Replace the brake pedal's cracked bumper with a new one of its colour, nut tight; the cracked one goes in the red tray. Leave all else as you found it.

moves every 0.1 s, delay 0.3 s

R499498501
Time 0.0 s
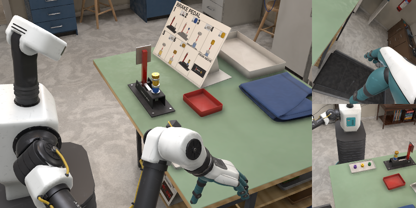C535 R537678409500600500595500531096t515488623i521606624m504606625r487607622l472604602e477690365

hold
Ri501500500r500489501l500498501
Ri502500500m501500500r500458494l502476507
Rm502500500r502437467l506446496
Rm502500500r503451448l507440468
Ri501500500l505464455
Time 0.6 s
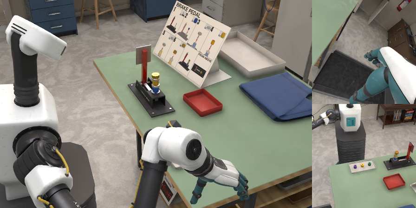C535 R537678409500600500595500531096t515488623i522605624m504606625r487598623l472602604e477690364

Rl501491466
Rl500501485
Rt500501500i500499500m500499500r500501495l500501494
R501497505500500497500t500512501i500485501m500488500
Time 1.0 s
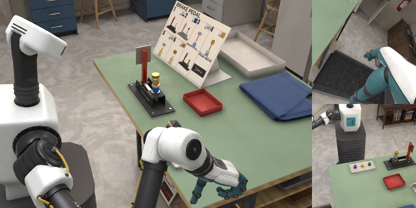C535 R537678409500600500595500531096t515488623i523605624m506606625r490539572l479537569e477690364

R503495511499499493500i500485501
R507495517499499488500t500514501i500488500m500488500
R511495522500500485500t500512500i500489500m500488500
R513496525501501483500t500513500i500488500m500488500
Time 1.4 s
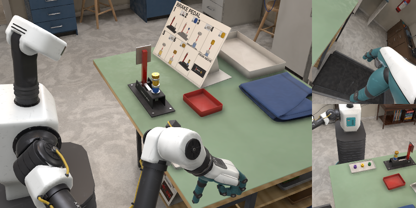C535 R538678410502600500595498531087t515495624i524595626m506599625r490540566l479539560e477691365

R514495528502502481500t500506500i500495500m500489500
R514496527504505481500t500504500i500496500m500495500
R513497526507508483500t500503500m500496500
R513498523510511487500t500503500
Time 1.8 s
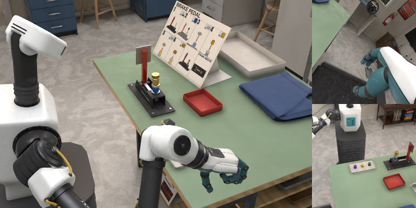C535 R543676419524597501592477530057t515511624i524580625m506584625r490540566l479539559e483701376

R514499521512513491500t500504500i500497500m500497500
R517498521513516496500t501514498i499493499m500493498r500500497l500500498
R520496524514518501500t500501500i500501500m500501500r500501500l501500500
R523494528511518505500m500503500r500500501l500500501
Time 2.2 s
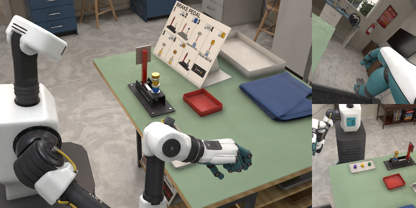C535 R550675429545589508588454515050t515514624i524578626m506578625r490540566l479539559e488717404

R526494529505518508500
R525494527497516509500t500497500
R522494524491513509500
R516494519489510507500
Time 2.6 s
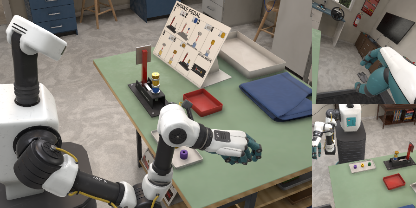C535 R559674439545589512589457485046t515517624i523578625m506578625r490540566l479539559e490718436

R510494515490507505500
R504495509493503502500
R501496504497501500500
hold
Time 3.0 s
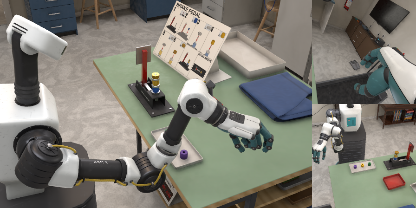C535 R567673448535594495590465474049t515515624i524578626m506579625r490540566l478539560e491706457

R499499501500500500500
hold
B499500503
B497500511
B495500522
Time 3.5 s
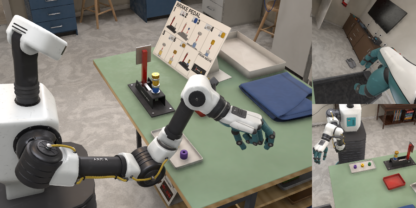C535 R568672449533594490590465474049t515515624i524578626m506579625r490540566l478539560e491703460

B493500533
B490500544
B487500553
B485500562
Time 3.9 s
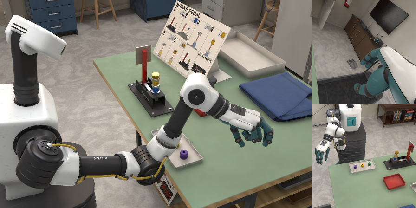C535 R568673454533594492591466477049t515515624i524578626m506579625r490540566l478539560e490703463

B484500569
B483499575
B481499580
B481499582
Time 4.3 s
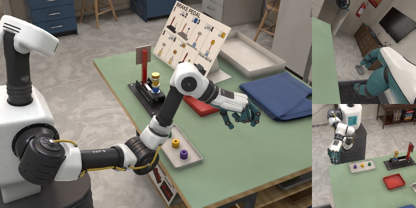C535 R562672477534594497593466490049t515515624i524578626m506579625r490540566l478539560e485703475

B481499583
B481499581
B481500580
B482500575
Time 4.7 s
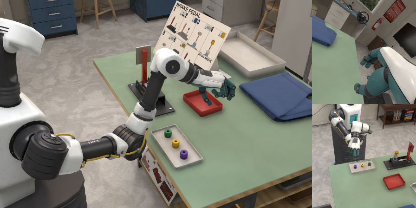C535 R548673511534594504593466512049t515515624i524578626m506579625r490540566l478539560e473703490

B484499569
B486499563
B487500555
B489500545
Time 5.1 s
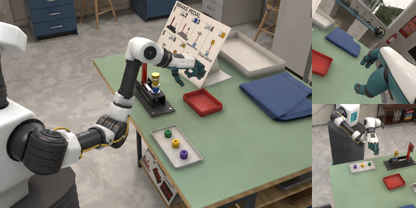C535 R526672541532594512588465533049t515515624i524578626m506579625r490540566l478539560e458703504

B492500535
B495500524
B497500513
hold
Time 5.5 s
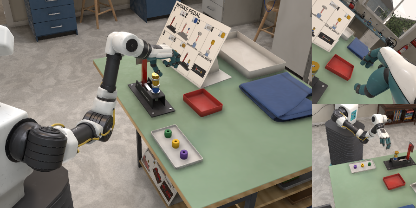C535 R507673558530594517582466547049t515515624i524578626m506579625r490540566l478539560e446703511

hold
hold
hold
R498498500t500502500i500499500m500499500
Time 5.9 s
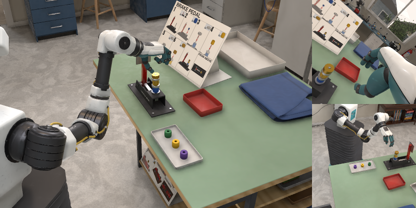C535 R501673563529594519579465550049t515515624i524578626m506579625r490540566l478539560e442703512

R498499502500504501500t500504500i500498500
R497501506500508503500t501513498i500493499m500494499r500501498l501500498
R497503510499511505500t500504500i500497500m500498500r500500499l501500500
R497505512499514506500t500497500i500501500r500500501
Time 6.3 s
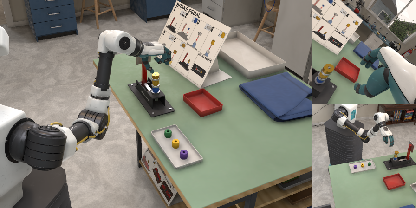C535 R502673563529594518580466550047t515516624i524578626m506578625r490540566l478539560e442703512

R496506514499517507500r500500501l500500501
R496506515499518507500
R496505515499518507500
R496505514499518507500
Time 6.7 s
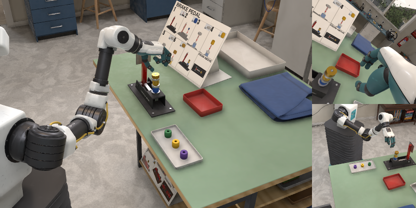C535 R501675567524596513589473535041t515520624i524575625m506576625r490540566l479539560e441700514

R496506514500518507500
R497506514500517507500
R497506515499517508500
R497505514499517508500
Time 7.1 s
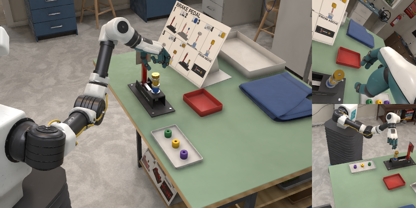C535 R499678573517598505598483511044t515518624i524576625m506576625r490540566l479539560e440692518

R496505513500517507500
R497505512500515506500
R497503509500511505500
R498501505500508503500
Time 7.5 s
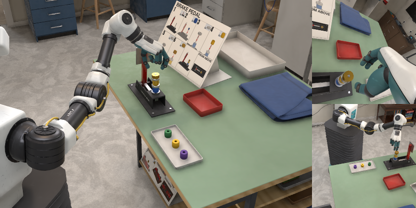C535 R498682579506600501599494486044t515518624i524576625m506576625r490540566l479539560e442679520

R498500501500504502500
hold
R498499499
hold
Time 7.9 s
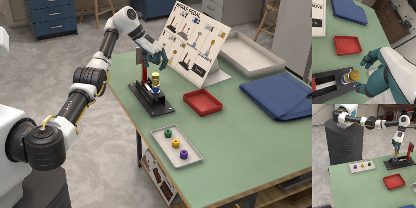C535 R497683583500600500596500471044t515518624i524576625m506576625r490540566l479539560e443664521

R498499499
R500504499
R502511499
R501516499
R500517499
R498514499500500499500
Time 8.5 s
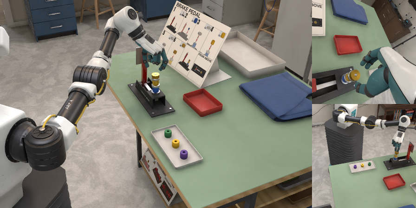C535 R497684583500600500596500471044t515518624i524576625m506576625r490540566l479539560e443663521

R498511498t500506500i500494500m500495500
R498506498t500512500i500488500m500489500
R498503498i500488500m500489500
Rt500503500i500499500m500497500
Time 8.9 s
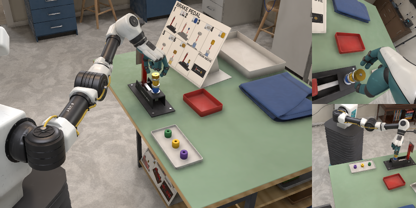C535 R498691583500600500596500471044t515518624i524576625m506576625r490540566l479539560e444669521

R498500499t500501499i500500499m500500499r500500499l500500499
Rt500506498i499498498m500499498r500500497l500500497
Rt501509498i499495499m500497499l501500497
Rr500500497
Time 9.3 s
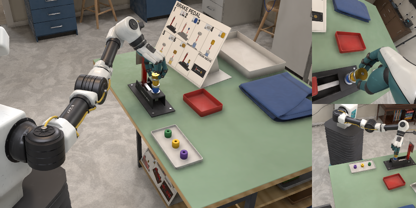C535 R498694583500600500596500471027t515526624i524567626m506567626r490540566l479539560e443672521

Ri499495499m500495499r500500497l501501497
R498498498t501508499i499494499
R497497498t500509498m500495499r500500497l500500498
Rr500500497l500500498
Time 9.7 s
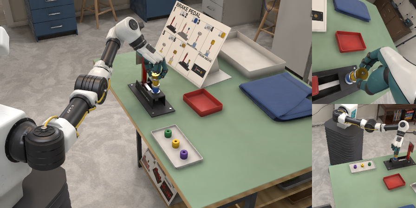C535 R498694583500600500596500471026t515527624i524567625m506568625r490540563l479539557e443672521

R497497498
Rr499501498l500501498
hold
Rt500510497i499492498m500494498r500501498
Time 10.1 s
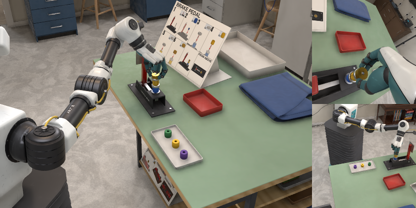C535 R498694583500600500596500471025t515528624i523568625m506568625r491540559l479540554e443672521

R497498498500498500500t500512497i499491498m500493498r500501499l500501499
R497498498500495500500
R498498499500486500500r500501499
R498499499500476500500r500501499
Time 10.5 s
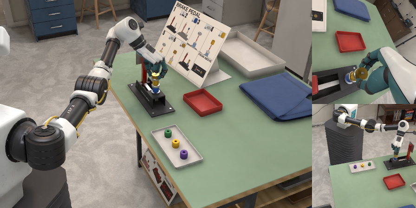C535 R498694583500600500596500471025t516528624i524568625m506568625r490541557l479541552e443672521

R498499499500466500500
R498498499500458500500
R497498499500452500500
R497499499500448500500
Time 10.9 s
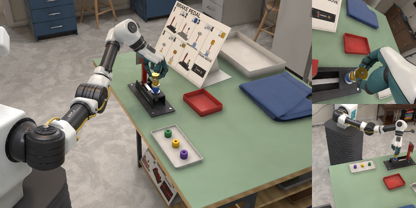C535 R498694583500600500600500495025t516528624i524568626m506567625r490542556l478542551e443680520

R498499499500447500500
R497498499500447500500
R497498500500446500500
R497498500500447500500
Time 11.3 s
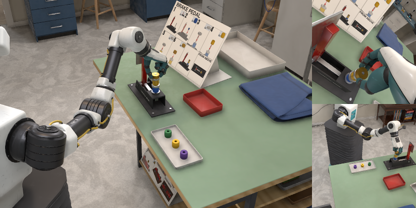C535 R498694583500600500581500559025t515529624i524568626m506568625r490542556l478542551e445694516

R497498499500448500500
R497498499500448501500
R497498500500449501500
R497498499501452501500t504513496i499493498m500493497r499501500
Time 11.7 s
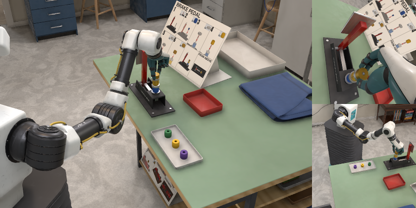C535 R498694583501600499518500598025t513528624i524567625m506568625r490542556l478542551e456695511

R497498499501461501500
R497498499500471501500
R497498499500478500500
R497498499500485500500
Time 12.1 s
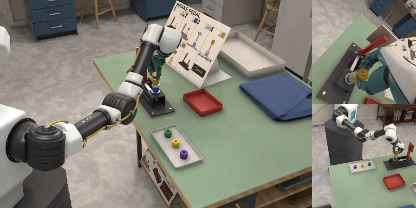C535 R498694583501600500451500587025t513527624i523565625m506566625r490543556l478542551e467684509

R497498499500492500500t501508498i500498499m500498499
R497498499500499500500t499500500i500499500m500501500
R497498498500507500500t499498500i500502500m500502500
R497498498500516500500t500497500i500504500m500504500
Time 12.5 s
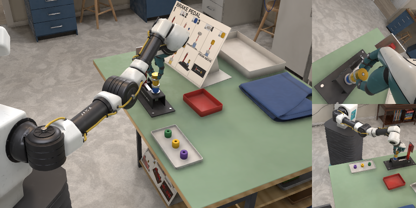C535 R498694583500600500428500570025t515526624i523565625m506566624r489543556l478542551e469668510

R498499498500524500500
R498499499500534500500i500502500
R498499499500542500500i500502500r500499502l500499501
R498498499500548500500i500502500m500501500r500498503l500499503
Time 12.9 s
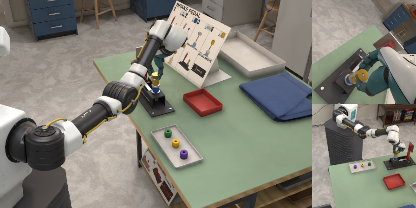C535 R498693583500600500439500579032t514522624i524568625m506569624r489543556l478542551e469673510

R498498499500551500500m500501501r501497504
R499498500500553500500r500499506l501499505
R499498500500553499500i500501500
R499498500499554499500m500501500r500501503l500500503
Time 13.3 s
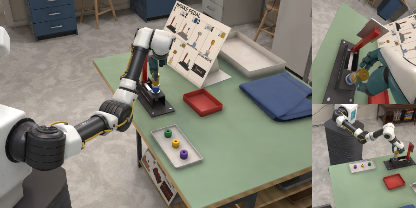C535 R498694583500600500496500600034t515522624i524571625m506571624r490541559l478541553e464691509

R498499500499554500500r500500502l500500502
R498498500499554499500r500500502
R498498500499553499500
R499497500499551499500l501500501
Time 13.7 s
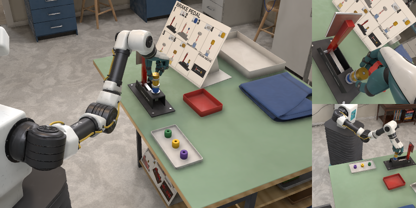C535 R498694583499600501567500575035t515522624i524572625m506572625r490541564l478540558e451697513

R499498499499547499500
R499498499499539499500l500499501
R498498499500532500500m500499500
R498497499500524500500t500510500i500490500m500490500
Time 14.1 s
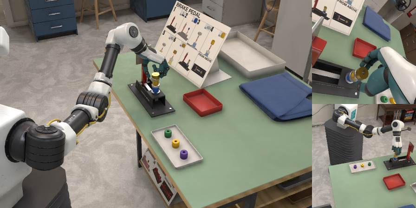C535 R498694583500600500600500510036t515522624i524572625m506572625r490541566l479540559e443688518

R499498499500516500500t501504500i500499500m500498500l501500499
Rt501508498i499497499m500498498r500500498l501501498
R497498498500500500500t502511497i499496498m500496497r500500497l501500497
R497498499500491500500t501511497i499495499r500500497l501500497
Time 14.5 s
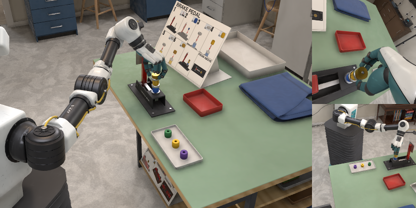C535 R498694583500600500595500468028t515526624i524569626m506568626r490541566l478539560e443672521

R498498499500481500500t501511498i499492499m500494499r500500497
R498497499501472500500m500493499r500500497l501500498
R498498499500465500500t500511497i499491498r500500497l500500498
R498498499500460500500m500493498l500500498
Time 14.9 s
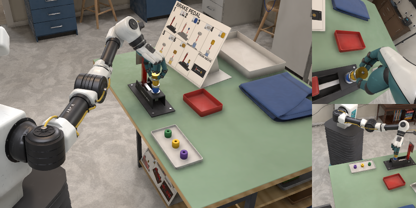C535 R498694583500600500596500472025t515529623i524570625m506568624r490541563l479539556e443671521

R498498499500455500500r500501497l500500498
R498498499500450500500
R498498499500446499500r500501498l500501498
R498498500500446499500
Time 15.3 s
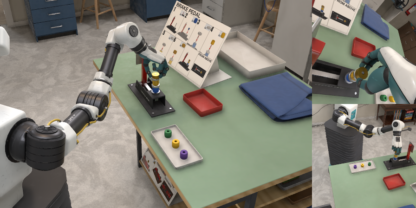C535 R498694583500600500597500523025t515529624i524569625m506568625r490540560l479539554e443687518

R497498500500446500500r500501498l500501499
R497498500500446501500t501509498i500494499m501494498l500501499
R497498500500447501500t501507498i500496499m501496498r499501499
R497498500500446501500t502509498i500496499m500495498l500501500
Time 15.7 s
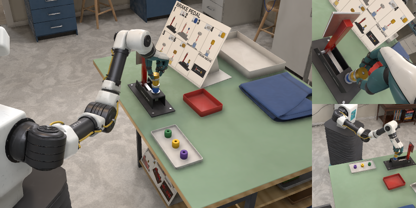C535 R498694583501600500554500584025t514529624i523568625m505567625r490542557l479540552e450696514

R496498500500448501500t502511497i499495499m500494498l500501500
R496498499501452501500t503514497i499495499r500501500
R496498499501461501500
R496498500501471501500
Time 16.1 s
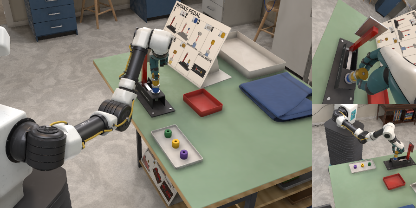C535 R498694583501600499481501598025t513527624i524567625m506567624r490542556l478541551e463691510

R496498500500479500500t503514496
R496498500500485500500
R496498499500491500500
hold
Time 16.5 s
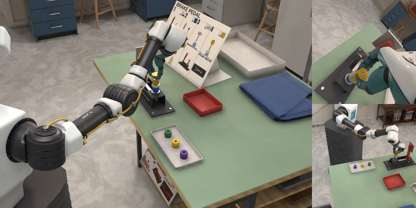C535 R498694583500600500435500576025t514527624i524566625m506566624r490543556l478542551e469675510

hold
hold
R496498499500502500500t501508498i500498499m500498499
R496499499500505500500t499500500i500499500m500499500
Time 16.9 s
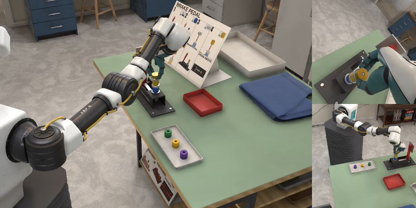C535 R498694583500600500427500568025t515527624i524566625m506566624r490543556l478542551e469665510

R497499499500512500500t500498500i500502500m500502500
R497499499500519500500t500498500i500504500m500504500
R498500498500528500500t501499500
R498499499500537500500
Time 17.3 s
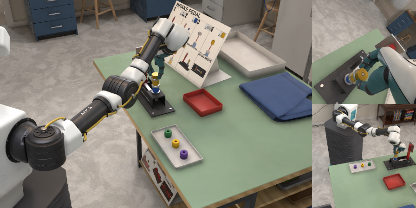C535 R498693583500600500430500571027t514524624i524566625m506566624r490543556l478542551e469667510

R498499499500545500500
R498498499500550500500m500501500r500498503l501498502
R498499499500552500500t501499500i500501501r500499503l500499503
R499499500499553500500m500501501r500498507l501498506
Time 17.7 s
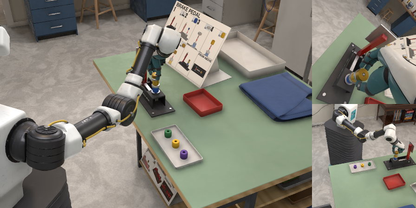C535 R498694583500600500467500595033t514523624i524570625m506570624r490543556l478542551e467685509

R499499500499554500500i500501500r500499505l500500504
R499498500499554499500r500500503l500500503
R498498499499554499500i500501500r500500502l500500502
R498498500499554499500r500500502
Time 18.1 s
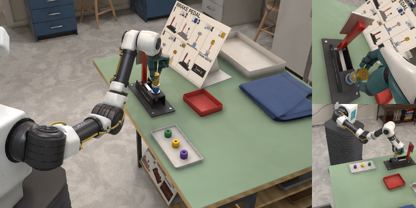C535 R498694583499600500540500592034t515522624i524571626m506571625r490541562l478540556e456696511

R499498500499552499500
R499498500499548499500r500500501l501500501
R499498499499544499500
R498498499500537499500r500499501
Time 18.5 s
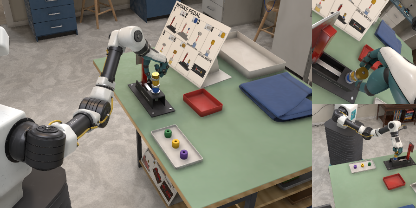C535 R498694583499600501593500537035t515522624i524572625m506571625r490541565l478540558e445693516

R498498499500530500500t500505500i500494500m501495500l500499501
R498498499500521500500t500510500i500490500
R499497498500513500500t500504500i500495500m500495500
R498498498500504500500t500499500i499498499m500498499
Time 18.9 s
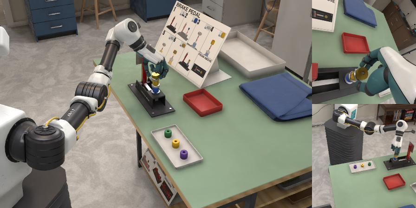C535 R498694583500600500598500480035t515522624i524572625m506571625r490540566l479540559e443679520

R498498498500497500500t501504499i499496499m500496499r500500499l500500499
R497498499500487500500t501510498i499494499m500495498r500500497l501500497
R497498499500478500500t501513497i499492498m499494498
R498498499500470500500r500500497l501501497
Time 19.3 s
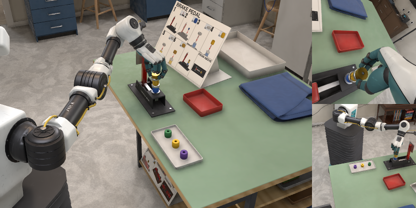C535 R498694583500600500594500465028t515526624i524568626m507568626r490540566l478539560e444667521

R498498499500465500500m500494498r500500497l501501497
R498498499500459500500r500500497
R498498499500453500500t500509497r500500497l500500498
R498498499500448500500t500510497r500501497l500500498
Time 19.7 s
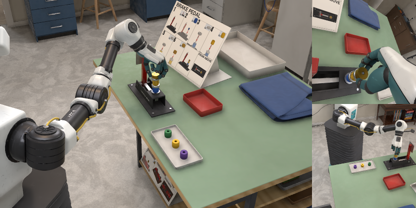C535 R498694583500600500600500498025t516528624i524567626m506567625r490540563l479539556e443681520

R498498499500446499500l500500498
R498498499501446500500r500501498l500501498
R498498500500447500500r500501498
R498498500500446500500
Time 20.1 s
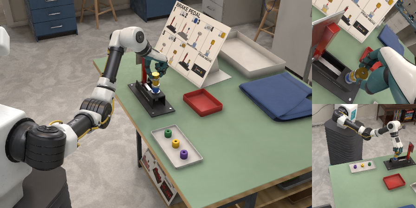C535 R498694583500600500578500562025t515528624i524567626m506567626r490540559l479540553e446694516

R497498500500446500500t501509498i499494499m500495498r499501499l500501499
R497498499500447501500t501511498i499494499m500495498r499501499
R497498499500449501500t502512497m500494498r500501499
R497497499501455501500r500502499
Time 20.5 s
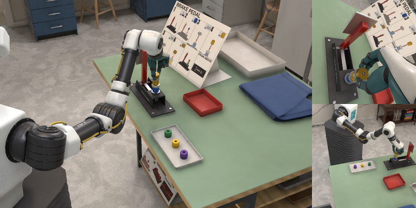C535 R498694583501600499513500599025t515527624i524566625m506567625r490541557l479541552e457695511

R497497499501464501500
R497498500500472501500
R497498500500480500500
R496498499501488500500t501511498m500496499
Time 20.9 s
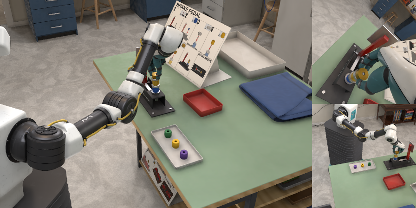C535 R498694583501600500448500585025t514527624i524566626m506566625r490543556l478542551e468682509

Rt500505499i500498499m500499499
R497498499500501500500t499500500i500501500m500501500
R497498499499510499500t500498500i500504500m500503500
R497498499500518499500t500496500i500505500m500505500
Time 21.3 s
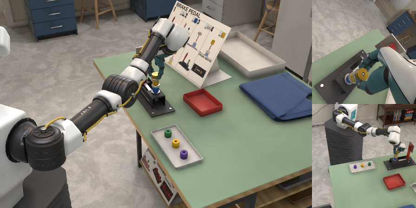C535 R498694583500600500428500569025t515526624i524565625m506566625r490543556l478542551e469667510

R498500498500526500500
R499499498500535500500
R498499499500543500500t500501500i500502500r500499502l500499501
R498498499500548500500t500501500r500496504l501497503
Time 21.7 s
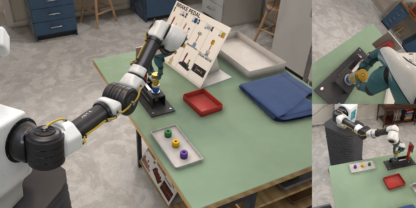C535 R498693583501600500441500580034t514522625i524570625m506570625r490543556l478542551e469674510

R498499499500552500500r500499505l501498505
R498498500500554500500r500499503
R498498500500554500500r500501504l500500502
R499498500499554500500r500501503l500500504
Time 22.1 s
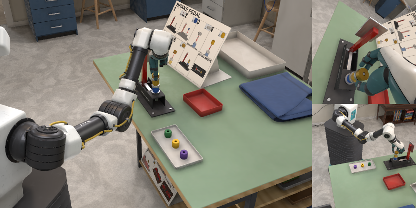C535 R498693583500600500499500600035t515522625i524572625m506571625r490541559l479539553e463692509

R499499500499554499500i499500500r500500503
R498498500499553499500l500500502
R498498500499552499500r500499501l500500501
R499498500499550499500r500499501
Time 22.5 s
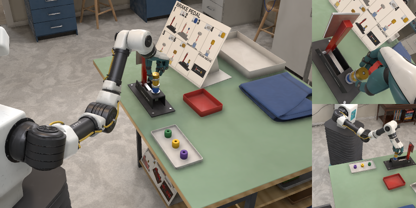C535 R498694583499600501569500572035t515522624i524572625m506571625r490542563l478539558e450696513

R499498499499545499500
R499497499499539499500r500500501
R498498499500531500500t500504500i500497500m500497500r500500501
R498498499500522500500t500505500i500490500m500490500
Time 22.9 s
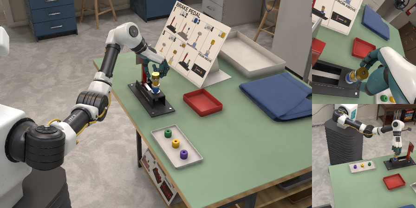C535 R498694583500600500600500508035t515522624i523572625m506571625r490540565l478539559e443688518

R498498499500514500500t500505500i500493500m500496500
R498498499500507500500t500505500i500501500m500501500
Rt501503499i500497499m500498499
Rt501507498i499494498m500494498r500500498l501500499
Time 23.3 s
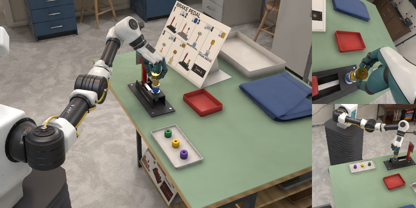C535 R498694583500600500595500467027t515526625i524568626m506567626r490540566l478539560e443671521

Rt502511497i499490498m500491497r500500497l501500497
R498498498t502512497r500500497
R498498498500499500500r500500497l501500497
R497498499500497500500m500493498r500500497
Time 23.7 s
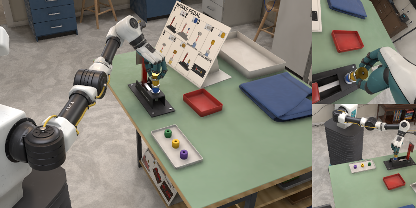C535 R498694583500600500593500464026t514527624i524568625m506567625r490540565l479539559e443666521

R497498499500489500500r500500497l501501498
R497498499500480500500r500500497l500500498
R498498499500471500500
R498498499500465500500r500501497l500500498
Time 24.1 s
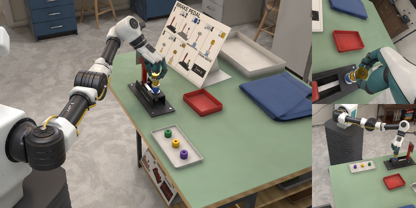C535 R498694583500600500594500467025t515528624i524567626m506567625r490540561l479539555e443668521

R497498499501460500500
R497498499501453500500
R497498500500448500500t500511497r499501499l500501499
R497498500500446499500
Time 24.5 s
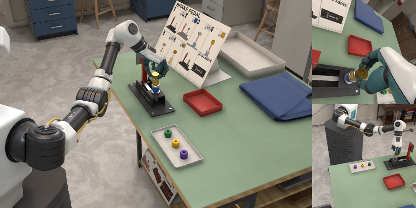C535 R498694583500600500600500509025t516528624i524568626m506567625r490541558l479539553e443684519

R497498500500446499500
R497498500500446500500r500501499l500501499
R497498500500446501500
R497497499500445501500
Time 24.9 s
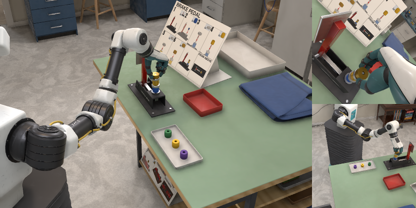C535 R498694583500600500568500573025t515528624i524567626m506567625r490542557l478540552e447695515

R497497499500446501500
R497498499501448501500
R497497499501452501500
R496497499501461501500
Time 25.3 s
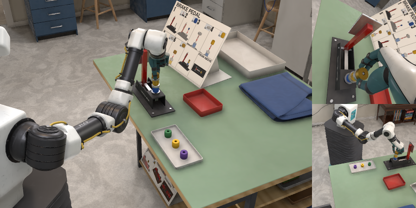C535 R498694583501600499498501600025t514527624i524566626m506567625r490542556l478541551e460693510

R496497499500471501500
R497497499500479500500
R497497499500485500500t503513497i499495498m500495498r500501500
Rt501506499i499498499m500498499
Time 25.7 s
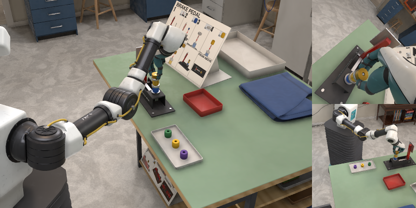C535 R498694583500600500441500581025t514526624i524565625m506565625r490542556l478541551e468679510

R497498498501500500500t499500500i500501500m500501500r500499500
R497498498501508500500t499498500i500502500m500503500r500499500
R497498498500516500500t499497499i500504500m500505500
R498499498500523500500t500497499i500504500
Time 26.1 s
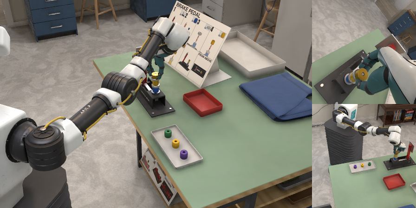C535 R498693583500600500428500569026t515525624i524566625m506565625r490543556l478541551e469664510

R498499498500532500500t500498500
R499499499500541500500t500500501i500503500m500502500r500500501l500499501
R498498499500548500500r500498503l501498503
R498498499500552500500t501501500r500499506l501499505
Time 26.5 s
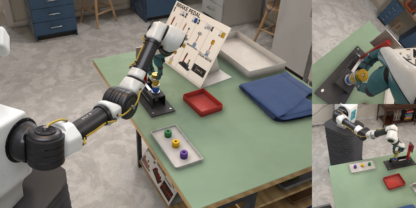C535 R498693583500600500448500585034t514521624i524570625m506570625r490542556l478541551e468678510

R498498500500553500500r500499504
R498498500500553500500l500500502
R498498500499553500500r500500502l500500502
R499499500499554499500r500500502
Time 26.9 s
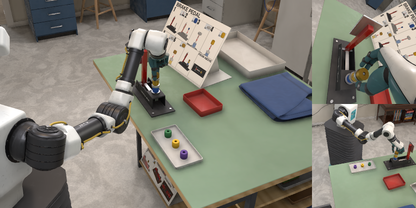C535 R498693583500600500515500599036t514522625i524572625m506572625r490540561l479540555e461694510

R499498500499554499500r500500502l500500502
R498498500499553499500r500500502l500500502
R498497500499550499500r500500502
R499498500499546499500r500500502
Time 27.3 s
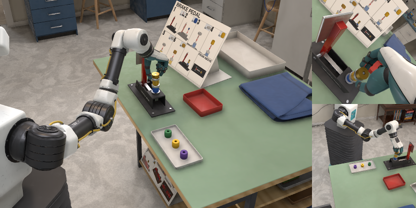C535 R498694583499600501579500561036t515522624i524572625m506572625r490540563l478540557e448695514

R499498499499540499500
R499498499500533500500t500501500m500499500l501499501
R498498499500524500500t500510500i500490500m500490500
R499497498500516500500t500504500i500499500m500499500l501500500
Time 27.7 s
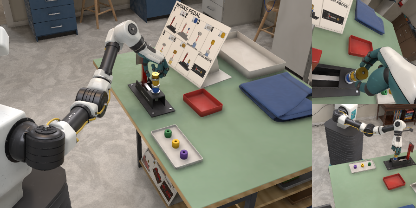C535 R498694583500600500600500496036t515522624i524572625m506572625r490540566l478540559e443684519

R498498498500507500500t500504500i500499500m501500500
R498498499500500500500t501503499i499497499m500498499
R498498499500492500500t501508498i499494499m500494499r500500498l500500499
R498498499500482500500t501512497i499492499m500492498r500500497l500500497
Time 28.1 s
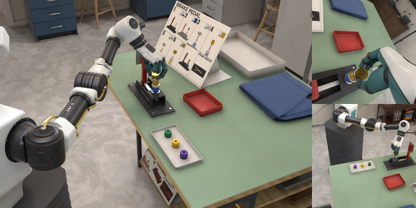C535 R498693583500600500594500465028t515526625i524569625m506569625r490540566l479539560e443669521

R498499499500473500500t501512497i499492499r500500497
R498498499500466500500i499492498r500500497l501500497
R498498499500461500500r500500497
R498498499500455500500t500512497r500500497l500500498
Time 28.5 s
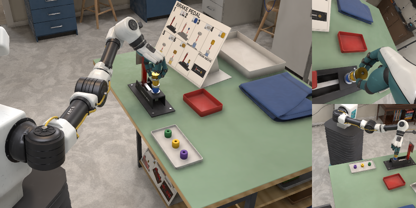C535 R498693583500600500598500481025t515528624i524568626m506567625r490540564l479539557e443674520

R498498499500450500500r500500497l500500498
R498498499500447500500
R497498500500447500500r500501497l500501498
R497498500500446500500
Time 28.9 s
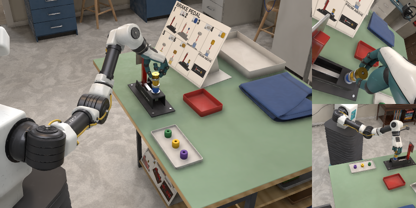C535 R498693583500600500592500539025t515528624i524568625m506567625r491540560l479539555e444690517

R497498500500445500500
R497498500500446500500r499501499l500501499
R497498500500447501500
R497498500501448501500
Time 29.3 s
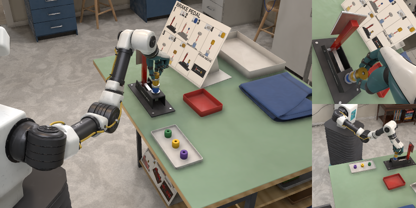C535 R498693583501600499539500592025t514528624i524568625m506567625r491541557l479540552e453696513

R497498499501451501500t502512497i499494499r500502499l500501499
R496498499501460501500
R496498499500470501500
R497498499500478500500
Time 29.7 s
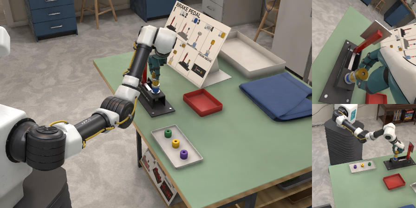C535 R498693583501600500466501594025t514527624i524567625m506567625r490542556l478541551e465688509

R497498499500485500500
R496498499500491500500
hold
hold
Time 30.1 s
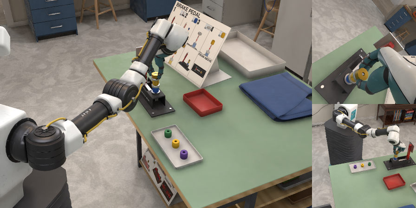C535 R498693583500600500431500572025t514526624i523566625m506566625r490543556l478542551e469671510

hold
R497498498500500500500
hold
hold
hold
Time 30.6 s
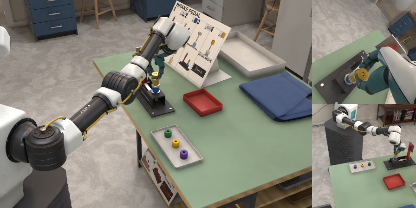C535 R498693583500600500427500568025t514526624i523566625m506566625r490543556l478542551e469664510

R497498498500503499500t501509498i500497499m500497499
R496499499500506499500t500502500i500499500m500499500
R496499499500512500500t500498500i500501500m500501500
R496499499500518500500t500497500i500504500m500504500
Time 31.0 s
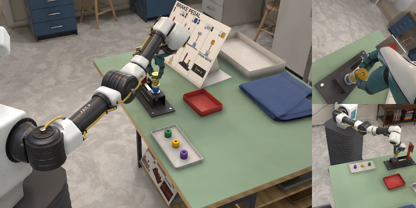C535 R498693583500600500427500568025t514526624i523566625m506566625r490543556l478542551e469662510

R498499498500528500500t501497500i500505500m500505500
R498499499500537500500
R499499499500544500500r500499501l500500501
R498499499500549500500t501500500i500501500r500498504l500498504
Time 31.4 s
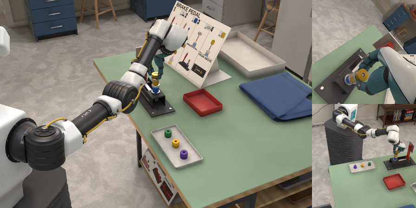C535 R498693583500600500438500578030t513523625i524568625m506568625r490543556l478542551e469675510

R498498499500552500500l500499503
R498498500500554500500r500499506l500499504
R499498500500554499500l500500503
R499499500499554499500r500499504
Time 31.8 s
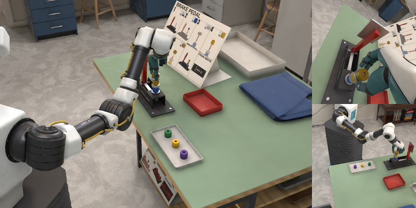C535 R498693583500600500493500600036t514521625i524571625m506571625r490542557l478541552e463692509

R498499500499554499500r500499503l501499503
R498498500499554499500r500500502
R499498500499552499500l501499502
R499498499499548499500r500500501
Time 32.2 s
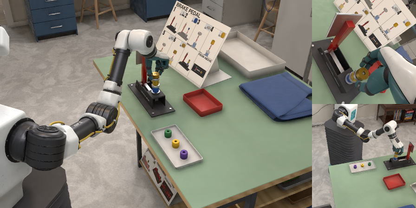C535 R498693583499600501565500576036t515521625i524572625m506571625r490541563l478541556e449696514

R499498499499544500500
R499497499500537500500
R499497499500530499500t500506500i500495500m500495500
R498498499500520499500
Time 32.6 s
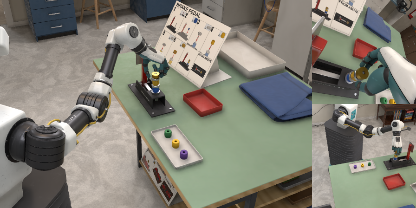C535 R498694583500600500599500512036t515521625i524572625m506572625r490540566l479539559e443687518

R498498499500512500500t500506500i500495500m500495500
R498499499500504501500t500505500i500500499m500500499
R497498499500497500500t501504499i500497499m500498499
R497499499500487500500t501508498i499495499m500495498r500500498l500500499
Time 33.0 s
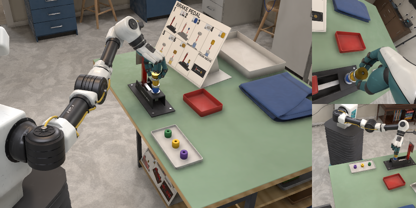C535 R498693583501600500595499469029t515526625i524569626m506569626r490540566l479539559e443670521

R498498498500479500500t502512497i499492499m500492498r500500497l500500497
R498498498500470500500i499491498r500500497l501500497
R498498499500464500500t500511497r500500497
R498498499500459500500r500500497l501501498
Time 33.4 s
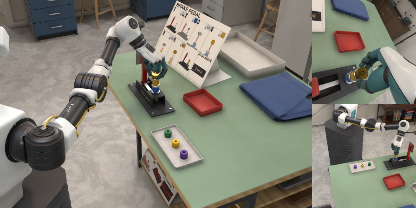C535 R498693583500600500596500472026t515528625i524569625m506569625r490540566l479539559e443672521

R498498500500453500500r500500497l500500498
R498498500500448500500r500500497l500500498
R498498500500446500500r500500497l500500498
R498498500501446500500
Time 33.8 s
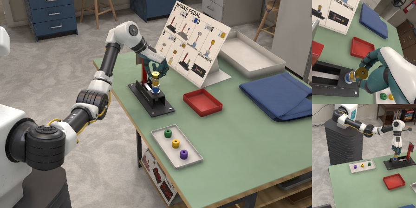C535 R498693583500600500598500520025t516528624i524568625m506568625r490540562l479540556e443688518

R497498500501447500500t501512497r500501498l500501498
R497498500500446500500
R497498500500446500500
R497498500500446501500i499495499r499501499l500501499
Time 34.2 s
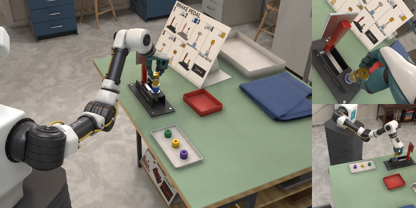C535 R498693583500600500558500581025t515528624i524567625m506568625r491540558l479540553e451696513

R497498500500449501500
R497498500501455501500
R496498499501464501500r500502499
R496498500501473501500
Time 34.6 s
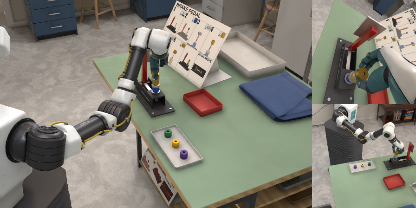C535 R498693583501600499485501599025t514527625i524566625m506567625r490541557l478541551e464690510

R497498500501481500500
R497498499500487500500t502512497i499497499m500496498
R496498499t500505499i500499500m500499500
R496498499500501500500t499499500i500501500m500501500
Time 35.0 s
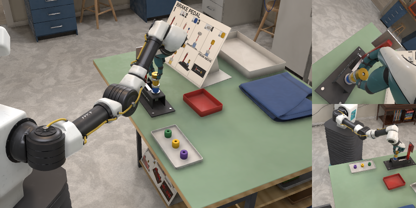C535 R498693583500600500436500577025t514526625i524566625m506566625r490543556l478542551e469673510

R497498499501510499500t499498500i500503500m500503500
R498499499500518499500t500497500i500505500m500505500
R498500498500526500500
R498498499500535500500t500498500
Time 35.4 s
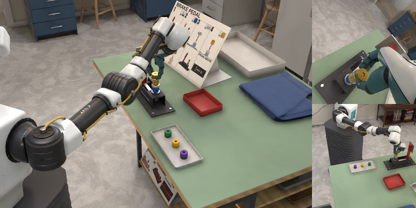C535 R498693583500600500428500570027t515524625i524566625m506567625r490543556l478542551e469665510

R498499499500543500500r500499501
R498498499500548500500t500500499r500499502l500499501
R498499499500552500500r500498506l500498505
R498498500500554500500i500501500r500499504l500499504
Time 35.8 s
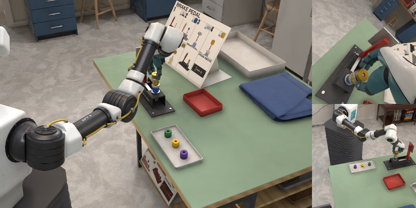C535 R498693583500600500457500590035t514521625i524571625m506571625r490543556l478542551e467684509

R498499500500554500500t501500500l501499506
R499498500499553500500r500500502
R499499499499553499500l501499504
R499498500499554499500r500500502l500500502
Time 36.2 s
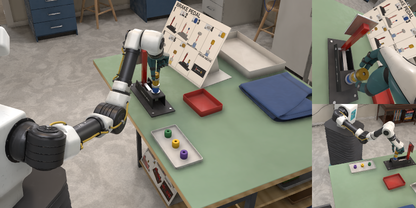C535 R498693583499600500528500596035t514521624i524571625m506571625r490541561l478540555e457696511

R498498500499553499500r500500502
R498497500499549499500r500500502
R498498499499545499500r500500502
R499498499499538500500
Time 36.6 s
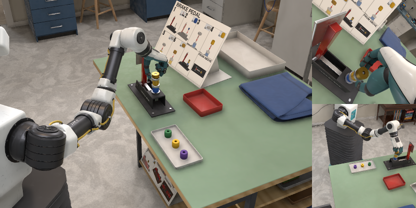C535 R498693583499600501587500550036t515521624i524572625m506572625r490541563l479539559e445693516

R499498500500532500500t500503500i500497500m500496500
R499498499500523500500t500510500i500490500m500495500
R498498498500514500500m500495500
R498498498500507500500t500500499i499501500m500499500
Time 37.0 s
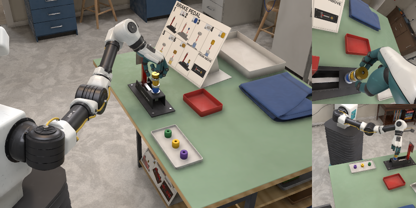C535 R498693583500600500599500487036t515521624i524572625m506572625r490541565l478539560e443679520

Rt501503498i498500498m500498498r500500499l500500498
Rt501509497i498497498m500496497r500500497l501500497
Rt501505499i500497499m500497499
Rt501505499i500496499m500496499r500500497l501501497
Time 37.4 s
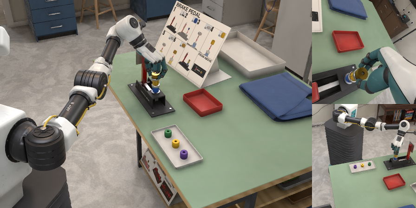C535 R498693583500600500593500464027t515526625i525568626m506568626r490541565l479539560e444666521

R498498499500498500500r500500497
R498498499500496500500l500500498
R498498499500489500500r500500497l500500498
R497498499500481500500t500505499l500500498
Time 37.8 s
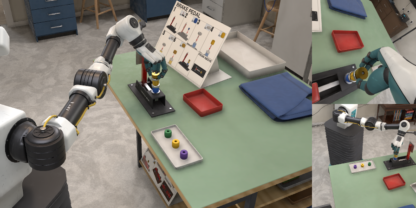C535 R498693583500600500593500464027t515527623i524569625m506568625r490541562l479539556e443666521

R497498499500472499500t500506499i499495500r500501497l500501498
R498498499500465499500t499507499m500495499l500501498
R498498499500460500500t499508498i499494499
R498498499500454500500m500494498r499501499l500501499
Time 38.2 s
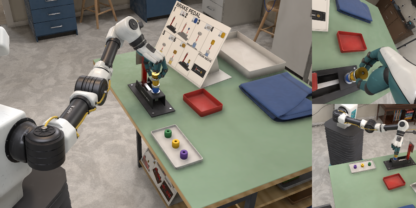C535 R498693583500600500598500478026t516527623i524569625m506568625r490541559l479540553e443675520

R498498499500449500500t500507498m500495498
R498498499500446500500t500508498m500494498r499501499
R498498500500446500500r500501499
R497498500500447500500
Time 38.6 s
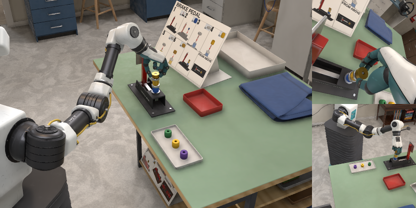C535 R498693583500600500594500534026t515528623i523569625m506568625r490542557l478541552e444690517

R497498500500447500500t500505499i500496499m500496499
R497498500500446500500i500497499
R497498500500446501500
R498498500501448501500t501508499
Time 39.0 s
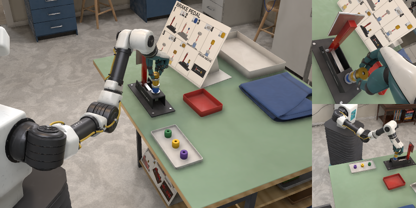C535 R498693583500600499545500589025t515528623i523568625m506568625r490543556l478542551e453696512

R498498499501453501500t502510498i500498500m500495499
R497498499501463501500t501511497i500498500m500495498
R497498500501471501500
R497498500500479500500t500512497i500496499m500494498
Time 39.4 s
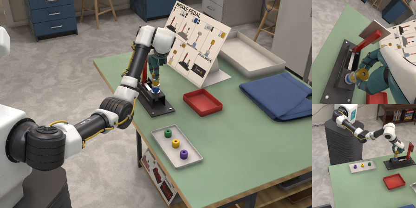C535 R498693583501600499470501595026t515526624i524566624m506567625r490543556l478542551e466687509

R497498500500486500500
Rt500506499i500499500m500497499
R497498499501500500500t499500500i500501500m500501500
R497498499501508499500t500498500i500503500m500503500
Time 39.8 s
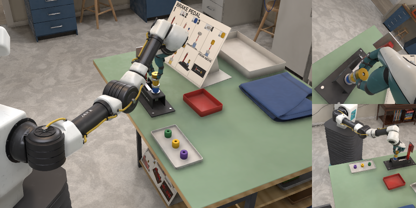C535 R498693583500600500432500573025t515526624i524566625m506567625r490543556l478542551e469670510

R498498499500516499500t500498500i500504500m500504500
R498499499500523500500
R498499499500531500500
R498499499500537500500
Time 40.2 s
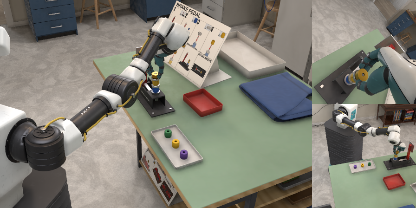C535 R498693583500600500431500572029t515524624i524567625m506568625r490543556l478542551e469669510

R498498499500543500500m500501500r500499502l500499501
R498498499500548500500i500501500r500497503l500500503
R498499499500552500500t500499500r500498506l500499503
R498499500500553500500i500502500m501501500r500499504l501497504
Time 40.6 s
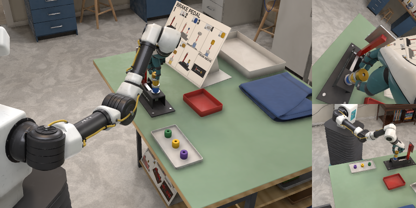C535 R498693583500600500466500594033t515523624i524570625m506570625r490543556l478542551e466686509

R499499500499554500500l501498505
R499498500499554499500r500500502
R499498500499553499500r500500502
R498498500499553499500r500500502l500500502
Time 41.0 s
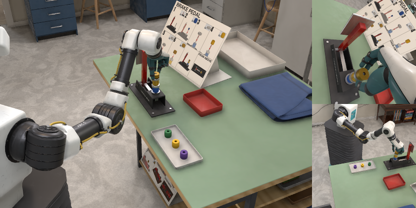C535 R498693583499600501537499593034t515522624i524571625m506571625r490540561l478540555e455696512

R498498499499551499500r500500502
R499498499499548499500r500500502
R499498499499541499500
R499498500500534500500r500500501
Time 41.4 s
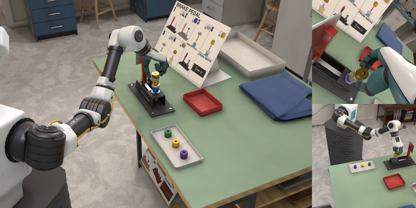C535 R498693583499600501591501541035t515522624i524572625m507572625r490540564l479539559e444692517

R498498500500527500500t500509500i500492500m500491500
R499497499500519500500t500503500i499500501m500499500
R498498498500510500500t500506499i499499500m500498499r500500498l501500498
R497498498500502500500t501508498i499498499m499497498r500500497
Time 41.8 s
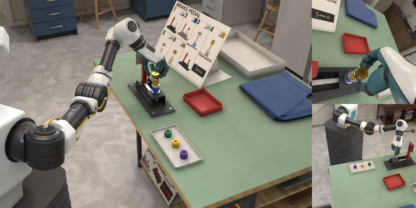C535 R498693583500600500598500482035t515522624i524572625m507572625r490540566l478539560e443677520

R498498499500494500500t501510498m499496499r500500497l501500497
R498498499500485500500t501510498i499493499m500494499r500500497
R498498498500476500500m500493499r500500497l501500497
R498498498500468500500t500509498r500500497
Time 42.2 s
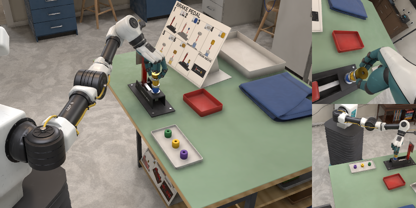C535 R498693583500600500594500465027t515528624i524570625m506569625r490540564l479539558e443667521

R498498499500463500500r500500497l500500498
R498498499500458500500t498510497m500494498r500501497l500500498
R498498499500451500500l500501498
R498498499500448500500
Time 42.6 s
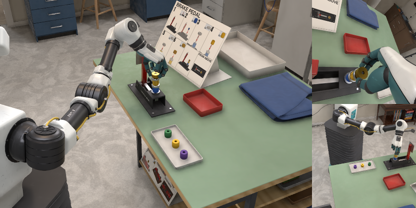C535 R498693583500600500600500496025t517529624i523569625m506568625r490540560l479539555e443682519

R498498499500446499500r499501499l500501499
R498498500500446500500
R498498500500446500500
R498498500500447500500r500501499l500501499
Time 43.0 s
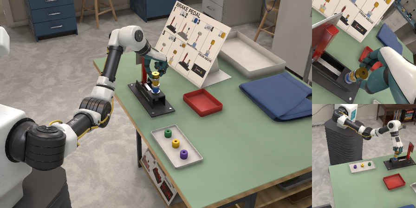C535 R498693583500600500581501559025t515529624i523569625m506568625r490541558l479540553e446694515

R498498500501447501500
R497498500500447501500
R497498500500450501500
R497498500501458501500
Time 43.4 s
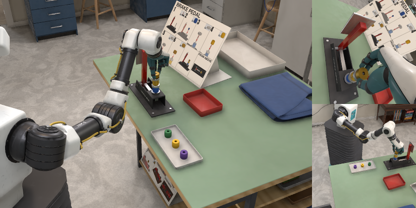C535 R498693583501600499518501598025t514528624i523568625m506568625r490542557l478541552e458694511

R497498500501468501500
R497498500501475500500
R497498500500482500500
R496498499500489500500
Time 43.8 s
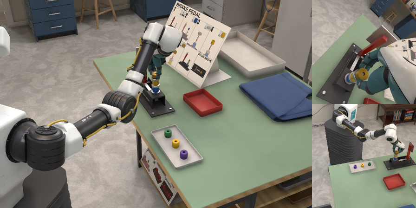C535 R498693583500600499450501587025t514527624i523567625m506567625r490542556l478541551e468680510

R496498499500495500500
hold
hold
hold
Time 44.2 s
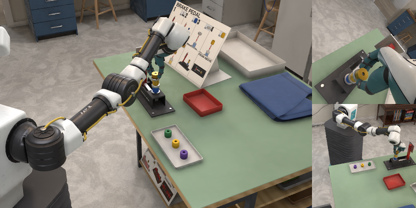C535 R498693583500600500428500570025t514527624i523567625m506566625r490542556l478541551e469665510

R497498498500500500500
hold
Rt502513497i500498500m501496499r500501499
hold
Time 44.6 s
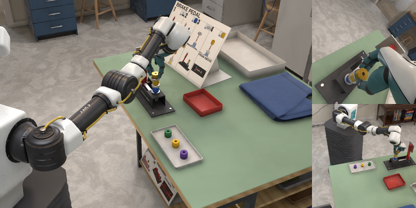C535 R498693583500600500427500568025t514527624i523566625m506566625r490542556l478541551e469663510

Rt501508498m500498499
R496498499500503499500t500501500i500499500m499499500r500499500
R496498500500508499500t499498500i500501500m499501500
R496499500500515499500t500497500i500504500m500503500
R497499499500521500500
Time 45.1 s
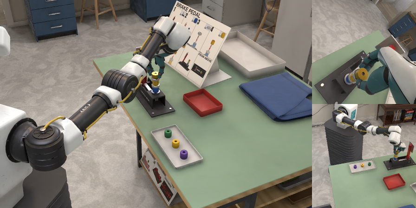C535 R499693583499600500427500568026t515527624i523567625m506567625r490543556l478541551e469662510

R498499498500528500500i500502500
R498499498500535500500m500501500
R498499499500541500500m500501500r500500502l500499501
R498499500500547500500t500499500m500501500l501498503
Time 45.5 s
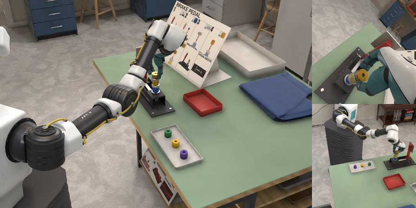C535 R498693583500600500445500583033t514522624i523571625m506570625r490542556l478541551e469676510

R498498500500552500500i500501500m500501500r500499506l501498505
R498498499500554500500t501499500r500499504l500500504
R499498499500553499500m501501500l500500502
R499499500499554499500r500500502l500500502
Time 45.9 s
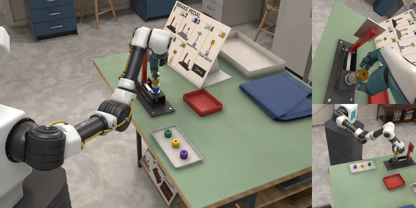C535 R498693583500600500503500600034t514522624i523571625m506571625r490541558l478540553e463691510

R499499500499553499500
R499498500499553499500r500500502
R499498499499552499500r500500502l501500502
R498498500499549499500r500500502
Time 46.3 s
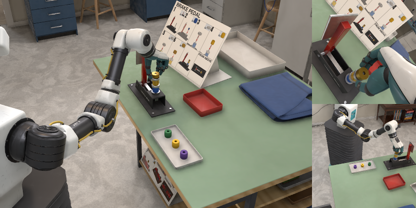C535 R498693583499600501572500569035t515522624i523572626m507572625r490541562l478539557e449696514

R498498500499544500500r500500502
R499497499500537500500
R499498499500530500500t500505500i500495500m500494500
R498498499500521500500t500510500m500490500
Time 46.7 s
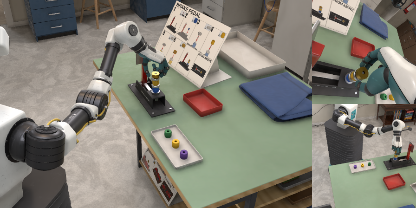C535 R498693583500600500600500505035t515522624i523572626m507572625r490541565l479539559e443687518

R498498498500513500500t500506500i500494500m500495500
R497498498500504500500t500501500i500500499m500501499
R497498499500497500500t500504499i499496499m499496498
R498499499500487500500t501509498i499494499m499493498r500500497l500500498
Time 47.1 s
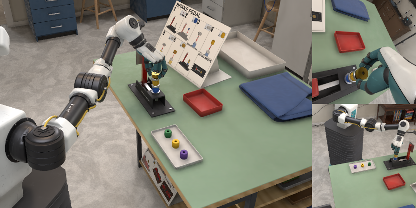C535 R498693583500600500594500467027t515527624i524569626m507568626r490541566l479539560e443670521

R498498499500479500500t501508498i499493499
R498498498500470500500t500508498i499493498r500500497l501500497
R497498499500464499500t499510497i499493498m500494498r500500497
R498498499500458499500t499511497i499492498m500493497l501500498
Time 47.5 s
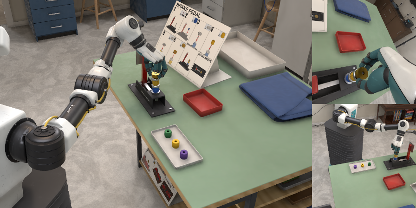C535 R498693583500600500597500476026t516528624i524568626m506567625r490541564l479539558e443671521

R498498499500453500500r500500497l500500498
R498498499500448500500l500500498
R498498499500446500500r499500497l500500498
R498498500500445500500
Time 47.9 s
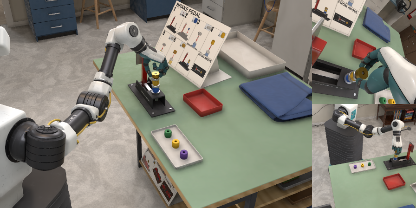C535 R498693583500600500596500528025t516528624i524568626m506567625r491540561l479539556e443688518

R498498500500446500500r500501498l500501498
R497498500501446500500
R497498500501446501500
R497498500500447501500m501493498r499501499l500501499
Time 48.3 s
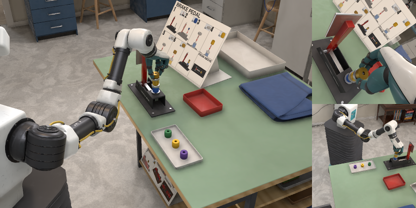C535 R498693583500600499549501587025t515528624i524567625m506567625r490540558l479539553e451695513

R497497500500449501500
R497497500501455501500
R497497499501465501500i499496499m500495499r500502499l500501499
R497498499501473500500
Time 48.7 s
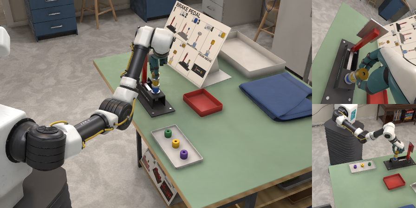C535 R498693583501600499476501597025t514527624i524566625m506567625r490542557l478541552e464690510

R497498500501481500500
R497498499500487500500t502512497
Rt500505499i500498500m500498500
R496498499500500499500t499500500i500501500m500501500
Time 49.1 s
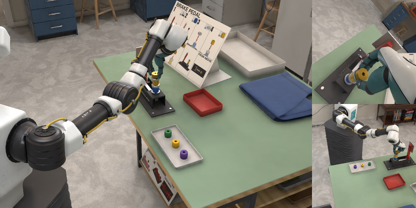C535 R498693583500600500433500575025t514526624i523566625m506566625r490543556l478542551e469673510

R497498499500509499500t499498500i500503500m500503500
R497499499500517500500t500497500i500505500m500505500
R498499499500523500500m500504500
R498499498500530500500
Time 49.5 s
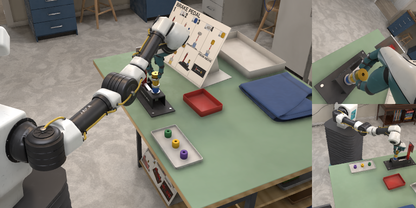C535 R498693583500600500429500570028t514524625i523566625m506567626r490543556l478542551e469665510

R498498499500536500500
R499499499500543500500m500501500r500498503l501498502
R499498500500549500500r500499503l500499503
R498499499500552500500i500501500r500498506l501498506
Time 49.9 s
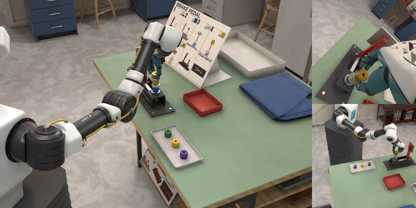C535 R498693583500600500459500591035t514522624i523571625m506571626r490543556l478542551e468682510

R498498499500554499500r500499503l500499503
R499499500500554499500r500497504l501498503
R498498500499554499500r500498503l501499503
R498499500499554500500r500499503
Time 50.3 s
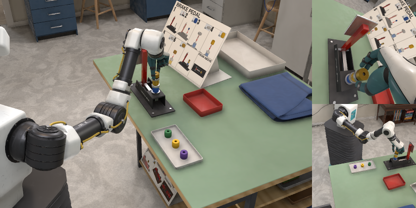C535 R498693583499600500527500596036t514522624i523571625m506572626r490541561l478540555e459694511

R499498500499553499500
R499498500499551499500t501500500r500501501l500500501
R499497499499548499500r500501501
R499498499499542499500r500501501
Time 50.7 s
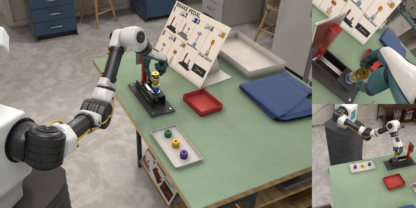C535 R498693583499600501587500550036t514521624i523572625m506572626r490539564l479539558e446694515

R498498499500535500500
R498498499500527500500t500505500i500491500m500494500
R498498499500518500500i500490500
R498498498500510500500t500505500i500500499m500494500
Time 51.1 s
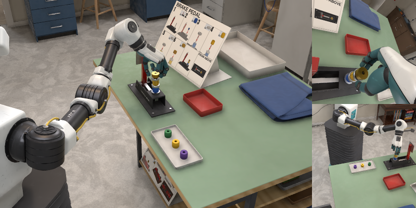C535 R498693583500600500599500487036t515521624i523572625m506572626r490540566l479539559e443681520

R497498498500504500500t500505500i500502499m500500499
R497498499500501500500t500502499i499494499m500498499
Rt500506498i499490499m500495498r500500499l500501499
Rt500507498i499489499m500492498r500500497l501500497
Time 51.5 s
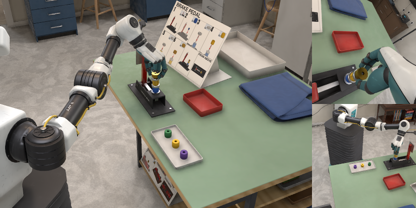C535 R498693583500600500593500464028t515526625i524569625m506568626r490540566l479539559e443667521

Rt501509498i499490498l501501497
R497499499500499500500t501512498r500500497
R497499499500497500500t501512497i499491497r500500497l500500498
R497499499500493500500l500500498
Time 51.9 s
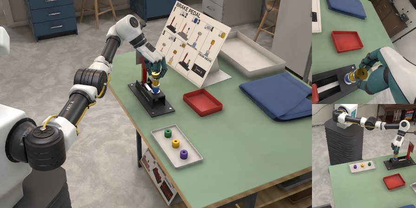C535 R498693583500600500593500463026t515526624i524567626m506567626r490540564l479539557e444665521

R497499499500484500500r500500497l500500498
R497499499500476500500i498490498m500493497l500501498
R497499499500469500500r500501497l500501498
R497499499500463500500
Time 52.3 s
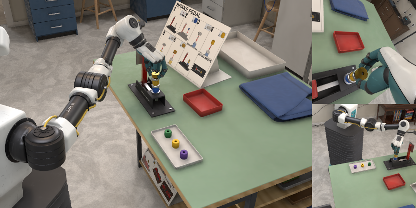C535 R498693583500600500595500470025t515527624i525567626m506567626r490540560l479539555e443669521

R497499500500457500500
R497499500500450500500r499501499l500501499
R497499500500446500500
R497499499500444500500
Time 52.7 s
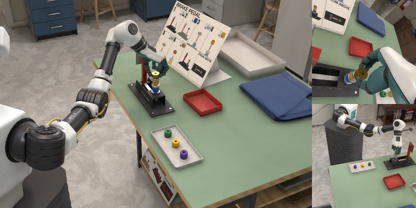C535 R498693583500600500599500515025t515527624i524567626m507567625r490541557l479540552e443685519

R497499499500445500500t502511497r500501499
R497499499500446500500
R496499499500451500500
R496498499501459500500
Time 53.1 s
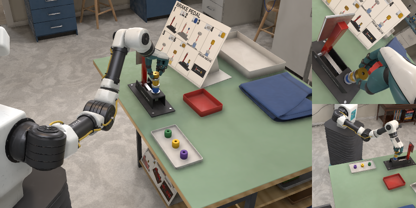C535 R498693583500600500562500578025t515527624i524567626m506567625r490542557l478541552e449695514

R497498499501469500500
R497497499501480500500
R497496499500489500500
R497494499t504513497i499492498m500494498r500501499
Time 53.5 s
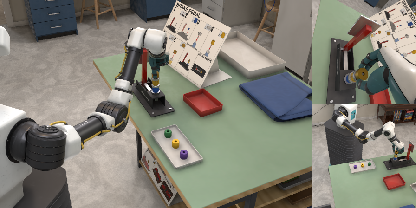C535 R498693583500600500503500600025t514526624i524566626m506566625r490542556l478541551e460693510

R497494499
hold
R497496499
hold
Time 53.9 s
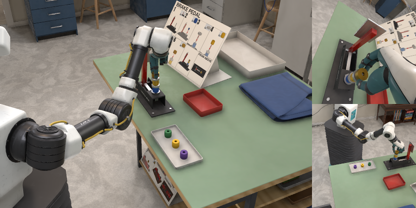C535 R498692583500600499490501599025t514526624i524566626m506566625r490543556l478541551e463690510

hold
R497486499
R498477498
R502475495
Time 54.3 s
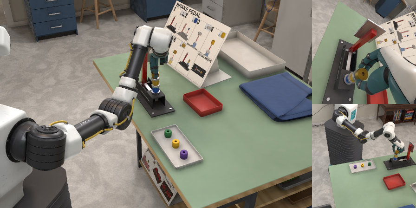C535 R498692583500600499490501599025t514526624i524566626m506566625r490543556l478541551e463690510

R509484490
R518497484m499496499
R524509479
R528520474
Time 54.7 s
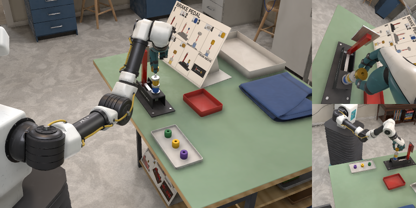C535 R499685582500600500490500599025t516526624i524566626m506565625r490543556l478541551e464686511

R528526472
R526532474
R523536478
R522539480
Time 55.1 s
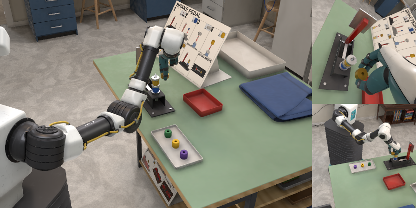C535 R510690573500600500490500599025t516526624i524566626m505565625r490543556l478541551e471689505

R520540481
R519540481
R517539483
R511532488
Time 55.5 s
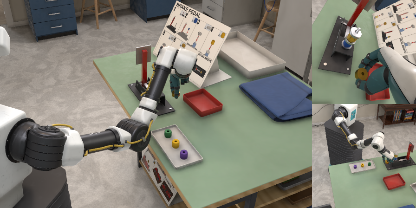C535 R520706564500600500490500599025t516526624i524566626m505565625r490543556l478541551e479700494

R504526494t500513497m501496499
R501518498
R499512499t500510498i499494498m500497499
R498506499t500503499i500498499m499499499
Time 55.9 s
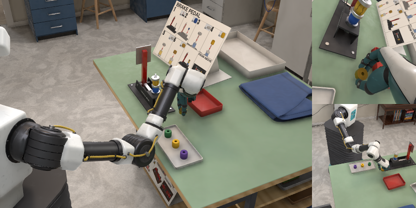C535 R526722558500600500490500599025t516526624i524566626m505565625r490543556l478541551e482708484

R498503499t501499500i500501500m499501500
R499500500t501497500i500503500m500503500
Rt501495500i500505500m500505500
Rt500491500i499510500m500509500r500498504l500499502
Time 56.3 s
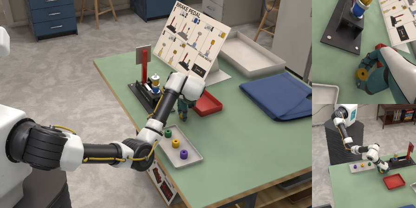C535 R527728558500600500490500599026t516525624i525566626m505566625r490543556l478541551e482711482

Rt499495500i499507500m501507500l501498505
Rt499498500m501503500r500498507l500499504
R498496499t499500500m501501500r500500504
R498487499r500500502l500500502
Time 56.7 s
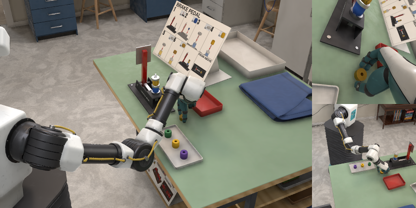C535 R527728558500600500490500599041t516518624i524575626m505574626r490542558l478541553e482711482

R498475500r500500502
R495461504r500499503
R489453507r500500502l500500502
R484448512r500500502
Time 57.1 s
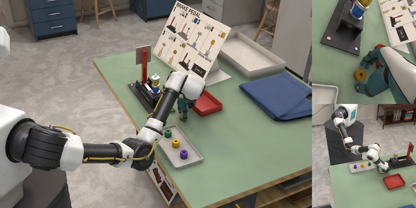C535 R527725558500600500490500599044t515517624i524576626m506576626r490541563l478540557e482710482

R481447514l501500501
R479448517l501500501
R477451518
R472458523l500499501
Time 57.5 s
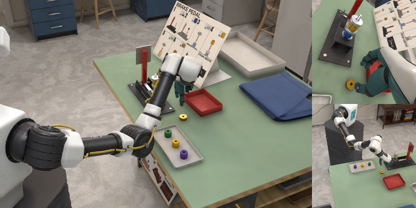C535 R522706562500600500490500599044t515517624i524576626m507576626r490540566l478540559e482703489

R467467527
R463481530
R464493529
R472501523
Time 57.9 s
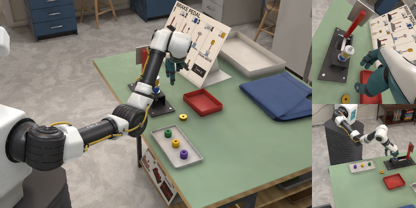C535 R512688571500600500490500599044t515517624i524576626m507576626r490540566l479539560e476690501

R481503515
R490502508
hold
hold
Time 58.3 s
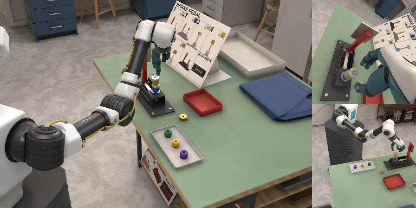C535 R500686582500600500490501599044t515517624i524576626m507576626r490540566l478539560e466686510

R498498499
R498499499
R498504499
R499511499
R499515499
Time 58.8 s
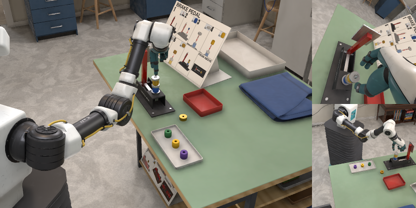C535 R498687583500600500490500599044t515517624i524576626m507576626r490540566l478539560e464686511

R499515499
R498513499
R498510499t500506500i500493500m500493500
R498506499t500512500i500487500m500487500
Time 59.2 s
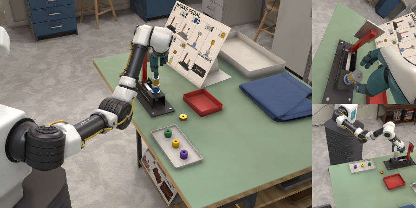C535 R498692583500600500490500599044t515517624i524576626m507576626r490540566l478539560e464689510

R499503500t500512500i500487499m500488499
Rt500509500m500499499
Rt500503499i499498499m500498498r500500499l500500499
Rt501507497i499497498m500495498r500500497l501501498
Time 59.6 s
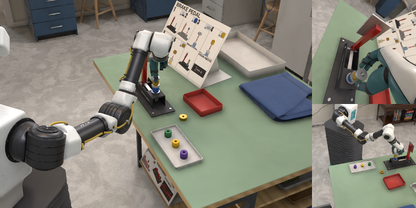C535 R498696583500600500490500599029t515525625i524567626m507568626r490540566l478539560e463693509

Rt501509497i499495498m499494498l501500497
R499497499t501507498i499496499m499495499r500500497l501501497
R498489499m500496499r500500497
R498479499r500500497l500500498
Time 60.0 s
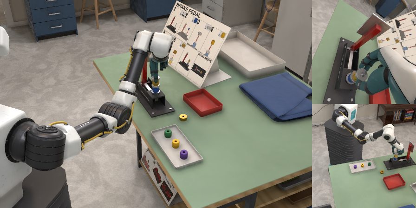C535 R498697583500600500490500599028t515525624i524566625m507568625r490540564l479539558e463693509

R499470498r500500497l500500498
R500468497
R505474493t500508499r500501497l500501498
R510486488
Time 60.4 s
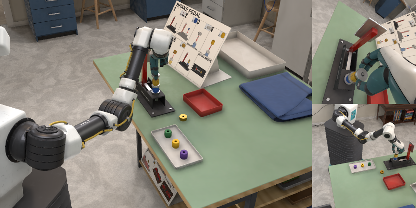C535 R498692583500600500490500599028t515525624i523566625m506568625r490540561l479540555e463691509

R518503483
R522518480t500507498i500496499r499501499l500501498
R525528477500500501500
R526531475
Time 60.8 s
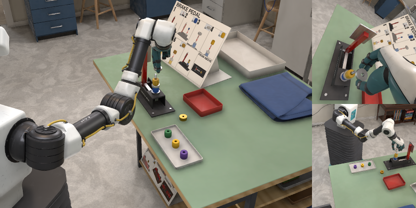C535 R502684580501600500490500599028t515525624i523566625m506568625r490541558l479541553e466684510

R527532474r500501499
R527532474
R527533474
R525535476
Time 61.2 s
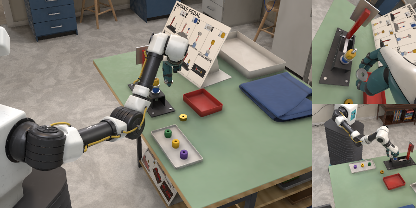C535 R513696570500600500490500599028t515524624i524566625m506568625r490542557l478542551e474693502

R518536482
R512535488
R505528494
R501519497
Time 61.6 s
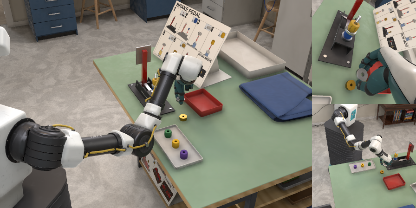C535 R524711560499600500490500599028t515524624i524566625m506568625r490542556l478542551e481702490

R499509499
hold
hold
hold
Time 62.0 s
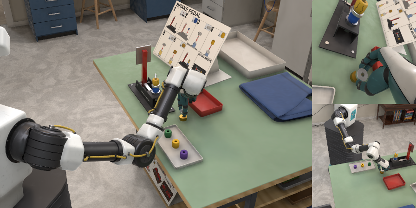C535 R527722558499600500489500599028t515524624i524566625m506568625r490542556l478542551e483708483

hold
R497503499
R496508499t501506499i499497499m500497499
R496508499t500502500i500499500m500499500
R498503500t500499500i500501500m500501500
R498500499500500499500t500497500i500503500m500503500
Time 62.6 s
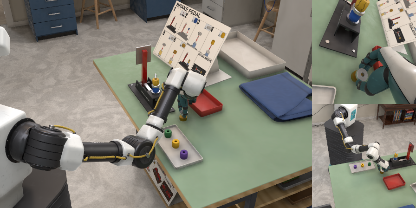C535 R526724558499600500490500599028t515524624i524566625m506568625r490542556l478542551e482709483

Rt500495500i500505500m500505500
Rt500493500i500509500m500508500r500499502l500499501
R499498500t500496500m500506500r500498506l501498505
Rm500503500r500500505l500499504
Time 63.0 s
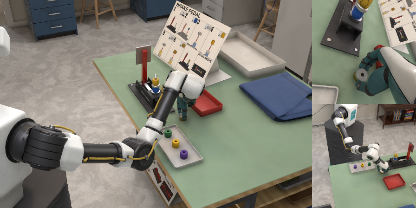C535 R526726558500600500490500599033t515522624i524568625m506570625r490542556l478542551e482710482

R499496500t500502500i500499500m500498500r500500503l500499503
R499488499r500500502l500500502
R498477499r500500502
R497463500r500500502l501500502
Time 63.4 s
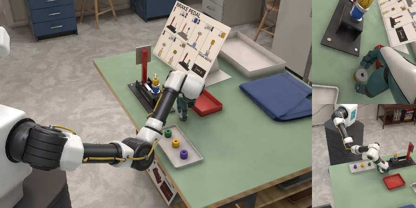C535 R526726558500600500490500599045t515517624i524576625m507577626r490541562l478540555e482710482

R494454503r500500502
R488451509l500500502
R482453515r500499501
R476456520r500499501l500500501
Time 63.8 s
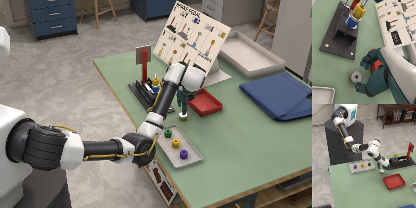C535 R526715558500600500490500599041t515519624i524574625m506574626r490541564l479540558e483707484

R472460524
R468467527
R465472530
R465482529
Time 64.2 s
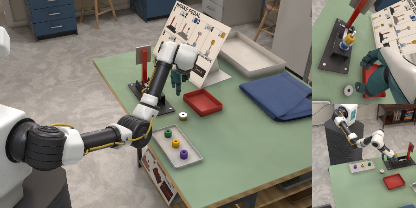C535 R518697565500600500490500599041t515519624i524574625m506574626r490540566l478539559e480697495

R467488528
R474495521
R482496515501500500500
R490498507
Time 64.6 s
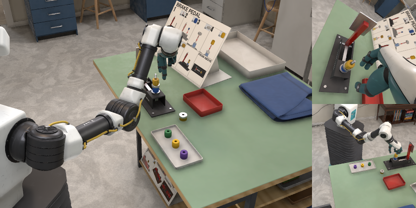C535 R504688577500600500490500599041t515519624i524574625m506574626r490540566l478539559e470688506

hold
hold
R499507499
R499515500
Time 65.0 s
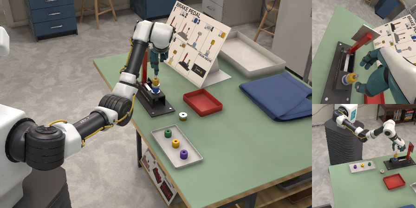C535 R498687583500600500490500599041t515519624i524574625m506574626r490540566l478539559e464686510

R499522500
R499522499
R498520499
R498514499t500505500i500494500m500494500
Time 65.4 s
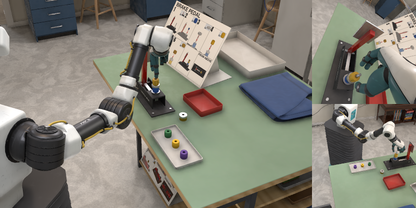C535 R499691583500600500490500599041t515519624i524574625m506574626r490540566l478539559e464689510

R498507500t500511500i500488500m500488500
R499504499t500511500
R499501499t500505500
Rt501500500i499499500m500498499
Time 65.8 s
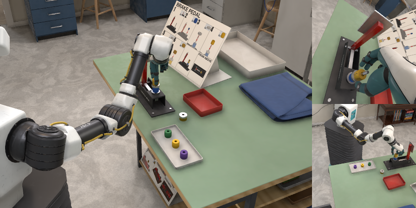C535 R498699583500600500490500599034t515522624i524571625m507571626r490540566l478539559e463695508

Rt501504498i499498499m500497498r500500499l501500499
Rt501509497i499496498m500495497r500500497l501500497
R498497499t501510497i499495498
R498488499t500510498r500500497l501500497
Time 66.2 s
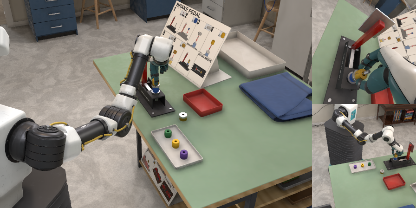C535 R499700583500600501490499599023t515526624i524564626m507564626r490540566l478539559e463696508

R498477499m499495499r500500497
R498467499l500500498
R499464499r500500497l500500498
R499463499500501500500
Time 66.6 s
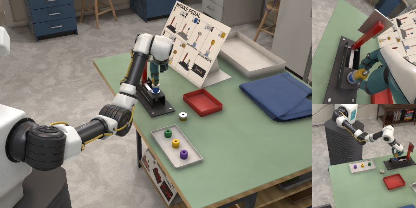C535 R499698583500600500490500599021t515528624i524564625m507564625r490540562l479540556e463695508

R501467499501502500500r500501497l500501498
R508479498502503500500
R517493496503504500500
R527509495503505500500r500501499l500501499
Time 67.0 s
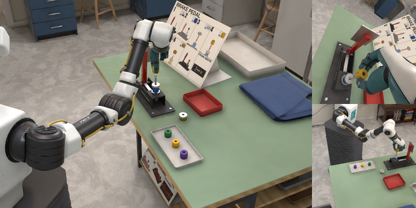C535 R499684583500600500491499600021t515528624i523564625m506563625r490540559l479540553e464686510

R535521494503506499500
R540528493504506499500
R541529492504506500500t500509498r499501499
R543530492504506500500
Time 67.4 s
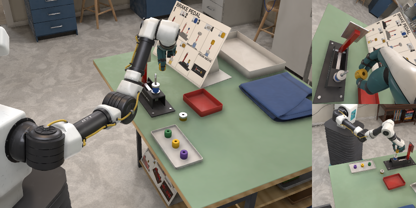C535 R508684582500600504497496600021t515528624i523564625m506563625r490541557l478541552e468683509

R542530493505506499500
R542530493505507499500
R541529492504507499500
R539527493504506499500
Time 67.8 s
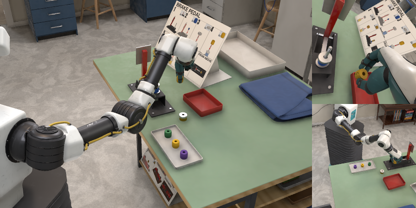C535 R526697580500600509505491599021t515528624i523564625m506563625r490542556l478541551e476687502

R535524493504505499500
R527519495503504499500
R518511496502503499500
R507504498
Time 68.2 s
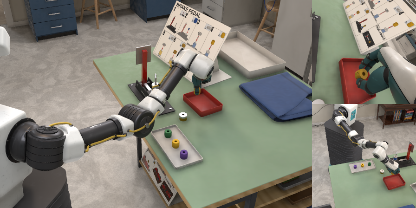C535 R543710577502599515514485598021t515528624i523564625m506563625r490542556l478541551e482687497

Rt499510497r500501499
hold
hold
hold
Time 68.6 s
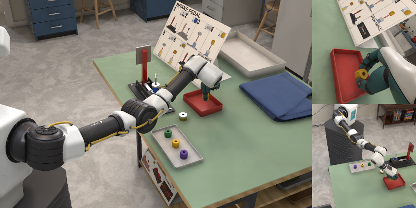C535 R551715576503599517517483597021t515528624i523564625m506563625r490542556l478541551e484682496

hold
R498505499
R499512499
R499516499
R498515499
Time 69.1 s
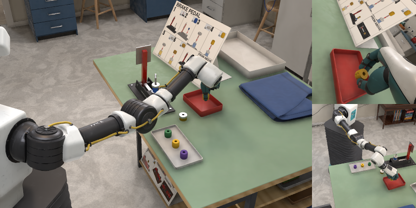C535 R551715576503598517517483597021t514528624i523564625m506564625r490543556l478541551e484682496

R497512499
R497509498t500507498i500497499m500496498
R497505498t500502500i500499500m500499500
R497503498t500499500i500501500m500501500
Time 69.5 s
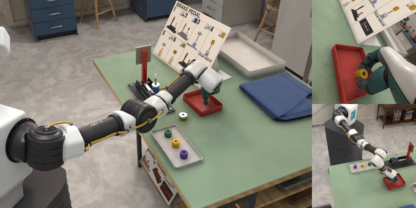C535 R551721577503598517517483597021t514528624i523564625m506564625r490543556l478541551e484682496

R497500498t500497500i500503500m500503500
Rt500495500i500505500m500505500
Rt501492500i500509500m500510499r500499504l500499502
Rt501495501m500508500r500499503l501498505
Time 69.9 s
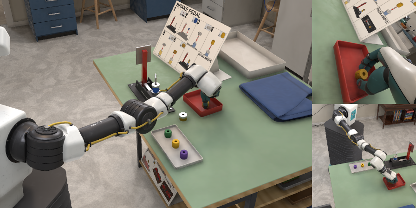C535 R551725577503598517517483597023t514527624i524564625m506565626r490543556l478541551e484682496

Rm500504500r500498506l500499503
Rr500499504l500500502
R497492498l500500502
R497482498r500500502
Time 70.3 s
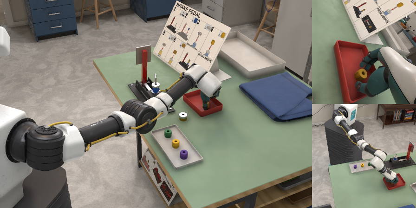C535 R551725577503598517517483597039t514520624i524573625m506574625r490542559l478540554e484682496

R496471496500502500500r500500502
R493466491499504501500r500500502l500500502
R490470484499505501500r500500502
R487480478498506501500r500500502
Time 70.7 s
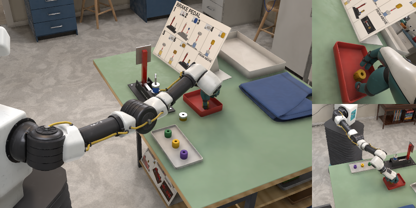C535 R551722577503598517517483597040t514519625i524574625m506574625r490541563l478540557e484682496

R484489474498506501500l501500501
R481492470497507502500
R478491464497508502500
R475491458497509502500l500499501
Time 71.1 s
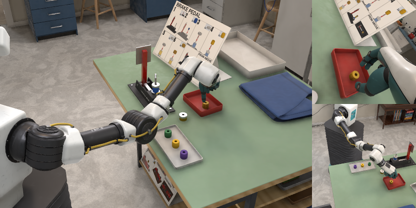C535 R548711571504599515524484596040t514519625i524574625m506574625r490540565l478540559e484693492

R474494453497510502500
R473498452496510502500
R472503453496510503500
R473508453496511503500
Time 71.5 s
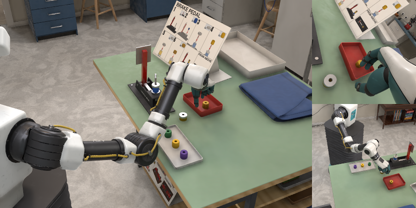C535 R540708557504599512535488593040t514519625i524574625m506574625r490541566l479539559e485707480

R474513453496511503500
R475515455496510502500
R477515459497509502500
R479514464497508502500
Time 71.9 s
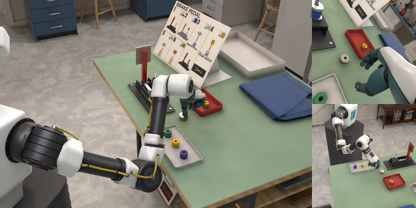C535 R529710537503600507549493587040t514519625i524574625m506574625r490541566l478539560e488717460

R484510472498506502500
R488506482498504502500
R493502492
R497500499
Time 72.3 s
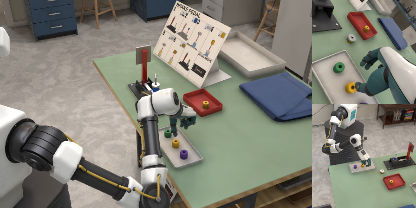C535 R520716519502600502561497579040t514519625i524574625m506574625r490541566l478539560e495712431

hold
hold
hold
hold
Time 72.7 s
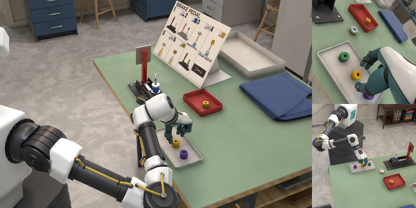C535 R517719514500600500564500577040t514519625i524574625m506574625r490541566l478539560e499697418

R499498501
hold
hold
R499499501
R499505502
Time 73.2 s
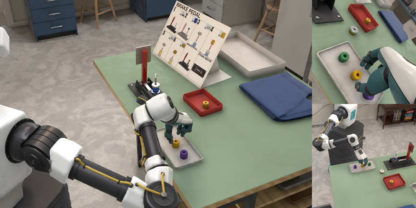C535 R517719514500600500564500577040t514519625i524574625m506574625r490541566l478539560e500697418

R499512502
R498514501
R499512500t501507500i500495501m501494500
R499508500t501512500i500489501m501488500
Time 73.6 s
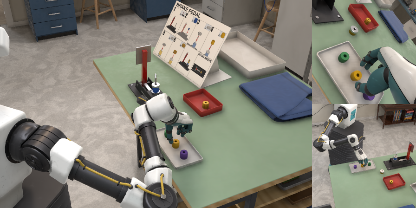C535 R517720514500600500564500577040t514519625i524574625m506574625r490541566l478539560e498700419

R498504501t500508500i500489500m500489500
Rt500506499i500497499m500497499r500500499l501500499
R499499501t501510497i499498498m500498498r500500497l501501498
Rt501514496i499497499m500497498l501500497
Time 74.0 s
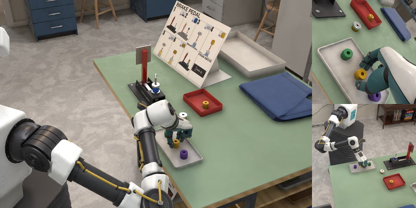C535 R517725515500600500564500577029t515525625i524569626m507568626r490541566l478539560e496706420

Rt501511497i499495499m499495498r500500497l501500497
R498497500m499494498r500500497
R498488500t501509498r500500497l501500497
R499477501t500505499i499496499m500496499r500500497
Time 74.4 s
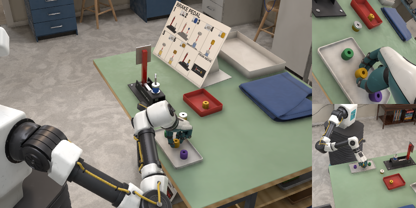C535 R517726515500600500564500577022t515530624i524567625m507566625r490541564l479539558e495707420

R501472507r500500497l500500498
R502473514t501506498r500501497l500501498
R503477522t501508498
R504479528t501509498i500496499l500501499
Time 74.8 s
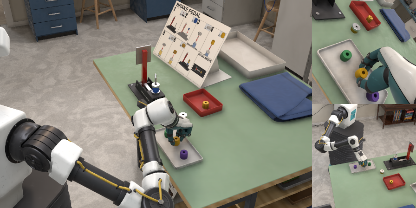C535 R517722515500600500564500577022t515530624i524566625m506566625r490540560l479539554e497704420

R504481533t501510497i500495498m500495498r499501499l500501499
R505481538
R506479543t501511497m500494498r500501499l500501499
R504476547i499495499r500501499
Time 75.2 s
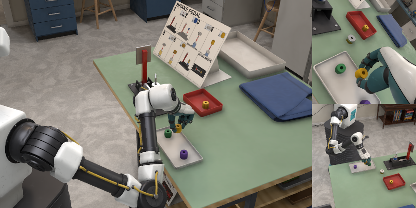C535 R519712523500600501564500577022t515529624i523566625m506566625r490541558l479540552e490718446

R499474549
R493474549
R486474548
R480474546
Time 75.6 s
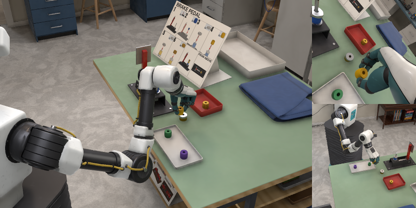C535 R522704540499600500563500577021t515530624i524566625m506565625r490542557l478541551e479716479

R474474544
R470475540
R468476538
R468478535
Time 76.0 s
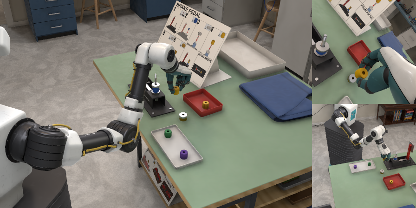C535 R517694560499600500563501577021t515530624i524566625m506565625r490542556l478542551e468704501

R472483530
R479492522
R488503513
R494509505
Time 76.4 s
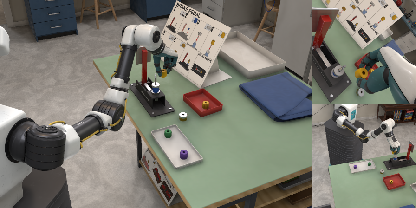C535 R505685577500600500563500577021t515530624i524566625m506565625r490542556l478542551e456692513

R497506501
hold
Rt500510498r500501499
hold
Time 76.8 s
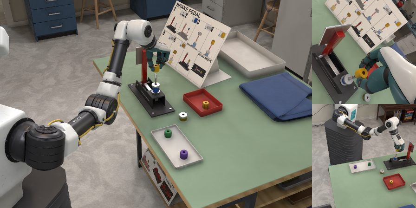C535 R499685583500600500564500577021t515530624i524566625m506565625r490542556l478542551e451689515

hold
hold
hold
R499498498
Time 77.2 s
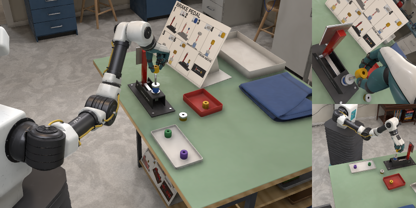C535 R499686583500600500564500577021t515530624i524566625m506565625r490543556l478542551e451690515

hold
hold
hold
R498499499
R497500498
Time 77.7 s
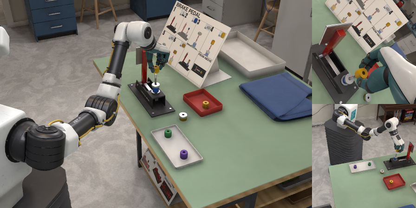C535 R499686583500600500564500577021t515530624i524566625m506565625r490543556l478542551e451690515

R497501498
R497502499
R498503499
R499504499
R499504499
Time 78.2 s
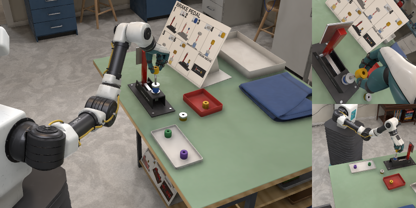C535 R498687583500600500564500577021t515530624i524566625m506565625r490543556l478542551e451691515

R499504499
R498503500
R498503500
R498504499
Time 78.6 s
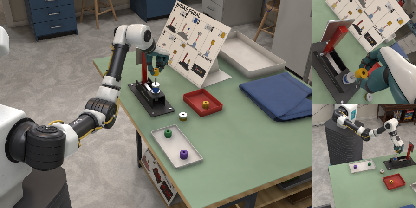C535 R498689583500600500564500577021t515530624i524566625m506565625r490543556l478542551e450693514

R499504499
R499504499
R499503500
R498503500
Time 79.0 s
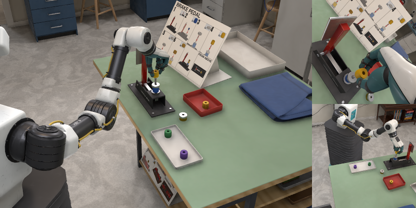C535 R498691583500600500564500577021t515530624i524566625m506565625r490543556l478542551e450695514

R498504499
R498504499
R499504499t502511497
R499504499
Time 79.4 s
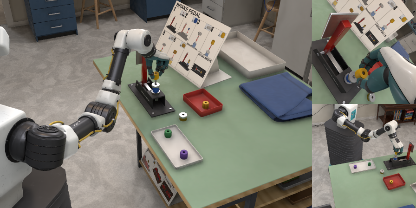C535 R498693583500600500564500577021t514530624i524566625m506565625r490543556l478542551e450696513

R499504499
R499503500
R498503500
R498504499t500507498i499496500m501496499
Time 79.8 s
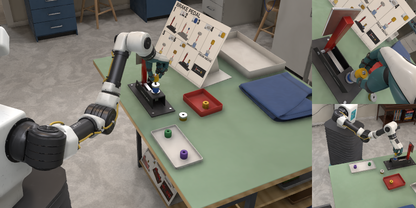C535 R498696583500600500564500577021t515530624i524566625m506565625r490543556l478542551e449698513

R498504499
R499504499t500504499i499498499m500498499
R499503500t500501500i500500499m499499499
R499502499t500498500i500502500m499502500
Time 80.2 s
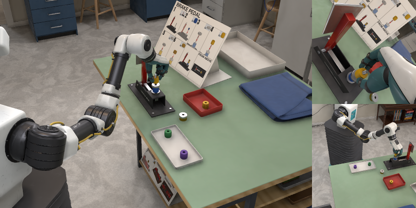C535 R498698583500600500564500577021t515530624i524566625m506565625r490543556l478542551e449699512

Rt500496500i500504500m500504500
Rt501491500i500508500m500508500r500499502l500499501
Rr500498504l500499503
R498498500t500495500i500503500r500499503l500499503
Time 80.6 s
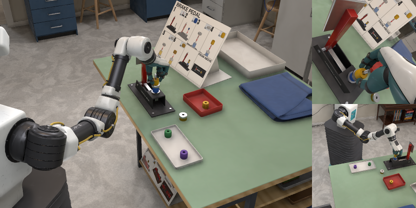C535 R498700583500600500564500577024t515528624i524567625m506566625r490543556l478542551e449701512

Rr500499506l501499506
R498493500t500497500i500502500m500502500
R499483499r500500504l501499504
R499472499r500500502l500500502
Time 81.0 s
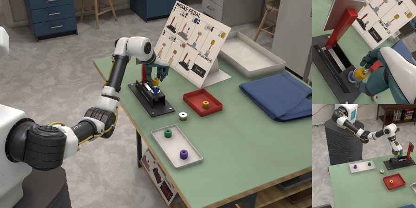C535 R498701583500600500564500577040t515520624i524574625m506574625r490541559l478540554e449701512

R499466499r500500502l500500501
R502471496
R508485491r500499501
R516503484
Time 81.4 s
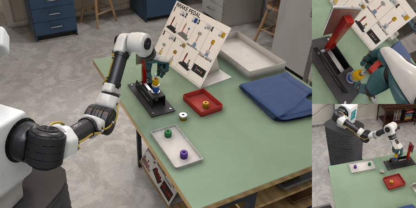C535 R498695583500600500564500577044t515517624i524576625m506576625r490541564l479539559e450697513

R522518479
R527527475
R529532473
R530532471
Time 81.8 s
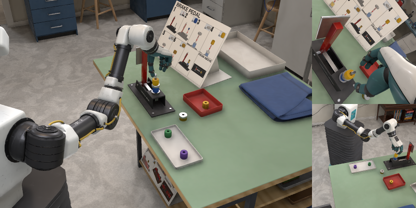C535 R502689579500600500564500577045t515517624i524576625m506576625r490540566l479539559e453694513

R529532471
R528532473
R525531476
R519529481
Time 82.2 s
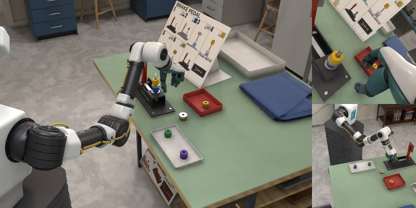C535 R514702569500600500563500577045t515517624i524576625m506576625r490540566l479539559e462706503

R510523489
R503515496
R499506499
hold
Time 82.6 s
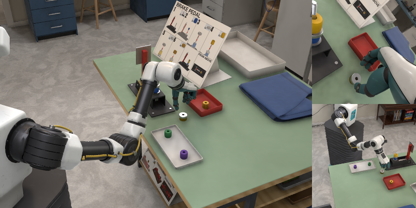C535 R525716559500600500563500577045t515517624i524576625m506576625r490540566l479539559e470715490

hold
hold
R499504499
R499510499
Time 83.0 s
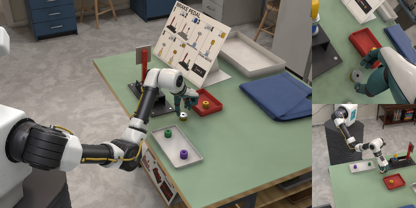C535 R526720558500600500564500577045t515517624i524576625m506576625r490540566l479539559e471717488

R499512499
R499509500t500506500i500494500m500494500
R498506500t500512500i500488500m500488500
R498503500t500512500i500488500m500488500
Rt500501500i500499500m500499500
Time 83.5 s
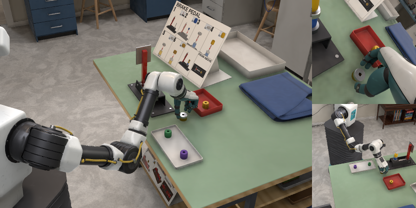C535 R526724558500600500564500577045t515517624i524576625m506576625r490540566l479539559e470719487

Rt500505498i499500499m500500498r500500499l500500499
Rt501510497i499498499m500498498r500500497l500500497
R499499499t501511497i499496499m500496498l501500497
R499497499i500494499m500494499r500500497
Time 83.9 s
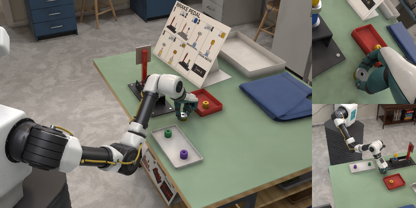C535 R526726558500600500564500577029t515524625i524568626m506568626r490540566l479539559e470720486

R499488500r500500497l501501498
R497476501r500500497l500500498
R493463505i499495499r500500497l500500498
R488455509r500500497l500500498
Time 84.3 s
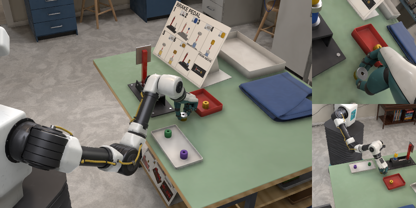C535 R526726558500600500564500577028t515526624i524569625m506568625r490540563l479539556e470720486

R484450513
R481450515r500501498l500501498
R480451517
R478453519
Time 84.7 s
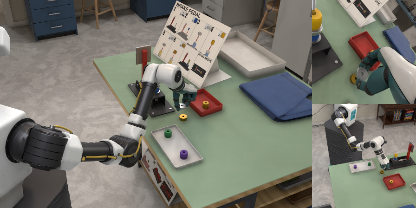C535 R524713560500600500564500577028t515525624i524568625m506568625r490540559l479540554e470714492

R473460523r499501499l500501499
R467470528
R465484530
R467495529r500502499
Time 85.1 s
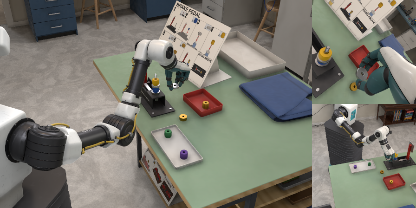C535 R516694567500600500564500577028t515525624i524568625m506568625r490541557l479541552e465700504

R474502522
R481503515
R491502507
hold
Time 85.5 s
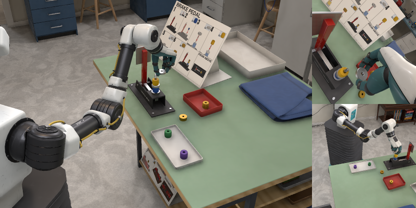C535 R503687579500600500564500577028t515525624i524568625m506568625r490542556l478542551e454692513

R499499499
hold
R498498499
R498499499
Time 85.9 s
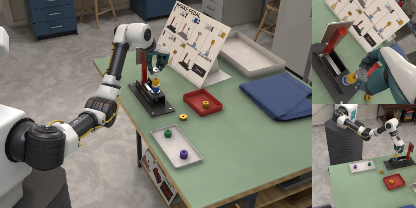C535 R499688583500600500564500577028t515525624i524568625m506568625r490543556l478542551e451692515

R498500498
R498502498
R498502499
R499503499
R499503499
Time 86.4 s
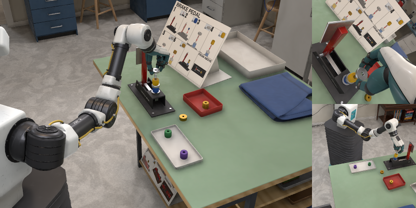C535 R498689583500600500564500577028t515525624i524568625m506568625r490543556l478542551e450692515

R499504499
R498503500
R498503500
R498503500
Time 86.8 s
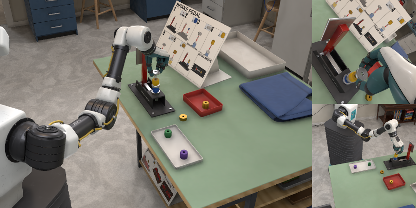C535 R498690583500600500564500577028t515525624i524568625m506568625r490543556l478542551e450694514

R499503499
R499503499
R499503499
R499503499
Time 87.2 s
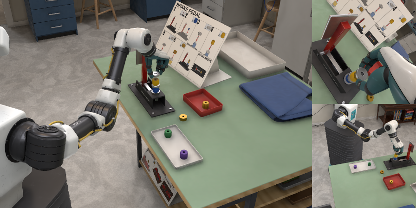C535 R498693583500600500564500577028t515525624i524568625m506568625r490543556l478542551e450695514

R498503499
R498504499t500507499i500496499m500496499
R498503500t500502500i500499500m500499500
R499503500t500499500i500501500m500501500
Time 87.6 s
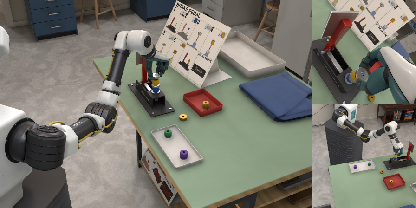C535 R498695583500600500564500577028t515525624i524568625m506568625r490543556l478542551e450697513

Rt500497500i500503500m500503500
Rt500495500i500505500m500505500
Rt500493500i500507500m500507500r500498504l500498504
Rt500496500r500499504l500499503
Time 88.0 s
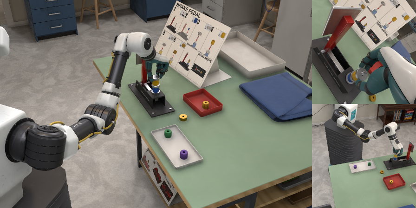C535 R498697583500600500564500577030t515524624i524569625m506569625r490543556l478542551e449698513

Rt500498500r500498507l501498506
R498496499t500501500i500499500m501500500
R498488499i500499500m500499500r500499505l501499504
R499478499r500500502
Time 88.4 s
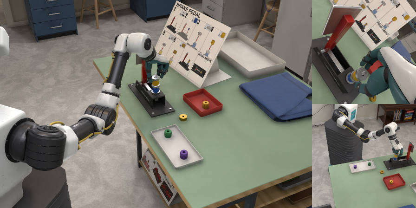C535 R498697583500600500564500577043t515518624i524576625m506576625r490541559l478540554e449698513

R501473498r500500502
R503476495l500500501
R508491490
R514508484
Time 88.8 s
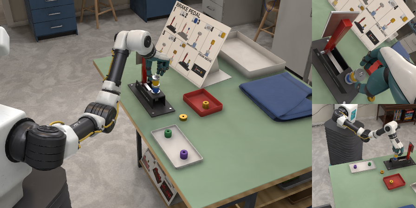C535 R498693583500600500564500577042t515519624i524575625m506575625r490540565l479539559e450696514

R521523479
R526528476
R528532474
R527533473
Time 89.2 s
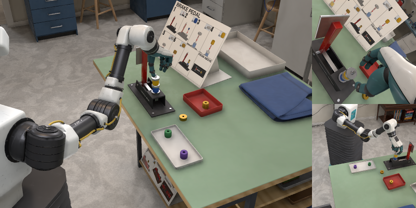C535 R502690579500600500564500577042t515519624i524575625m506575625r490540566l479539560e454694513

R527533472
R527532473
R525532475
R520531480
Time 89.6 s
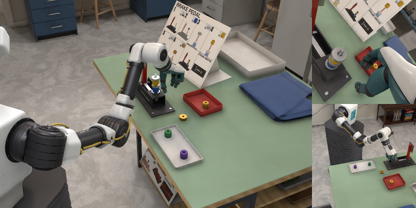C535 R514703569500600500564500577042t515519624i524575625m506575625r490540566l479539560e462706503

R511524488
R504518494
R500509498
hold
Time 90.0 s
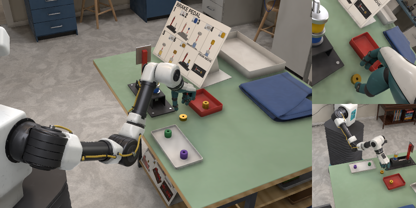C535 R525717559500600500563500577042t515519624i524575625m506575625r490540566l479539560e470715490

hold
hold
R500504500
R500510500
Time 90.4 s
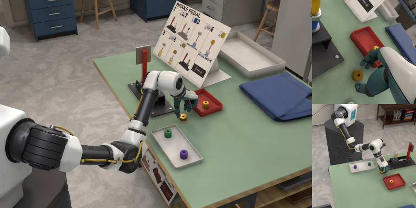C535 R526722558500600500564500577042t515519624i524575625m506575625r490540566l479539560e470718487

R500513500
R499510500t500505500i500494500m500494500
R499506500t500511500i500488500m500488500
R498503499t500511500i500488500m500488500
R498501499t500505500i500494500m500494500
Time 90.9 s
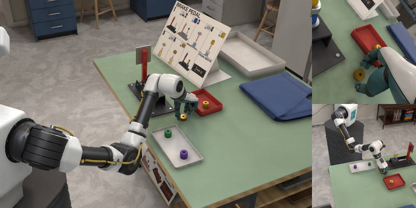C535 R527726558500600500564500577042t515519624i524575625m506575625r490540566l479539560e470720486

Rt500501499i499499499m500498498
Rt501506498i499497499m500497498r500500498l500501499
Rt501511497i499495498m500495497r500500497l501500497
R499498499t501512497r500500497l501500497
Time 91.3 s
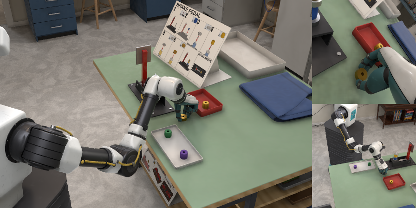C535 R527728558500600500564500577027t515525625i525566626m506566626r490540566l479539560e469721485

R499491500500497500500i499495499m500494499r500500497l501500497
R499482500500493500500t501511498m500494499r500500497
R499469500500489500500i499494499m500494498r500500497l500500498
R498460500500486500500
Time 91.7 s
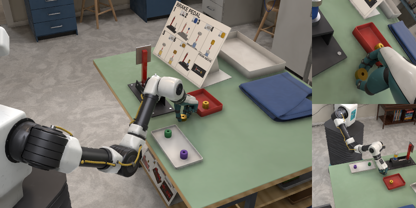C535 R526729558500600500564500577026t515526624i524566625m506566625r490540563l479539557e469721485

R495455502500484500500r500501497l500501498
R492455505500483500500
R489457508500482500500r500501498l500501498
R486462511500482500500
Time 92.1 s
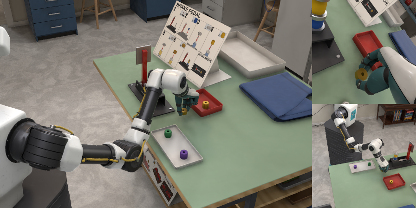C535 R527718558500600500552500586026t515526624i524565626m506566625r490540560l479539555e473715487

R482466515500482500500r499501498l500501498
R479468517501483500500
R477472519501483500500
R476477520500482500500r500502499
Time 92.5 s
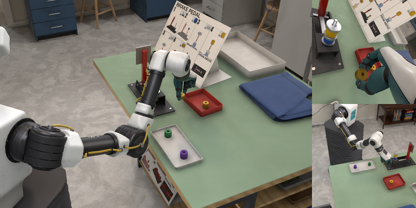C535 R523702562500600500529501596026t515525624i524565626m506566625r490541558l479541552e477704493

R472482524500482500500
R469485526500483500500
R469491526500484500500
R472495523501486500500
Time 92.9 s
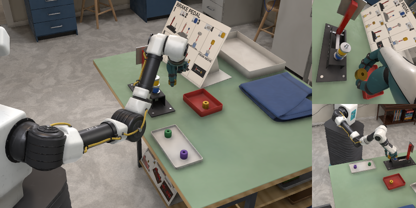C535 R514691569500600500504500600026t515525624i524565626m506566625r490542556l478541551e474693501

R479498517501489500500
R485499511501493500500
R492499505500496500500
hold
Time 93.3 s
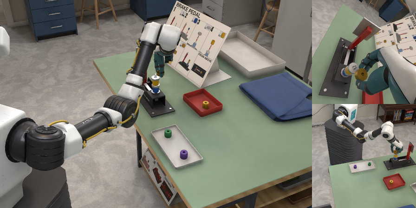C535 R502688580500600500480500598026t515525624i524565626m506566625r490543556l478541551e468685508

hold
hold
R497498497
R496498496
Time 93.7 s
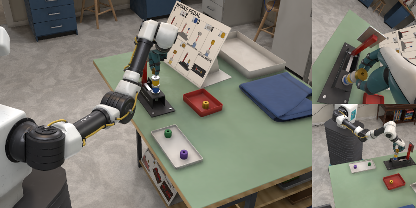C535 R498688583500600500473500596026t515525624i524565626m506566625r490543556l478541551e466683510

hold
R498498498
hold
hold
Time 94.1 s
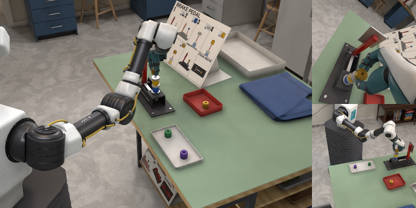C535 R498688582500600500473500596026t515525624i524565626m506566625r490543556l478541551e466684510

hold
R498498499
R498499499
R498501499
R498502499
R498503500
R499503500
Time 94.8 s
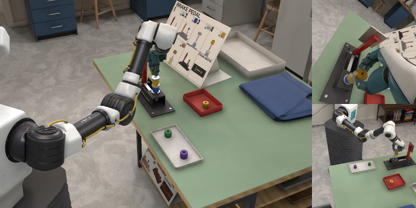C535 R498688582500600500473500596026t515525624i524565626m506566625r490543556l478541551e466685510

R499503499
R498498499
hold
hold
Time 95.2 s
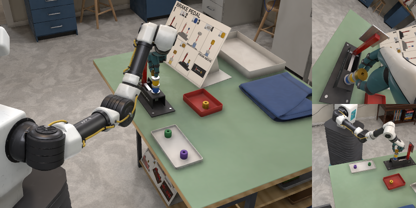C535 R498690582500600500473500596025t515525624i524565625m506566625r490543556l478541551e466686509

R499498499
hold
hold
hold
R499497500501500499500
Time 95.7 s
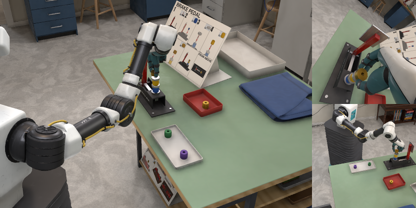C535 R498690582500600500473500596026t515525624i524565626m506566625r490543556l478541551e466686509

R500495501
R500495501
R500496501
R499498501t500512497m500496499
R499499500
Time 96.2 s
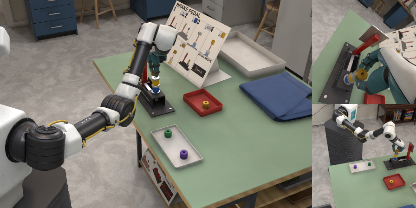C535 R498689583500600501473500596026t515525624i524565626m506566625r490543556l478541551e466686509

R499501499
R499503499
R498504499
R498504499
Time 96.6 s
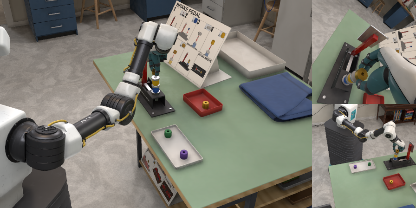C535 R498689583500600501473499596026t515526624i524565626m506566625r490543556l478541551e466685510

R498503499
R499502499
hold
R499499500
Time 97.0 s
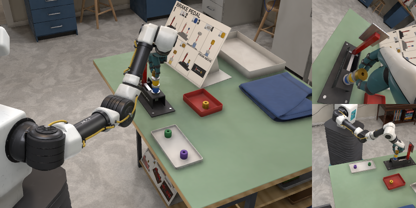C535 R498691583500600501473500596026t514526624i524565626m506567626r490543556l478541551e466687509

hold
R499498499
hold
hold
Rt502511497m499494498
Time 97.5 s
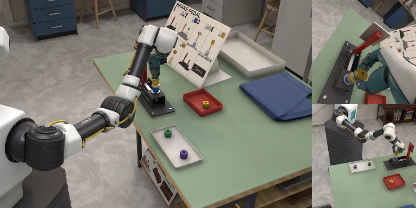C535 R498692583500600501473499596026t514526624i524565626m506567626r490543556l478541551e466687509

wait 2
R499499499500502500500
R499500499500505500500
R499500499500513500500t502512497i499494498
R499500499500521500500
R499500499499532500500
R498499500499541500500
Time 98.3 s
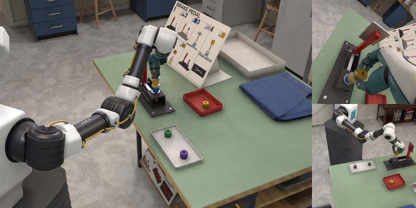C535 R499692583500600501476499597025t515526624i524566626m505566625r490543556l478541551e466688509

R498500500500548500500
R498500499500549500500
R499499499500550500500
R499499500499551500500
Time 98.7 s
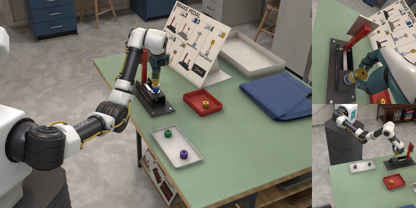C535 R499692583500600500518500598025t515526624i524566625m505566625r490543556l478541551e459694511

R499499500499551499500
R499500499499550499500
R498499499500548499500
R499499500500545500500
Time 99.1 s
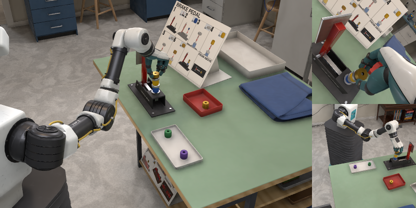C535 R499692583499600501578500563025t515526624i524566625m505566625r490543556l478541551e448694515

R499499500500538500500
R499499499500531500500
R499499499500523500500
R499499499500514500500t502511498i499495499m501496499
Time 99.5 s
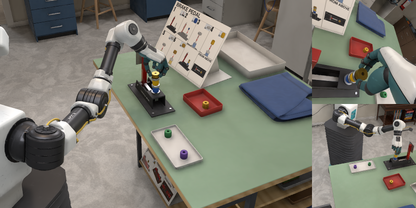C535 R499693583500600501600500499025t515526624i524565625m505565625r490543556l478541551e443683519

Rt501504500i500498500m500498500
R498499499500499500500t500499500i500501500m500501500
R498500499500490500500t501498500i500503500m499503500
R498500499500481500500t501497500i500504500m500504500
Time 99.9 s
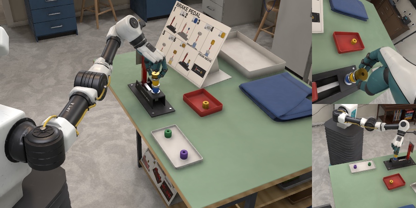C535 R499693583501600500594500465025t514526624i524565625m506565625r490543556l478541551e444667521

R498499499500473500500
R498497499500467500500
R498497498500462499500t500501500i500502500m500502500r500499502l500499502
R499498498500456499500t500501500r500498506l500498505
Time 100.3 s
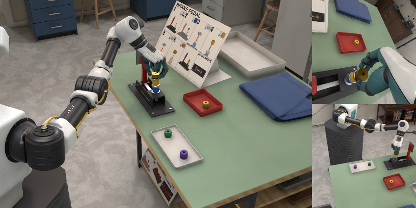C535 R499693583500600500597500477031t515523624i524568625m505568625r490543556l478541551e444675520

R499499499500451499500t501500500i499502500m501502500r500499504l500499504
R499498499500447500500t500499500r500497504
R499498499499446500500r500498504l501500502
R499498499500446499500
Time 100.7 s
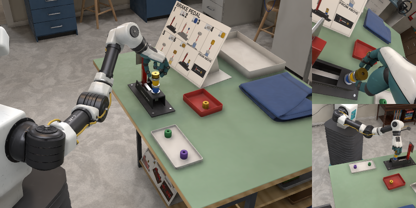C535 R498693583500600501595500530034t515523624i525570625m505571626r490542558l478540553e444690517

R499498499500446500500
R498498499500447500500r500500502l500500502
R499497499500448500500
R498498499500450501500r500501501l500500502
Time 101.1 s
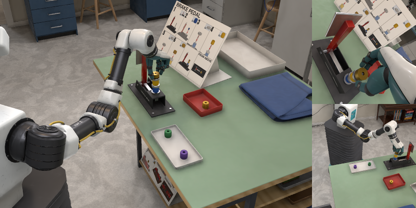C535 R499693583501600500548500588035t515522624i524572625m506572626r490539564l479540557e453696512

R499497499500452501500r500501501
R498498499500462501500
R498498499500472500500
R499498499500478500500t500507500i500493500m500494500
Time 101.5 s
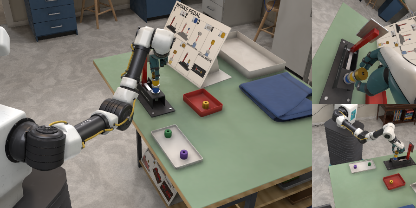C535 R499693583501600500475500597036t515522624i524572625m506572626r490540566l478540559e465688509

R499497499500483500500t500510500i500490500
R498497498500490500500t500504500i500495500m500494500
R497498498t500498500i500500499m500494500
R498499498500503500500t500505499i499496499m500498499r500500499
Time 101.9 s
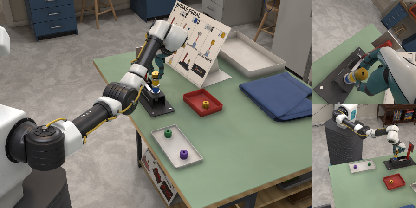C535 R499693583501600500435500576033t515523624i524570625m506571626r490540566l478540559e469671510

R498499498500512500500t501511498i499493499m500497498r500500497l501500498
R498499498500518500500t501512497
R498499498500524500500t501511497m500496498r500500497l501500497
R498498499500531500500t502512497i499493498m500495498r500500497
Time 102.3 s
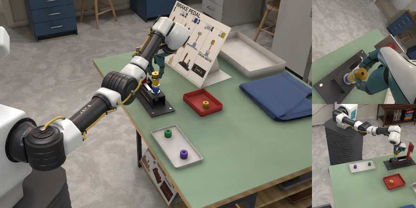C535 R499693583500600500429500571028t515524625i524567625m506566626r490540566l478540559e469665510

R498499499500536500500t503511497r500500497l500500498
R498499499500543500500t503513497i499492498m500494498r500500497l500500498
R498498499500549500500r500500497l500500498
R498498499500553500500t504513497l500501498
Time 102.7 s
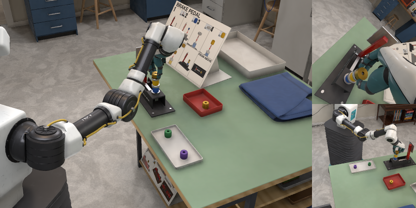C535 R499693583500600500457500590025t514527624i524566626m506566625r490540562l479540556e468683509

R498499500500554500500r500501498l500501498
R498499500500553500500m499494498l500501498
R498499500499554500500
R498499500499554500500r499501499l500501499
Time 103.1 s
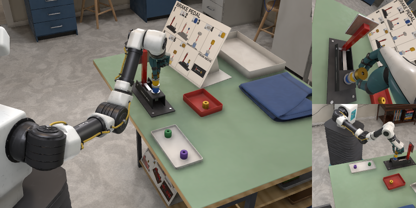C535 R499693583500600501523499597025t514527624i525566626m507566625r490540559l479540553e458695511

R498498500499553499500
R498499500499550499500
R499499500499547500500r500501499
R499498500499540500500
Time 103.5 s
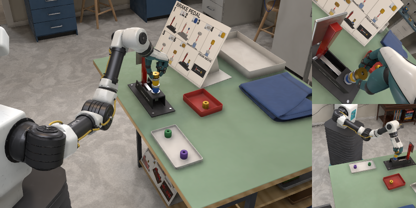C535 R499693583499600501584500554025t515526624i525566626m506565625r490541557l478541552e446694515

R499498500499533500500
R499498500500525500500
R499498500500517500500
R499498499500510500500
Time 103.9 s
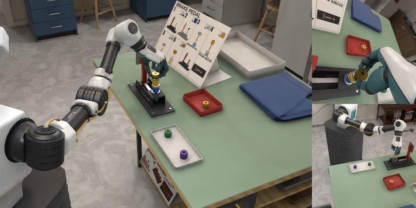C535 R499693583500600501600500491025t514526624i524565626m506565625r490542556l478542551e443681520

Rt506514497i498493498m500496499r500501499
hold
hold
R498498499500500500500
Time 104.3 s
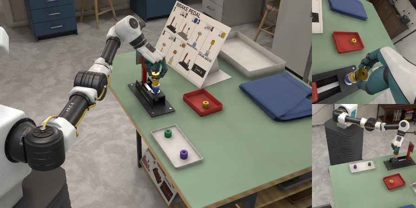C535 R499693583501600501593499465024t513526624i524565626m506565625r490542556l478542551e444667521

hold
hold
hold
R499499499500498501500t504509498i499495499m500497499
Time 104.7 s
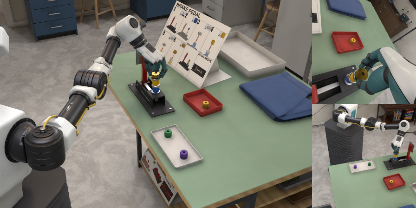C535 R499693583501600501593499463025t514526624i523565626m506565625r490543556l478542551e444667521

R499499499499495501500t501502500i500499500m500499500
R499499500499487501500t500498500i500502500m500502500
R499499500499479500500t500497500i500504500m500504500
R499499499499471500500t500495500i500506500m500505500r500499501l500500501
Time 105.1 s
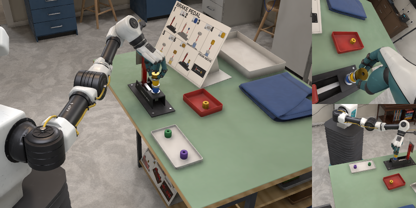C535 R499693583501600501593500465025t514526624i523566626m505566625r490543556l478542551e444668521

R498499498499466500500m501504500r500498504l501498503
R498498498500461500500t500499500l500499503
R499498498500455500500t501501500r500499506l501498505
R499498499500449499500i500499500r500499505l500499503
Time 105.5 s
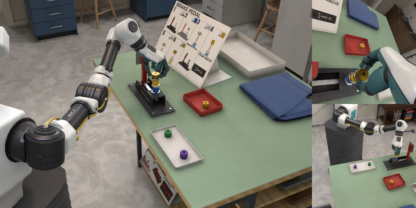C535 R499693583500600500600500496035t514521625i524571626m505570626r490542556l478542552e443680520

R499498499500447499500r500499504l500500503
R499498499500446500500r500500502l500500502
R499498499500446500500r500500502
R499497499500447500500
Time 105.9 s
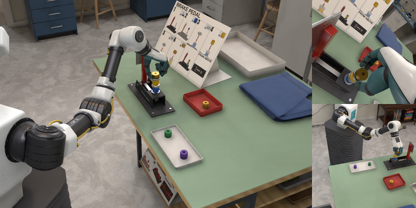C535 R499693583501600500581499559036t515521625i524572626m506572626r490540563l478539557e446693516

R498497500500447500500l501500501
R498497500500447500500
R499498499500449501500
R499498498500455501500
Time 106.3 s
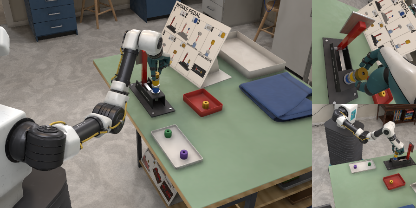C535 R499693583501600500518500598036t515522625i524571626m506572626r490540566l478539558e457695511

R498497498500464501500
R498498499500472500500
R499498499500479500500t500506500i500493500m500494500
R499498499500485500500
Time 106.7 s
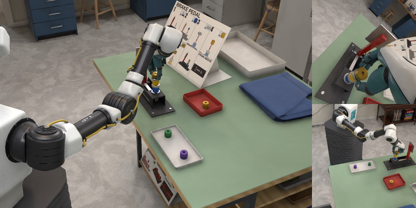C535 R499693583501600500451500587036t515522625i524571626m506572626r490540566l479539559e468683509

R498497498500492500500t500506500i500492500m500494500
R497498498500499500500t500500499i500498499m500494500
R498498498500505500500t500506498i499494498m500498499
R498498498500512500500t501512497i499492498m500497498r500500498l500500498
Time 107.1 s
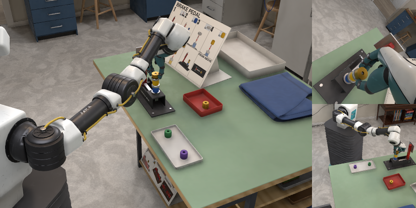C535 R499693583500600500429500570028t515525625i524568627m506567626r490540566l479539559e469666510

R498498498500518500500t501514497i499492498m500497498r500500497
R498498498500526500500m500496498r500500497l501500497
R498498498500533500500t502510498i499493498r500500497
R498498499500538500500r500500497l501500498
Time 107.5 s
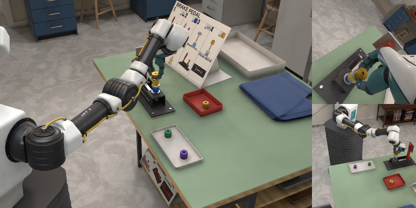C535 R499693583500600500436500577026t514526624i524566626m506566625r490540565l479539558e469670510

R498498499500544500500t503511498i498492498r500500497l500500498
R498498499500550500500t504512497m500495498r500500497l500500498
R498498499500553500500t504514497i498491498l500500498
R498498500500554500500r500501498l500501498
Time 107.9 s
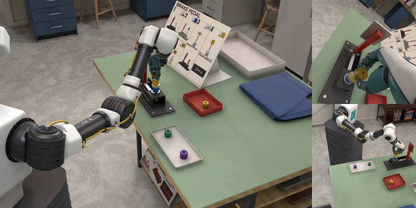C535 R499693583500600500480500598025t514526624i525566626m506566625r490540561l479540555e466687509

R498498500500554499500r500501498
R498498500499554499500m499495498l500501499
R498498500499554500500
R498498500499553500500r499501499l500501499
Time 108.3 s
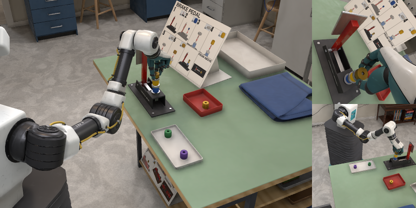C535 R499693583499600501553499585025t514526624i524566626m507566625r490540558l479540552e454696512

R498498500499549499500
R499498500499546499500
R499498500500538499500t505514496r500502499
R499498500500531500500
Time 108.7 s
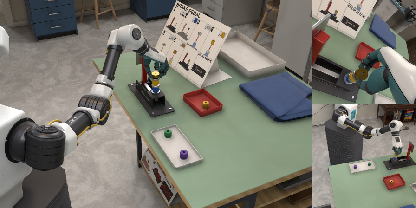C535 R499693583500600501597500525025t514526624i524566626m506565625r490541557l478541551e444691517

R499498500500524500500
R499498500500516500500t505514497
Rt503507499i499497499m500498500
R499498499500500501500t500499500i500501500m500501500
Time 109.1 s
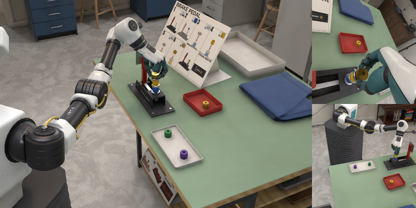C535 R499693583501600501596500474025t514526624i524565626m506565625r490543556l478542551e443676520

R499498499500491501500t500498500i500503500m500502500
R498498499499483500500t500496500i500504500m500504500
R498499498499475500500t501496500i500507500m500505500r500498502l500499502
R498498498499468500500i500505500r500499504l500499503
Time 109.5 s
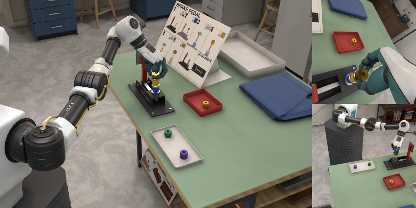C535 R499693583501600501594500466027t513524624i524566626m505566625r490543556l478542551e444668521

R498498498500463500500t501500500i500502499m501502500r500497504l501497504
R498498499500457499500r500499506l501499505
R499498499500451499500r500500504l500500503
R500498499500447500500r500500504l500500503
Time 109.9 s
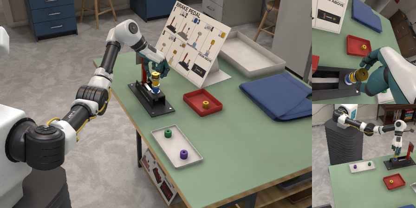C535 R499693583500600500600500504037t514520624i524572626m505572625r490541559l478541553e443682519

R499498499500447500500r500500502
R499498499500447499500r500500502
R498498500500446500500l500500501
R498498500499446500500
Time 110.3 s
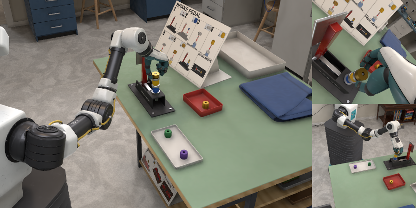C535 R499693583500600500573500568036t515521624i524572625m506572625r490540564l478539558e447694515

R499497499500446500500
R499497499500448501500
R499497499500452501500
R498498499500460501500
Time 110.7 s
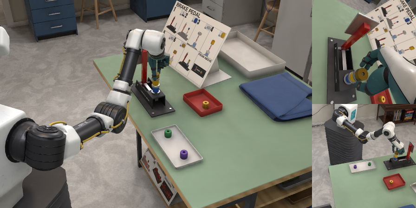C535 R499693583502600500506500600036t515521624i524572625m506572625r490540566l478539559e459694510

R497498498500470501500
R498498498500477500500t500505500i500496500m500496500
R499497499500482500500t500503500i500497500m500498500
R498497499500488500500t501506499m500498500r500500499
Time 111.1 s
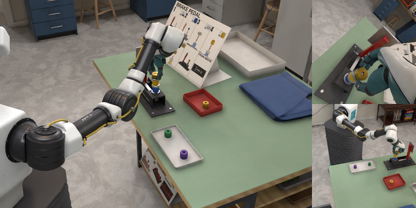C535 R499694583501600500445500584036t515521624i524572625m506572625r490540566l478539559e468680509

R497498498500494500500t500505500i500496500m500495500r500500501
Rt500499500
Rt500499500i500501500m500495500r500500501
R498498498t501505499i500499500m500499499r500500499
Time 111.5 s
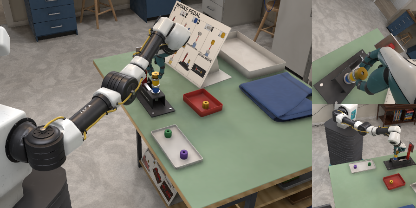C535 R499693583500600500428500569029t515525624i524569625m506569625r490540565l478539559e469664510

Rt501512497i499497499m500498498r500500497l501500498
Rt501510498m500499499
Rm500497499r500500497l501501497
Rt500509498i500496499r500500497
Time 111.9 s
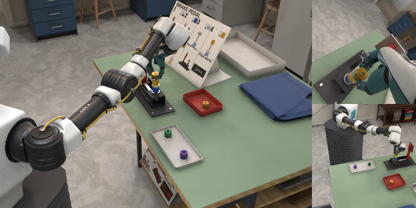C535 R499693583500600500427500569027t515525624i524568625m506566625r490540566l478539559e469662510

Ri500495499r500500497l501500498
R497498498500502500500m500496499r500500497l500500498
R497498499500507500500r500500497l500500498
R498498498501514500500t500510498l500500498
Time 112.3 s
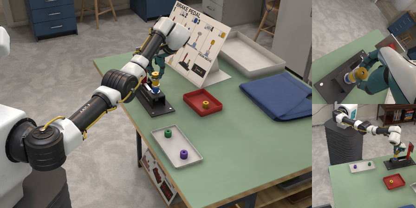C535 R499693583500600500427500569026t515527624i524568625m506567625r490540562l479540556e469662510

R497498498501519500500t501512498i499495499r500501497l500501498
R497498498500526500500t502513497m499495498l500501498
R497498499500532500500i499494499
R498498500500538500500r499501499l500501499
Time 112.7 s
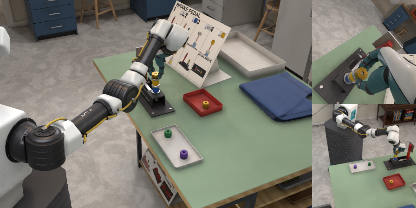C535 R499693583500600501438500578025t514527624i524567625m507566625r490540559l479540553e469671510

R498498500500545500500
R498498500500551500500
R498498500500553500500t504512497r500502499
R498498500500553500500
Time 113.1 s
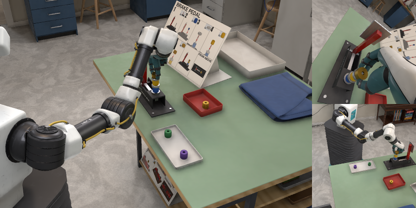C535 R499693583500600500481500598025t514527624i524567625m506566625r490542557l478541551e466688509

R498498500500554500500
R498498501499554499500
R498498501499554499500
R498498501499552499500
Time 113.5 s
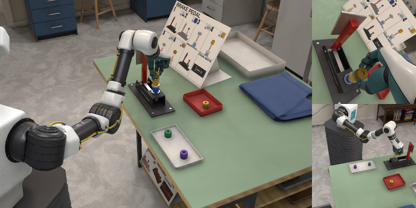C535 R499693583499600501554499584025t514527624i524567625m506566625r490543556l478542551e454696512

R499498501499549499500
R499498501499546499500
R499498500500538499500
R499498500500531500500
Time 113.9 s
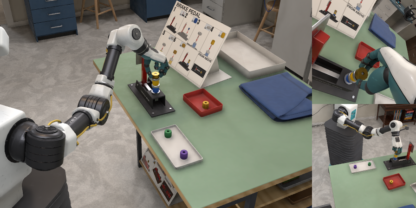C535 R498693583500600501597500524025t514527624i524567625m506566625r490543556l478542551e444691517

R499498500500522500500
R499498500500515500500t505512497m501496499
R499498499t502505499i499498499m500498499
R499498499500500500500t500499500i500501500m499500500
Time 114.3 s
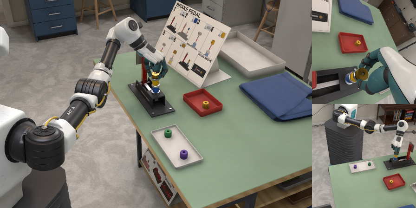C535 R498693583500600501596500473025t513527624i524566625m505566625r490543556l478542551e443675520

R499498500499491500500t500497500i500503500m500502500
R499498499499482500500t500496500i500505500m500504500
R499498498499474500500i500504500
R498499498500467500500
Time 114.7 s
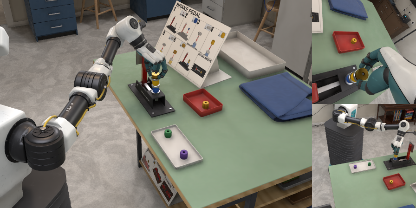C535 R499693583501600501594500466027t513525624i524567625m505567625r490543556l478542551e444668521

R498498498500463499500t501499500m500501500r500499502l500500503
R499498498500457499500m501501500r500498506l500499504
R499497499500451500500t502500500r500499504l501498506
R499498499500447500500r500498506
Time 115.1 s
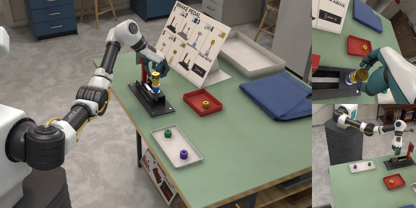C535 R498694583500600501600500506034t513522624i524572625m505570625r490543556l478542551e443683519

R499498499500447499500l500500502
R499498499500447499500l500500502
R499498500500447500500r500500502
R499498499499447500500r500500502
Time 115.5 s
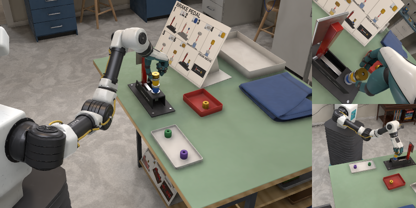C535 R499693583500600501572500569035t515522624i524572625m506571625r490541563l479540557e447695515

R499497499500446500500
R498497499500448501500l501499501
R498498499500452501500
R498498499500461501500
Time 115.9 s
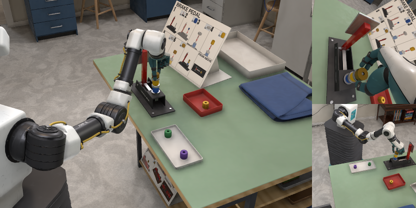C535 R499693583502600500504500600035t515522624i524572625m506571625r490540566l478540559e459694510

R498497499500471501500
R499497499500477500500t500506500i500494500m500495500
R499498499500483500500t500502500i500499500m500499500
R498498498500489500500t500506499i499497499m500498499r500500498l500500499
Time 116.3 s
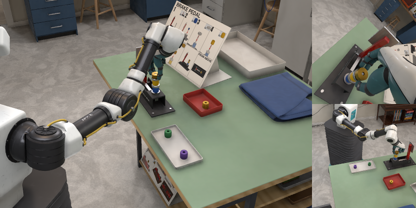C535 R499694583501600500444500583035t515522624i524572625m506571625r490540566l479539560e468680509

R497498498500497500500t500499500i500495500m500496500r500501500
R497498498500503499500i500496500
R498499498500511499500i500502500r500500501l500500501
R499499498500517500500t500503500i500499500m500501500
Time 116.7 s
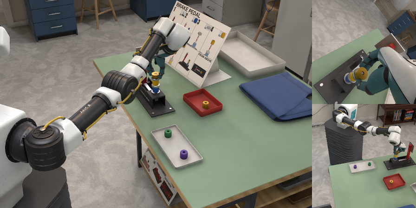C535 R499693583500600500428500569029t515525624i523569625m506569624r490540565l479539559e469663510

R499499498501523500500t501508499i499496499m500498499r500500498l500500499
R498498498501530500500t501512497i499492498m500496498r500500497l501500497
R497498499500536500500t501511497m500494498r500500497
R498498499500543501500t502511497r500500497l501501497
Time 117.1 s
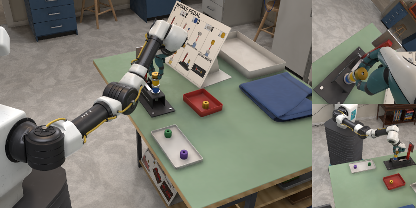C535 R499693583500600500441500581028t515525624i524568626m506567625r490540566l479539560e469674510

R498498499500548500500r500500497
R498498499500552500500t503511498r500500497l500500498
R498498500500554500500r500500497l500500498
R498498500500554500500
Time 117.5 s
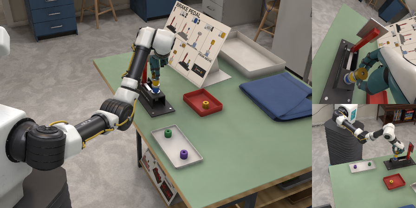C535 R499694583500600501492499600025t514527624i524567625m507566625r490540562l479539556e465690509

R498498500500554500500r500501497l500501498
R498498500499554500500
R498498500499554499500
R498498501499551499500t504511497r499501499l500501499
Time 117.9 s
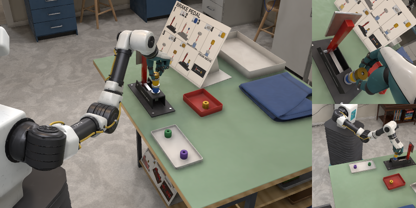C535 R499693583500600501563499577025t514526624i524567625m507566625r490540559l479540554e452696513

R498498501499547499500
R498498500500541500500
R499498500500534500500t504512497r500501499l500501499
R499498501500526500500
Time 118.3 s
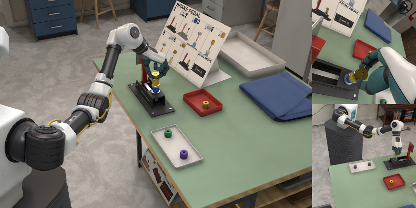C535 R499694583500600501599500514025t514526624i524566625m506565625r490542557l478541552e444689518

R499498501500518500500
R499498500500510500500
R499498500500504500500t506512497
hold
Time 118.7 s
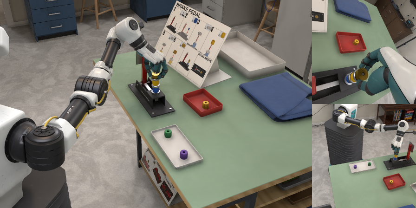C535 R499694583501600501595500469025t513526624i524566625m506565625r490542556l478542551e444673520

hold
R499498499500500500500
hold
Rt507513497
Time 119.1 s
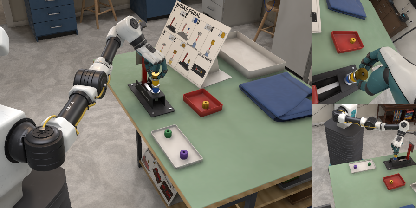C535 R499694583501600501593499463025t513526624i524566625m506565625r490543556l478542551e444666521

hold
Rt506512498i499495499
R499498500500498500500t503506499i500497499m500498499
R499498500500496500500t499500500i501500500m500501500
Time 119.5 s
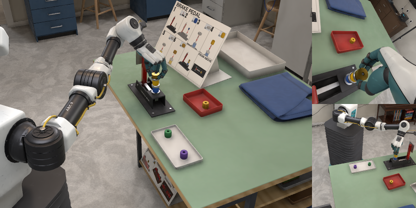C535 R499694583501600501593499463025t514526624i524566625m506565625r490543556l478542551e444667521

R499498501500490500500t500498500i500502500m500503500
R498498500499482500500t500497500i500504500m500504500
R498498499499473500500
R498498498499467500500i500502500m500502500
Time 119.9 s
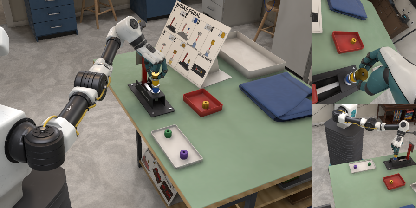C535 R499693583501600501594499466028t513524624i524566625m506566625r490543556l478542551e444668521

R498498498500463500500t501500500i500501500m500502500r500498503l500500503
R498498498500457500500i500501500r500498506l501498505
R499498499500450500500t501500500l501497506
R500498499500447499500i500501500r500500502l500499503
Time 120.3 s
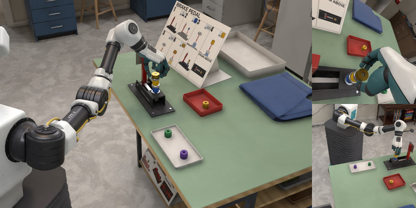C535 R499694583500600500600500505033t513522624i524570625m506570625r490542556l478542551e443683519

R499498499500446499500r500500502l500500502
R498498499500446500500r500500502l501499502
R498497500500447500500l501499503
R499497499500446500500r500500502l500500501
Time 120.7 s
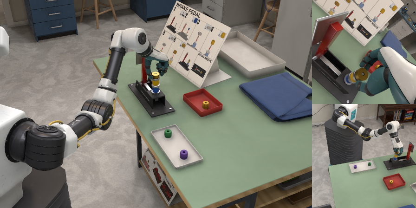C535 R499694583501600500572499569034t514522624i524571625m506571625r490541562l478540557e447695515

R499497499500447500500r500500502l500500501
R499498499499449501500r500500502
R498498500500452501500
R498497499500460501500
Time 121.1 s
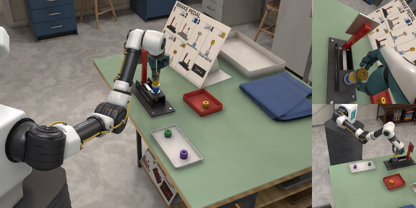C535 R499693583501600500504500600035t514522624i524571625m506571625r490540565l479539559e459694510

R498497498500470501500
R499497498500477500500t501505500i500495500m500495500
R499498499500483500500t501502500i499500500m500500501
R498498499500489500500t501506499i499498500m500498500r500500499l500500499
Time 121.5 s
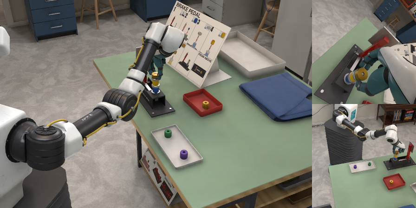C535 R499694583501600500445500583035t514522624i524571625m506571625r490540566l479539560e468680509

R497498498500496500500t500504500i500496500m500495500r500499500l501500500
R497498498501503500500t500498500i501496500m500495500r500500501
R498498499500511500500i500501500m500495500r500500501
R498499498500517500500t501504499i500500499m500500499
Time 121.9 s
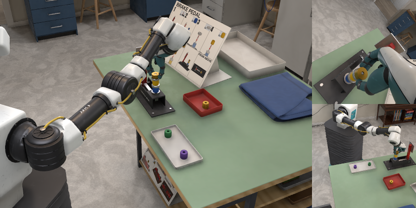C535 R499693583500600500428500569029t515526624i523569625m506569625r490540566l479539559e469663510

R498498498500523500500t501510498i499497499m500497498r500500497l500500498
R498499498500530500500t501513498i499494499m500496498l500500497
R498498499500536500500t501509499i499496500r500500497
R497499499500543500500r500500497l501500497
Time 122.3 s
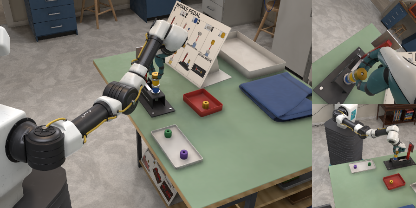C535 R499693583500600500441500581028t515525624i524568625m506566625r490540566l479539560e469673510

R498499500500549500500t502509498i500495499m499494498r500500497
R498499500500552500500t502511498m499493498r500500497l500500498
R498499500500553500500t503512497r500500497l500500498
R498499500500554500500i499495499l500500498
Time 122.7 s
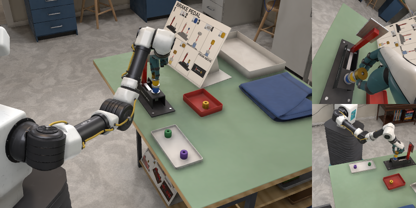C535 R499693583500600501493499600026t514526624i523567625m507567625r490540562l479539556e465690509

R498499500499554500500r500501498l500501498
R498499500499553500500r500501498
R498499500499553499500
R498499501499551499500r499501499l500501499
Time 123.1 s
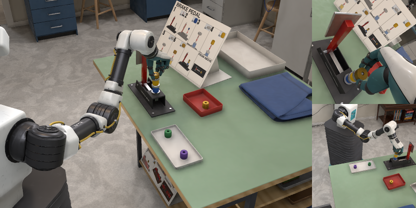C535 R499693583499600501564499577025t514526624i524567625m506566625r490540559l479539553e452696513

R498499501499547499500
R499499500499541500500
R499499500500533500500t504512497m500495498r500501499l500501499
R499499500500526500500
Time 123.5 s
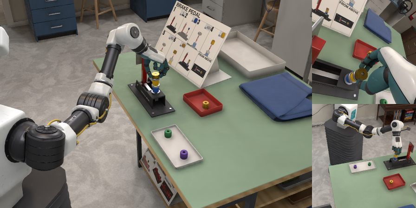C535 R499693583500600501599500513025t514526624i523567625m506566625r490541557l478541552e444689518

R499499500500518500500
R499499500500510500500t503507499i500497499m500497499
R499499500500502500500t501501500i500499500m500499500
R499499500499494501500t500498500i500502500m500501500
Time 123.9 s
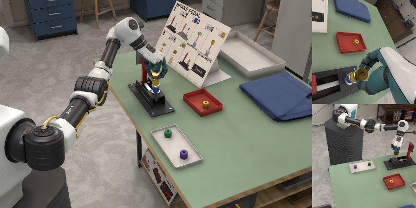C535 R499693583501600501595499469025t513526624i523566625m506566625r490542556l478542551e444673520

R499499500499485501500t501496500i500504500m500504500
R498499499499477500500i500504500
R498498498500469499500
R498497498500465500500m500502500r500500503l501498502
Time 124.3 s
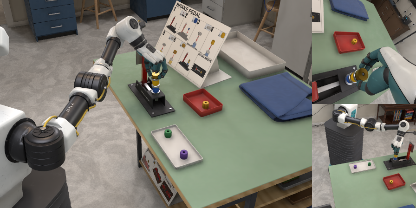C535 R499693583500600501595500469029t513524624i523568625m506567625r490542556l478542551e444669521

R499498498500459500500t501500500i500501500r500499504l500499503
R499498498500453500500r500498507l500498506
R499498499500448499500l500499504
R499497499500447499500r500500504l500500502
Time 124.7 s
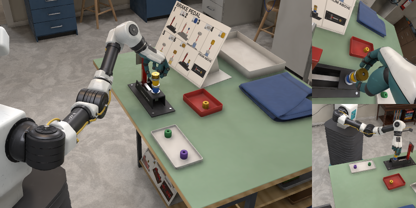C535 R499694583500600500599500514035t514522624i523571625m506571625r490542558l478541552e443685519

R499498499500447499500r500500502l501500502
R499498499500447500500r500500502
R498498499499446500500
R498497499500447500500l500500502
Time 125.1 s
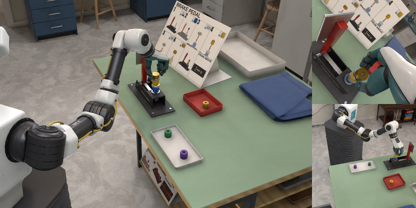C535 R499694583501600500564499577035t514522624i523572625m506571625r490540564l478540557e448696514

R499497499500447500500
R499498499500450501500
R499498499500457501500
R498498499500467501500
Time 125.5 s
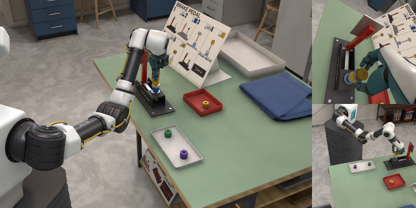C535 R499694583502600500493500600035t514522624i523572625m506571625r490540566l479539559e461693510

R498497499500474500500t501501500i500499500m501499500
R499497499500481500500t501510500i500490500m501495500
R499497499500487500500m500495500
R498498498500493500500t500501500i500495500m500495500
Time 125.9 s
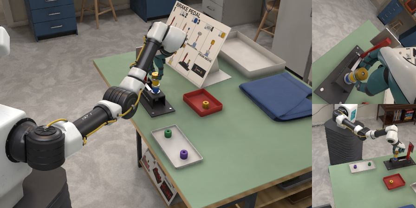C535 R499694583501600500440500580035t514522624i523572625m506571625r490540566l478539560e469678510

R497499498500497500500t500498499i500500499m500495500
Rt500506499i499495499m500499500
Rt501513498i499493499m500498499r500501498l501500498
Rt501515497i499492498m500497498r500500497
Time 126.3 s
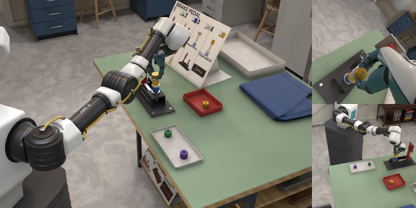C535 R499693584500600500427500569027t515525625i524567626m506566626r490540566l478539560e469663510

Rt501512497r500500497l501500497
Rt501511497i499492498r500500497
R497498498500502500500r500500497l500500498
R498499498500505500500r500500497l500500498
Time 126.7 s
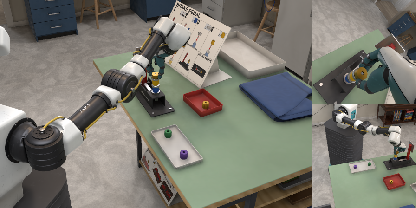C535 R499694583500600500427500569025t515527625i524567626m507566625r490540564l479539558e469662510

R498499498500512500500
R498499498500517499500r500501497l500501498
R498499498500524500500t502513497i499492498m499496498l500501498
R498499498500531500500t503514497i499491498m499495498r500501498l500501498
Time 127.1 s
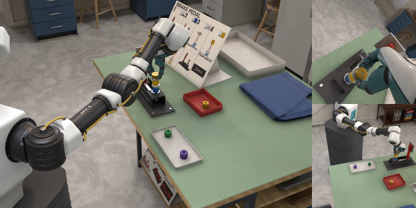C535 R499694584500600500431500572025t515526624i524567626m507566625r490540560l479540555e469665510

R498499499500536500500r500501498l500501498
R497499499500543500500
R497499499500549500500m500494498r499501499
R497499500500552500500t504514496r499501499
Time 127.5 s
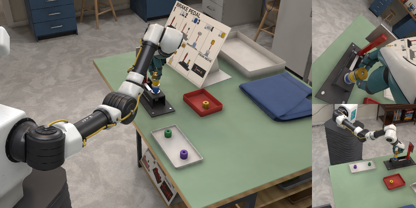C535 R499694583501600500463500593025t514527624i525567626m506566625r490541557l478541553e468683509

R498499500500554500500
R498499500500554500500
R498499500499553499500t505514496i498491497r500501500
R498499501499554499500
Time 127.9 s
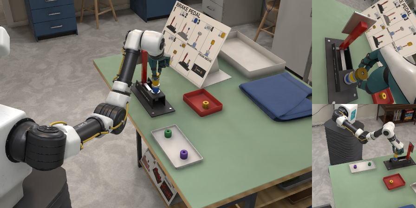C535 R499694583500600501532499595024t513527624i525566626m506566625r490542556l478541551e458695510

R498499501499553500500
R498498501499550500500
R498498501499547499500
R498498501500540499500t506515497m500496499
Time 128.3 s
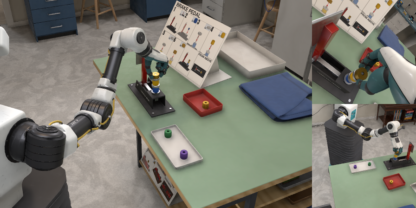C535 R499694583500600501589500546025t514526624i524566626m506565625r490543556l478541551e446694515

R498498501500533499500
R499498501500525500500
R499498501500517500500
R499498500500509500500t504509498i499495499m500498499
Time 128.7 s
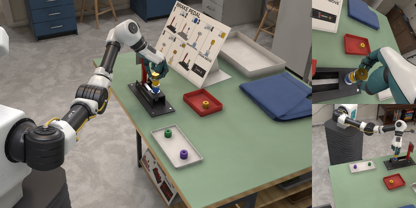C535 R499694583500600501599500485025t514526624i524565625m506565625r490543556l478541551e443681519

R499498500500502500500t500501500i500499500m500499500
R499499501500493500500t500498500i500502500m500502500
R499499500499484500500t501496500i500504500m500504500
R498499499499476500500t501496500i500505500m500504500
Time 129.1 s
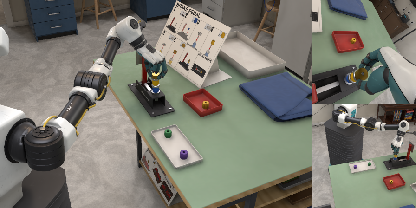C535 R499694583501600501593500464025t513526624i524566626m506566625r490543556l478541551e444668521

R498497498500469500500m500503500
R498497498500463499500t501499500m500502500r500498503l500499502
R499497498500457499500r500497504l501497503
R499498499500451500500t501501500r500498506l501498505
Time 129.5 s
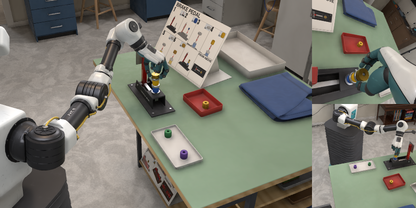C535 R499694583500600500599500489034t513521625i524570626m506570625r490543556l478541551e443678520

R499498499500447500500
R499498499500447499500l500500503
R499498499500446499500t501500500r500500502
R498498500500446500500r500500502l500500502
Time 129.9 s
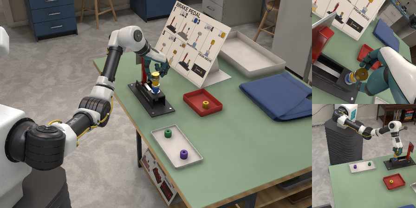C535 R499694583500600500586500551035t514521625i524571626m506571625r490540561l479539556e445692516

R498498500500446500500r500500502
R499497499500447500500r500500502
R499497499500449500500
R499497499500451501500
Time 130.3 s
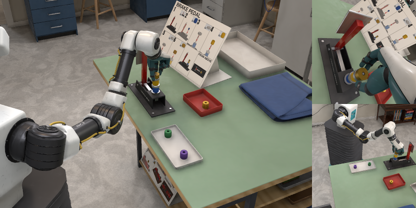C535 R499694583501600500527500596035t515522625i524571626m506571625r490540564l478539559e455696511

R498498499500459501500
R498497499500469501500
R498498499500476500500t500504500i500495500m500497500
R499497499500482500500t500506500i500494500m500495500
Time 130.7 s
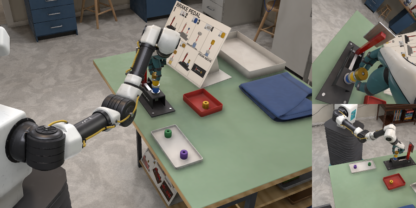C535 R499694583501600500456500590035t515521625i524571626m506571625r490540566l478539559e467686509

R498498498500488500500i500494500
Rt500500499i500498500m500495500
R498498498500501500500m501495500
R498498498500509500500t500503499i499496499m501500500
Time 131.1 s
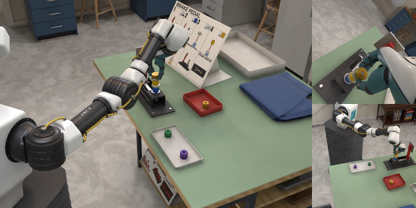C535 R499694584500600500430500571028t515525625i524568626m506568625r490540566l478539559e469669510

R498498498500516500500t500509499i499494499m500499499r500500499
R498499497500522500500t501512498i499493498m499497498r500500497l501500497
R498499498500529500500t502512498i499493498m499495498
R498499499500535500500t503511498i499492498r500500497
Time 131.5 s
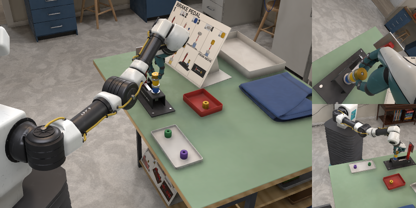C535 R499694584500600500434500575027t515525624i524567626m507566626r490540566l478539559e469669510

R498499499500541500500t504512498m500494498r500500497l501501498
R498499499500547500500t504513497i499491498l501501498
R498499500500551500500r500500497l500501498
R498499500500553500500l500500498
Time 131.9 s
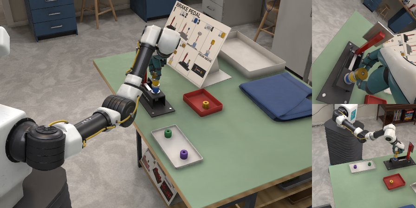C535 R499694583500600500472500596025t514527624i524567626m506566625r490540562l479539556e467686509

R497499500500554500500t504513497r500501497l500500498
R498499500500554500500
R498499500499553500500
R498499501499553500500r500501499l500501499
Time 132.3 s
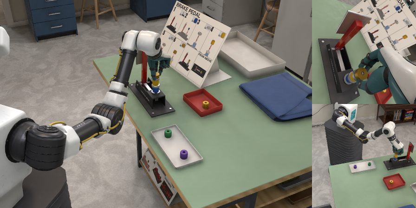C535 R499694583500600501544499590025t514527624i525566626m506566625r490540559l479540553e456696511

R498499501499552499500
R498499501499548499500
R498499501499542499500t505514497r499501499l500501499
R499499501500535500500
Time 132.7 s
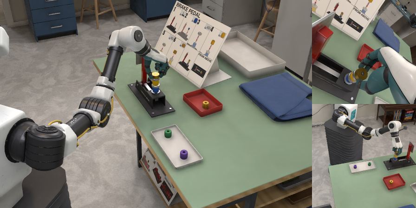C535 R499694583499600501594500534025t514526624i525566626m506565625r490541557l479541552e445693516

R499499501500528500500
R499499501500519500500
R499499500500511500500
R499499500500505500500t507514497m500495498r500501500
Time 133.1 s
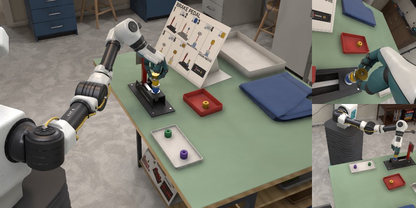C535 R499694583500600501597500478025t513526624i525565626m506565625r490542556l478542551e443678520

hold
hold
R499498499500500500500
Rt508514497i498492498
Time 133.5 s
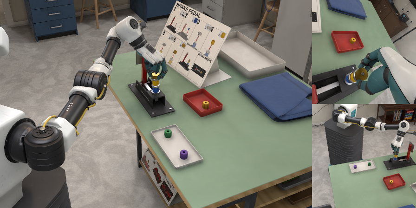C535 R499694583501600501593499463025t513526624i525565626m506565625r490543556l478542551e444667521

hold
hold
R499499500500497500500t505512497i499494498m500496498
R499499501500494500500t502504499i500497499m500499499
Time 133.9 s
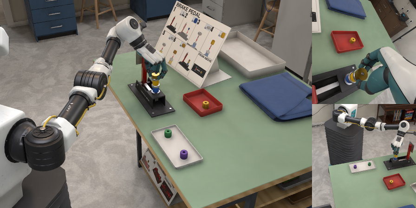C535 R499694583501600501593499463025t515526625i524565626m506565625r490543556l478542551e444667521

R499499501499487500500t499499500i500501500m500501500
R499499501499478500500t500497500i500503500m500503500
R498500500499469500500t500496500i500505500m500505500
R498499498499464500500t500496500i500506500m500506501r500500503l500499501
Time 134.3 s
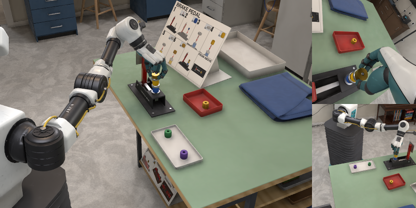C535 R499694583501600501595500468026t515525625i524566626m506565624r490543556l478542551e444670521

R498497498500459500500t500499500r500500504l501498505
R499497498500453500500i500501500m500501501r500498504l500498504
R499498499500449499500r500496505l501498504
R499498499500447499500r500497504l501499504
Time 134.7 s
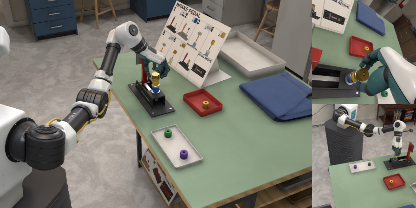C535 R499694583500600500599500512037t514520625i524572626m506571625r490543558l478541552e443685519

R499498499500446500500l501500504
R499497499500446500500r500500502
R499498499500446500500
R498498500500446500500r500501501
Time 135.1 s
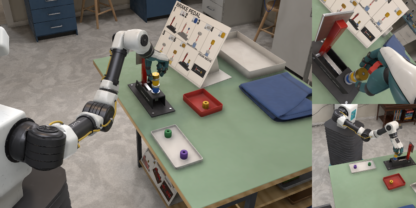C535 R499694583501600500566499575036t514521625i524572626m506572626r490539564l479539558e448696514

R498498500500447500500r500501501
R499497499500450501500
R499497498500456501500
R499497498500466501500
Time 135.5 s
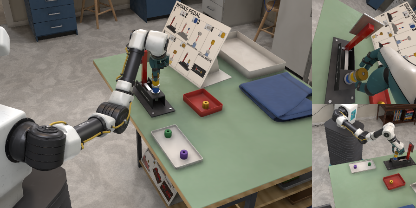C535 R499694583501600500495500600036t515521625i524572626m506572626r490540565l479539559e461694510

R498498499500473500500
R498498499500480500500t500506500i500493500m500494500
R498498499500486500500
R498498498500493500500t500506500i500493500m500494500
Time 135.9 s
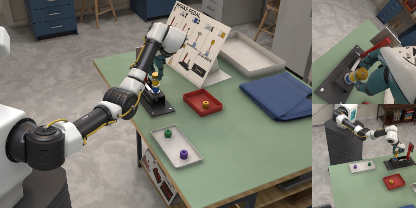C535 R499694583500600500441500581036t515521625i524572626m506572626r490540566l479539559e469679509

R498497498500500500500t500502499i500496499m500498499
R498498498500507500500t501507498i499494498m500497498r500500499l500500499
R498498498500514500500t501512497i499493498m500495498r500500497l500500497
R498498498500520500500t501514497i498492498m500495498
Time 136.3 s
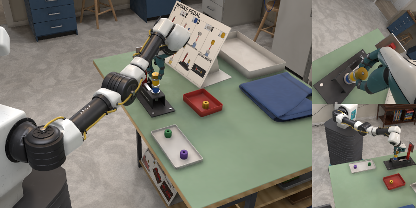C535 R499694583500600500428500569027t515525625i524567626m506566626r490540566l479539559e469664510

R498498498500527500500t502511498i499493498m500496499r500500497l501501497
R498498499500533500500t502508498i499494498m500497499r500500497
R498498499500539500500t503509498i499493498l501501498
R498498499500546500500t503510497m500496498r500500497l500500498
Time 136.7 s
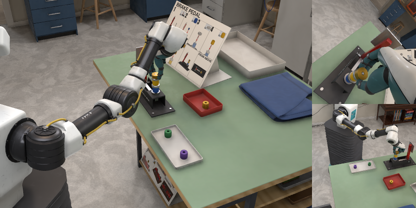C535 R499694583500600500445500584025t514526624i524567626m506565625r490540563l479539557e469677510

R498498499500551500500t503512497i498492498m500495498l500500498
R498498499500553500500r500501497l500500498
R498498500500554500500l500501498
R498498500500554499500r500501498
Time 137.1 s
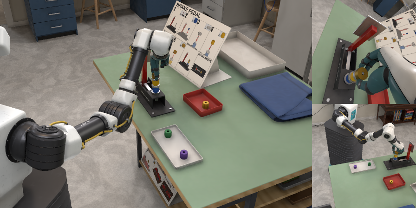C535 R499694583500600500501500600025t514526624i524567626m506565625r490540560l479540554e463692509

R498498500499553499500t503512497r500501499l500501499
R498498500499554500500
R498498500499552500500
R498498500499549499500r499501499
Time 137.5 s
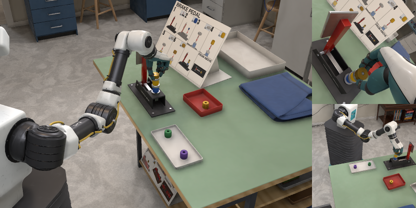C535 R499694583500600501571499571025t514526624i524566626m506565625r490541557l478541552e450697513

R498498501500544499500
R499498501500537500500
R499498500500531500500
R499498500499521500500t506513497r500501500
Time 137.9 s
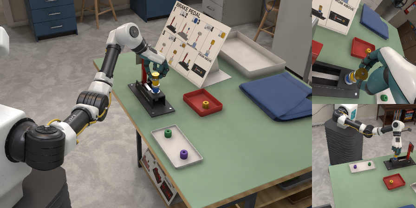C535 R499694583500600501600500506025t514526624i524566626m506565625r490542556l478542551e443688518

R498498500499513500500t505511498i499494499m500496499
Rt502505499i500498499m500498499
R499498500500499500500t500499500i500501500m500501500r500499500
R499498500500490500500t500497500i500503500m500503500
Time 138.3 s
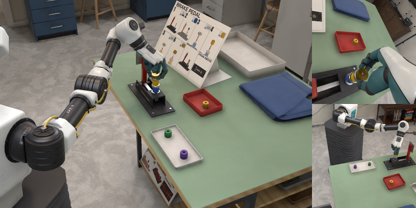C535 R499694583501600500595499468025t513526624i523566626m506565625r490543556l478542551e444672520

R498498499500481500500t500496500i500504500m500504500
R498499498500473500500
R498498498500466500500t501499500i500503500m500503500r500500502l500499501
R498498498499461500500t502500500
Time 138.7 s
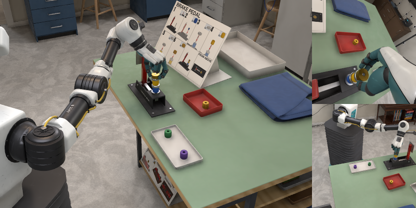C535 R499694584501600501596499473030t512523624i523568626m506568625r490542556l478542551e444671521

R499498499499455500500r500499506l501498505
R499498499500449500500t502500500r500499504l500500504
R499498499500447500500l500499503
R499498499500446499500r500500502l500500502
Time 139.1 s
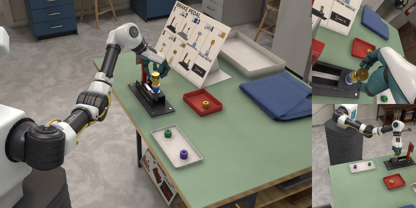C535 R498694583500600500597500523035t513521624i524571626m506571625r490542558l478541552e443688518

R499497499500446499500
R498497499500447500500r500500502l501500502
R498498499500447501500m501501500r500500502
R499498500500447501500r500500502
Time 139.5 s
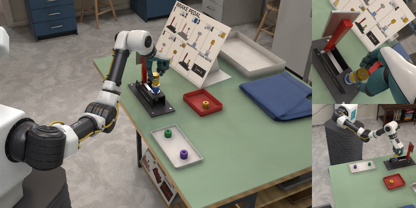C535 R499694583501600500554499584035t515521624i523572626m506571625r490541563l478540557e450696513

R499498499500449500500l500500501
R499497499500453500500
R498497499500462501500
R498497499500472501500
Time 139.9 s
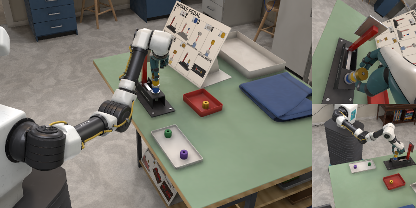C535 R499694583501600500482500598036t515521624i523572626m507572625r490541565l479540559e463692509

R499498499500479500500t500507500i500494499m500492500
R499498499500484500500t500510500m500490500
R498498498500491500500i500495500m500495500
R497498498500499500500t500499500i500499500m499500500
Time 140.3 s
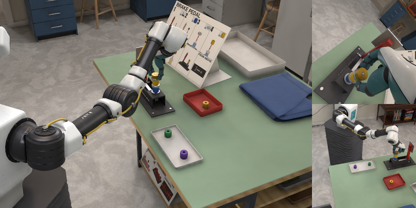C535 R499694583501600500437500577035t515522624i523571626m507572625r490541566l478540559e469676510

R497499498500506500500t500504498i500497499m499498498
R498499498500514500500t501510497i499495498m500495497r500500497l501500497
R498498498500521500500t502513497i499495499m500495498
R498498498500524500500i499495499r500500497
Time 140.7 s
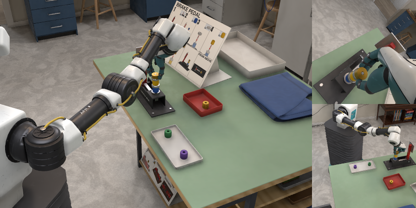C535 R499694584500600500430500571028t515525625i524568626m506566626r490541566l478540559e469665510

R497498499500532500500i499494499m500494499r500500497l501500498
R497498499500543500500l500500498
R497498499501541500500m500494498r500500497l500500498
R497498499501529500500l500500498
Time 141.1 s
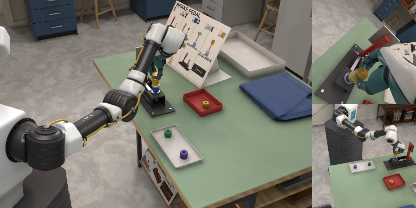C535 R499694583500600500454500589025t514527624i524568625m506566625r490541562l479540556e468681509

R498498500500516500500r500501497l500501498
R498498500
hold
Rr500501498l500501498
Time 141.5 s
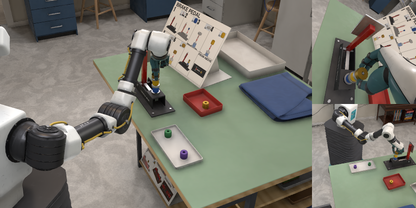C535 R499694583500600501502499600025t513527624i523567625m506566625r490541559l479540553e462694509

hold
R498498500500499500500t502505499i500497499m500497499r500501500l501500500
R498498500500498500500t500499500i500501500m500501500r500499501l500499501
R498498499500493500500t500498500i500503500m500503500
R498498499500486499500t500497500i500504500m500504500l500500501
R499498499500479499500m500503500
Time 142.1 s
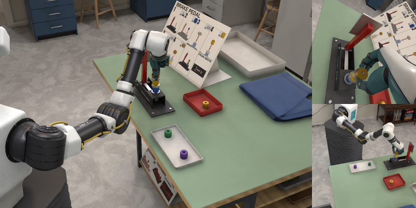C535 R499694583500600501504499600025t514526624i523567625m506565625r490542556l478541551e461694509

R499498499499471500500
R499498499499467500500t501499500m500502500r500500503l501499502
R499497499500466500500m500502500r500500504l501498503
R498498499501469500500r500499503l500499505
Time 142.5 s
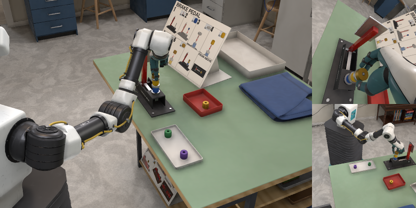C535 R498694583501600501486499599033t513523624i524571625m506569625r490541557l478541552e464691509

R499497499501475500500r500500502
R499498499500482500500t501509500i500490500m500495500r500500505l500500504
R498497499500488500500
R497498498500493500500t500504500i500495500m500495500
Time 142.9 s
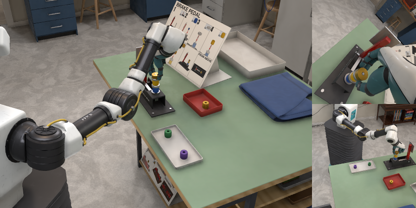C535 R499694583500600500443500582035t514522624i524571625m506572625r490541561l479539556e469678510

Rt500498500i500501499m500495500
Rt500504499i499496499m500499500
R498499498t501510498i499493499m500498499r500500499l500500499
Rt501513497i499492498m500497498r500500497l501500497
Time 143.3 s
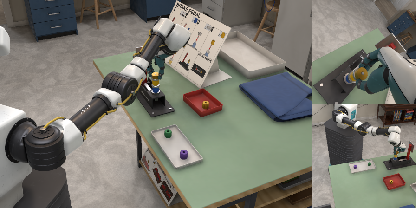C535 R499694583500600500428500569027t515525625i524567626m506567625r490541566l479539560e469663510

Ri499493498
Rr499500497l501501497
Rt501513497i499491498m500496498r499500497
R498498498500502499500t502521494i498487497m499492497r500500497l500500498
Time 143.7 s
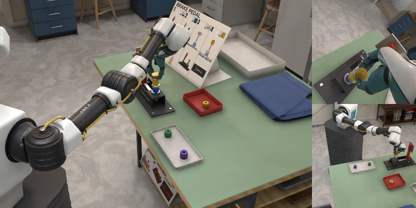C535 R499694583500600500427500569026t515526624i524566626m506566625r491541564l479539558e469663510

R498498498500506499500t503529490i497483495m499488495r500500497l500500498
R498499499500513500500l500500498
R498499498501520500500t504531488i497481494m500487495r500501497l500501498
R498499499500524500500t505535486i497479493m500486494l500501498
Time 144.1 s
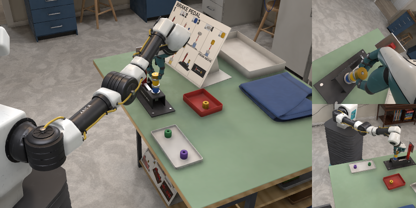C535 R499694583501600500429500570024t515527624i524566626m506565625r490540560l479540555e469664510

R498499499500528500500m500485494
R498499499500531500500r500501499l500501499
R498499499500532500500t507535485i496481493l500501499
R499499500500532500500
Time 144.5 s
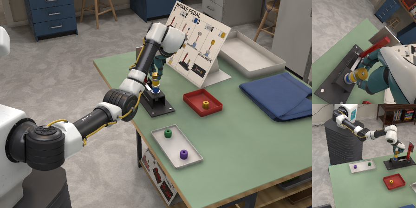C535 R499694583500600500452500588023t513527624i525565626m506565625r490541557l478541552e469680509

R499498500500527500500t509534486r499501499
R499498500500523500500
R499498500499521500500
R498499500499521499500t508533487i497482493m499486494
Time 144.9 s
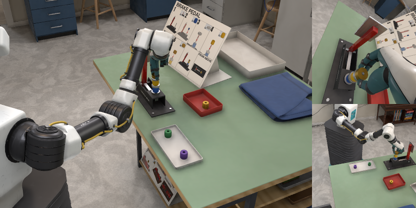C535 R499694583500600501495499600023t512528624i524565626m507566625r490542556l478542551e464692509

R498499500500521499500t508532487m499487494
R498498500500520500500
R499498500500520500500
R499498500500521500500t508533487m499486494
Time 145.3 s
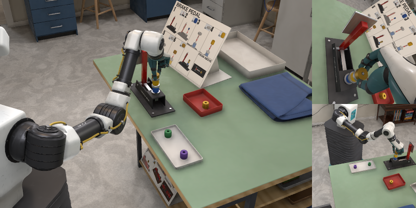C535 R499694583500600501526499597023t513527624i525565626m506565625r489543556l478542551e458695510

R498498500500521500500t509534486i496481493
R498498500499521500500
R499498500499521499500
R499498500500521499500t509535485m500486494
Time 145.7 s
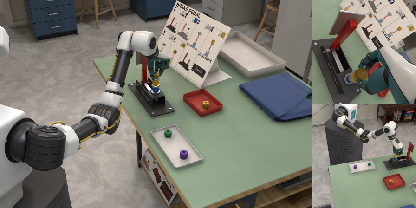C535 R499694583500600501553499585023t513527624i525564626m505565625r489543556l478542551e453697512

R499498500500521500500
R499498500500521500500
R499498500500521500500
R499498500500521500500
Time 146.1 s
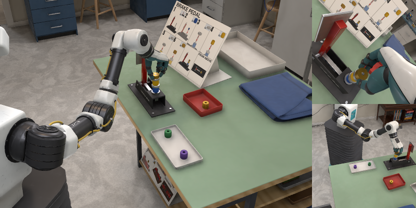C535 R499694583501600501576499565023t513527624i524565626m505565625r489543556l478542551e448696514

R499498500500521500500
R499498500500521500500
R499498500500521500500
R499498499500521500500t511534486
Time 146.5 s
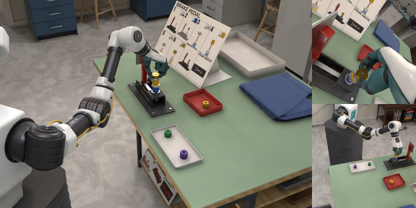C535 R498694583500600501592500540023t513527624i524565626m505565625r489543556l478542551e445693516

R500498499499521500500
R500498499499519500500
R499498499500513500500
R499498499500507500500t513533487i496482494
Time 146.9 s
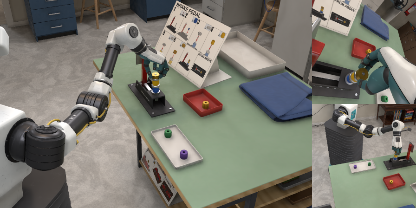C535 R498694583500600501599499512023t511528624i525564625m505565625r489543556l478542551e443688518

R499498499500503500500
R499498499500503500500
R499498498500503500500t512532488i497483494m500487495
Rt511531488
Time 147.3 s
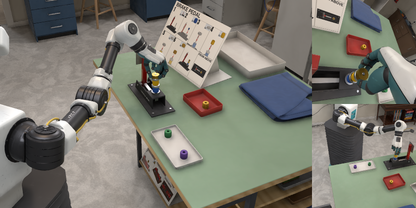C535 R498694583501600500600499496023t512527624i524564626m505565625r489543556l478542551e443683519

hold
R499498499500501500500m501488495
hold
hold
Rt507521494i498489496m500492497
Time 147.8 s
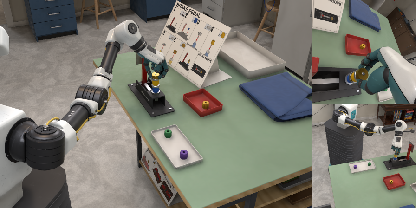C535 R498694583501600500600499493023t513527624i524564626m505565625r489543556l478542551e443682519

Rt502505499i499497499m499498499
Rt500499500i500502500m499501500
Rt500497500i500504500m500504500
Rt501494500i500508500m500507500r500500501l500500501
Rt502495499i499508499m500507500r500500503l501498503
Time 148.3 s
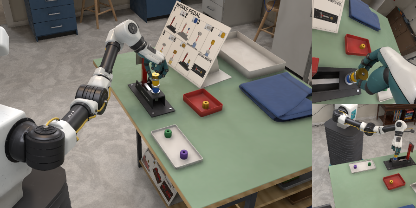C535 R499694583501600500600499493024t513526624i524565626m506566625r489543556l478542551e443682519

Rt502497500i499504500m500502501r500499503l500499503
Rt501500500m501500500r500498506l501498505
R498496499t501492500i500508500m501508500r500499504l500500503
R498487499t500484500i500516500m500517500r500500504l500500503
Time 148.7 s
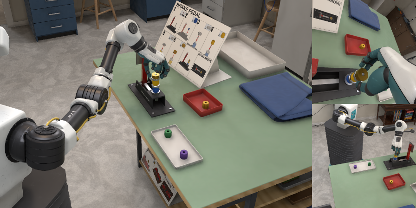C535 R499694583501600500600499492037t514520624i524572625m506572625r490542557l478541552e443681519

R498477498500499499500t500486500r500500502l500500502
R496470495500495498500r500500502
R494469491501491496500r500500502l501500501
R491474486501487495500l501500501
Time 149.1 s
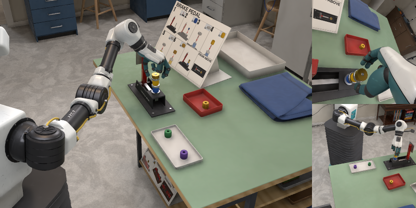C535 R499692583501600500600499492055t515512624i523582626m506581625r490541563l478540557e443680520

R489481480500485494500r500499501
R487483475500484494500
R486482472501485494500l500499501
R486483473501486494500
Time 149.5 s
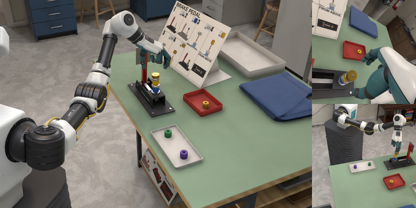C535 R497681580505600502600495504070t515504624i523589626m506589625r490541565l478540559e442681520

R488486477500488495500
R491489483500491496500
R494492489500494497500
hold
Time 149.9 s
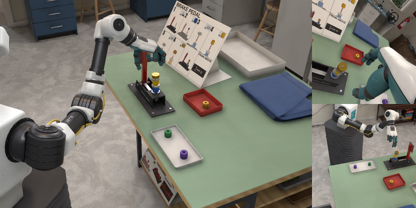C535 R492675570513599505596486526071t515504624i523589626m506589625r490540566l478539560e437692518

hold
hold
hold
hold
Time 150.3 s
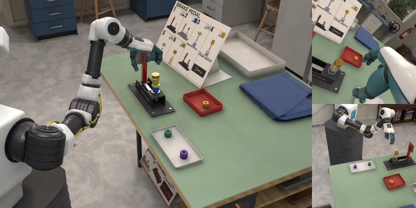C535 R490672565517598507592482535071t515504624i523589626m506589625r490540566l478539560e435694517

R498498499
hold
hold
hold
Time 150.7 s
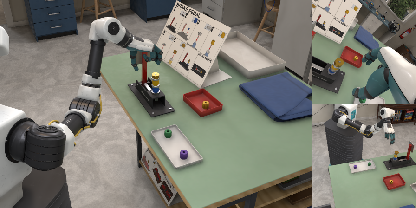C535 R490672565517598507592482535071t515504624i523589626m506589625r490540566l478539560e435694517

hold
hold
hold
hold
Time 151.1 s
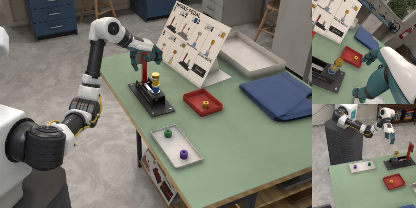C535 R490672565517598507592482535071t515504624i523589626m506589625r490540566l478539560e435694517

hold
hold
hold
R499498499
done
